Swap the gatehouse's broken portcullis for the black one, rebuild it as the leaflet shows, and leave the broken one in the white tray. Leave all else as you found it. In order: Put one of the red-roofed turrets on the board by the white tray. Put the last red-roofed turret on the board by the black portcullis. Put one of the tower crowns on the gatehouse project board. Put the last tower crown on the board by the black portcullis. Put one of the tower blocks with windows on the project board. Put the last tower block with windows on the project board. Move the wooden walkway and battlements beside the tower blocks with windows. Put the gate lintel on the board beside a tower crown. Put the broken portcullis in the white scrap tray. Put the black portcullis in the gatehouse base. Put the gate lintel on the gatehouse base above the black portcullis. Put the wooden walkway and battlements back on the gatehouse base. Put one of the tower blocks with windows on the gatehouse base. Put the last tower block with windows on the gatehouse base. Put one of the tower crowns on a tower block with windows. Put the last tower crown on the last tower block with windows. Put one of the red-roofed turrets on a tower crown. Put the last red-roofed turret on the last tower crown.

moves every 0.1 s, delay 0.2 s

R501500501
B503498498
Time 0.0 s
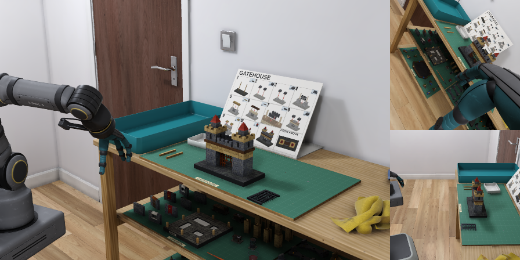C517 R449613543500600500545500589080t513490603i518589604m503590605e367568545

B509493493
B518487487
R502500502 B528480480
B536473474
B543467468
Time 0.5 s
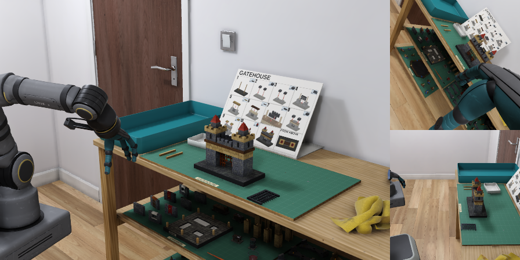C517 R456613543500600500548500588080t513490603i518589604m503590605e374568548

B548463464
B552461461
B554459460
B555458459
B554458460
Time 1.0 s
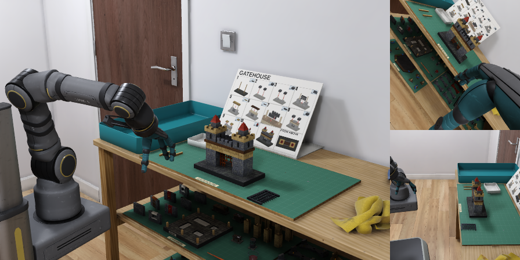C517 R482612544500600500559500581080t513490603i518589604m503590605e401568560

B552461462
B547464465
B541469469
B534475475
B526482481
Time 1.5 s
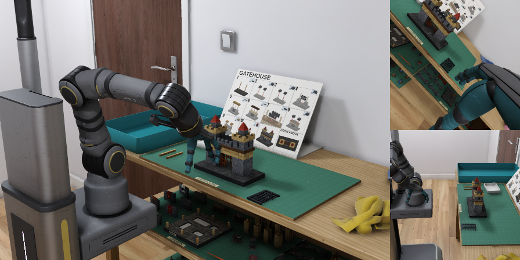C517 R509613541500600500569500572080t513490603i518589604m503590605e431568567

B516488488
hold
hold
hold
hold
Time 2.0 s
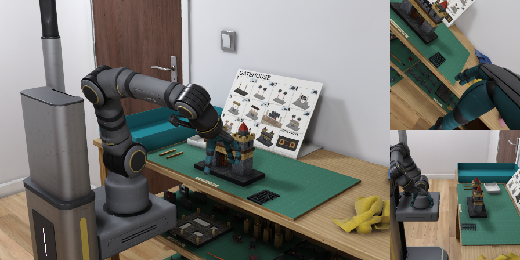C517 R516613539500600500572500569080t513490603i518589604m503590605e439568569

hold
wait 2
R502499503
R506497509
R511495519501500501500e499500501
R516492531502500501500e498500500
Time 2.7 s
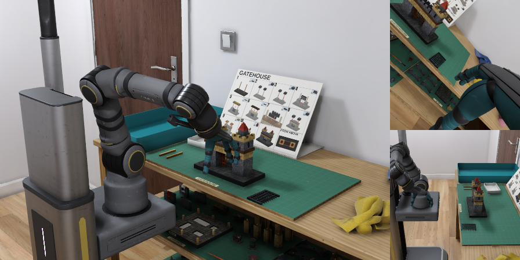C517 R517612540500600500572500569080t513490603i518589604m503590605e439567569

R519488544502499501500e496501500
R521484556502499501500e495500503
R521481568502499502500e495499504
R518479578502499502500e494499504
R513478587502499502500e492499505
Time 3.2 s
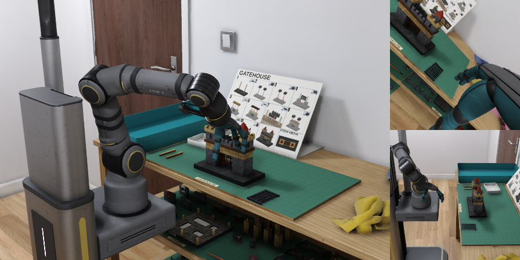C517 R524607558498600502571500570080t513490603i518589604m503590605e438567570

R505477593e490499506
R497478597
R488480598
R480484597500500500500
R473488592499500499500
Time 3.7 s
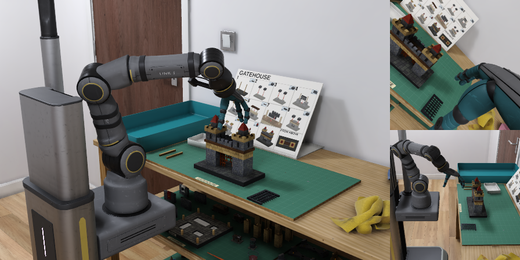C517 R526598596497600503571500570080t513490603i518589604m503590605e434567573

R469493585499501499500
R467497575499501498500e486502509
R467501564499501498500e487502509
R469504553e488502508
R474504541499500499500
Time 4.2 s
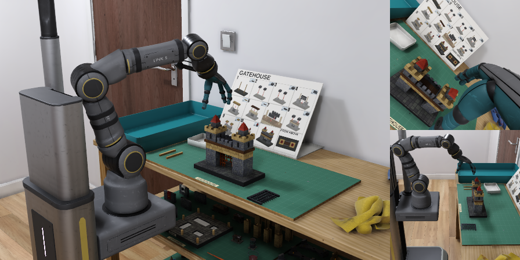C517 R513595630499600501572500570080t513490603i518589604m503590605e429567576

R481504529500500499500
R489502517
R495502508
R499501503
hold
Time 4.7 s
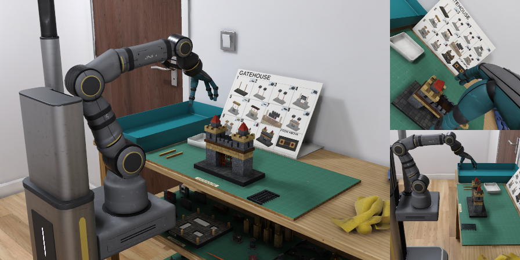C517 R505597642500600500572500569080t513490603i518589604m503590605e426568578

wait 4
R502499500
hold
hold
R502500500
hold
hold
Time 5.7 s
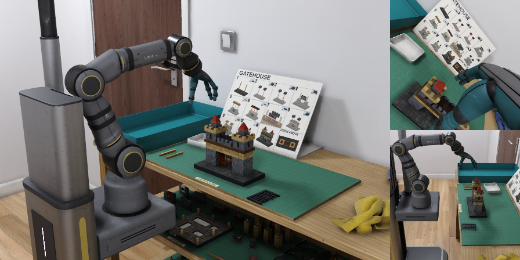C517 R506596642500600500572500569080t513490603i518589604m503590605e427568578

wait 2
R501499501
Re501506502
Re502512503
Re504517504
R501499500e505520504
Re506521504
Re506522504
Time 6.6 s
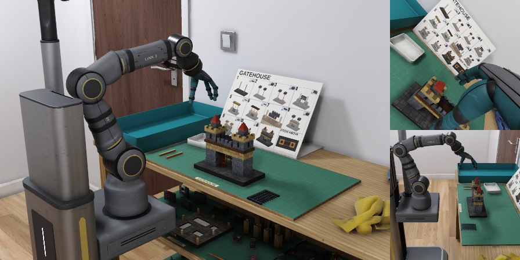C517 R506596642500600500572500569080t513490603i518589604m503590605e428572579

R501500500e506521505
Re506519505
Re505516504
R501501500e504512503
Re503507502
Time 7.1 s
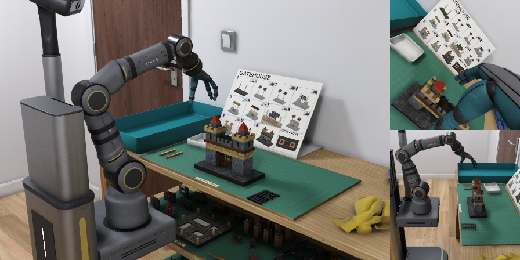C517 R506596642500600500572500569080t513490603i518589604m503590605e430580581

hold
hold
hold
R503490503t500503501i500497501m500497500
R506482506t500509501i500491501m500491500
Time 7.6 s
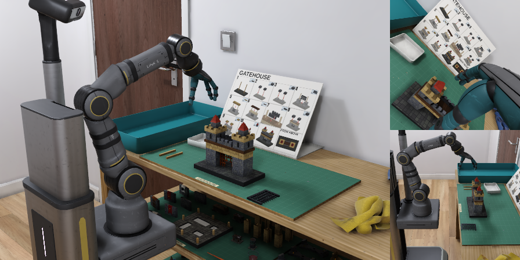C517 R506596642500600500572500569080t513490603i518589604m503590605e431582581

R515492516t500512501i500489501m500488500
R524512525t500512500i500488500m500488500
R529533530t500511500i500490500m500488500
R528544529t500511500i500489500m500488500
R520545521500500500500i500496500m500497500
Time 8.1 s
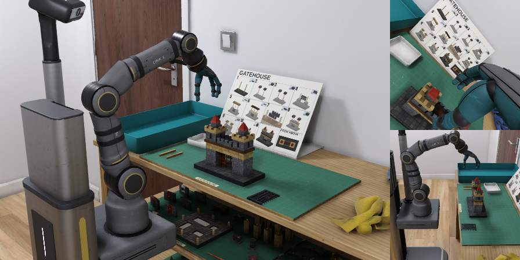C517 R512597649500600500572500569056t513505605i518573606m503574605e437580586

R512539513t500501500m500499500
R506526506t500501500i500499500m500499500
Rt501512498i500490499m500494499
Rt500501500i500498500m500498500
Rt500507499i500495499m500496499
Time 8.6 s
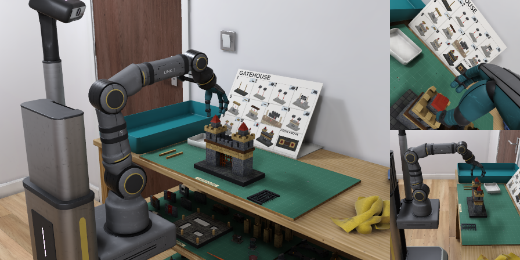C517 R517611655500600500572500569040t513513604i518566605m503567605e440580588

Rt499496500i500503500m500501500
hold
R501504500t500503501i500496501m500496501
R500512500t500504500i500495500m500496500
R500518500t500505500i500495500m500495500
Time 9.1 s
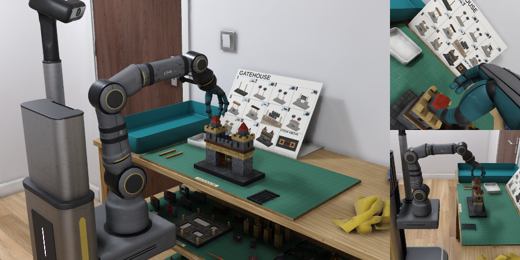C517 R517611655500600500572500569037t513515604i518564605m503565605e439580588

R500522500t500505500i500494500m500495500
R501519500m500495500
Rt500504500i500494500m500495500
R501506500t500499500i500499500m500495500
Rm500495500
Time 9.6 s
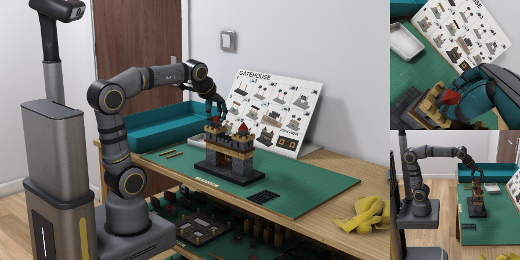C517 R517619655500600500572500569022t513522605i518556606m504557605e439580587

Rt500504499i500496499m500500499
Rt501509498i500493498m500499499
R500500500t501512497i500491497m500498498
Rm500497499
hold
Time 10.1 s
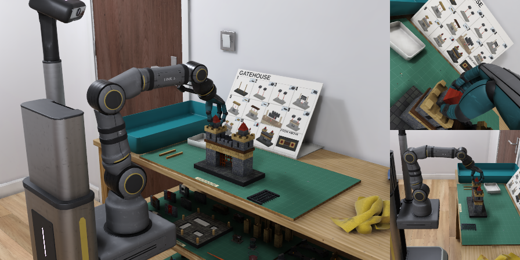C517 R517619655500600500572500569020t513523604i518555605m504556605e439580587

Ri499492498
hold
hold
R501489500
R500478501
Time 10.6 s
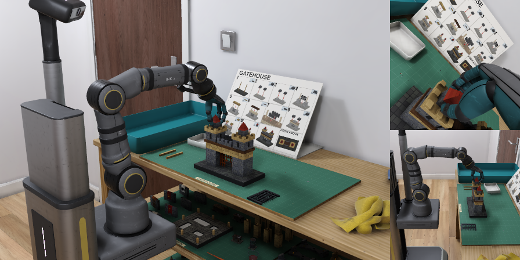C517 R517619655500600500572500569020t513523604i518555605m503556605e439580587

R497470509
R492474519
R486496531
R482520539
R480539544
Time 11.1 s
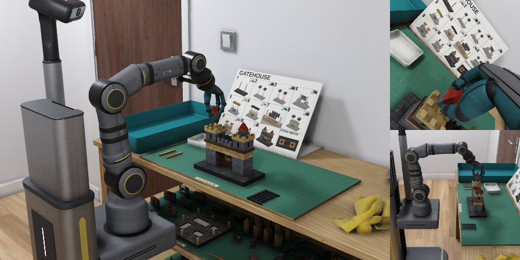C517 R515611660500600500572500569020t513523604i518555605m503556605e440579589

R479547545
R479549546
R479550545
R480552542501501501500
R482555537
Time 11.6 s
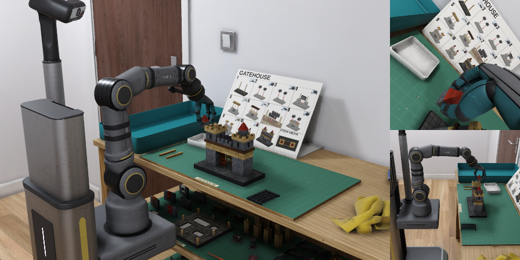C517 R506629678500600499572501569020t513523604i518555605m503556605e444579594

R486558529
R491558520
R495548511
R498535504
R499519501
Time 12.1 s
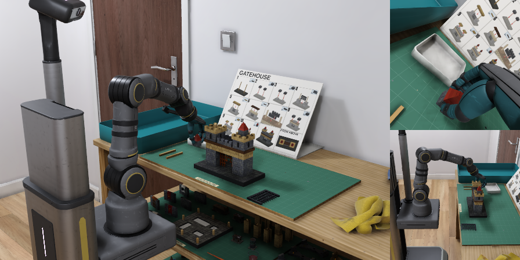C517 R501652690499600500573501569020t513523604i518555605m503556605e452580602

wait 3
R501501500t501507498i500494498
Rt500502500i500498500m500499500
Rt500499500i500501500m500501500
Rt500499500i500502500m500502500
R501500499t500499500i500502500m500502500
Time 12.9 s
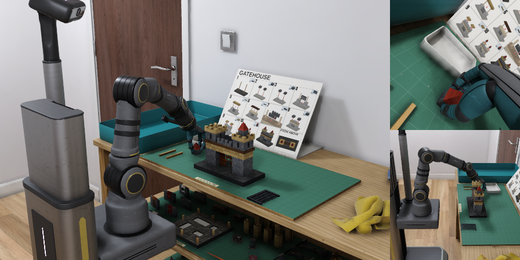C517 R500657690499600500573500569021t512521604i518555606m503556605e454580604

R501497499t500498500i500502500m500503500
R501486499t500495500i500507500m500506500
R502473499t500493500i500509500m500508500
R504456496t500494500
R507445491
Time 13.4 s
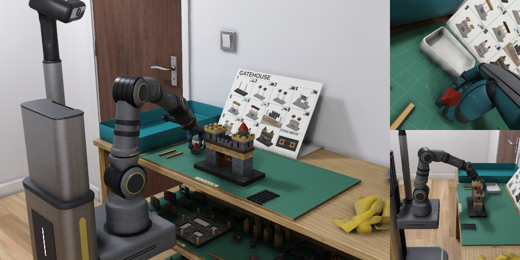C517 R500653690499600500573501569033t512517604i518562606m503563605e453580603

R512440482
R517441474
R523447466
R527454460
R531460454499499500500
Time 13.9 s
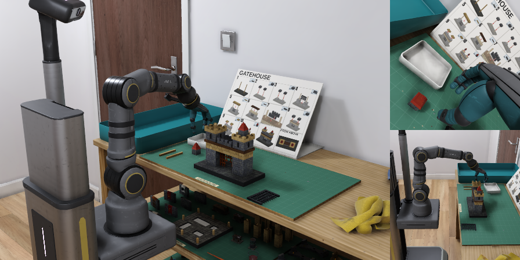C517 R505630682499600501573500569040t512513604i518566606m503566605e446579596

R533464451
R534467450
R535468450
R535468450
R535468449
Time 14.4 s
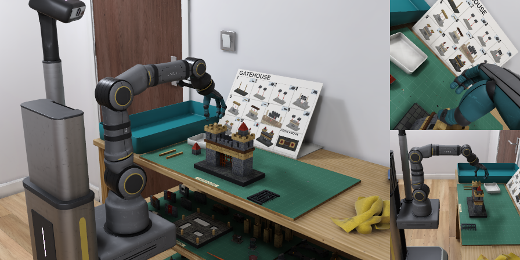C517 R518615663499600500572501569040t512513604i518566606m503566605e443579592

R534469449
R534472449500499500500
R534485450
R532501454
R524518466
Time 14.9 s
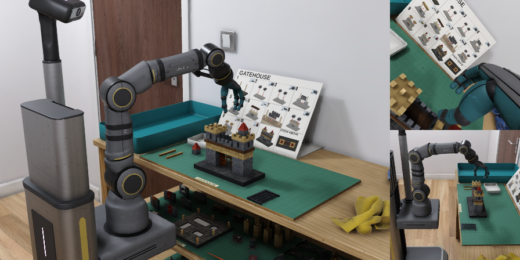C517 R532603642499600500571500570040t512513604i518566606m503566605e447579592

R514527480
R506524491
hold
hold
hold
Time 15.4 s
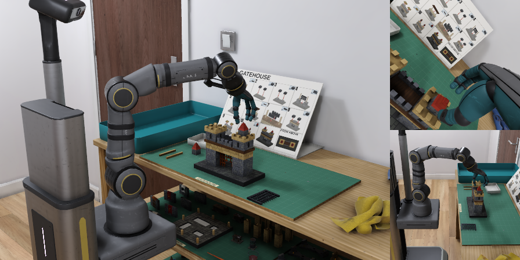C517 R539611632499600500571500570040t512513604i518566606m503566605e448579592

hold
R501507501t500503500i500497499m500498500
R501515501t500506500i500495499m500496500
R501522501i500495500m500496500
R501522501t500504500i500496500m500496500
R501516501t500504500i500497500m500496500
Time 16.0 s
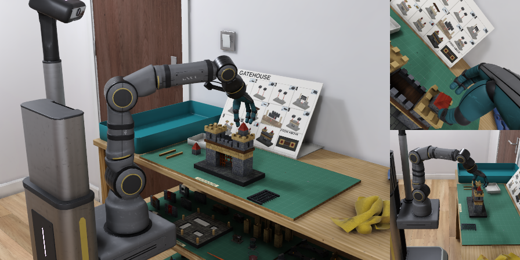C517 R539614632499600500571500570033t512517604i518562605m503563605e448579592

Ri500496500m500496500
R500503500500501499500t500503500m500496500
R500501500t500504500i500496500m500496500
Ri500496500m500496500
R501500500500500500500t500499500i500500501m500501500
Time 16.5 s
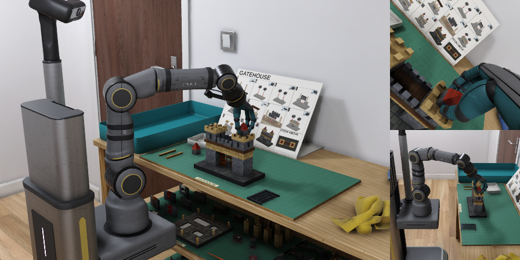C517 R539619632500600500572500570023t512521604i518557605m503557605e447579591

Rt501504499i500499500m500500499
Rt501508498i500496499m500499500
Rt501511497i500494498m500497499
hold
R501494501t501510498i499493498m500496499
R501483501
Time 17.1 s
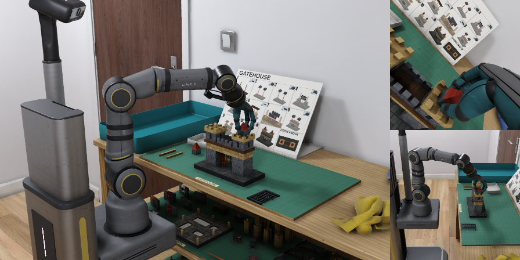C517 R539619632500600500572500570020t513524604i518556605m503557605e447579591

R501470497
R501459491
R502469479
R504494465
R505523455
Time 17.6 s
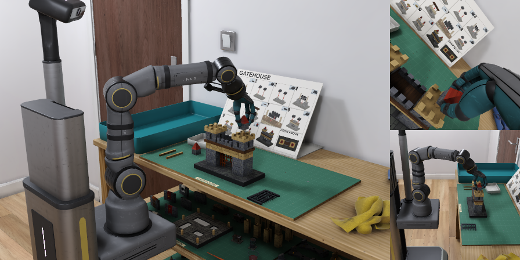C517 R539609631500600500572500570020t513523604i517556605m503556605e448579592

R505542453
R505552456
R504557461
R503562468499500499500
R502565475
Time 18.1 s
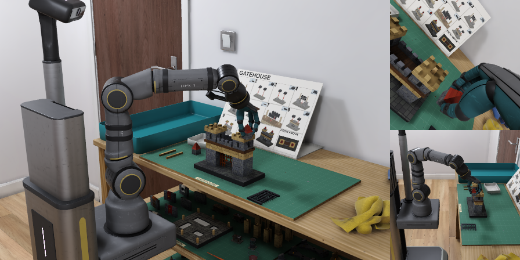C517 R541621614500600500572500570020t513523604i517556605m503556605e446579589

R501566483
R501564489
R501556494
R501542498t500510497
R500527499
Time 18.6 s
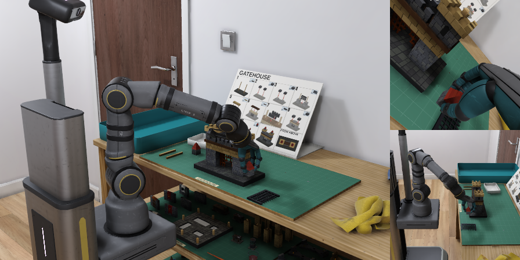C517 R541647605501600500572499570020t513523604i517556605m503556605e450579590

R500513500
R500505500
hold
hold
hold
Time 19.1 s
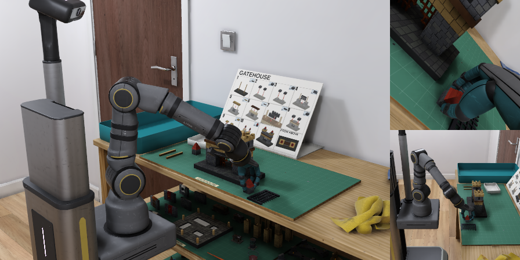C517 R541656604501600500572500570020t512524604i517556605m503556605e453579591

hold
R501500500t500507498i500495499m500497499
R501501500t500502500i500498500m500499500
Rt500499500i500501500m500501500
R501500500t500499500i500501500m500502500
Rt500499500i500502500m500502500
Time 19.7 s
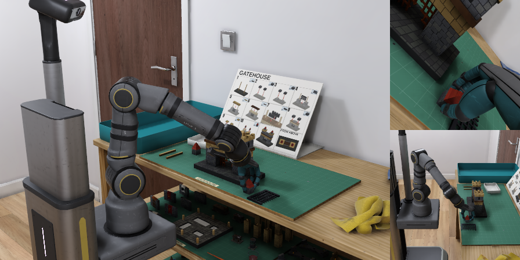C517 R541657604501600500572500570022t512522604i517557605m503557605e453579591

R500497501t500498500i500503500m500503500
R500487501t500494500i500506500m500506500
R500473501t500489500i500511500m500511500
R501456500t500485500i500514500m500514500
R500444501t501482500i500517500m500517500
R499437505t501486500i500513500
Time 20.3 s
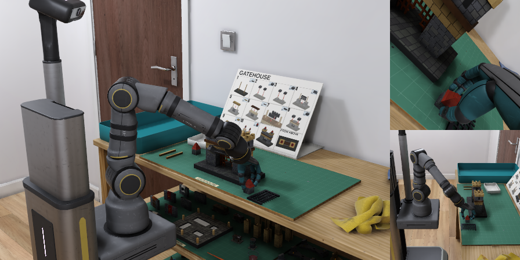C517 R541651604501600500572499570039t512514604i517566606m503566605e450579590

R496436510
R491440520
R486446530t500499500
R481456542
R477466549
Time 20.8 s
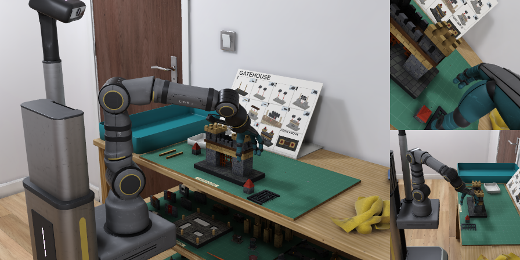C517 R540626608501600499572500570071t513498605i517581606m503581605e444579588

R474476555500500501500
R473483558
R472488560
R472489560
R472491560
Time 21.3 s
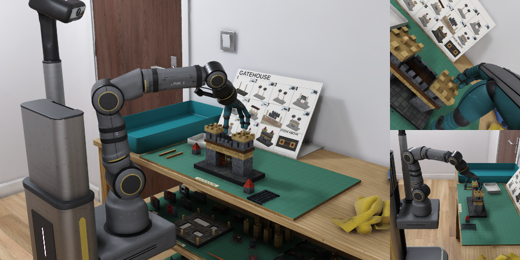C517 R529614629501600499572500570071t513497605i517581606m503581605e438580587

R473494558
R479506546501500501500
R486516531
R493517516
hold
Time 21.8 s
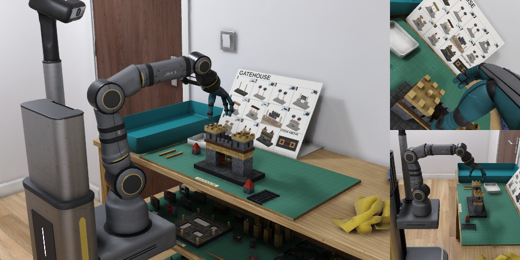C517 R518612652500600499572501569071t513497605i517581606m503581605e438580589

hold
hold
hold
R501508499t500502500i500499500m500497500
R501515499t500505500i500496500m500495500
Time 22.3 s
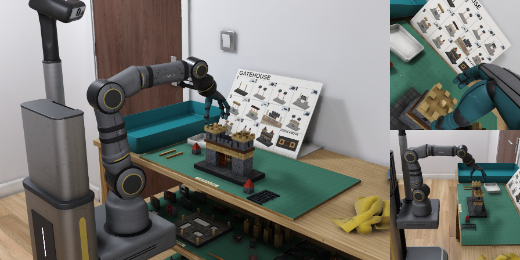C517 R517616655500600500572500569071t513497605i517581606m503581605e438580589

R500521499m500495500
R500522499t500504500i500497500m500495500
R500516500t500504500i500497500m500495500
Rt500504500i500497500m500495500
Rt500504500i500497500m500495500
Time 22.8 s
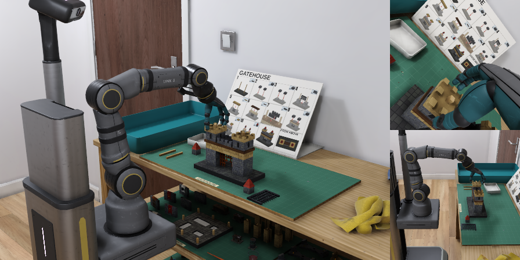C517 R517623655500600500572500569059t513503605i517576606m503574605e437580588

Rt500504500i500497500m500495500
Rt500504500i500497500m501500500
Rt500499500i500497500m500501500
Ri500497500
Ri500496500
Rt500502500i501500500m500499500
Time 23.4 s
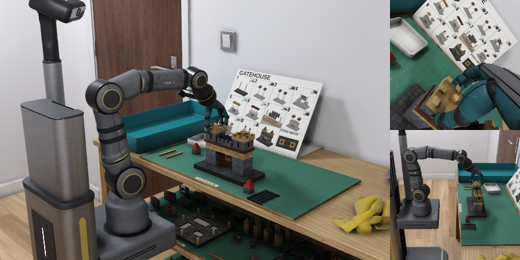C517 R517624655500600500572500569053t513506605i517571606m503572605e437580588

Rt500506500i500498500m500498500
Rt500511500i500495500m500496500
Rt500511499i500494499m500496499
R501497500t500511499i500493499m500495499
R501492500i500493499
R501484500
R501476500i500493500
R498470503
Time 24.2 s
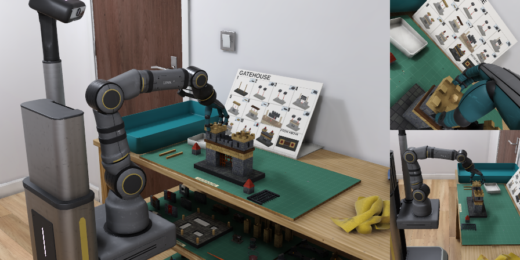C517 R517622655500600500572500569050t513508605i518570605m503571605e437580588

R492468509
R484481517
R477505525
R473529529
R472543530e491502502
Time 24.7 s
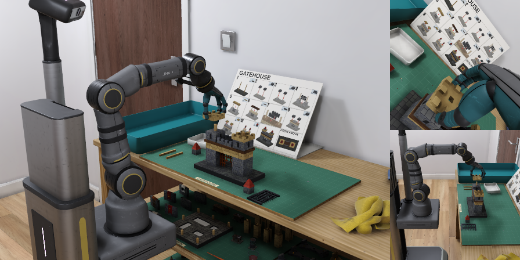C517 R514612658500600500572500569050t513508605i518570605m503571605e438580589

R474550528
R478554524
R482558519
R487560513
R492560508
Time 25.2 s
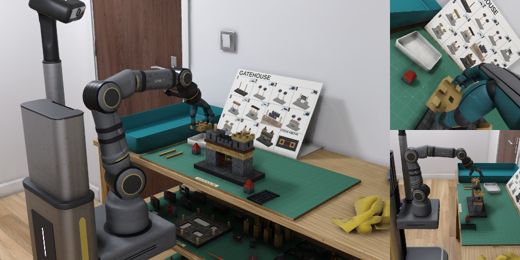C517 R503631669500600499572501569050t513508605i518570605m503571605e436580590

R496558504
R499549501
R500537500
R500522500
R500511500
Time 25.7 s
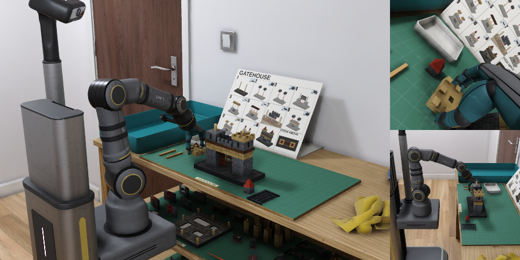C517 R500654672500600499572501569049t513508604i518570605m503571605e440579594

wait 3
R501500500t501508500i500495500m500496500
R501501500t500503500i500498500m500499500
Rt500499500i500501500m500501500
R501500500t500499500m500502500
Rt500498500i500502500m500503500
R501497500t500498500i500503500m500503500
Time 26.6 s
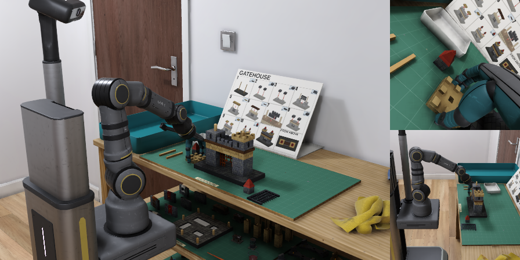C517 R500658672500600500572500569053t513506605i518571605m503572605e441579595

R501486500t500495500i500506500m500506500
R503472499t500492500i500509500m500509500
R507455494m500507500
R513445487
R521443478t500499500
R529446470500499500500
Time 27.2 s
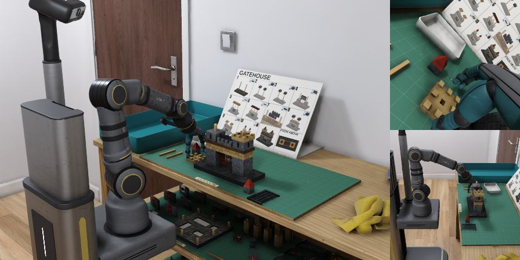C517 R501649671500600500572500569070t513498605i518581606m503581605e437580591

R536453464
R540458460
R542462457
R543463456
R543463456
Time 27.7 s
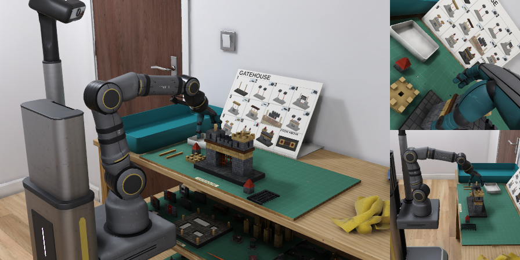C517 R514628658500600500571500570071t513497605i518581605m503581605e437580588

R543464456
R543467456
R542474457
R534494466
R523512478
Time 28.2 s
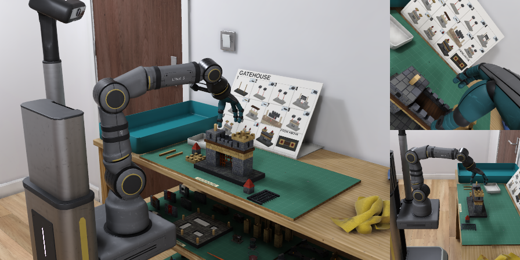C517 R531613640500600500571500570071t513497605i518581605m503581605e445579591

R511518489
hold
R501505499
R501501500
hold
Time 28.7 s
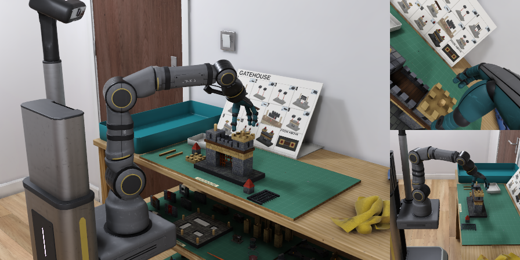C517 R539616632500600500571500570071t513497605i518581605m503581605e447579591

hold
R501508501t500505500i500496500m500495500
R501515501
R501522501i500496500m500495500
R501522500t500504500i500496500m500495500
R500516500t500504500i500496500m500495500
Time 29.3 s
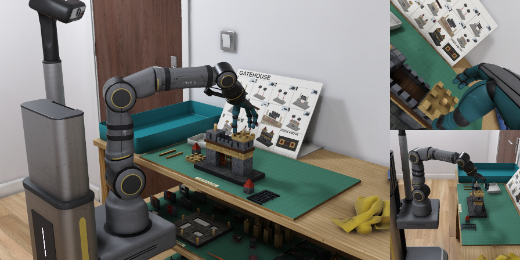C517 R539619632500600500571500570063t513502605i518578605m503577605e447579591

R500509500t500504500i500496500m500495500
Rt500504500i500496500m500495500
Rt500504500i500496500m500495500
Rt500501500i500495500m501500500
Rt500499500i500499500m500501500
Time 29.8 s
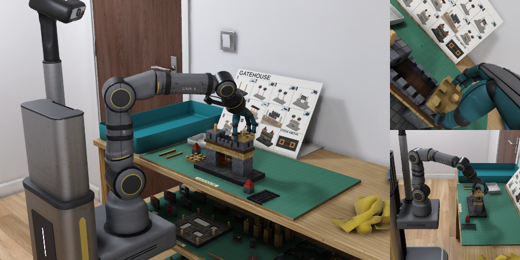C517 R539624632500600500571500570052t513506605i518571605m503571605e447579591

Rt500504500i500499500m500498500
Rt500509500i500496500m500496500
Rt500512499i500493499m500495499
hold
R501497500t501511499i500493499m500495499
R501491500
R501483500
R501475500
R504470498
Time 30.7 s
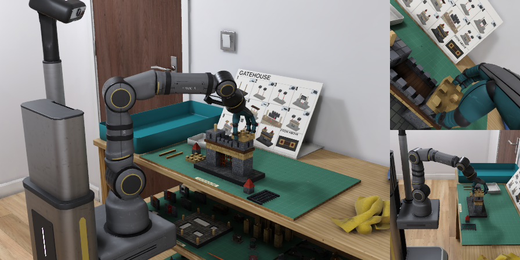C517 R539623632500600500571500570049t513508604i518570605m503570605e447579591

R511469493
R520482487
R529506481
R534529478
R536543476
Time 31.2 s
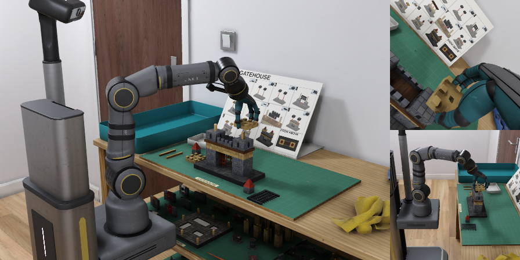C517 R543612630500600500571500570049t513508604i518570605m503570605e452579593

R533550477
R529554480
R522558484
R516561489
R510561493
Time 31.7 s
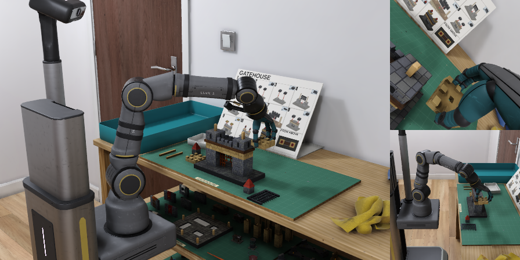C517 R556631621500600500571500570049t513508604i518570605m503570605e463581597

R506558496
R502549498
R500537499
R500523500
hold
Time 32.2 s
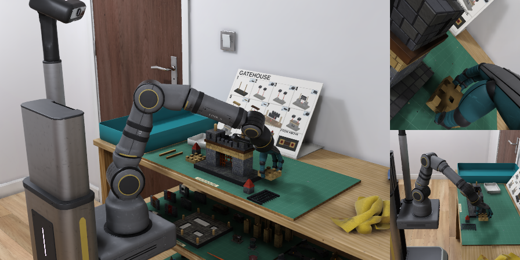C517 R560654618500600500571500570049t513508604i518570605m503570605e469583598

hold
hold
hold
R500501500t500506500i500497500m500498500
Rt500501500i500500501m500499500
Rt500499500i500501500m500501500
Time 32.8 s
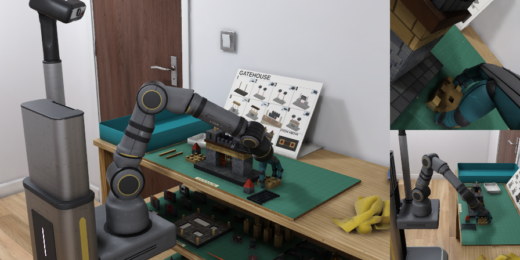C517 R559658618500600500571500570049t513508604i518570605m503570605e470583598

Rt500498500i500501500m500502500
R501500501t500498500i500502500m500503500
R501498501t500498500i500503500m500504500
R501488501t500495500i500508500m500508500
R500475500m500506500
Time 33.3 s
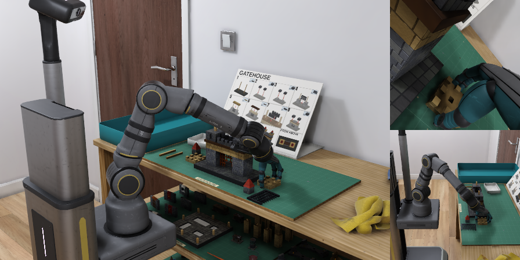C517 R559658618500600500571500570055t513504604i518572605m503573605e470583598

R499458501i500504500m500503500
R497446503
R491441508
R485441513
R477446521
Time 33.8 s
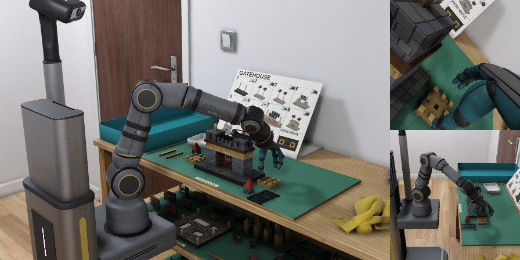C517 R558642619500600500571500570065t513500605i518579605m503578605e465581597

R470452526
R463460533
R458468536
R455475539
R454478540
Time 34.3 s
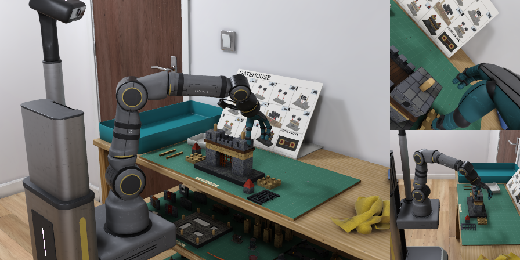C517 R546623630500600500571500570065t513500605i518579605m503578605e453579594

R453480541
R453482541
R454488540
R457497538
R467511528
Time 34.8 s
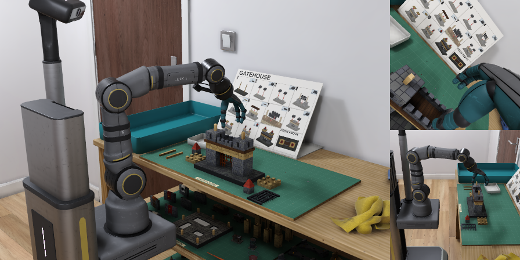C517 R526615647500600500572500570065t513500605i518579605m503578605e442579589

R480521518
R491520508
hold
hold
hold
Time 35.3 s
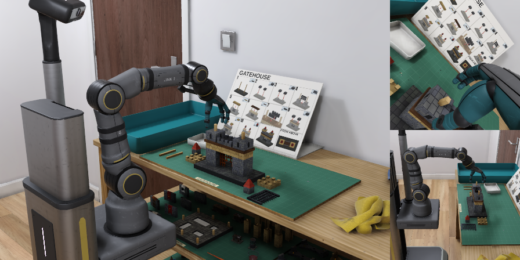C517 R517620655500600500571500570065t513500605i518579605m503578605e438580588

hold
R501507500500501500500t500503500i500497500m500497500
R501515500t500505500i500495500m500495500
R501521500t500505500i500495500m500495500
R500522500t500505500i500495500m500495500
R500516500t500505500i500495500m500495500
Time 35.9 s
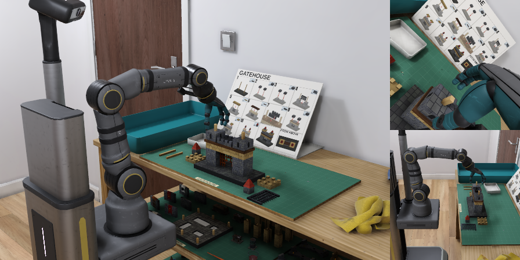C517 R517623655500600500572500569059t513503605i518575605m503575605e438580588

Rt500505500i500495500m500495500
Rt500504500i500495500m500495500
Rt500504500i500495500m500495500
Rt499500500i500495500m500500501
Rt500503500i500498500m500499500
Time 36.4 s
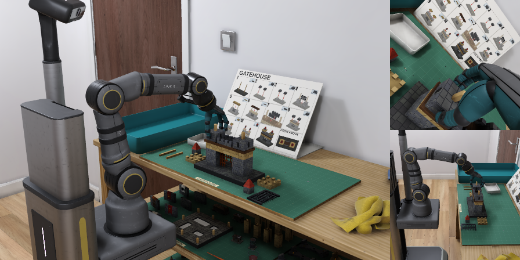C517 R517628655500600500572500569046t513509605i518568605m503568605e438580587

Rt500509499i499496499m500498499
Rt501515498i499492499m500495499
hold
Rt501514498i500490499m500494499
R501494500
R501483500
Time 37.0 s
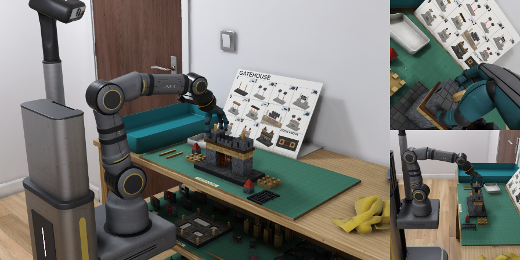C517 R517628655500600500572500569043t513511604i517567605m503567605e438580587

R501468500
R501454500
R505452505
R512460514
R520483524
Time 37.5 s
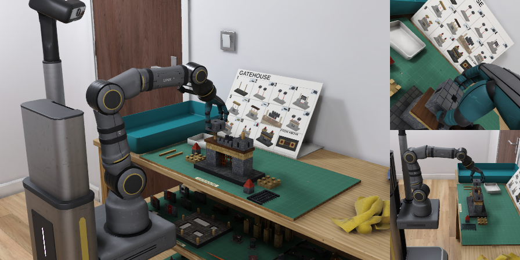C517 R517616655500600500572500569043t513511604i518567605m503567605e439580588

R526512531
R529535535
R531548536
R530552537
R530552537
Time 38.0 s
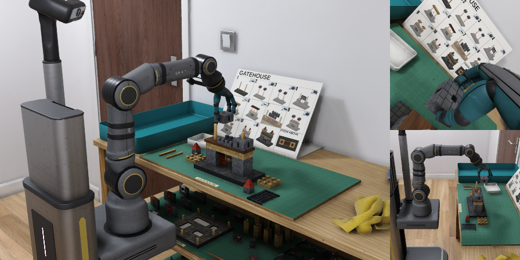C517 R527619667500600499572501569043t513511604i518566605m503567605e451579597

R530552537
R530552537501499499500
R529553534
R525553531
R519547523
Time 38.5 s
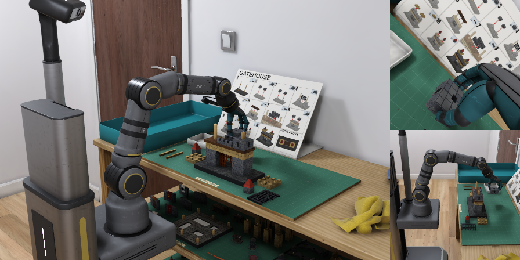C517 R539641682500600499572501570043t513511604i518566605m503567605e466583609

R511537514
R505524505
R501513501
R500505500500500500500
hold
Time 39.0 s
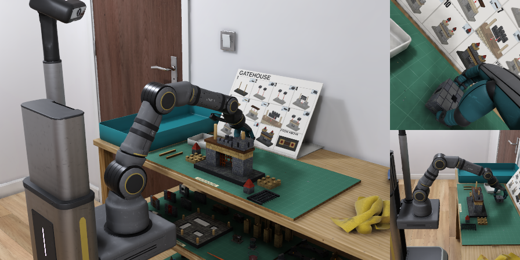C517 R544655688500600500571500570043t513511604i518566605m503567605e473588615

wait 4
R500500499
hold
hold
hold
R500501500t500511499i500493499m500496499
Rt500504500i500498500m500499500
Rt500499500i500501500m500501500
Rt500499500i500501500m500501500
R500500500t500498500i500502500m500502500
R501497500t500498500i500502500m500502500
R501487499t500495500i500506500m500505500
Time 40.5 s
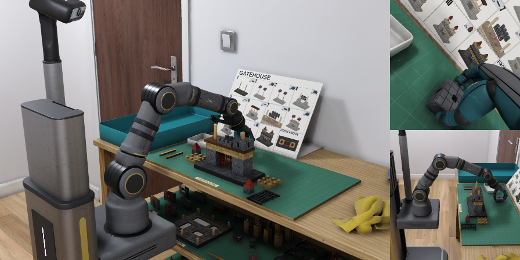C517 R544656688500600500571500570047t513509604i518568605m503569605e473588615

R500475496t500492500i500509500m500509500
R499464485
R497457472
R497457458
R495460450
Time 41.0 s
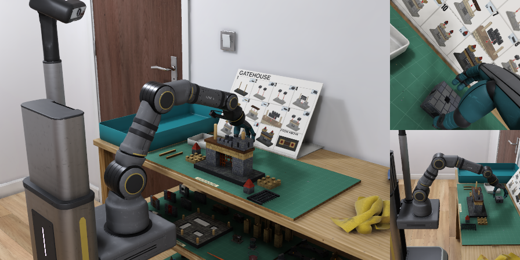C517 R544648686500600500571500570063t513501604i518577605m503577605e470585611

R495463446
R495464445
R495464444
R495464444
R495464444
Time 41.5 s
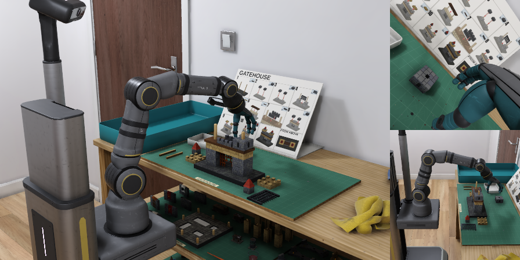C517 R542631665501600500571499570065t513500604i518578605m503578605e459580600

R495465444
R495470443
R495478444
R496497457
R498513472
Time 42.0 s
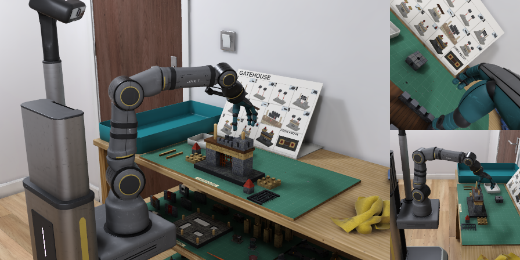C517 R539617642501600500571499570065t513500604i518578605m503578605e449579594

R499517487
hold
R500504499
hold
hold
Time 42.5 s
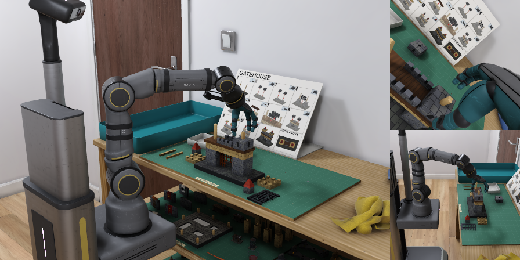C517 R538620632500600500571500570065t513500604i518578605m503578605e446579592

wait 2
R502508500t500503500i500497500m500497500
R502516501t500505500i500495500m500495500
R502522501500501500500t500505500i500495500m500495500
R502522501t500505500i500495500m500495500
R501516500t500505500i500495500m500495500
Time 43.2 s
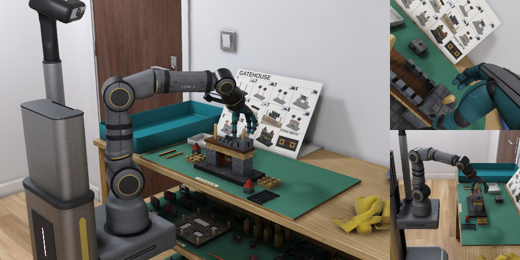C517 R539624632500600500571500570058t513504604i518574605m503575605e446579592

Rt500505500i500495500m500495500
Rt500505500i500495500m500495500
Rt500505500i500495500m500495500
Rt500501500i500499500m501500500
Rt500506500i500497500m500499500
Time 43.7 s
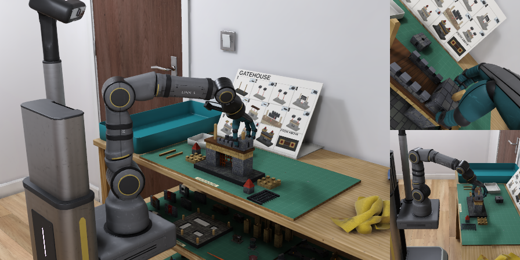C517 R539629632500600500572500569045t513510605i518568605m504568605e446579592

Rt500511499i500494499m500497499
Rt500514498i500491499m500495499
hold
Rt501514498i499490499m500494499
R501494500
R501483500
R501468500
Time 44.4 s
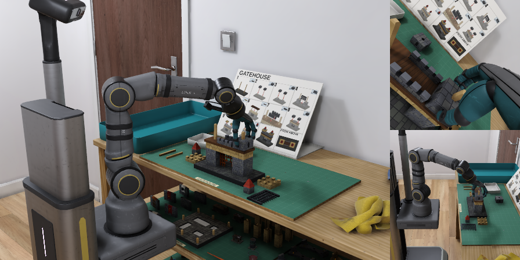C517 R539628632500600500572500569043t513511604i518567605m503568605e446579592

R501454500
R503452507
R507460518
R512483531
R516512541
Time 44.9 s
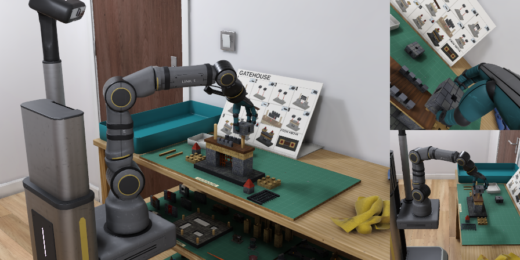C517 R540612634500600500572500569043t513511604i517566605m503567605e449579593

R518535546
R519547548
R518551548
R518552548
R518552548
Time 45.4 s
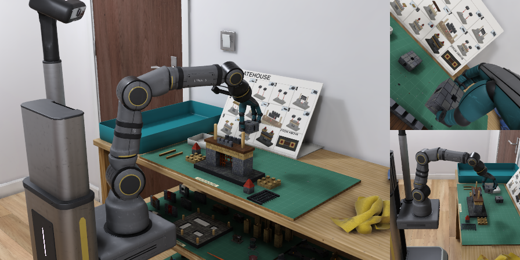C517 R547624652500600499572501569043t513511604i517567605m503567605e459580599

R518552548
R517552546
R516552542e532517522
R512547532
R507539519
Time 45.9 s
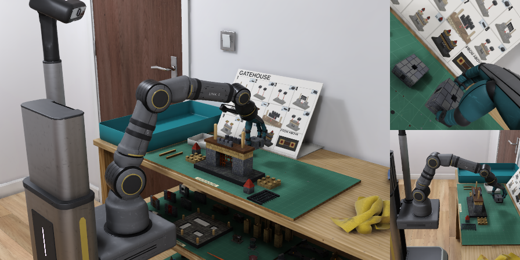C517 R554645671500600499572501569043t513511604i517567605m503567605e473586609

R503526508
R501514502
hold
hold
hold
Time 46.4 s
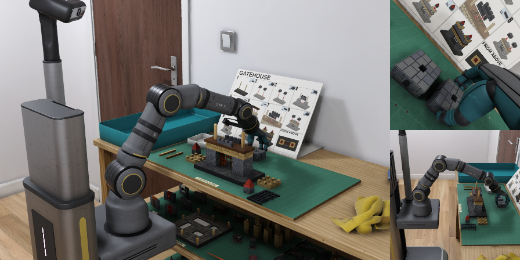C517 R556656676500600500572500569043t513511604i517566605m503567605e477589612

R500501500t500507500i500495500m500497500
Rt500499500i500499500m500499500
Ri500501500m500501500
Rt500499500i500502500m500502500
R500500499t500499500i500502500m500503500
R500497499t500498500i500503500m500503500
R500487499t500492500i500508500m500508500
R500474499t500488500i500513500m500512500
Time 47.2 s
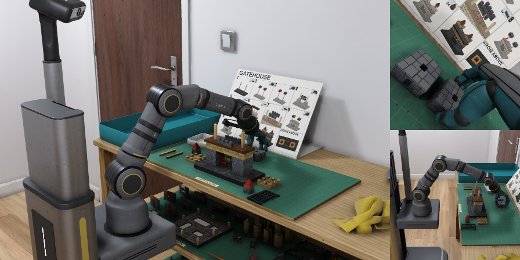C517 R555656676500600500572500569049t513508605i517570605m503570605e477589612

R496459495i500510500
R491449489
R483447479
R476450471
R469458463
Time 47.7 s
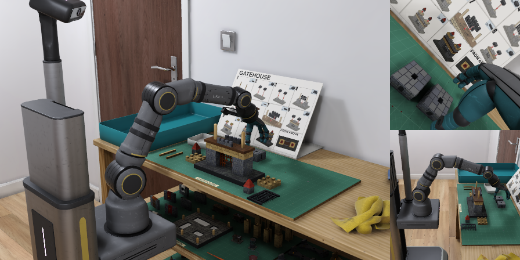C517 R553640673501600500572500569073t513496605i518582606m503582605e472585608

R465465458
R463469456
R463472455
R462477454
R463486455
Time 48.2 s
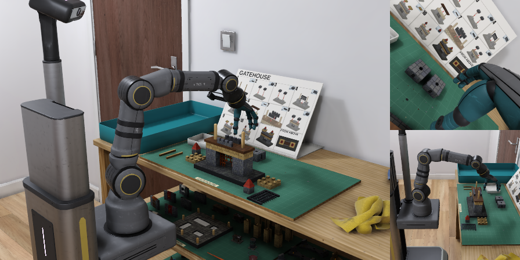C517 R539625657501600500572499569073t513496605i517582606m503582605e454579597

R472503466
R483517478
R493519490
hold
hold
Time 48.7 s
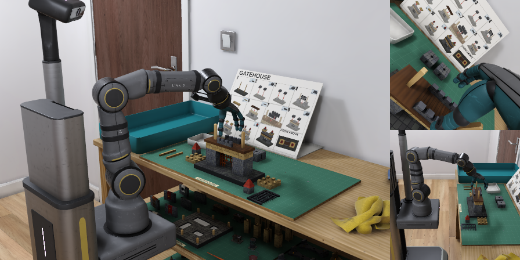C517 R528626644501600500572499569073t513496605i517582606m503582605e440579591

R500501500
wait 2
R501508501t500505500i500496500m501495500
R501516500
R501522500t500504500i500496500m500495500
R501522500t500504500i500497500m500495500
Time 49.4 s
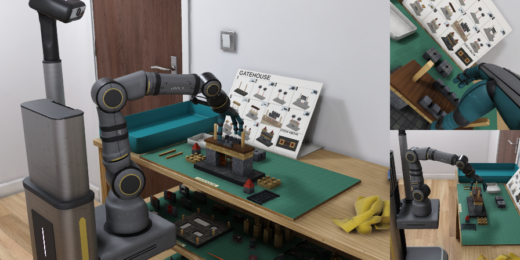C517 R528628644500600500572500569068t513499605i517579606m503580605e440579590

R500516500t500504500i500496500m500495500
R500509500t500504500m500495500
Rt500504500i500496500m500495500
Rt500504500i500496500m500499500
Rt500504500i500496500m500501500
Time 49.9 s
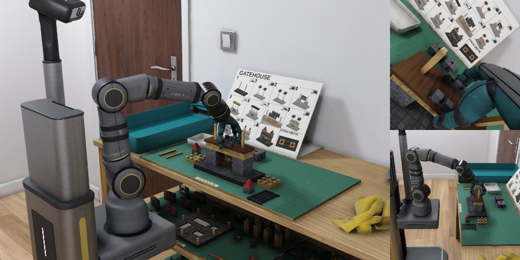C517 R528635644500600500572500569056t513505605i517574606m504573605e440579590

R501500500500500501500t499500500i500501500m500499500
Rt500511500i500494500m500495500
Rt501523497i500486499m500490499
Rt502532493i500479497m500488497
hold
Rt502532492i499479496m500487497
Rt502532493
hold
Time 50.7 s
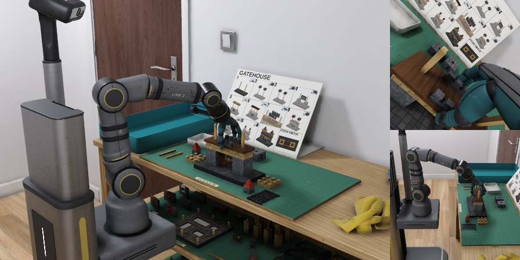C517 R528635644500600500572500569050t513508605i517570605m503571605e441579591

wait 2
R501498500
R501496500
R501492500
R501488500
R500481501
R500475500
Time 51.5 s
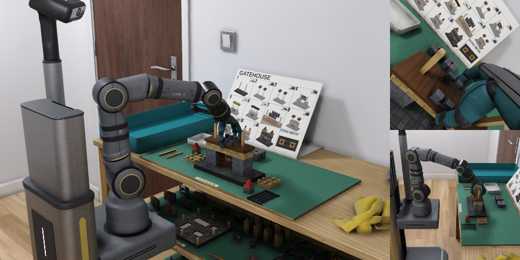C517 R528633644500600500572500569050t513508605i517570605m503571605e441579591

R501470500
R501468500
R501469500
R501472500
R501480500
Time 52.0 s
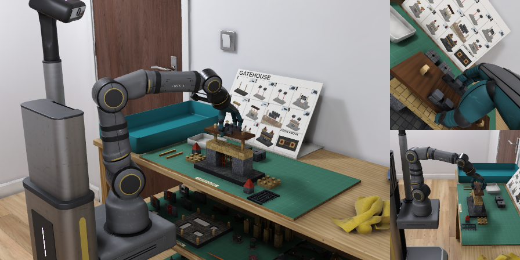C517 R528621644500600500572500569050t513508605i517570605m503571605e441579591

hold
hold
hold
hold
R502489503
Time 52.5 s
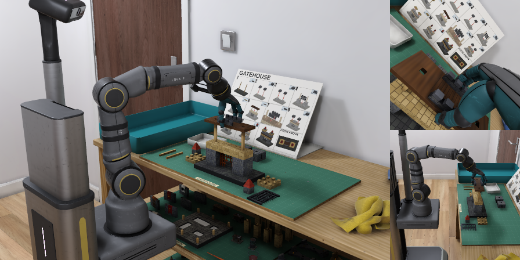C517 R528616643500600500572500569050t513508605i517570605m503571605e441579591

R504481508
R512488520
R519505533
R524524541
R525534544
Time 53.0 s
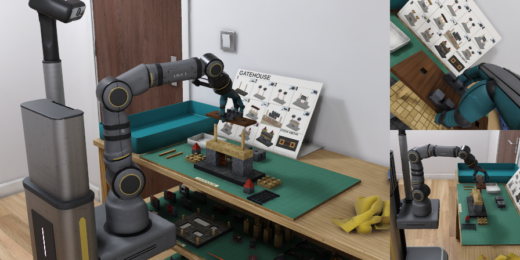C517 R531613649499600500572501569050t513508605i517570605m503571605e446579593

R525539544
R525541544
R525541544
R525542544501499500500
R524543542
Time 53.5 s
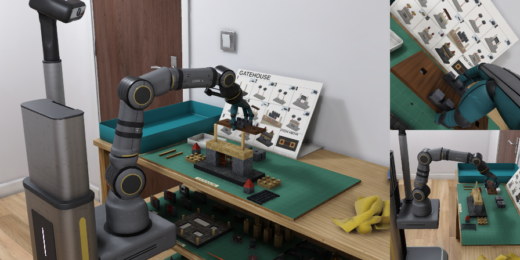C517 R541628667499600499572501569050t513508605i517570605m503571605e461581602

R522544539
R516542529
R510537518
R505525508
hold
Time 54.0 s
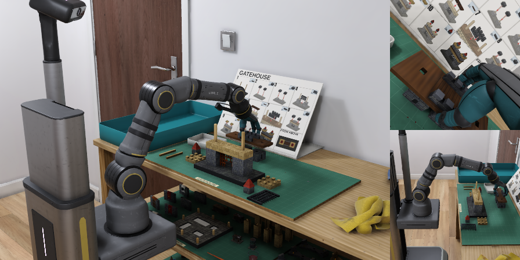C517 R549646681499600500571501570050t513508605i517570605m503571605e473587611

hold
hold
hold
hold
R501505500
R501510500
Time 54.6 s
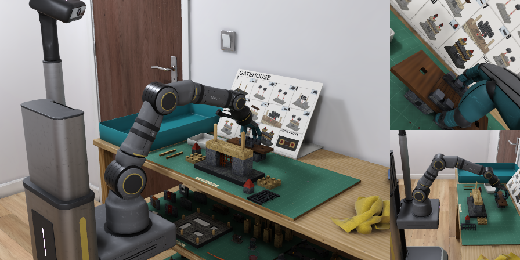C517 R549649682499600500571500570050t513508605i517570605m503571605e474587612

R501510500499500499500
R500506500
hold
hold
hold
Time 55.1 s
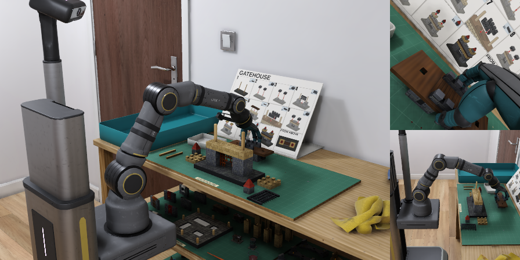C517 R550652682500600500571500570050t513508605i517570605m503571605e475588613

R500501500t501525496i500485498m500491499
Rt500509500i500495500m500497500
R500502500t500499500i500501500m500501500
Rt500499500i500501500m500501500
R501501499t500499500i500502500m500502500
Rt500498500i500502500m500502500
R501498499t500494500i500505500m500505500
R500496500t500492500i500508500m500507500
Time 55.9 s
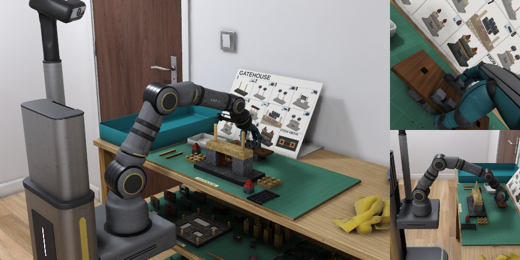C517 R550653682500600499571500570056t512505605i517573605m503573605e475588613

R500487500t500495500i501505500m500505500
R499476499t500499500
R496463492
R491456483
R484458470
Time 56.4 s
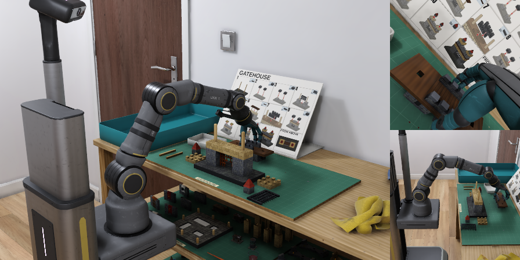C517 R549646682500600499571500570068t512499605i518579605m503579605e473587612

R478464460
R474470453
R472473450
R472474449
R472476449
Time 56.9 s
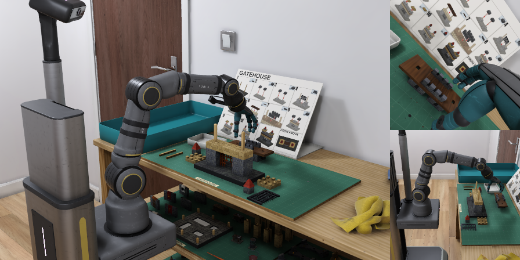C517 R541631666501600500571500570068t512499605i518579605m503579605e459580601

R472482449500500501500
R473491451
R479506463
R487518477
R495519490
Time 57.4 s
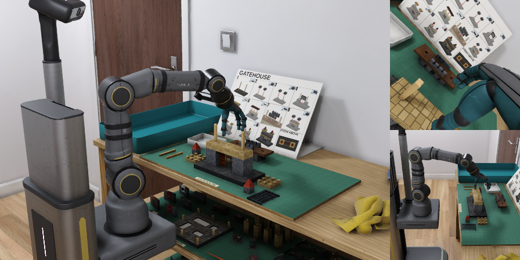C517 R529625646500600501571499570068t512499605i518579605m503579605e442579591

hold
hold
hold
hold
hold
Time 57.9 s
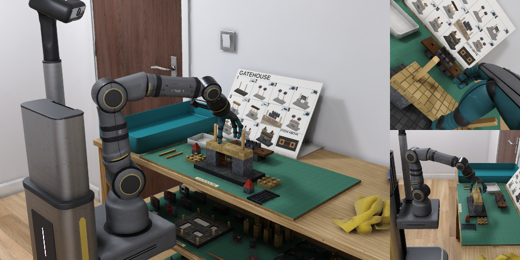C517 R528630644500600500571500570068t512499605i518579605m503579605e440579590

R501508500t500504500i500495500m501495500
R501515500
R501522500t500504500i500495500m500495500
R501522500t500503500i500495500m500495500
R501517500t500503500i500495500m500495500
Rt500503500i500495500m500495500
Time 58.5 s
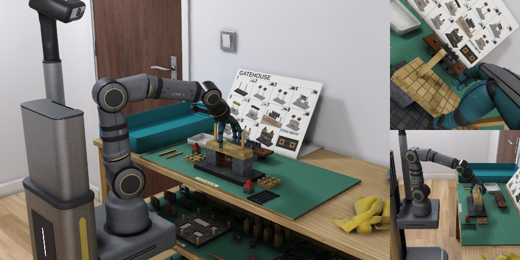C517 R528636644500600500572500570057t512503605i518573605m503573605e441579590

Rt500503500i500495500m500495500
Rt500504500i500495500m500495500
Ri500495500m500495500
Rt500504500i500501500m500501500
Rt500504500m500501500
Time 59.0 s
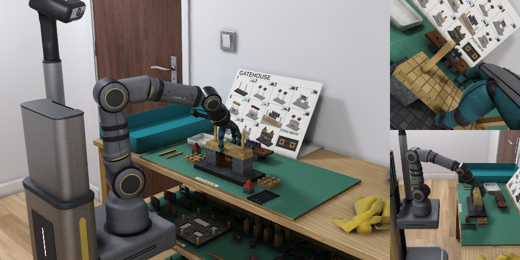C517 R528638644500600500572500570046t512508605i518567605m504567606e441579591

Ri500496500m500497500
Rt501515498i500487498m500492498
Rt502525495i499480496m500488497
Rt502529493i499479495m500488497
Rt502530492i499478495m500487497
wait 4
R501498500
R501496500
R501492500
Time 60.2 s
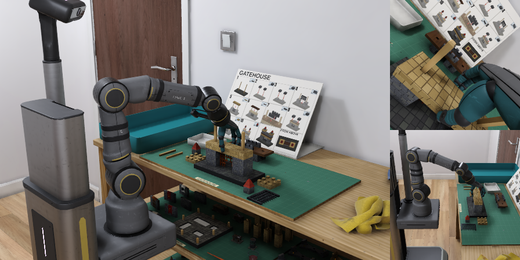C517 R528638644500600500571500570042t512511604i517565605m503566605e441579591

R501487500
R501480500
R501473500
R501469500
R500467500
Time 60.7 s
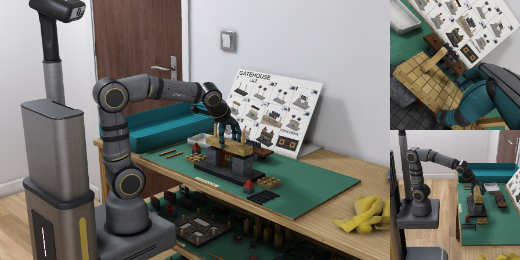C517 R528632644500600500571500570042t512511604i517565605m503565605e441579590

R500467500500501500500
R500468500
R501469500
R501471500
R501479500
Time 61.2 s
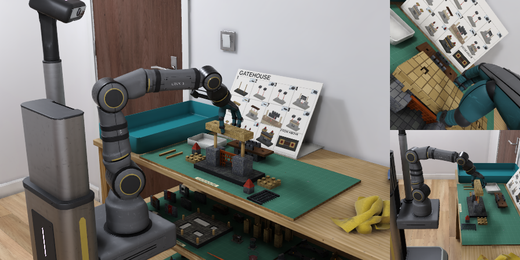C517 R528619644500600500572500569042t512511604i517565605m503565605e441579591

hold
hold
hold
hold
R505488499
R512479498
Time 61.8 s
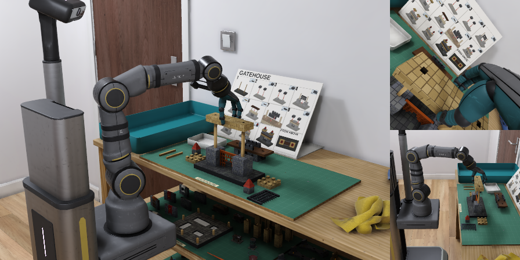C517 R528614644500600500572500569042t512510604i517565605m503565605e441579591

R528486494
R544504491
R555523489
R559533488501500500500
R559537488
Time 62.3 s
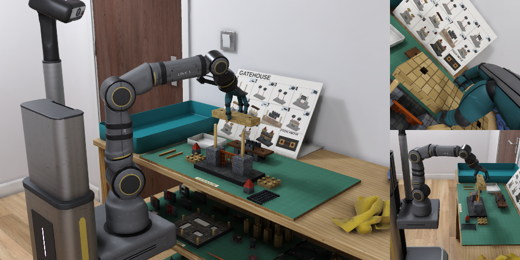C517 R538611642500600500572500569042t512510604i517565605m503565605e451579595

R559539487501500499500
R557542488
R554545489
R547551490
R539556492501500499500
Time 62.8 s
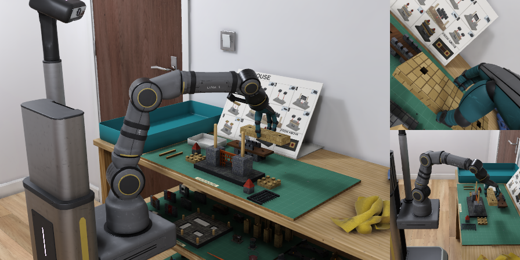C517 R562627637500600501572500570042t512510604i517565605m503565605e471583600

R528560494
R518559496
R509549498
R504535499
R501519500
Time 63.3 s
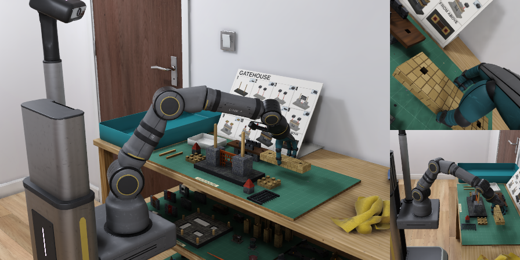C517 R575650634500600501572499570042t512510604i517565605m503565605e483590602

hold
hold
hold
R500501500t502524496i500485497m501491498
R500502500t501508499i500495499m500497499
Rt500499500i500501500m500501500
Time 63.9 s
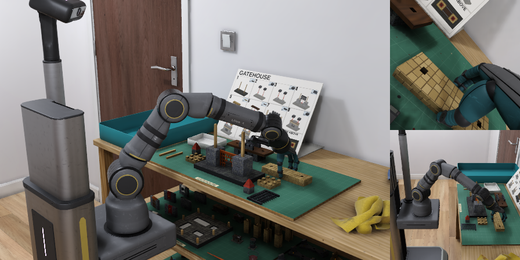C517 R576657634500600501572499570043t512510605i518565605m503566605e484590602

Rt500499500i500501500m500501500
R500501500t500499500i500501500m500502500
R500500500t500498500i500502500m500502500
R500499500t500495500i500505500m500505500
R500496500t501493500i500509500m500507500
R500486500t501496500i500507500
R500473500t501499500i500503500
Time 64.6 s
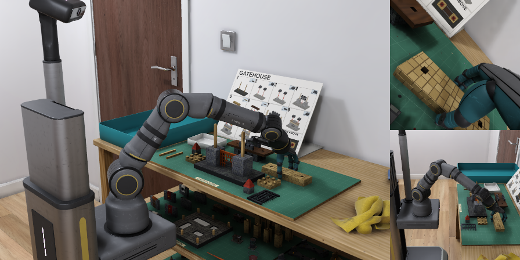C517 R576658634500600501572499570053t512505604i518570605m503570605e484590601

R500456500t500501500
R499444501
R495437501
R489436502
R478440505
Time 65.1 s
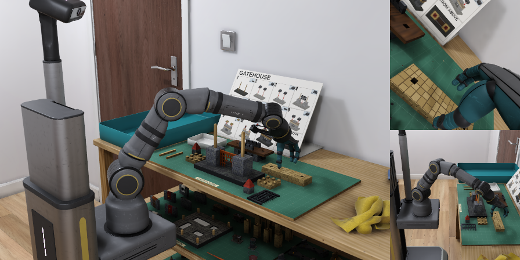C517 R575643634500600502572499570059t513503604i518575605m503575605e481588601

R466446507
R454458509499500500500
R445469511
R439481512
R436489513
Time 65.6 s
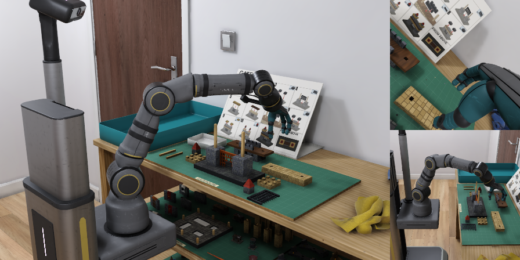C517 R563621636501600501572499570059t513503604i518575605m503575605e468582600

R436500513
R438511512499500501500
R448528510
R459542508
R474547505
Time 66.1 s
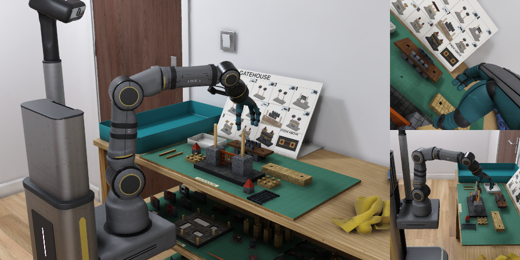C517 R537619642501600501572499569059t513503604i518575605m503575605e446579592

R486543503
R495528501
R499514501
hold
hold
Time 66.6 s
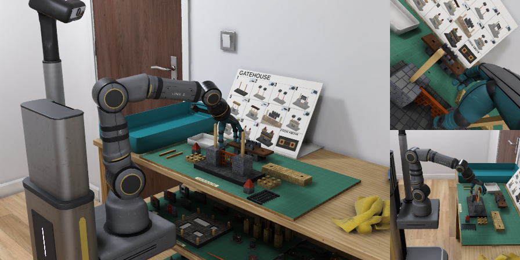C517 R528635643501600500572500569059t513503604i518575605m503575605e441579590

hold
R501505500t500503500i500498500m500497500
R501511500t500509500i500492500m500492500
R501515500t500512500i500488500m500488500
R501516500t500512500i500488500m500488500
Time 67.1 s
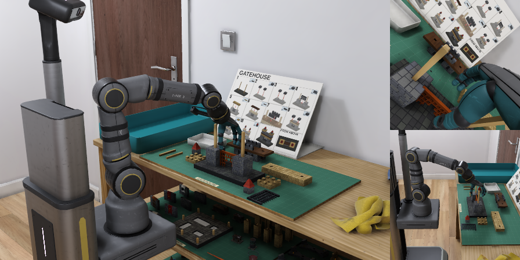C517 R528637644500600500572500569053t513506605i518572605m503572605e441579590

R500516500t500511500i500488500m500488500
R500515500500499501500t500510500m500495500
R500511500t500508500i500494500m500494500
R501506500t500503500i500496500
R501502500500500500500t500501499i500497499m500498499
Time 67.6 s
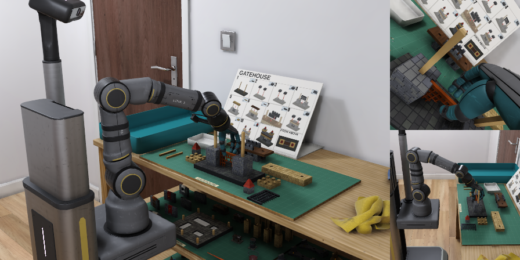C517 R528643643500600500571500570021t513522605i518556606m503557606e443579591

Rt501510497i500492498m500496498
Rt500502500i500498500m500499500
Rt500508498i500495499m500497500
Rt501513496i500492497m501495499
Rt500497501i500504501m500501501
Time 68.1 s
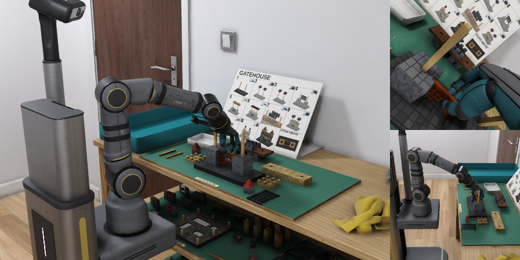C517 R528644643500600500571500570010t513528603i518550605m503553605e443579591

Rt499492502m500503501
Rt499491503i500507502
Rt500496501i500502500m500501500
Rt500499500
hold
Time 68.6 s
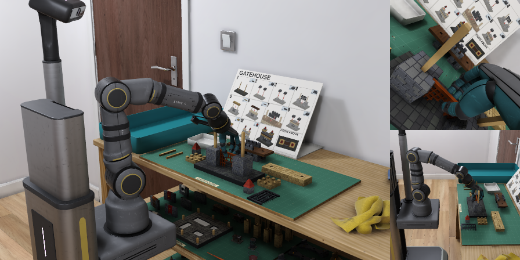C517 R528644643500600500571500570016t513525604i518553605m503553605e443579591

hold
Rt500505500i500496500m500495500
hold
Rt500505500i500495500m500495500
Rt500505500i500495500m500495500
Rt500505500i500495500m500495500
Rt500505500i500495500m500495500
Rt500501500i500495500m500499500
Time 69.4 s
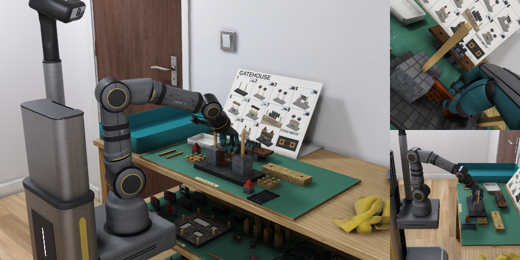C517 R528644643500600500571500570004t513531605i518547605m503547606e443579591

Rt500504498i500498499m500498499
Rt500505498i500499498
hold
hold
hold
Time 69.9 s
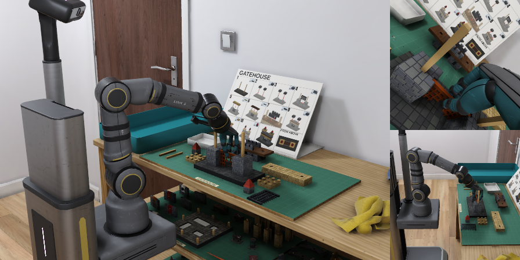C517 R528644643500600500571500570001t513531605i518545606m503546606e443579591

hold
R501488500
R501476500
R501465500
R500461501
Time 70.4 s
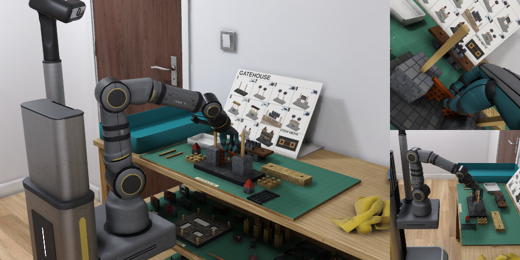C517 R528641643500600500571500570001t513532604i518546605m503545606e442579590

R500461500e495501503
R500464500
R501474500
hold
hold
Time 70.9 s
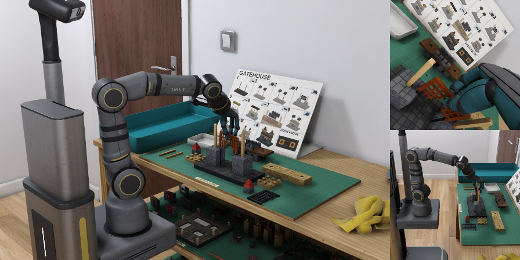C517 R528626643500600500572500570001t513533604i518546605m503545606e440579591

hold
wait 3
R501486500t501506498i499496499m501497498
R501471500t502511496i499493498m501495497
R501452501t502513495i499492497
R500442504
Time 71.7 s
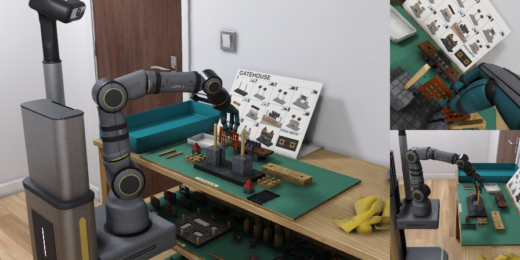C517 R528622644500600500571500570000t513533604i518546605m504545605e441579591

R496440515498499501500
R492447528497499503500
R487471543496498504500
R485497554496498505500
R483519559495498505500
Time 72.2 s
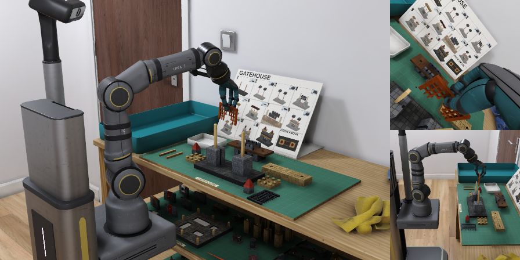C517 R526600649498600498571503570000t513534604i517545605m504545605e447579595

R482530560495498505500
R482535559495498504500
R483537559496498504500
R483538558496498504500
R483538558496498505500
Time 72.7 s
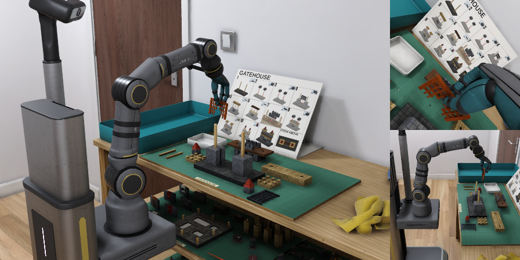C517 R519609673492599490568513572000t513534604i517545605m504545605e457580602

R482538558495498505500
R483538558495498505500
R483539557496498504500
R484540554496498504500t500511496
R487540541497498503500
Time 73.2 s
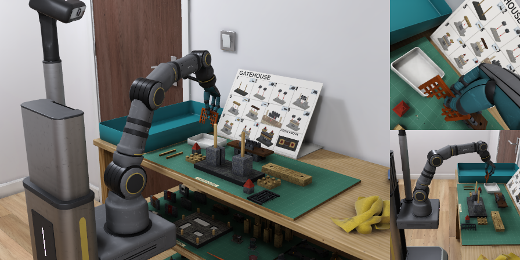C517 R512624697485597483565523572000t513534604i517545605m504545605e468587618

R492538527
R496527512
hold
hold
hold
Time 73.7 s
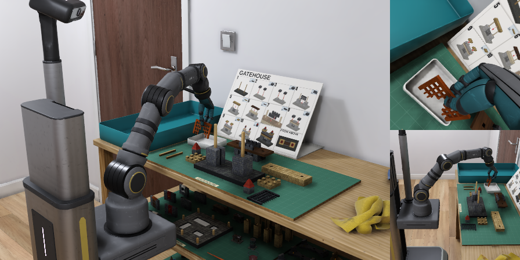C517 R507639710482596479563528573000t513534604i517545605m504545605e471593627

R501500500
hold
R500505500
R500515499
R500522498
R500524498
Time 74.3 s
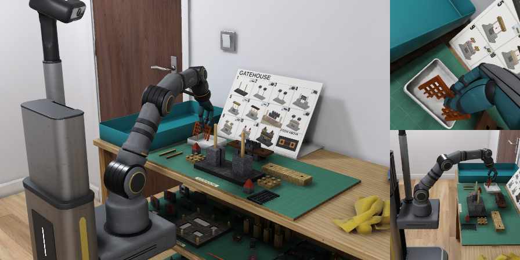C517 R507641711482596479563527573000t513534604i517545605m504545605e471593627

R500518499
hold
hold
hold
hold
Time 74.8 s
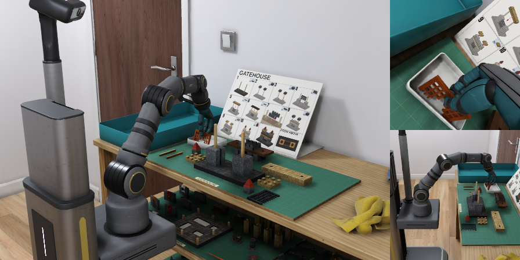C517 R507648710482596479563527573000t513534604i517545605m504544605e471593627

R502500502502500499500t500506498i500497499m500498499
R504501504503500498500t500501500i500499500m500499500
R505502505505500496500t500499500i500501500m500501500
R505503505505500496500t500498500i500501500m500502500
R505505504506500495500t500498500i500502500m500503500
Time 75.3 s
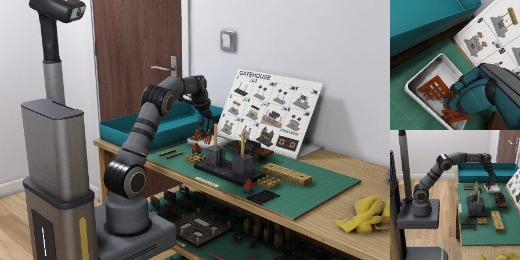C517 R508649711484597482563524573000t513533604i517546605m504545605e471593626

R504508504506500495500t500498500i500503500m500503500
R503511503506500495500t500491500i500509500m500509500
R502513502507500495500t500488500i500512500m500512500
R502515502507500494500
R503516502508500494500
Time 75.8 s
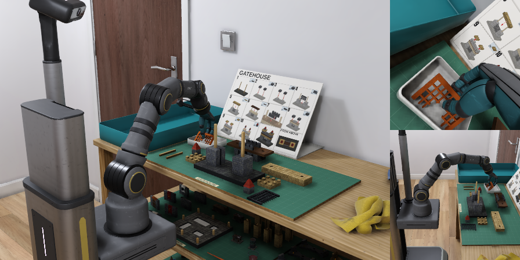C517 R509652713491599490565513575017t513524604i517555605m504554605e469591625

R505513505507500494500
R507506506506500495500
R506491505504500496500
R502476502
R495466494
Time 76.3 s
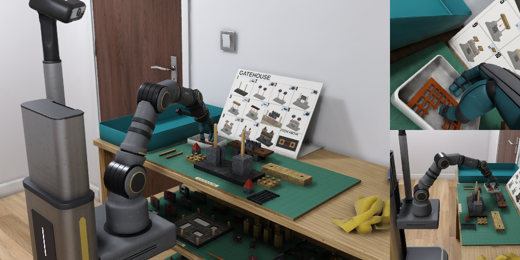C517 R511656716499600499565502576028t513519604i517560605m504560605e468590624

R490466487
R491475488
R495487492m499500500
hold
hold
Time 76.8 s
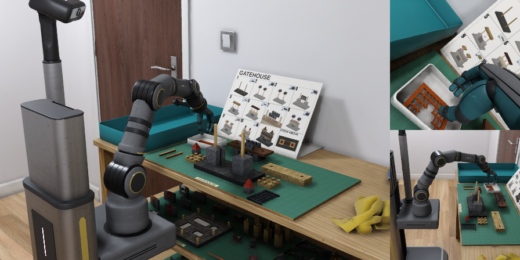C517 R509645713500600500565500576028t513519604i517560605m504560605e464586619

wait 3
Rt500499500i500501500
Rt500493502i500508502m501492495
Rt500483501i498519501m501480480
Rt500477500i496524499m501480468
Rt500478497i496519497m500488469
Ri498511497m500497481
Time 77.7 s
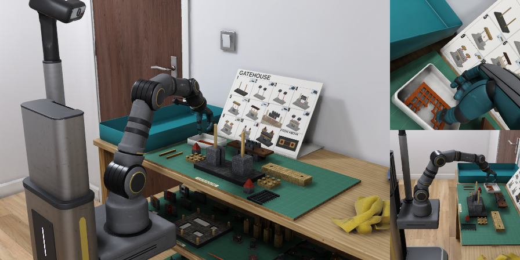C517 R509645712500600500565500576043t513503606i516578607m504541585e464586619

Ri498504498m501498490
Ri499503499m501499494
hold
hold
hold
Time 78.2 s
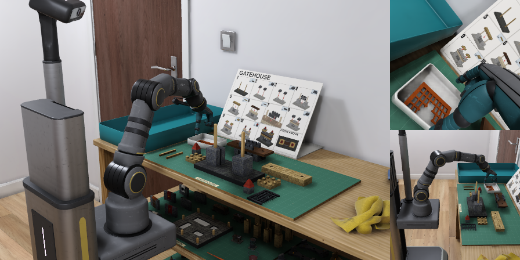C517 R509645712500600500565500576060t513490603i513588604m505537563e464586619

hold
R500485500t500506502i500498501
R501470499t500510499i500493502
R503452494t500514493i500489496
R506443487t500513488i500488492
R512443475499501501500t500510488i500488486
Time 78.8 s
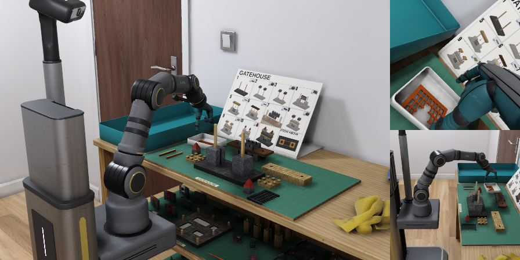C517 R509637712500600500565500576046t512500602i513581605m505537563e464586618

R517450462t501511493i500490490
R524464450498502502500t502511497i501490495
R527478442498502502500i501490499
R529491437498502503500i502489500
R530497436498502502500t501507500i501495500
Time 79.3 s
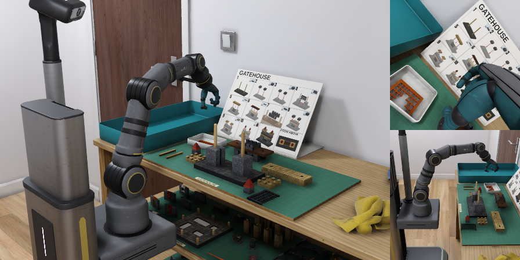C517 R516619696499600498567502574020t514517591i513563592m505537563e461582609

R530500435498502502500t501508500i501495500
R530501435497502502500t499498499i500498499
R530501435497502503500t499499498i500495498m500500498
R530502435497503503500t500500499i500498500m499500500
R530501436m500500501
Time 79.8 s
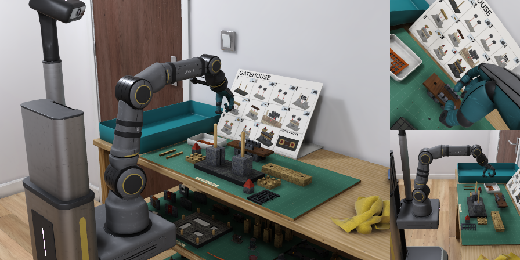C517 R528618670495600496569506572012t514521590i515554591m505537562e456580600

R530502435498503502500t501503501m500500501
R530501435498502502500t500501500i500498499
R530502435497502502500t500504499i501495498m500500498
R530502436497502502500t499500500i500499500m500500499
R530502436497502502500t500503499i500498499
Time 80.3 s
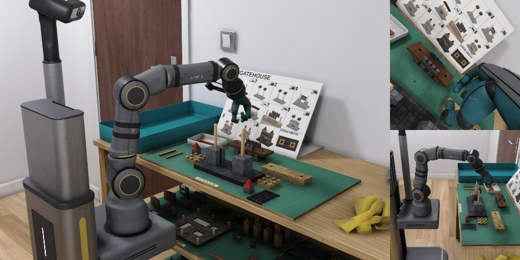C517 R540619643492599493571510570007t515524590i515552591m505537562e455579597

R530503436498503502500t500500501i499503501m500500501
R530505436498503502500
R529513438498502502500
R527524442497502502500
R523539452
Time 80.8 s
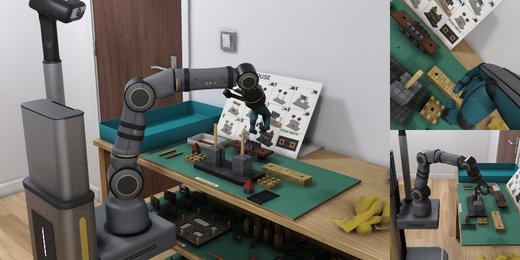C517 R552621616489599491573514567007t514526591i515553591m505536562e463581596

R517552463
R511562477499501500500
R505566488
R502561496
R500550499
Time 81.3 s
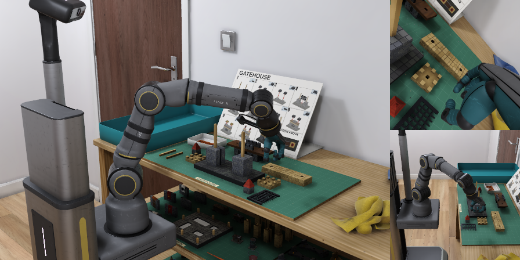C517 R559642601487599489573517566007t514525591i515554592m505537562e470583594

R500532500
R500516500
hold
hold
hold
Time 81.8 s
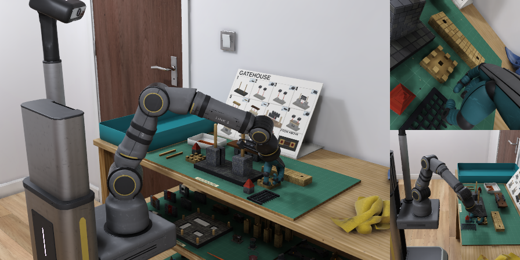C517 R559655601488599489574517566007t514525591i515554592m505537562e473584594

R500506501
R500512501
R500515501
R500514501
R500512501
R500510500
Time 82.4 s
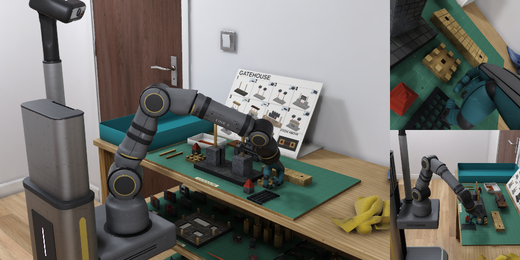C517 R559659601488599489574517566007t514525591i515554592m505537562e474584595

R500507500
hold
hold
hold
Rt500505500i500496501
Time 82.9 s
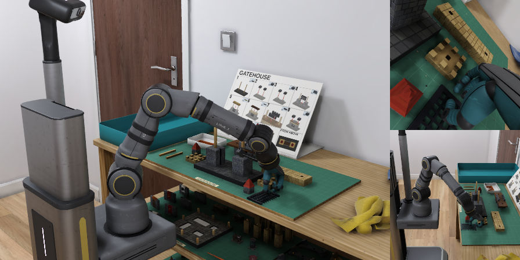C517 R559662601488599489574516566007t514525591i515553591m505537562e474585595

hold
Rt500505500i500496501
Ri500495500
Rt500502500i501495500
Rt500497500i501495500
hold
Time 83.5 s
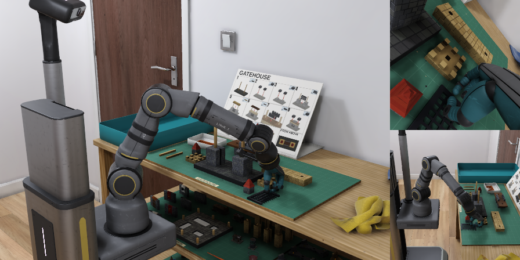C517 R559662601488599489574516566000t515531591i515548592m505537562e474585595

Rt500502499i500499499
Rt500505498i500498498m500500498
Ri500497498m500500497
hold
Rm500500497
hold
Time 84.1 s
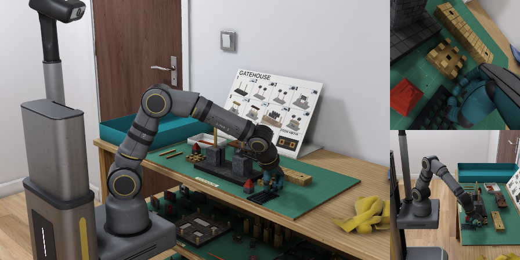C517 R559662601488599489574517566000t514530590i516546591m505537560e474585595

Rm500500497
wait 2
R501499500
R501497500
R501493500
R500490501t501505498i501496498m500501498
R500487501
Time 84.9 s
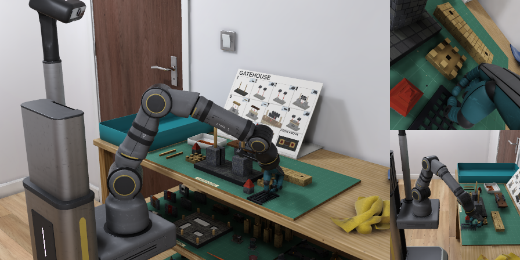C517 R559661601488599489574517566000t514530590i516546591m505537556e474585595

R500483501
R501475502
R502466506
R504459518500499501500m500500499
R507456533
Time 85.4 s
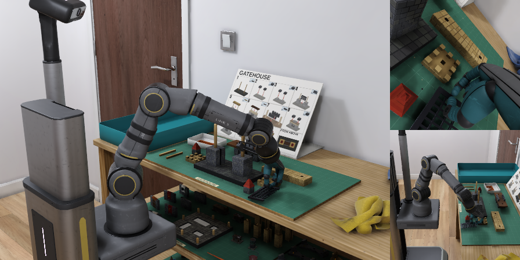C517 R559654602488599489574517566000t514530591i516545591m505538554e472584595

R510464549
R512475560500499500500
R513485566
R514490568
R514493569501499499500
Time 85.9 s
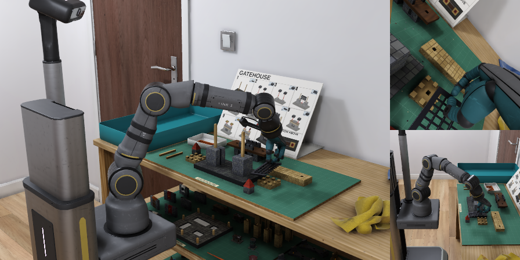C517 R562640618487598489573517566000t514530591i516545591m505538553e474585599

R514497569
R513510564
R512524557500499500500
R508535540
R505538524
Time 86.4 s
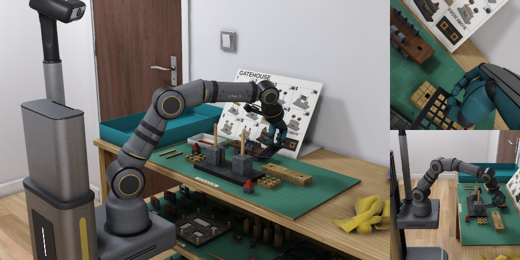C517 R568639646488599489572517567000t514530591i516545591m505538553e484592609

R502528509
R501515503501500499500
hold
hold
hold
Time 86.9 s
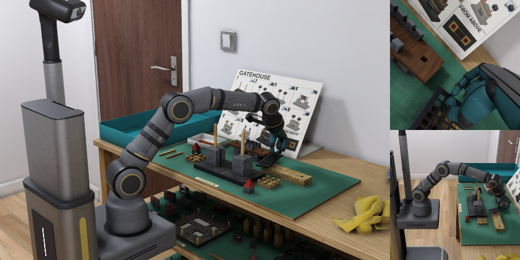C517 R570651654488599489572517568000t514530591i516545591m505538553e486594611

R500504499500502500500
R499508499500504500500t501506496i500497499m500500499
R499510499500504500500
R499510500
R500509500
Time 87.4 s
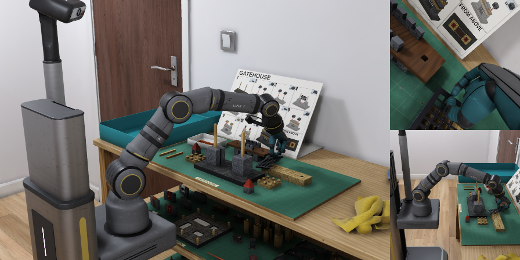C517 R570652654488599489573516566000t515530591i516545591m505538553e485594612

R500509500
hold
hold
hold
hold
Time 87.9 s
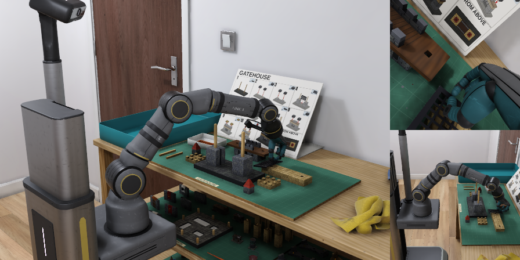C517 R570656654488599490574516565000t515530590i516546592m505538552e486594612

Rt501504498i501497498
Rt500501499i500499499
Rt500499500i500501500
Rt500498500
Rt500498500i500503500
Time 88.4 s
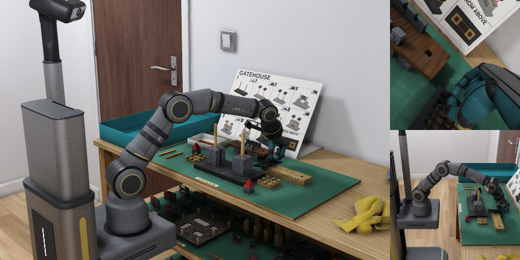C517 R570656654488599490574516565000t515530590i516546592m505538552e486594612

Rt500496500i499506500m500499504
Rt500498500m500499505
Rm500500505
Rm500500505
R500498500m500500505
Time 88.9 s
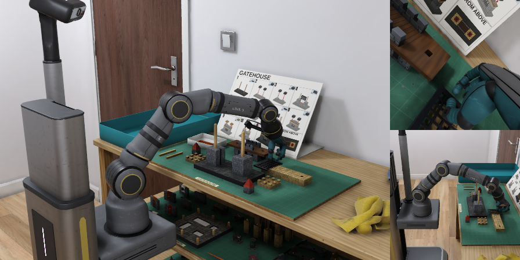C517 R570656654488599489574516565005t515527590i515552592m505537556e486594612

R500495500
R499487501
R497480504
R492477508m500500501
R489479511
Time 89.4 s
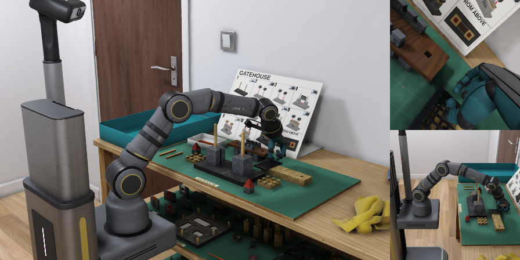C517 R569654654488599489574516565005t515527590i515553592m505537562e485594612

R490486510
hold
hold
R500499500
hold
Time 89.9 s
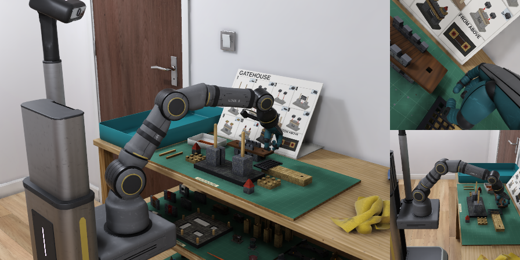C517 R566647657488599489574516565005t515527590i515553592m505536562e483592612

hold
Rt500499501i500501501
Rt500493508i499508509m499501510
Rt500482513i498521513m498508526
Rt501469512i501530510m497532539
Rt500472506i503524504m498550531
Rt498482500i504512500m500544515
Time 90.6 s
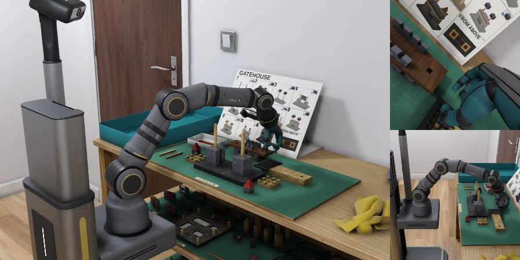C517 R566647657488599489574516565038t515509604i513574605m504545590e483592612

Rt498491498i503506499m501522502
Rm501509499
hold
R500496500499498500500t499506501i500493501m500494500
R499490500497495500500t499511501i500488501m500488500
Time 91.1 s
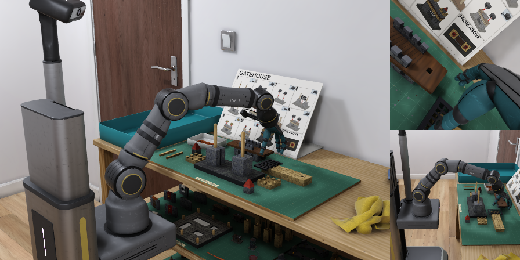C517 R566647657488599489574516565080t513490603i518589604m503589605e483592612

R498487501494490500500t500512501i500489500m500488500
R496488501491485501500t500512500i500493499m500488500
R494491501489481501500t500511500i500493499m500488500
R494493501488480501500t500511500i500489500m500488500
R494495500487479501500t500512500i500489500m500488500
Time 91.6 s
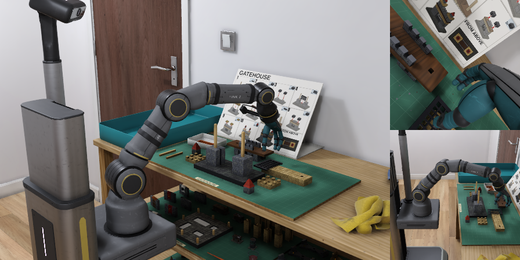C517 R565643657490597479564523574053t513506605i517574605m503571605e484594613

R494495501487479501500t500511500i500488500m500488500
R494495501488479501500t500510500i500488500m500490500
R493495501488479501500t500509500i500494500m500495500
R493495500488479501500t500504500i500494500m500497500
R493496500487479501500t500500499i500498500m500499500
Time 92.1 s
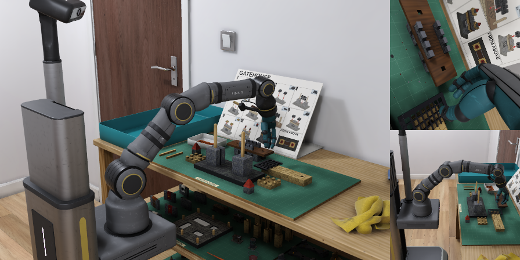C517 R563641657498592460539537584021t513522605i517556606m504555605e487597616

R493495500487479501500t501505498i500494499m500497499
R493495500488479501500t500502500i500499500m500499500
R493495500488478501500t500505499i500496499m500498499
R493496500488478501500t501511497i500493498m500496499
R492496500487479501500t500499500i500501500m500501500
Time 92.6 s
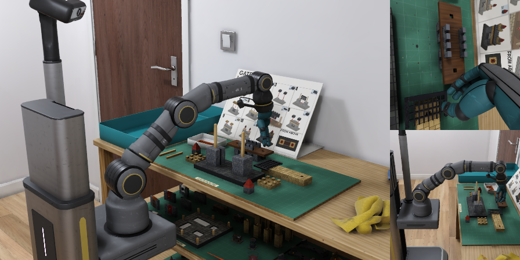C517 R560638657512583446513553584013t513526604i517552605m504552605e489601620

R492495500487479501500m500502501
R492495499487479501500t499494502
R493496499488479501500
R493496499488479501500
R493495499488479501500
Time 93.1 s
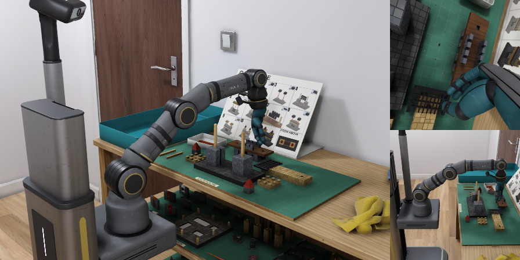C517 R557636656529573438487567573014t513526604i517552605m504553605e488602623

R492495499488479501500
R492495498487479501500
R493504498488480501500
R494519499489482500500
R496533499492486500500
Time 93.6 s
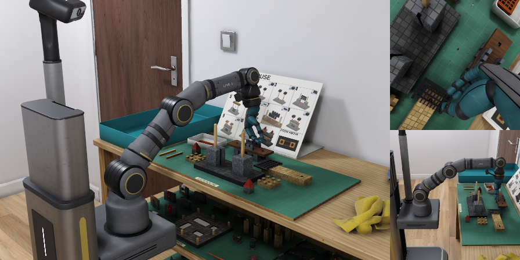C517 R555635656547562438467578553015t513525604i517552605m504553605e485600625

R497540500
R498535499
R499522500
hold
hold
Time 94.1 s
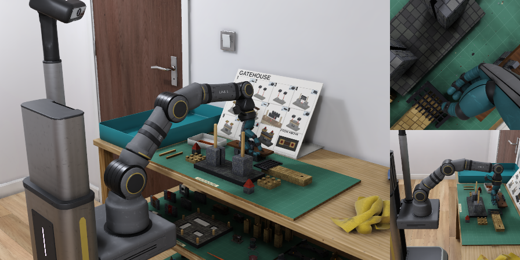C517 R554648656555558439461582543015t513525604i517552605m504553605e482597624

hold
hold
R504507496
R507514493
R510518489
R511516488
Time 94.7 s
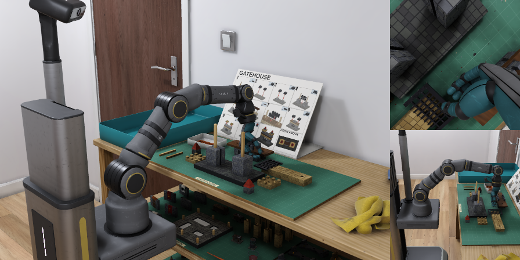C517 R555650655555558440461581543015t513525604i517552605m504553605e482597624

R511510488
R510504489
R507496492
R504489496
R502485498
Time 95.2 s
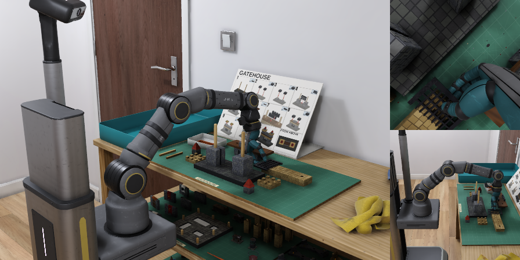C517 R559654651554558440461581543015t513525604i517552605m504553605e484598623

R501485499
R500489499
hold
hold
hold
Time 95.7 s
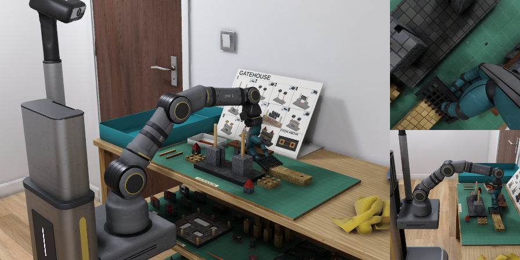C517 R559649650555558440461581543015t513525604i517553605m504553605e484598622

hold
Rt500507500i501495500m500495500
hold
Ri500495500m500494500
Ri500496500
Rt500502500
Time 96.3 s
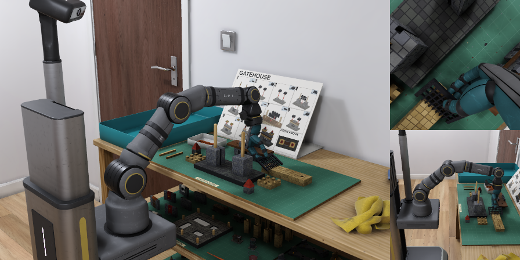C517 R559649650555558440461581543004t513531605i518548605m504548606e484598622

Rt500503500i500497500m500498500
Rt500505499i499496499m500497499
Rt500507499m500496498
Rt500508497i499496498m500495497
hold
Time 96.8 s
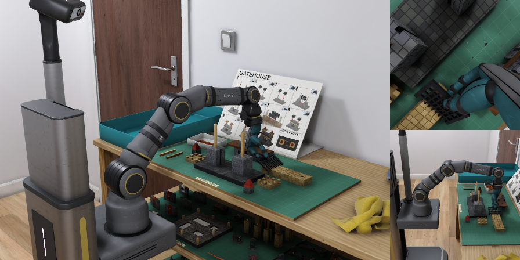C517 R559649650555558440461581543002t512532605i518546606m503546606e484598622

Rt500505498i500497499m500495497
Rt500506497i500497498
hold
hold
R501490500
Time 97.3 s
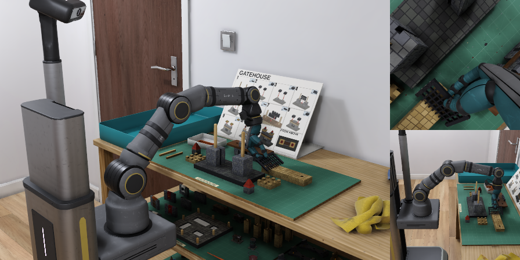C517 R559649650555558440461581543001t512532604i517546605m503545604e484598622

R500480500
R499468499502503500500
R496461499505506500500
R493462498509510500500
R490468497513514501500
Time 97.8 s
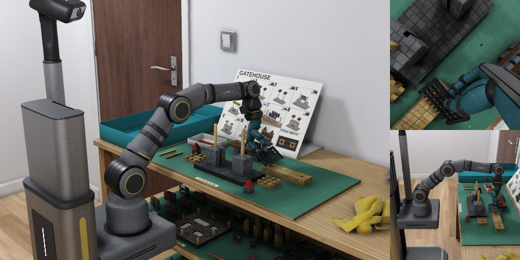C517 R559641650553559439462580546001t512532604i517546605m503544604e484597622

R488473496515516501500
R488476496516517501500
R487477496516517500500
R487478496516518500500
R487478496516517500500
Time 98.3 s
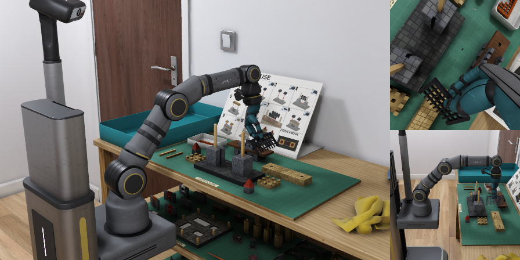C517 R554629649540572443474569568001t512532604i517546605m503544604e481593617

R487477496516518501500
R487477496516517501500
R487477496516517501500
R487478496516517500500
R487478496516517500500
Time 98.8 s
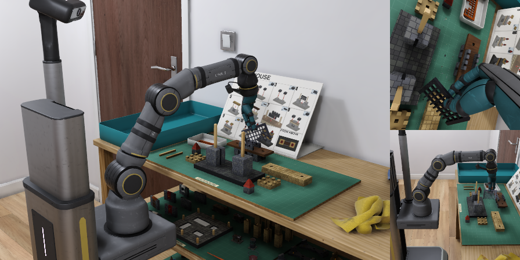C517 R548621648526584452494551586001t512532604i517546605m503544604e475587610

R487478495516518500500
R487478495516518501500
R487478495516517501500
R487478495516517501500
R487478495516517501500
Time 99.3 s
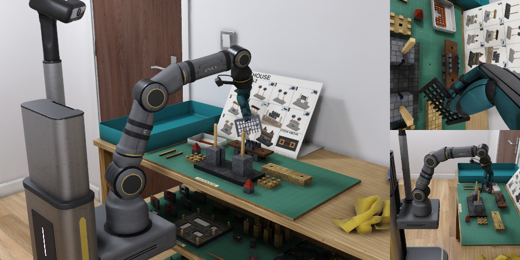C517 R542612646516593468516530594001t512532604i517546605m503544604e466582603

R487478495516517500500
R487478495516517500500
R486478495516517500500
R486479495516517501500
R487481495516518501500
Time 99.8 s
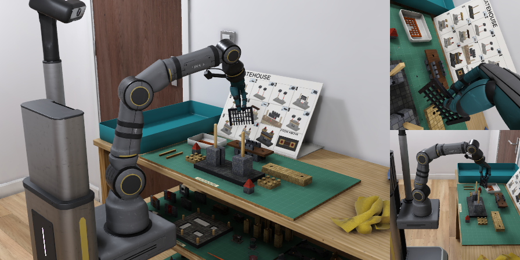C517 R536603645510599487539508592001t512532604i517546605m503544604e455579597

R487488495516518501500
R487498495515517500500
R487519496513515500500
R489540497511512500500
R493556498507508500500
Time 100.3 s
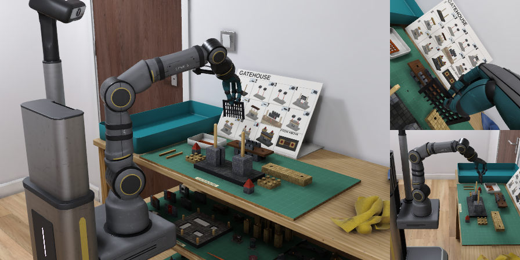C517 R530600644509599507561489579001t512532604i517546605m503544604e443579591

R497563499504504500500
R499558500
R500548500
R500530500
R501515499
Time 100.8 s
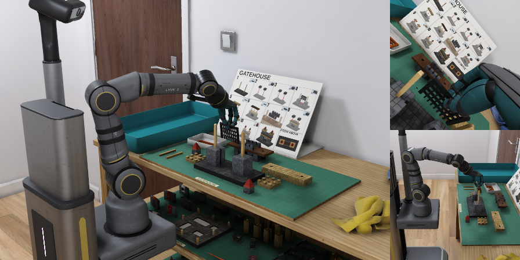C517 R528623643509599513566484573001t512532604i517546605m503544604e436580587

R501505500
R501501500
hold
hold
R501500501498499502500
R501500501496497504500
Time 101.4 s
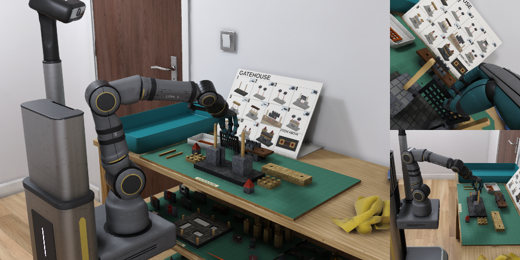C517 R528627643509599513566484573001t512532604i517546605m503544604e436580587

R502500501494496506500
R502500501494495507500
hold
R501500501
hold
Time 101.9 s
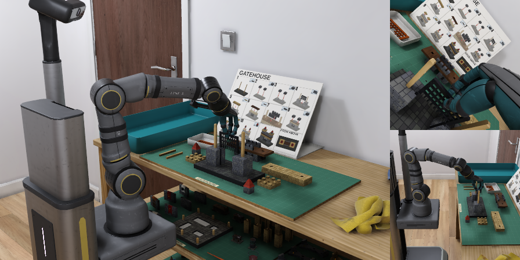C517 R528627643502600507563494577001t512532604i517546605m503544604e440579589

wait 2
R501501500
R501502501
R501504501
R501506501
R500508500
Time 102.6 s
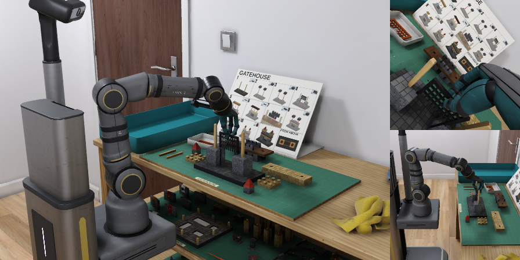C517 R528627644501600506563494578001t512532604i517546605m503544604e441579589

R500509500
R500507500
hold
R501501500
hold
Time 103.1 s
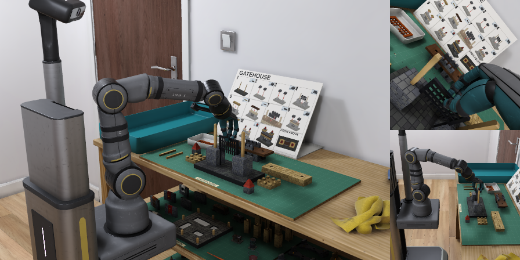C517 R528630644501600506563494578001t512532604i517546605m503544604e441579589

hold
R501506500
R501512500
R501517500
R501519500
R501521500
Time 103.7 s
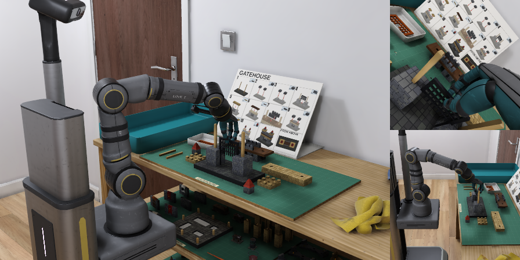C517 R528633644501600506563494578001t512532604i517546605m503544604e441579589

R501523500
R501521500
R500518500
R500511500499500500500
hold
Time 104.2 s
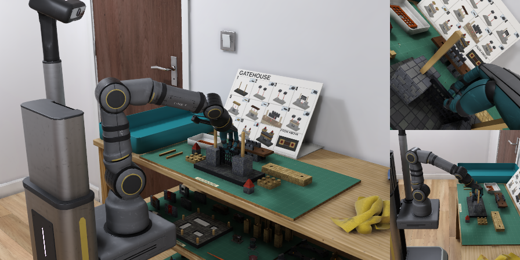C517 R528642644501600506563494578001t512532604i517546605m503544604e443579590

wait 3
R501501500t500501500i500499500m500501500
Rt499500500i500499500m500499500
Rt500499500i500501500m500501500
Rt500499500i500502500m500501500
Rt500498500i500503500m500503500
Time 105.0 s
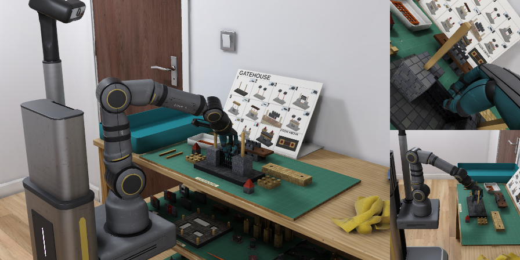C517 R528643644501600505563495578003t512530604i517547605m503545604e443579590

Rt500497500i500503500m500503500
R500499500t500492500i500509500m500510500
R500496500t500487500i500514500m500513500
R501485500t500483500i500518501m500517501
R501471500t500481500i500519500m501518501
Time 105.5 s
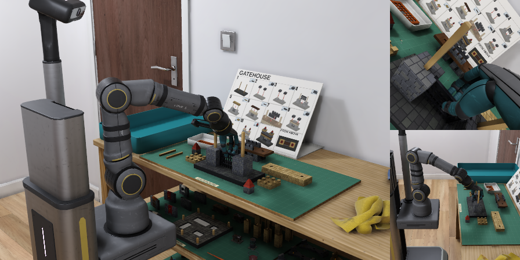C517 R528643643501600505563495578020t512522604i517556605m503555604e443579590

R501454501t500483500i500516500m501518501
R502442500
R508435499
R517437496500501501500
R534453493499502501500
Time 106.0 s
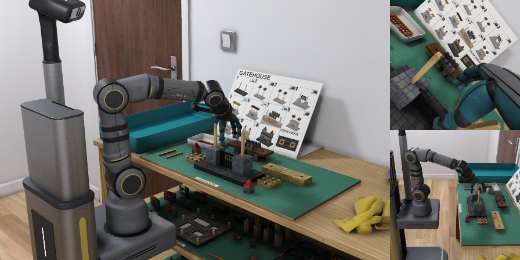C517 R529625644502600505563495578064t512501605i518578605m504577606e442579589

R550473490498504501500
R561497488498505501500
R564514487498505500500
R564526486498505500500
R562532487498505500500
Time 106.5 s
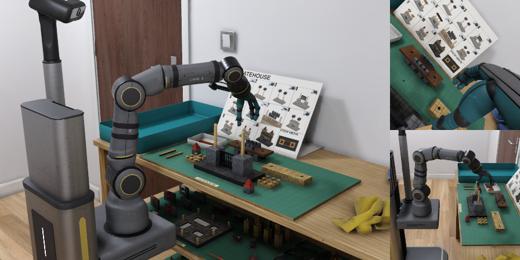C517 R547615640500600503567498575065t512500605i518578605m504578606e458580597

R557540488498504500500
R551547490499504500500
R541555491499503499500
R532559493499503499500e528514501
R520557496
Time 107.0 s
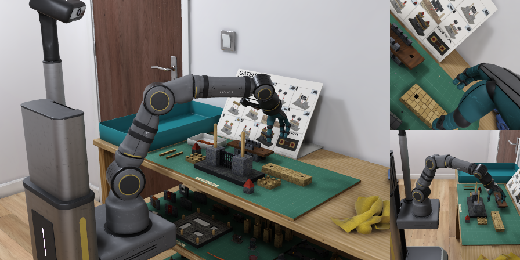C517 R570631635499600501571500571065t512500605i518578605m504578606e477586602

R511549497
R505532499
hold
hold
hold
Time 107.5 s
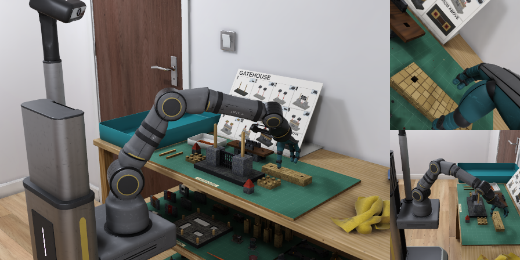C517 R576649633500600500572500570065t512500605i518578605m504578606e483589602

hold
R500507500t501502500i500497500m500498500
R500515500t501505500i500495500m500496500
R500522500i500495500m500496500
R499523500t500505500i500495500m500495500
R499516501t500505500i500495500m500495500
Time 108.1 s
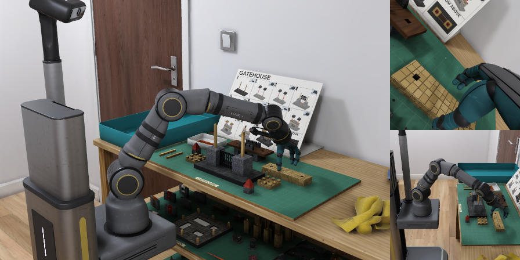C517 R576652633500600500572500570059t513503605i517574605m504575606e483590602

Rt500505500i500495500m500495500
R500502500t500504500i500495500m500495500
Rt500504500i500495500m500494500
Rt500504500i500501500m500494499
Rt500506500i500497500m500498499
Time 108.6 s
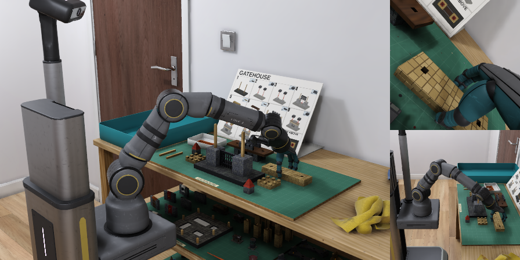C517 R575657634500600500572500570046t513509605i517568605m504568606e484590602

Rt501518498i500489499m500496499
Rt502529494i500482497m500492498
Rt502530492i500481496m500490497
Rt502531491i499480495m500488497
Ri499479495
hold
Rm500488497
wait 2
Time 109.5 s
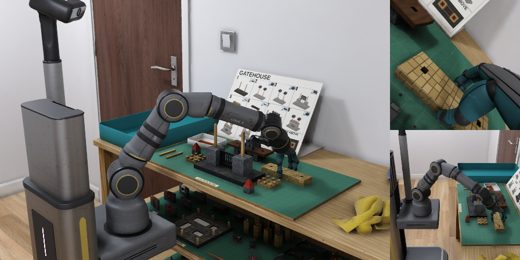C517 R575657633500600500572500570042t513512604i517566605m503567605e484590602

R500488500
R498474501
R493456502
R486445504
R478440505
R470441506
R462447508
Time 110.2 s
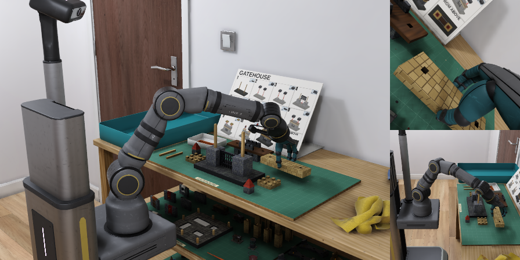C517 R573643634500600500572500570042t513512604i517566605m503567605e478587602

R455452510
R450457511
R447460511
R445462511
R445464512
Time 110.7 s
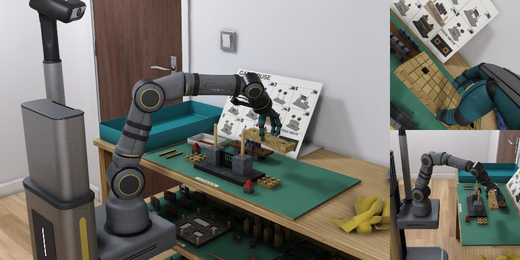C517 R556623638500600500572500570042t513512604i517566605m503567605e461580598

R444468512
R446476512501500501500
R458495509
R473512506
R488517503
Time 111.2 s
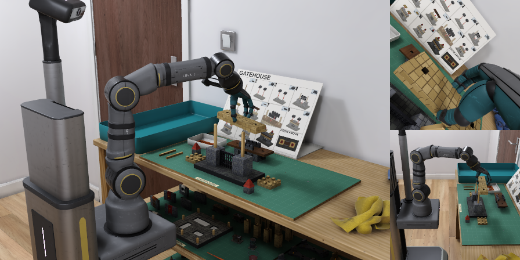C517 R533610643501600501572499569042t513512604i517566605m503567605e444579591

hold
R499504501
hold
hold
hold
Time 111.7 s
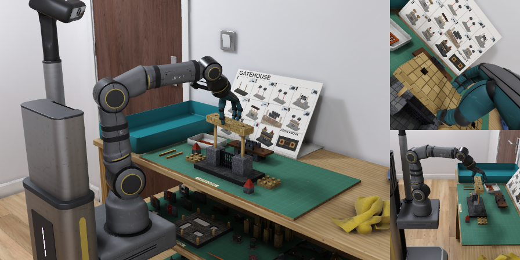C517 R528614644500600501572499570042t513512604i517566605m503567605e441579590

R500498500498499497500
R499498501496499494500
R499499501
R499501501
R500504501499500499500
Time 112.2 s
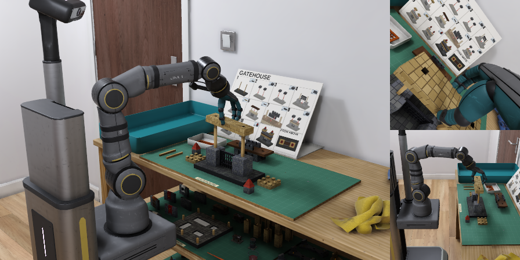C517 R528614644505600498571498570042t513512604i517566605m503567605e440579590

R500505501
hold
hold
hold
hold
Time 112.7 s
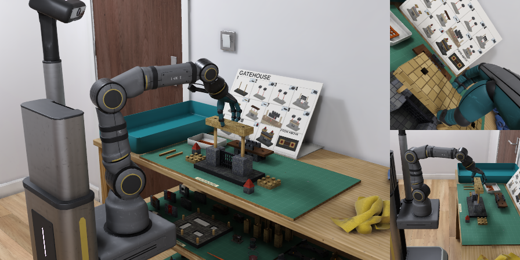C517 R528616644505600497571498570042t513512604i517566605m503567605e440579589

hold
R500500500500500499500
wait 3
R501499501
hold
R501499500
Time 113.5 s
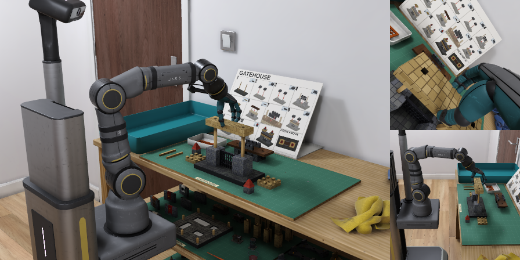C517 R528616644506600497571498570042t513512604i517566605m503567605e439579589

hold
R501499499500500501500
hold
hold
hold
R500499501500500499500
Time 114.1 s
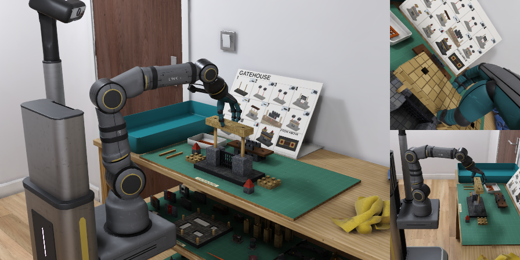C517 R528616644506600497571498570042t513512604i517566605m503567605e440579589

R500499502499500499500
R500499502499500498500
R499499501498500499500
R499499500499500499500
hold
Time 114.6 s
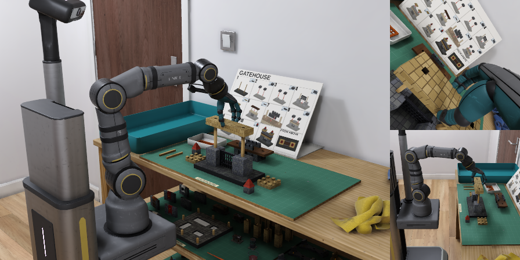C517 R528616644507600496571498570042t513512604i517566605m503566605e439579589

hold
hold
R501499500501500501500
R501499500502500502500
hold
hold
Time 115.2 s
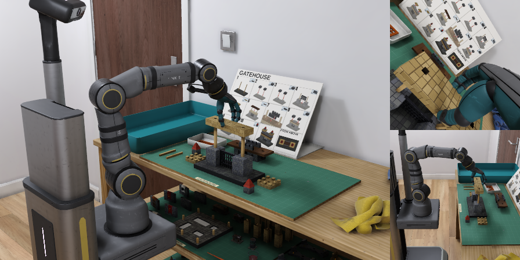C517 R528616644507600496571498570042t513512604i517566605m503567605e439579589

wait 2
R500499499499500499500
R500499500
R500499500499500499500
R501499501
hold
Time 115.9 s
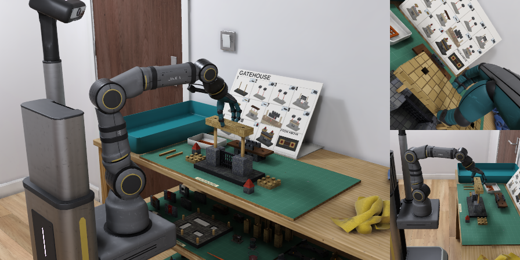C517 R528616644507600496571498570042t513512604i517566605m503567605e439580589

hold
hold
R500500500500500501500
R500500499501500501500
hold
R501499500501500501500
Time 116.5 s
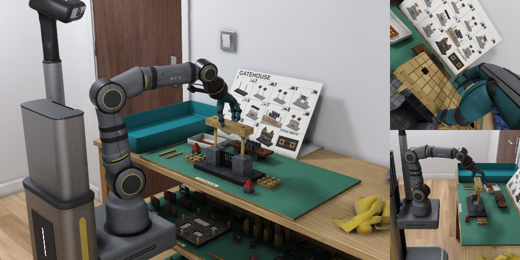C517 R528616644506600496571498570042t513512604i517566605m503567605e439579589

R501499500
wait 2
R500499500
R499499500499500499500
hold
R500499501
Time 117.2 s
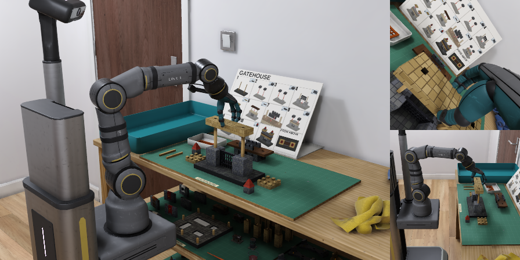C517 R528616644506600497571498570042t513512604i517566605m503567605e439579589

hold
R501499502
R501499501
R500499500
hold
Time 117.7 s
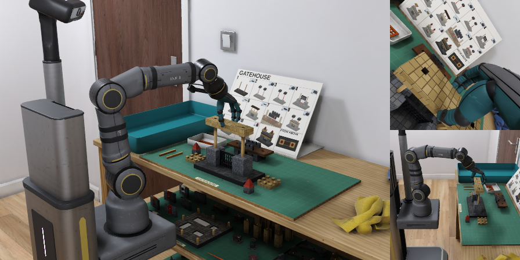C517 R528616644507600496571498570042t513512604i517566605m503566605e439579589

R500499499501500501500
R501499500
hold
Rm501489498
hold
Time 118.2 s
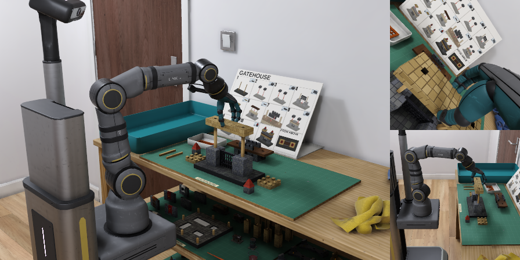C517 R528616644506600497571498570042t513512604i517566605m503567605e439579589

hold
R500500500
R499500499499500499500
R500499500
hold
R501499501
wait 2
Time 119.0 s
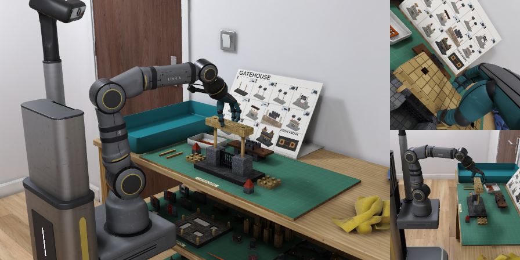C517 R528616644507600496571498570042t513512604i517566605m504567606e439580589

hold
R500499500
R500499500501500501500
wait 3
R500500500499500498500
R500500500498500497500
R500500500499501497500
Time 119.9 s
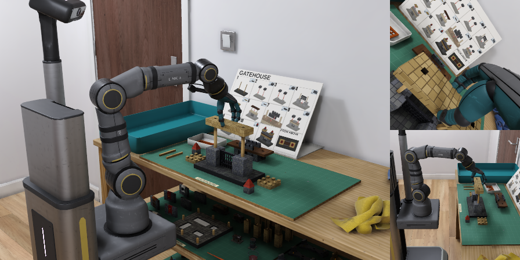C517 R528616644506600497571498570042t513512604i517566605m504567606e439579589

R501500500499501498500
R501501500
hold
hold
R500500500
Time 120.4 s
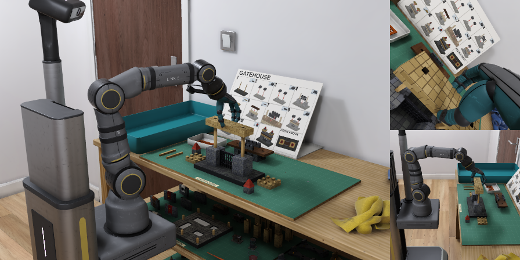C517 R528616644509599495572497569042t513512604i518566605m504567606e438580589

hold
hold
R501501500
R500502501
R500503501
R500504501
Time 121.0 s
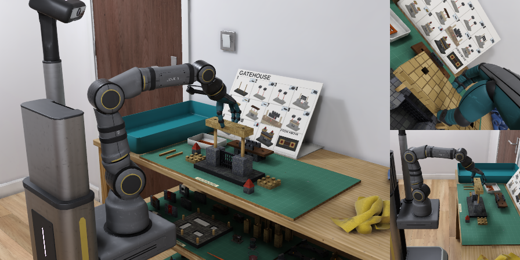C517 R528617644509599495572497569042t513512604i518566605m504567606e438580589

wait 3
Rt504531491
hold
hold
R501502500
R501506500
R501513500
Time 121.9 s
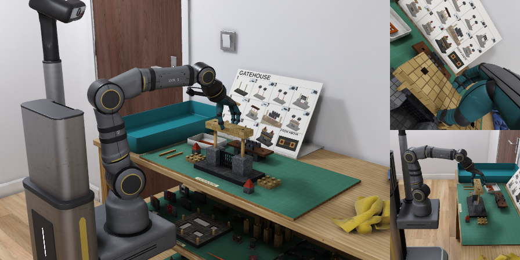C517 R527618644509599495572497569042t513512604i518566605m504567606e438580589

R500518500
R500523500
R500526500
R500528500
R500528500
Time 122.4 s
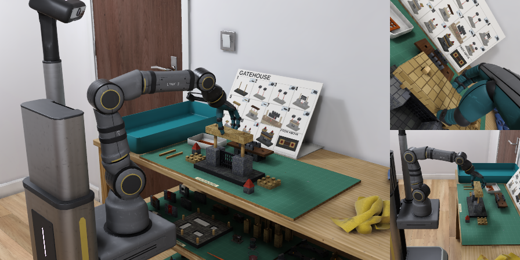C517 R527624644509599495572497569042t513512604i518566605m504567606e438580588

R500526500
R500521500
R501514500
hold
hold
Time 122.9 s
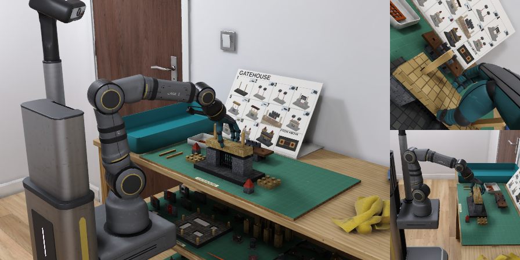C517 R527635644509599495572497570042t513512604i518566605m504567606e438580589

hold
R500502500t503523495i499484497m500491498
Rt501508499i500495499m500497499
Rt500499500i500501500m500501500
R501502500t500499500i500501500m500501500
Rt500498500i500501500m500502500
R501500500t500498500i500502500m500502500
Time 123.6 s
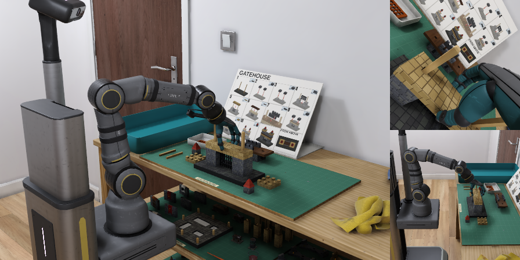C517 R527636644509599495572497569046t513510604i518568605m504569606e438580589

Rt500494500i500505500m500505500
R501496500t500490500i500510500m500510500
R501486501t500488500i500512500m500513500
R503476504t500492500m500508500
R511472517501500501500
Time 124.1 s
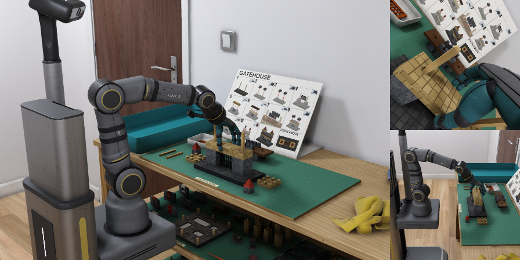C517 R527635644509599495572497569066t513500605i518578605m504579606e438580589

R520477532501499502500
R528492546502499503500
R531506553502499504500
R533516556502500504500m499500499
R533520557502500504500
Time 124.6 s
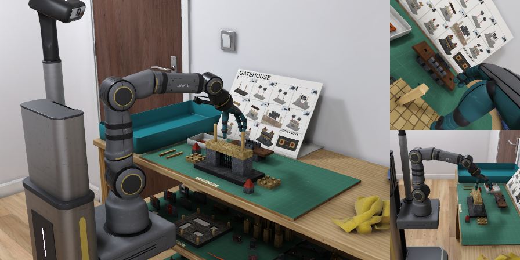C517 R535628657506600497572498570073t513496604i518582605m504582606e450579596

R534523556503500503500
R532526553503500503500
R525530541
R516531527
R508523514501500500500
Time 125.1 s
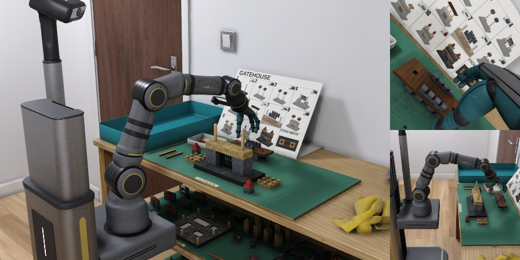C517 R548638679500600499572501570073t513496604i518582605m503582605e470585610

R503513505
hold
hold
hold
R501507500t500503500i500497500m500497500
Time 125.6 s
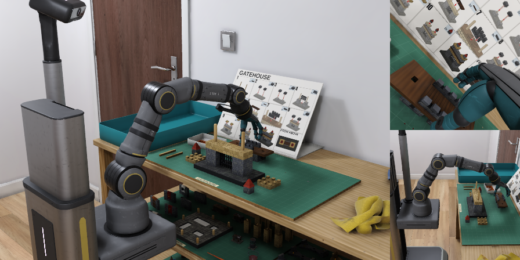C517 R550644682500600500572500570073t513496604i518582605m503582605e473587612

R501515500t500505500i500495500m500494500
R500521500t500505500i500495500
R500522499t500505500i500495500m500494500
R500516499t500505500i500495500m500495500
Rt500505500i500495500m500495500
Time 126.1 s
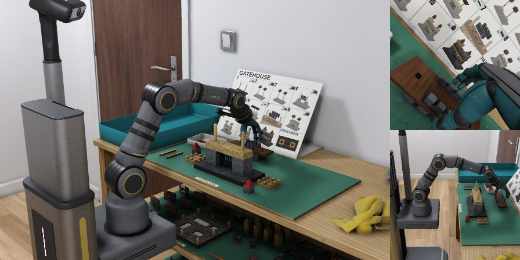C517 R550649682500600500572500570062t513502605i518576605m503576605e474587613

Rt500505500i500495500m500495500
Rt500505500i500495500m500495500
Rt500501500i500499500m500500501
Rt500513500i500493500m500497500
Rt501525497i500485499m500492499
Rt502533493i500480497m500489497
hold
Rt502532492i499478496m501488497
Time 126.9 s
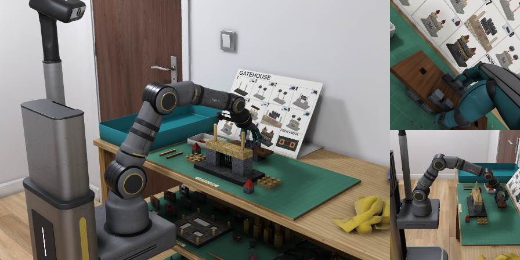C517 R550652682500600500572500570050t513508605i518570605m503571605e474587613

Rt502532493
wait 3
R500498500
R500496500
R500493500
R500488500
R500480498
R497471494
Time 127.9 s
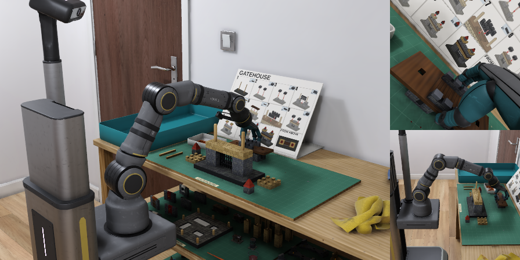C517 R550650682500600500572500570050t513508605i518570605m504571605e474587613

R492462483
R485458472
R480456463
R477457459
R476458457
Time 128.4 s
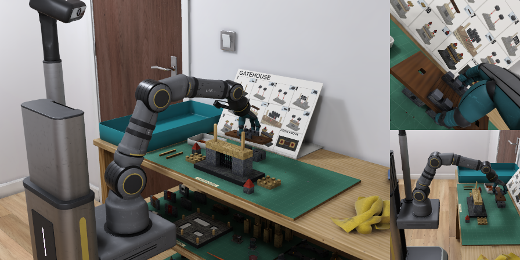C517 R546636675500600500572500570050t513508605i518570605m504571605e467583607

R475459456
R475459456
R475459455
R475463455
R476471456500500500500
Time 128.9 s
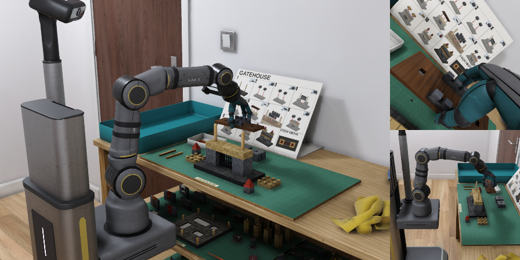C517 R535619657501600500572499570050t513508605i518570605m504571605e451579596

R481491466
R488510477
R495516490
R499511496
hold
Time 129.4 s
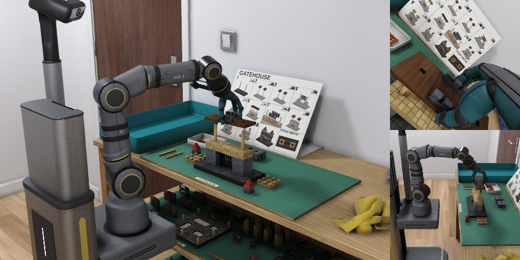C517 R528616644501600501572499570050t513508605i518570605m504571605e441579590

Rt503532492i500479496m500488498
hold
hold
R501502500501500502500
R501504500502500503500
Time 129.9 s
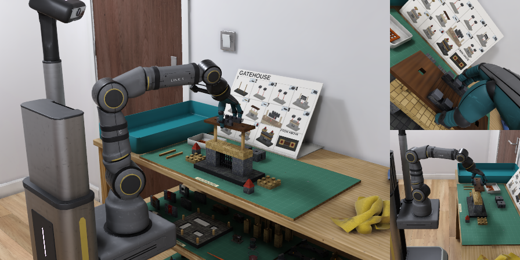C517 R528617643501600500572499570050t513508604i518570605m504571605e441579590

R501506500
R500506500
R500506500
R500505500
R501503500
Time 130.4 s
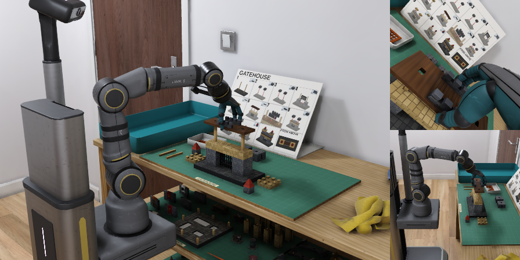C517 R528619643498600502572500570050t513508604i518570605m504571605e441579590

R501502500
hold
hold
hold
R501501500
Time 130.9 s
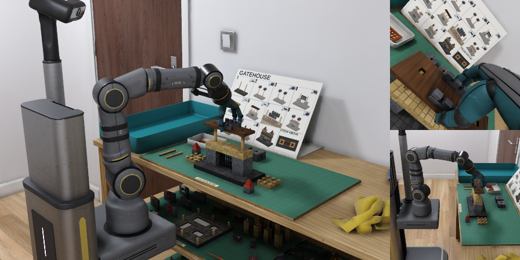C517 R528620643498600502572500570050t513508604i518570605m504571605e441579590

R501504500
R501511500
R500519500
R500527500
R500530500
R501529500
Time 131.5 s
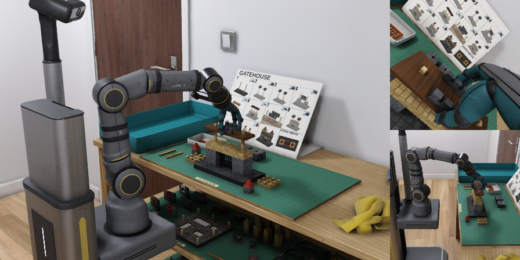C517 R528625643498600502572500570050t513508604i518570605m504571605e441579590

R501525500t504532493
R500517500
hold
R500503500
hold
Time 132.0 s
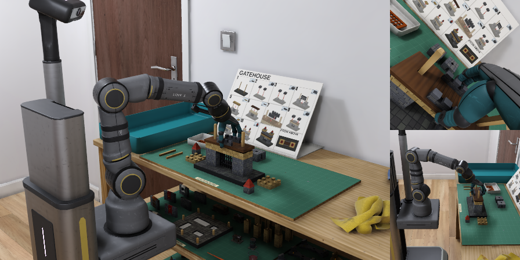C517 R528635643498600502572500570050t514508604i518570605m504571605e441579590

hold
R500501500t501517498i499489499m500494499
Rt500501500i500500501m500499500
Rt500499500i500501500m500501500
R501501500t500499500i500501500m500501500
Rt500498500i500501500m500502500
R501500500t500498500i500502500m500502500
R501499500t500492500i500508500m500508500
R501496500t500493500
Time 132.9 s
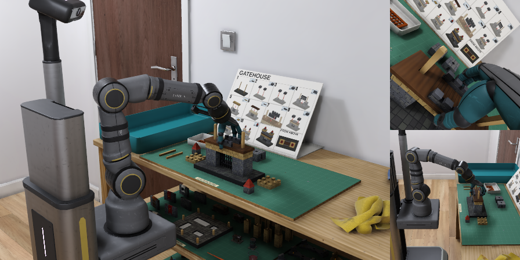C517 R528635643498600502572500570056t513505604i518573606m504573605e441579590

R500487500t500496500i500504500m500504500
R502476501
R507465509t499501500m500499500
R516461518
R526476531
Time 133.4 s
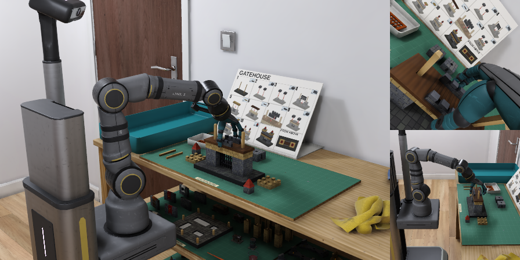C517 R528630644498600502572500570069t513498604i518580606m504580605e441579590

R534495540499501500500
R539512546499501499500
R541519548
R540523548
R538528545500501499500
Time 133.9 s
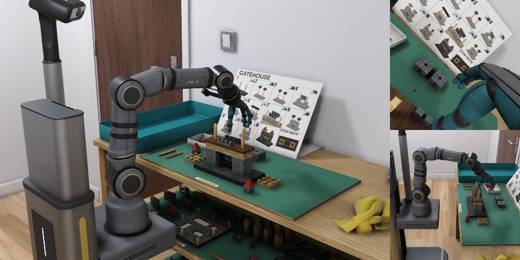C517 R540624657498600501572501569068t512499604i518580606m504579605e458580600

R533537540
R527546532500501498500
R518547522500500498500
R510542512
R504528505
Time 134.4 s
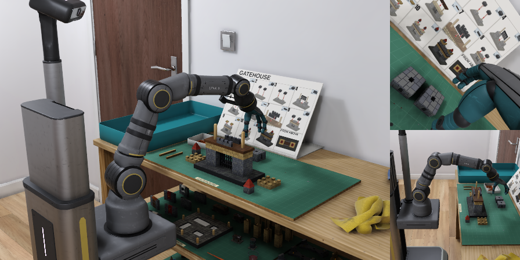C517 R554638674499600500573501568068t512499604i518580606m504579605e473586610

hold
hold
hold
hold
hold
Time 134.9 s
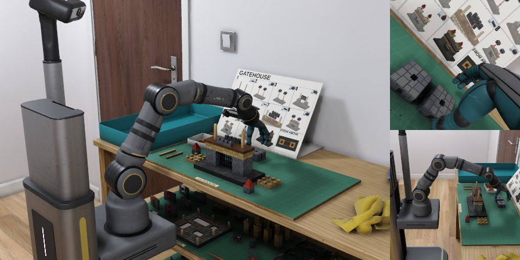C517 R555647676500600500573500569068t512499604i518580606m504579605e475588612

R501507500t500505500i499496500m500495500
R501515500
R500522500t500505500m500495500
R500522499t500505500i500497500m500495500
R500516499t500505500i500497500m500495500
Rt500505500i500497500m500495500
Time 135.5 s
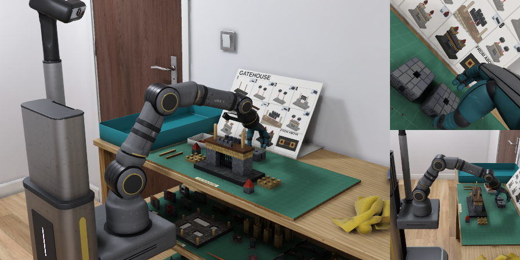C517 R555652676500600500573500569058t513504604i517576606m504574605e476588612

Rt500505500i500497500m500495500
Rt500505500i500497500m500495500
Rt500504500i500497500m499500500
Rt500499500i500496500m500501500
hold
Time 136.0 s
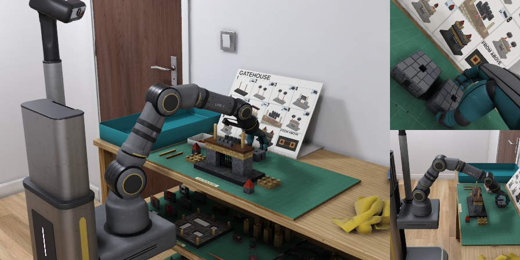C517 R555655676500600500573500569047t513510604i517571606m504568605e476588612

Ri500496500
Ri500495500
Rt500504500i500498500m500499500
Rt501510499i500496499m500497499
Rt501516498i500493499m500495499
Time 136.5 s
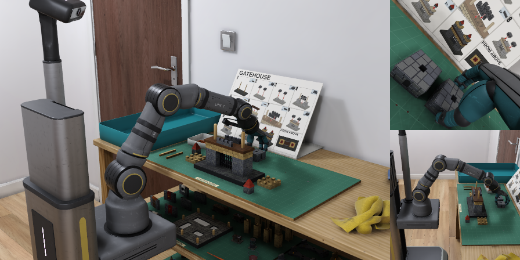C517 R555655676500600500573500569047t513508604i517567606m504569605e476588612

R500492498i500492499
R498479496i500490499m500495500
R495465487500499500500t501514498m500494499
R490454474
R486449462m500495499
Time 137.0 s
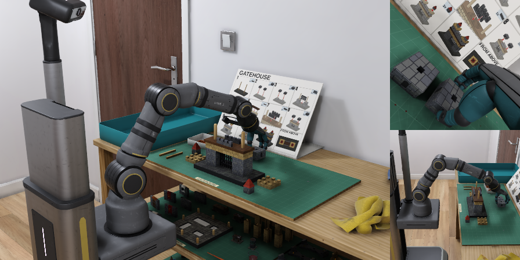C517 R555650675500600500573500569043t513511604i518567605m504567605e475587611

R484448456
R483448453500499500500
R482449452
R482448452
R482448452500499500500
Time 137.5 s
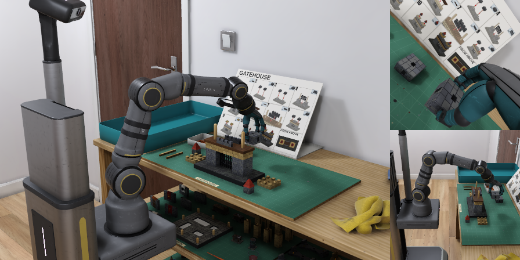C517 R549629658501600500572499570043t513511604i518567605m504567605e462581601

R482449452
R482451450
R483467455
R487493466
R493510479
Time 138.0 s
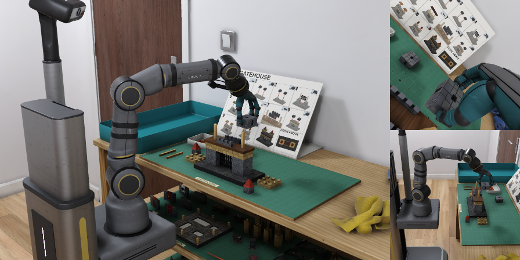C517 R541610638501600501571498570043t513511604i518567605m504567605e451579594

R497513490
hold
hold
hold
hold
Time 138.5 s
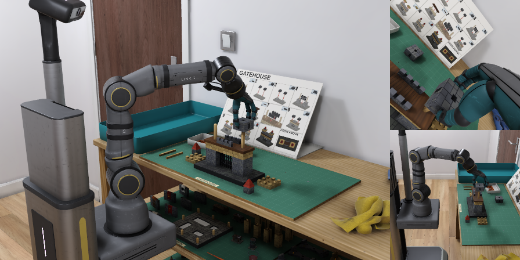C517 R539612632501600501571499570043t513511604i518567605m504567605e447579593

R500503501499500499500
R500506501
R500509500
R501511500500500499500
R501515500
R500520500
R500526500
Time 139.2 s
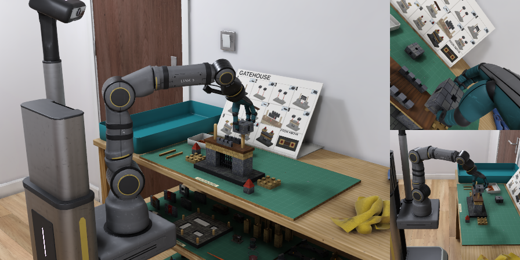C517 R539616632502600500571499570043t513511604i518567605m504567605e446579592

R500529500
R501528500
R501522500
R501513500
R500506500
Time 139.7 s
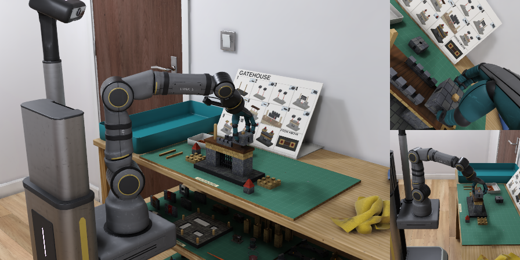C517 R539626632503600500571498570043t513511604i518567605m504567605e445579592

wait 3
R501501500t500511499i500493499m500496499
R501502500t500504500i500498500m500499500
R501501500t500499500i500501500m500501500
Rt500499500i500501500m500501500
R501500500t500498500i500502500m500502500
R501497500t500498500i500502500m500502500
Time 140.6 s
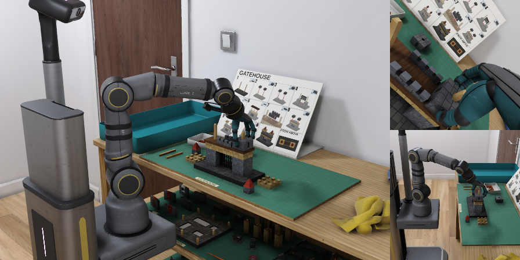C517 R539629632503600500571498570047t513509604i518569605m504569605e445579592

R501488501t500494500i500506500m500505500
R501478503t500492500i500509500m500508500
R502473516i500507500m500507500
R503475531
R505490546500500501500
R506505554
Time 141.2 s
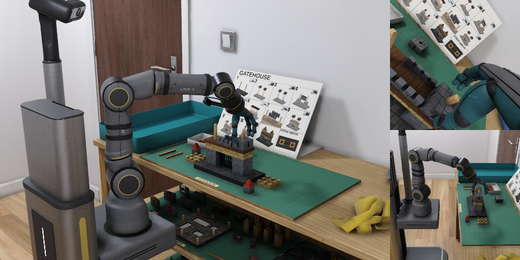C517 R539622635503600500571498570063t513502604i518578606m503577605e447579593

R506517558500500501500
R506522559
R506523559
R506524559
R506524559501500501500
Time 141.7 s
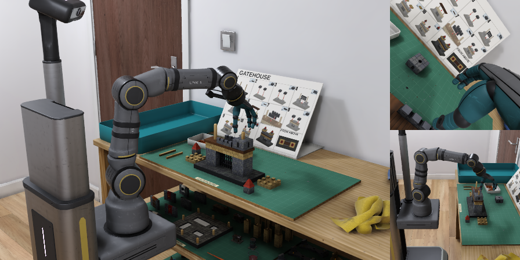C517 R541625657501600499571500570064t513501604i518578606m503578605e457580599

R506525558
R505531554
R504537547
R503539533
R502536519
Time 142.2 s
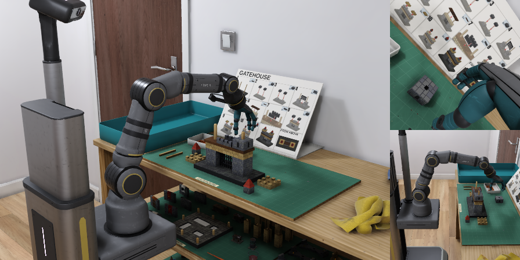C517 R543636681500600499571501570064t513501604i518578606m503578605e469585610

R501524507
hold
R500504500
hold
R501500500
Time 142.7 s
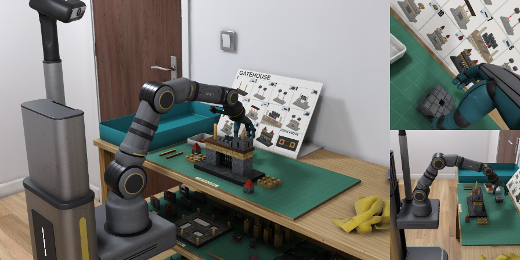C517 R544647688500600500571500570064t513501604i518578606m503578605e472587613

hold
R501504500t500506500i500496500m500495500
R501511500
R500518500t500506500i500496500m500495500
R500522499t500505500i500496500m500495500
R500519499t500505500i500496500m500495500
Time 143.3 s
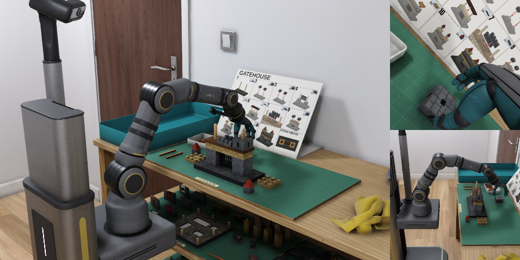C517 R544650688500600500571500570056t513505604i518575606m503574605e472587614

Rt500505500i500496500m500495500
Rt500505500i500496500m500495500
Rt500499500i500495500m499500500
Rm500501500
Rt500503500i500499500m500499500
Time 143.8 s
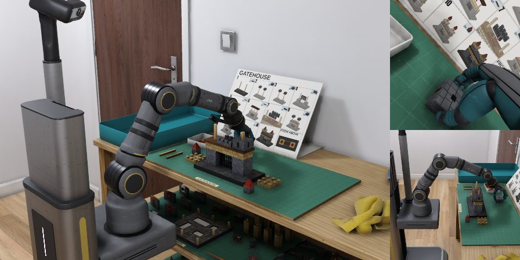C517 R544655688500600500571500570046t513510604i518569606m503568605e473588614

Rt500510499i500497499m500496499
Rt501516498i500493499m500495499
Rm500495499
Rt501515498i500491499m500494499
R500498500
R499487498
R496474495
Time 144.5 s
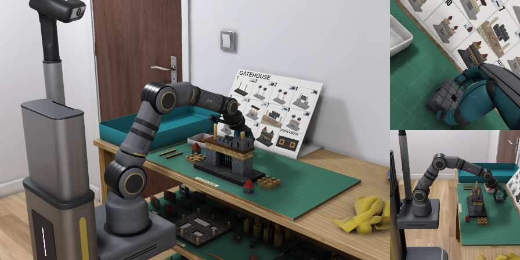C517 R544655688500600500571500570043t513512604i518568605m503568605e473588614

R489460485
R481451476
R475448468
R472447465
R471448464
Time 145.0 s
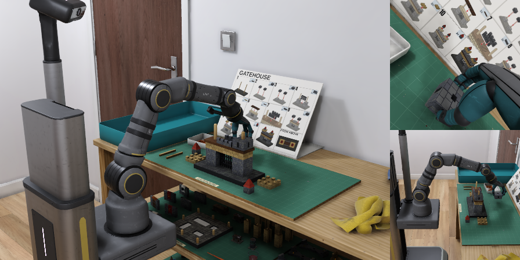C517 R540642683501600500571499570043t513512604i518567605m503568605e465583608

R470448464
R470448463
R470449462
R470450462
R470457463
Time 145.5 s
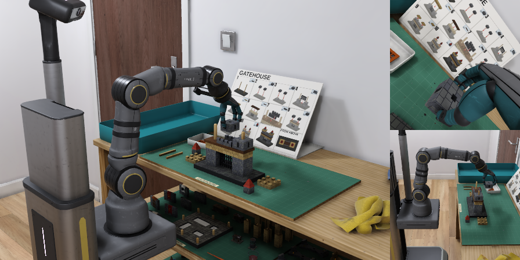C517 R528621668501600500571499570043t513512604i518567605m503568605e449579596

R476479470500500500500
R484503479e476503489
R492514488
hold
hold
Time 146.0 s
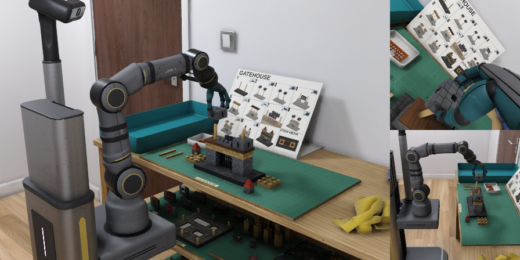C517 R518611655501600501571499570043t513512604i518567605m503568605e438580589

hold
hold
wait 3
R502499501
hold
hold
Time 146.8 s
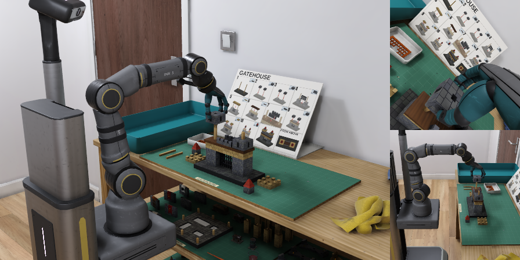C517 R517613654501600500571499570043t513512604i518567605m503568605e437580589

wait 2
R500502500500499500500
R499505500
R499508500
R500511500
R501515500
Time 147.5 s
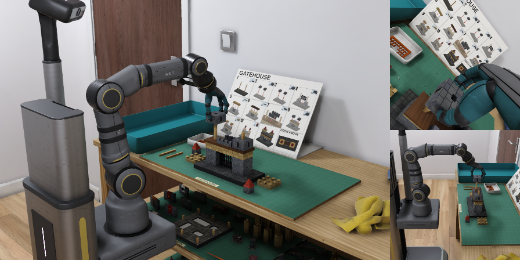C517 R517614655501600500571499570043t513512604i518567605m503568605e437580589

R501520500
R501525500
R500529500
R500527500
R500522500
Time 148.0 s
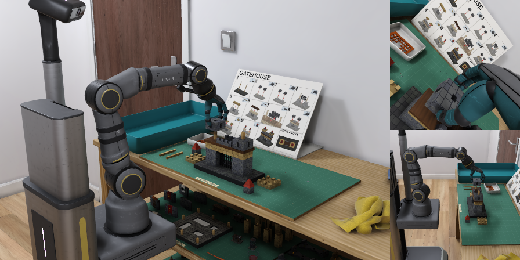C517 R517621655501600500571499571043t513512604i518567605m503568605e436580588

R501513500
R501507500
hold
hold
hold
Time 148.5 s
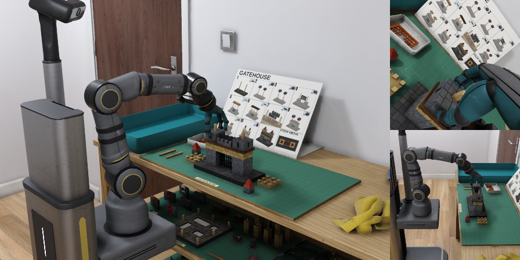C517 R517628655501600501571499571043t513512604i518567605m503568605e436580588

Rt500507500i499496500m501497500
R501501500t500499500i500499500m500499500
Ri500501500m500501500
Rt500499500i500502500m500502500
R501500500t500499500i500502500m500503500
R501497500t500498500i500503500m500503500
R501487500t500492500i500508500m500508500
R502476499t500488500i500511500m500510500
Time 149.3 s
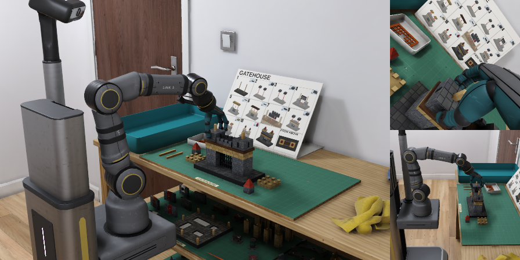C517 R517629655501600500571499571049t513509604i518570605m503571605e436580588

R508463494
R516457487t500495500
R528467476
R538485467
R545503462
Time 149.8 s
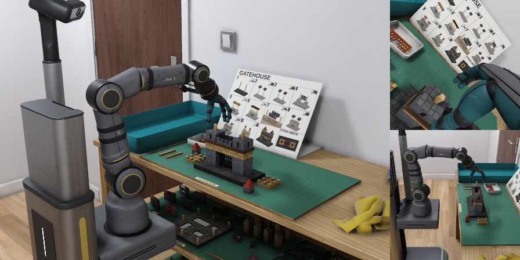C517 R521615651501600501571499571071t513497605i518581605m503581605e439580589

R547514460
R548519460499501500500
R547521460
R546523461
R545527462500501500500
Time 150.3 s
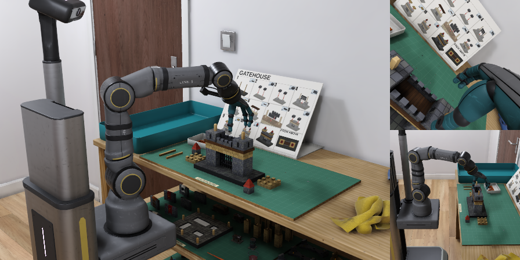C517 R540619635500600500571500570071t513498605i518581605m503581605e448579592

R541534465
R536542469
R528550475
R521555482
R513552489
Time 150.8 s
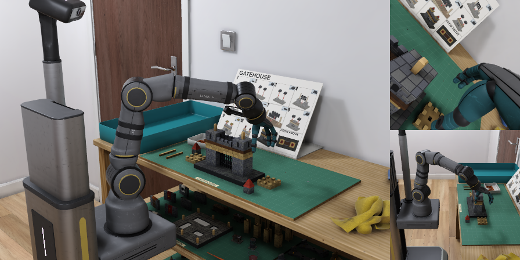C517 R556634621500600500571500570071t513498605i518581605m503581605e462580596

R506543494
R502527497
hold
R500505500
hold
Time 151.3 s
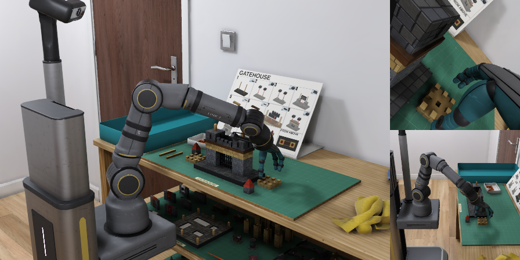C517 R559650618500600500572500570071t513498605i518581605m503581605e467582597

hold
hold
R501507501t500504500i500495500m500495500
R501515501500500501500
R501522501t500504500i500495500m500495500
R500522501t500504500i500495500m500495500
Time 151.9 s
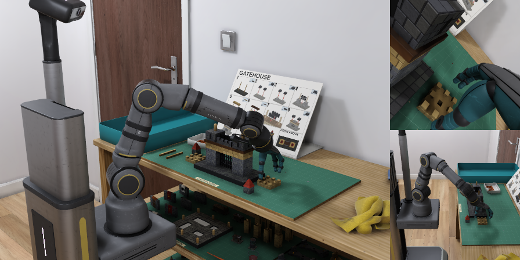C517 R559651618501600500572500570066t513500605i518578605m503578605e468582598

R500516500t500504500i500495500m500495500
Rt500504500i500495500m500495500
Rt500504500i500495500m500495500
Rt500504500i500495500m500495500
Rt499500500i500499500m500499500
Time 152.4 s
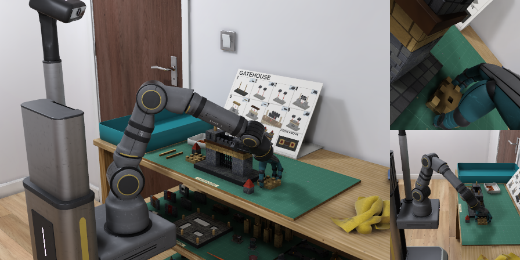C517 R559658618500600500572500570053t513505605i518571605m503571605e470583598

Rt500504500i500498500
Rt500509500i500495500m500498500
Rt501512499i500494499m500497499
hold
Rt501512499i500492499m500495499
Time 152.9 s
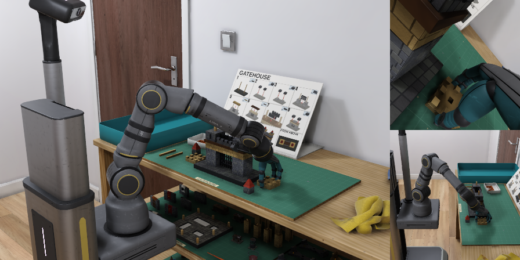C517 R559658618500600500572500570050t513507605i518569605m503570605e470583598

R500494501
R500483500
R500468501
R500453501
R497444503
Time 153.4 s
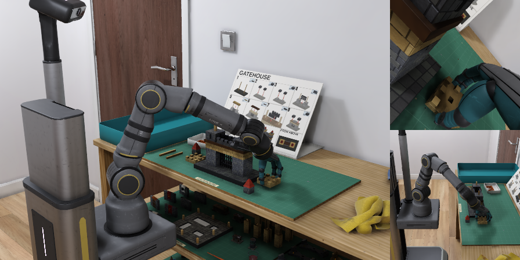C517 R559654618500600500572500570049t513507604i518569605m503569605e468582598

R493439506
R487440509
R482442513
R477445517
R472448521
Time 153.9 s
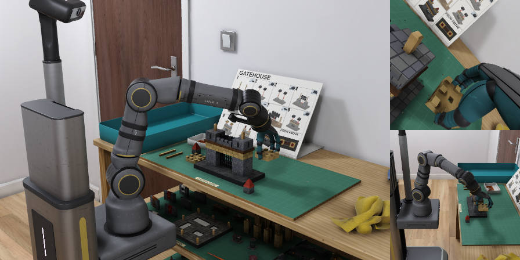C517 R556630621500600500572500570049t513507604i518569605m503569605e461580596

R467454524
R463460527500499501500
R467476524
R477499517
R488513510
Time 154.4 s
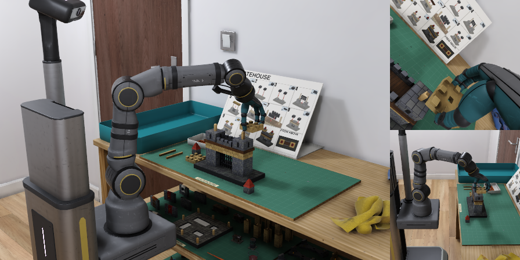C517 R542612630500600500571500570049t513507604i518569605m503569605e451579593

R495514504
hold
hold
hold
hold
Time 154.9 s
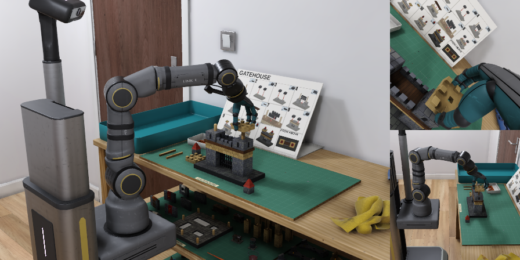C517 R539615633499600500571501570049t513507604i518569605m503569605e448579592

R502502500500499499500
R502505500
R501508500
R501510500
R500513500499500500500
R501515500
R500516500
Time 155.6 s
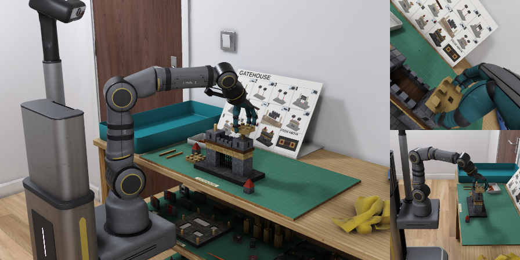C517 R539618633500600500570500571049t513507604i518569605m503569605e448579592

R501514500
R501509500
hold
hold
Rt499511500
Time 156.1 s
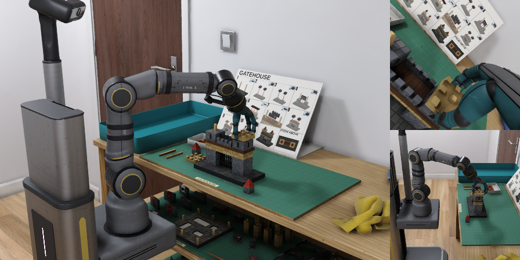C517 R539624633500600499571500571049t513507604i518569605m503569605e447579592

hold
hold
R500501500t500506500i500496500m500498500
Rt501500500i500501500m500501500
Rt500499500
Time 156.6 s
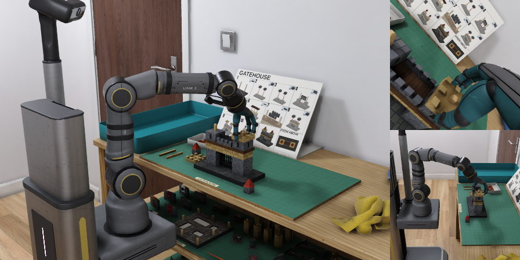C517 R539624633500600499571500571050t513506605i518569605m503569605e447579592

Rt500499500i500502500m500502500
R501500500t500498500i500502500m500502500
R501497500t500497500i500503500m500503500
R500487501t500492500i500509500m500509500
R498477503i500509500m500509500
R488475513t500496500
R477482524
R467498534
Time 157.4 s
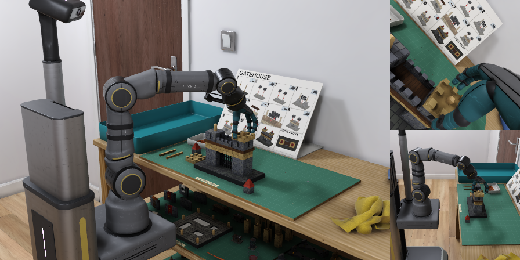C517 R539619633500600499571500571069t513498605i518580605m503580605e447579591

R462514539
R460525541
R460530541
R460531541501501500500
R459531541
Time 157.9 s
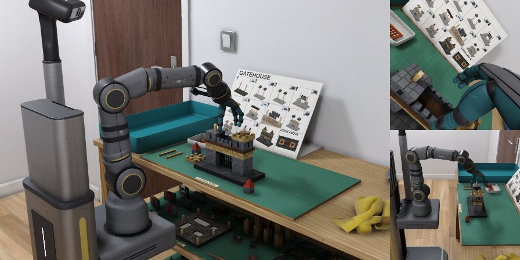C517 R525622647500600499571500571071t513497605i518581605m503581605e439579589

R459531541
R460532541
R463536538
R468541533
R478542523
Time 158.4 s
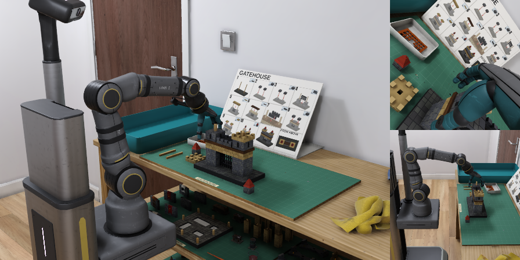C517 R508635664501600500571500570071t513497605i518581605m503581605e436580589

R487539513
R495527506
R498514502
hold
hold
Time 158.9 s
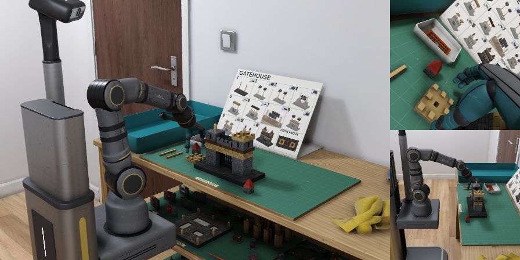C517 R500650672500600500571500570071t513497605i518581605m503581605e438579592

hold
R501507500t500502500i499496500m500497500
R501515500t500504500i499494500m500495500
R501522500i500494500m500495500
R500522500500500501500t500503500i500494500m500495500
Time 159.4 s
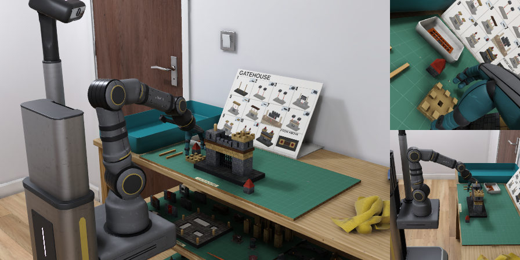C517 R500652672500600500571500570066t513499605i518577605m503578605e439579593

R501516500t500503500i500494500m500495500
Rt500503500i500494500m500495500
Rt500503500i500495500m500495500
Rt500503500i500495500m500495500
Rt499500500i500500501m500495500
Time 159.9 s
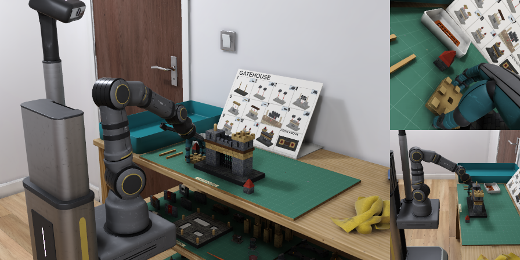C517 R500658672500600500571500570053t513504605i518569605m503571605e441579594

Rt500498500m500495500
Rt500502500i500498500m501500500
Rt500508500i500495499m500500499
Rt500513500i500492499m500499500
Rm500497499
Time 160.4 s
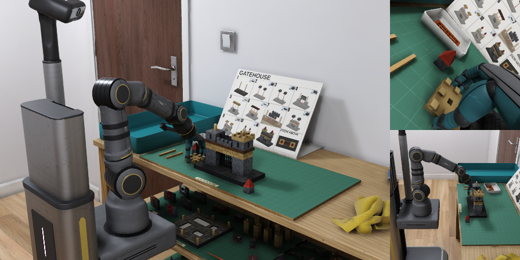C517 R500658672500600500571500570051t513504605i518567606m504568605e441579594

R500494500i500492499m500495499
R500483500
R501468499t501511500
R502453499
R504444497e485503491
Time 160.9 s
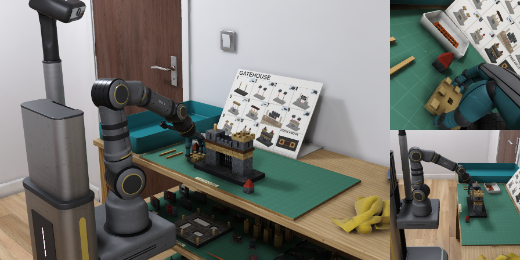C517 R500654672500600500571500570049t513505605i518567605m503568605e440579593

R507440494
R512440489
R517442485
R523445480500501500500
R527449476
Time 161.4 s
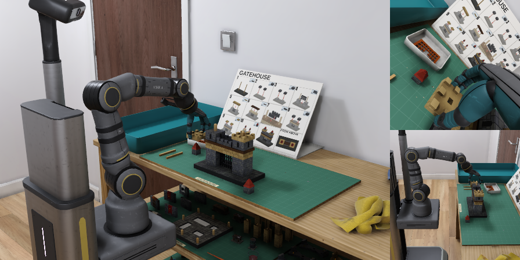C517 R503630669500600500571500570049t513505605i518567605m503567605e435580590

R531454472
R534460469500501500500
R531476472500501500500
R522499480
R512513489500501500500
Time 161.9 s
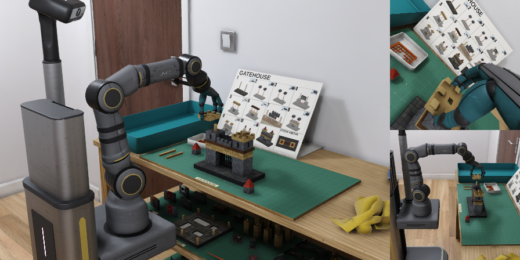C517 R515612658500600501572500569049t513505605i518567605m503567605e438580590

hold
R502507498
R501502500
hold
hold
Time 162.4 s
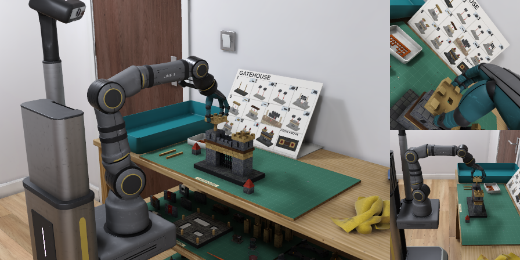C517 R518615655500600501573500569049t513505605i518567605m503567605e438580590

R501502500
R500505500
R500508500
R500511500t502511499m500497500
R501513500
R501515500499500501500
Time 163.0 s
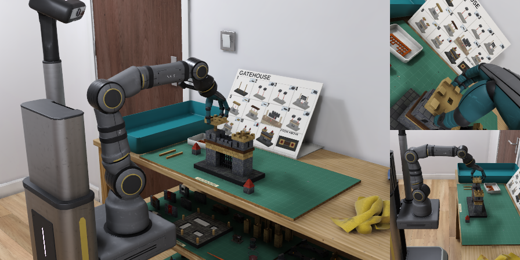C517 R518617655500600501573500569049t513505605i518567605m503567605e438580589

R501515500
R500514500
R500510500
hold
hold
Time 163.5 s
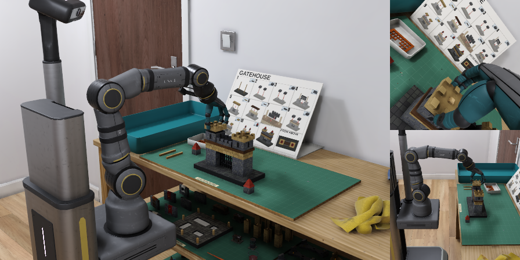C517 R518623655499600500573501569049t514505604i518567605m503567605e438580589

hold
R501501501t500508500i500495499
Rt500503500i500498500m500499500
Rt500499500i500501500m500501500
R501500500t500499500m500502500
Rt500499500i500502500m500502500
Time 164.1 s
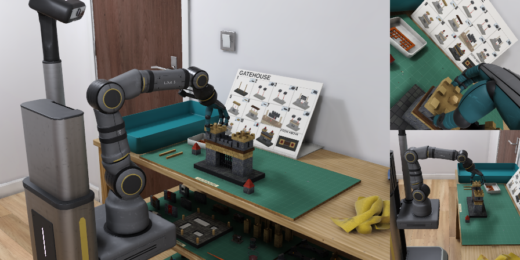C517 R518624655499600500573501569051t514503604i518567605m503568605e438580589

R501497500t500498500i500503500m500503500
R501486500t500495500i500507500m500507500
R502474498t500495500i500509500m500508500
R506461490t500498500
R511456478t499502500m500503500
R518467463
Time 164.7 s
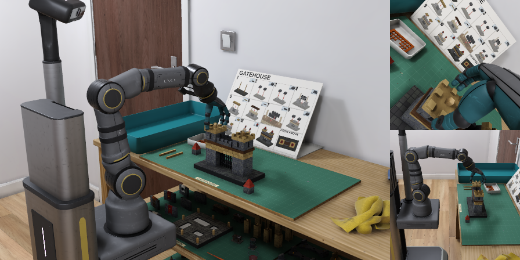C517 R518619655499600500573501569065t513498604i518576605m503576605e438580590

R523484451
R527502443
R528511441
R528516440500500499500
R528519441
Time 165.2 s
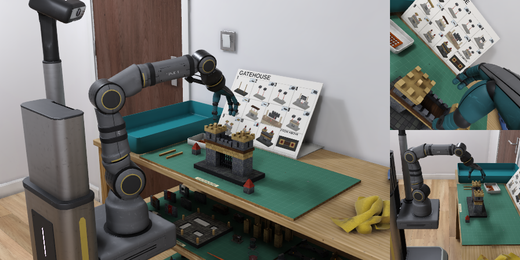C517 R526610638499600500573501569065t513500604i518578605m503578605e439580588

R527524442
R526530446
R523540453
R519549461
R513557472
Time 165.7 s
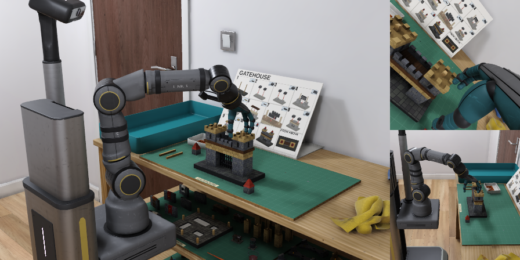C517 R537620614500600501573500569065t513500604i518578605m503578605e443579588

R509561481
R505557490
R502547495
R500530499
R500515500
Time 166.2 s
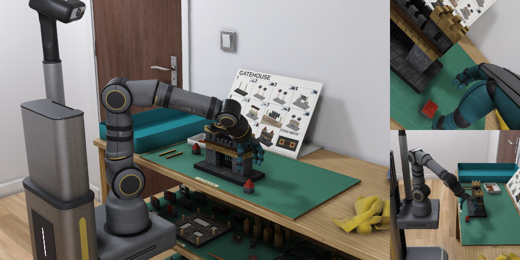C517 R541643604500600500573500569065t513500604i518578605m503578605e449579590

hold
hold
hold
R501507501500499500500t500504500i500497500m500497500
R501515501t500506500i500495500m500495500
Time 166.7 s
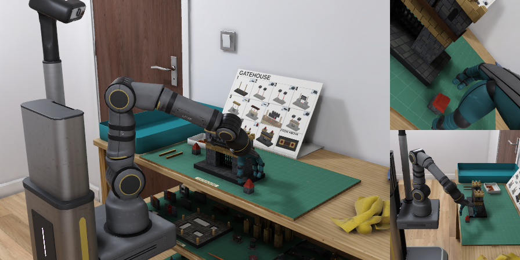C517 R541648604500600500573500569065t513500604i518578605m503578605e450579590

R501522501500498500500t500506500i500495500m500495500
R501522501t500506500i500495500m500495500
R501516500t500506500i500495500m500495500
Rt500505500i500495500m500495500
R500503500t500505500i500495500m500495500
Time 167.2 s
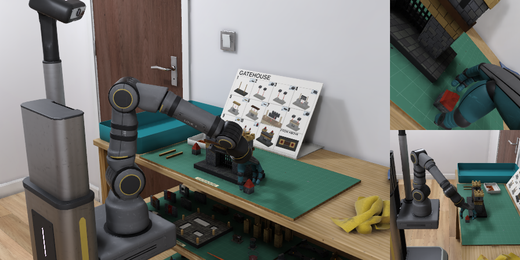C517 R542655604500600500571500570049t513509604i518571605m503571605e453579591

Rt500504500i500495500m500495500
Rt500504500i500495500m500495500
Rt500504500i500495500m500495500
Rt500504500i500495500m500495500
Rt500504500i500495500m500495500
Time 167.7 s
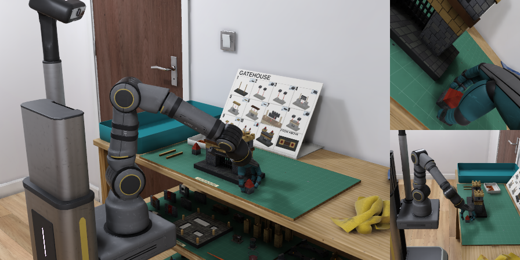C517 R541656604500600500571500570035t513515604i518563605m503563605e453579591

Rt500504500i500495500m500495500
Rt500504500i500495500m500495500
Rt500504500i500495500m500495500
Rt500504500i500495500m500495500
Rt500499500i500495500m500495500
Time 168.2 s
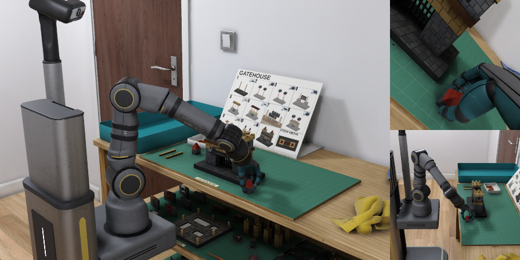C517 R541656604500600500571500570023t513520604i518556605m503555605e453579591

Rt500503499i500498499m500499499
Rt500508498i500497498m500499498
Rt501514497i500496498m500499498
Rt501512498i499495499m500497499
Rt501510498i499494499
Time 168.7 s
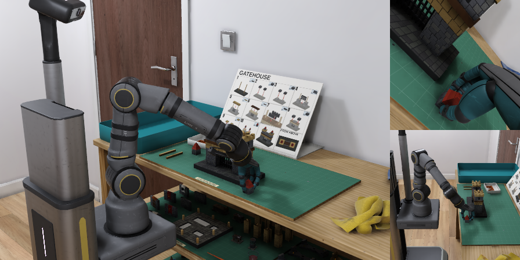C517 R541656604500600500571500570020t513521604i518554605m503554605e453579591

R501493500i499493498
R501481500
R500464502
R500448504
R500438509
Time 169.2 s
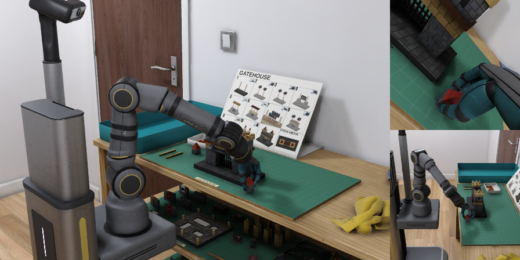C517 R542651604500600500571500570019t513522604i517554605m503554605e451579591

R499434514
R498435521
R498438528
R497441535
R497445541
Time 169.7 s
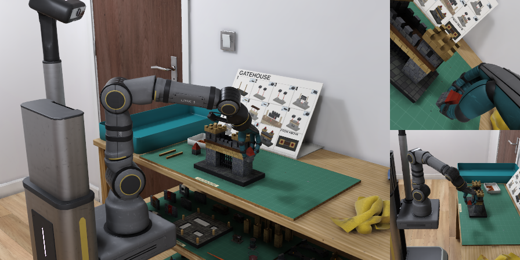C517 R541625611500600500571500570019t513522604i517554605m503554605e446579589

R496454546
R496467550
R496487544
R498510531
R499520516
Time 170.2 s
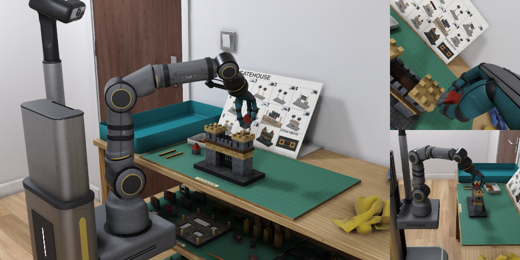C517 R539608629500600500571500570019t513522604i517554605m503554605e449579592

R500517506
hold
hold
Rt499509498
hold
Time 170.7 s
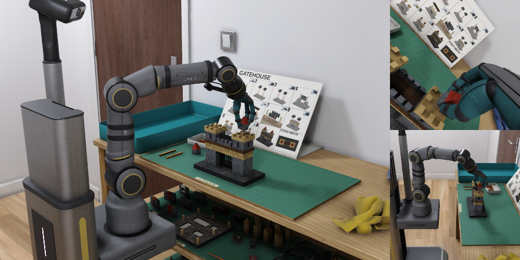C517 R539613633500600500571500570019t513522604i517554605m503554605e448579591

hold
R500500501497499497500
R499500501495499494500
R497500502493498491500
R497500503493499491500
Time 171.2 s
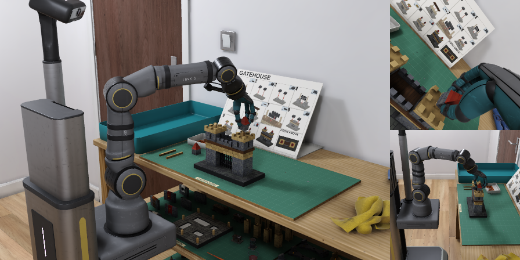C517 R539613633503600498571500570020t512522604i517554605m503554605e447579591

R498500502494499493500
hold
hold
hold
hold
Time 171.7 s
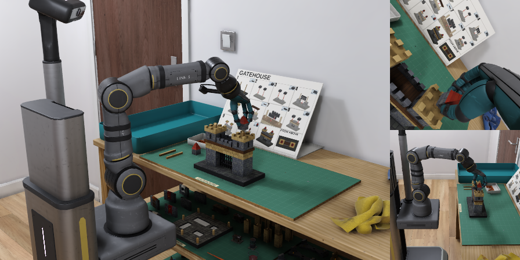C517 R538613633512599491570499571020t512522604i517554605m503554605e444579590

R501503501500501499500t501510498
R500505501500503498500
R500508501
R500510500
R501512500
R501513500
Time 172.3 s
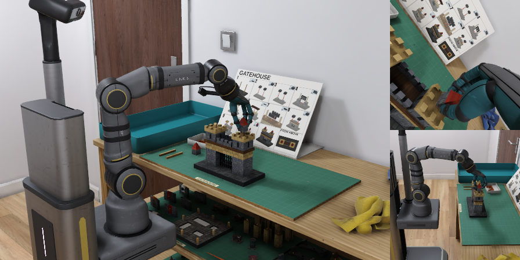C517 R538615634513599490572497570020t512522604i517554605m503554605e443579589

R501510500
hold
hold
hold
Rt501508498i500496499m500497499
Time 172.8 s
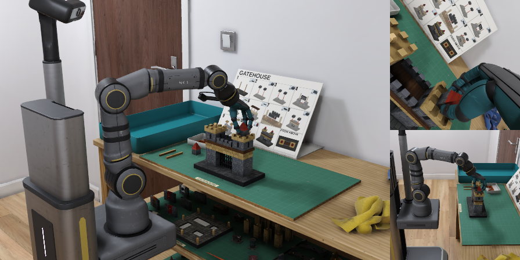C517 R538619633513599490572497570020t512522604i517554605m503554605e443579589

R501501500t500503500i500499500m500499500
Rt500499500i500501500m500501500
Rt500499500i500501500m500501500
R500500500t500498500i500502500m500502500
R500497500t500498500i500502500m500503500
R500486501t500495500i500506500m500507500
R498475505t501493500i500509500m500509500
R490471517501500501500
R480476532502500502500i500505500
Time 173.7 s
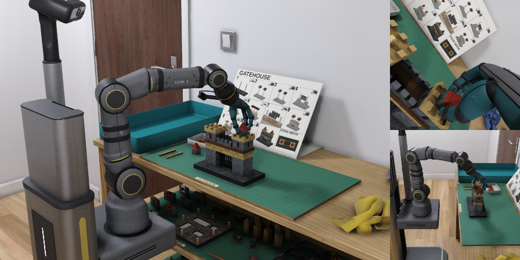C517 R538616634513599490572497569033t512516605i517561605m503562606e443579589

R471491545502500503500
R466506552502500504500
R464516554503500504500
R463520555503500504500
R463521555503500504500
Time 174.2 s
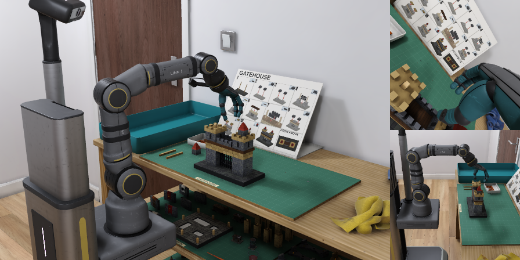C517 R527612651509599493572498569041t513512605i517566605m503566606e442579590

R464521555503500504500
R464522554503500504500
R465524553503500504500
R466530551503499504500
R469538546503499503500
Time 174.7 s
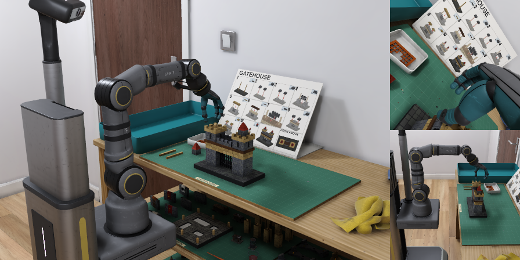C517 R511621674504600497572500569041t513512605i517566605m503566606e444579594

R475548538502500503500
R481555529502500502500
R488554518
R493547510
R497530504
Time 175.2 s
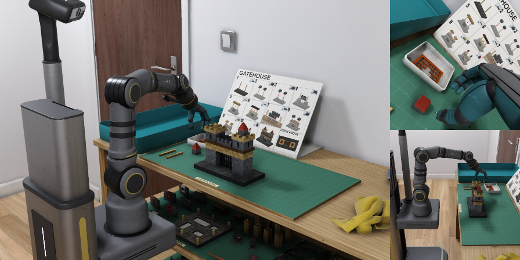C517 R501641689500600499572500569041t513512605i517566605m503566606e450579600

R499516501
hold
hold
hold
hold
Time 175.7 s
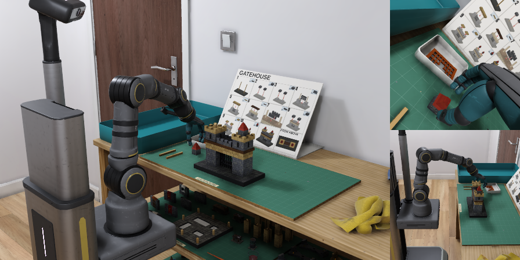C517 R500649690500600500572500569041t513512605i517566605m503566606e451579602

R501507499t500507500i500495500m500494500
R501514500
R501521500i501495500m500494500
R501522500t500505500i501495500m500494500
R501516499t500504500i500495500m500494500
Rt500504500i500495500m500494500
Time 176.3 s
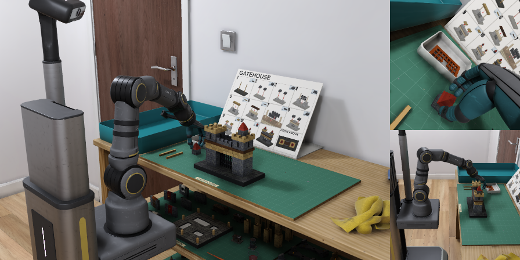C517 R500654690500600500572500569027t513519605i518560605m503558606e453580603

Rt500505500i500495500m500494500
R501501500t500500499i500497500m500499500
Rt500505499m500498499
Rt500509497i500496498m501497498
Rt501513497i500494498m501496498
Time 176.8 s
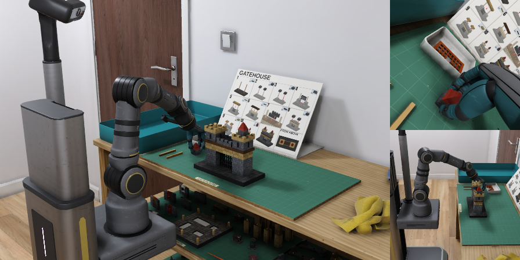C517 R500656690500600500572500569021t513521605i518555606m503554606e453580603

hold
Rm500495498
hold
R501493499
R501481498
R503464494
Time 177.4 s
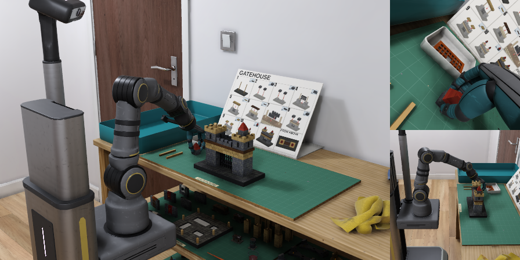C517 R500656690500600500572500569019t513522604i518555605m504554605e453580603

R506450488500499500500
R511443480
R515442472500498501500
R518445465
R520448460499498501500
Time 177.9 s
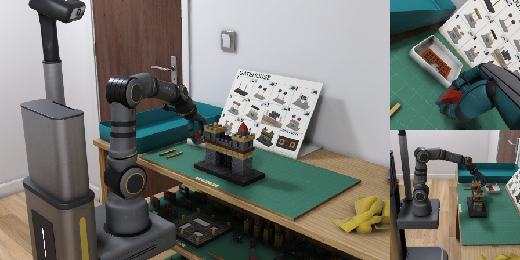C517 R502640685500600500572500570019t513522604i518555605m504554605e447579597

R522450457499498500500
R522452456499498500500
R523454454
R523456453500498500500
R521471458
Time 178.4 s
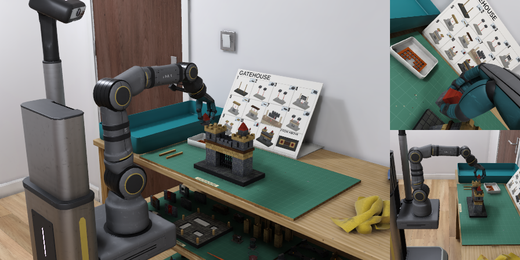C517 R510618669500600500570500572019t513522604i518555605m504554605e441579590

R515496470
R509512482
R505514492499500500500
hold
hold
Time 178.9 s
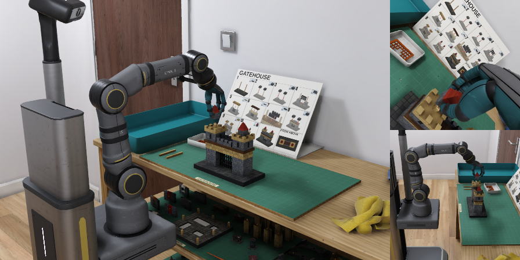C517 R517612655500600500568500573019t513522604i518555605m504554605e440580588

hold
hold
R500503500500498501500
R500506500500497501500
R501509500
R501511500500498500500
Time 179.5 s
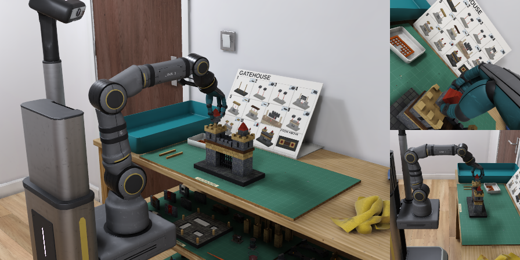C517 R517614655500600499568501574019t513522604i518555605m504554605e440580588

R501512501
R500512501
R500509500
hold
hold
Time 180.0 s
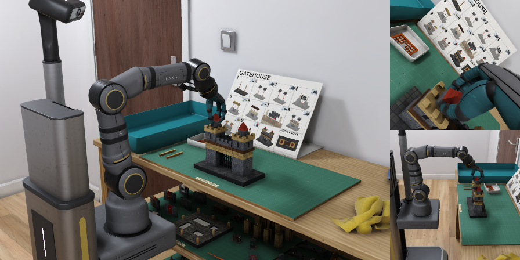C517 R517618655500600499566501575019t513523604i518555605m504554605e439580587

hold
R501501500t501508498i499495499m500497499
Rt500503500i500498500m500499500
Rt500499500i500501500m500501500
Rt500499500i500501500m500501500
R501500500t500498500i500502500m500502500
R501498500t500498500i500502500m500502500
R501490500t500495500i500506500m500507500
R500480500t500490500i500511500m500512500
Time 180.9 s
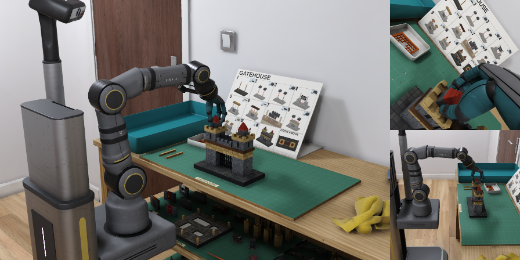C517 R517619655500600499566501575024t513520605i518557605m503556606e439580587

R498466498t500485500i500515500m500515500
R494458494t500483500i500517500m500517500e497500503
R485459484t500487500i500513500m500513500
R476467476
R473478473m500503499
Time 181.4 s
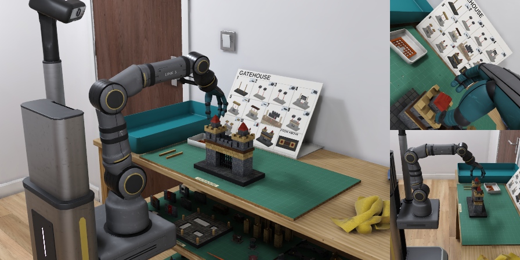C517 R516608654500600499566501575060t513503605i518576606m503576606e439580588

R477487476
R486493485
R493497493
hold
hold
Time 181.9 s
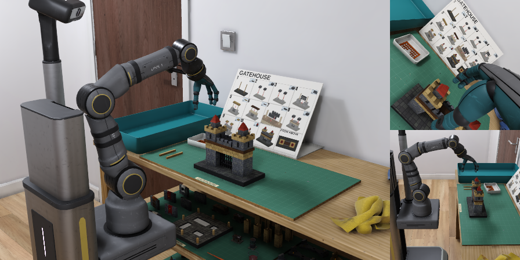C517 R507600644500600500566500575070t513498605i518581606m503581605e431582583

hold
hold
hold
hold
hold
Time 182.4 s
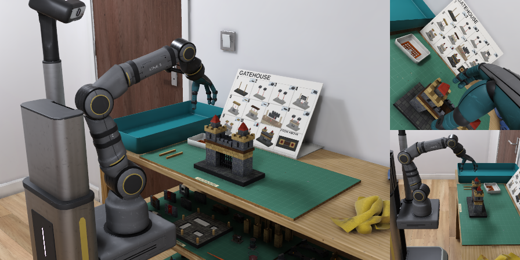C517 R506600644500600499566501575070t513498605i518581606m503581605e431582583

hold
hold
hold
hold
hold
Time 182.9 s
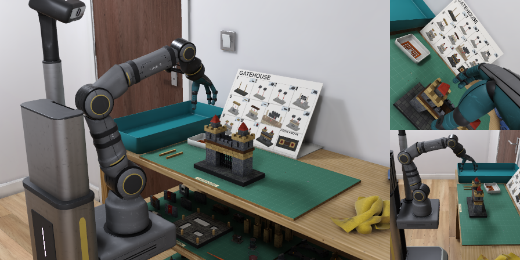C517 R506600644500600499566501575070t513498605i518581606m503581605e431582583

done
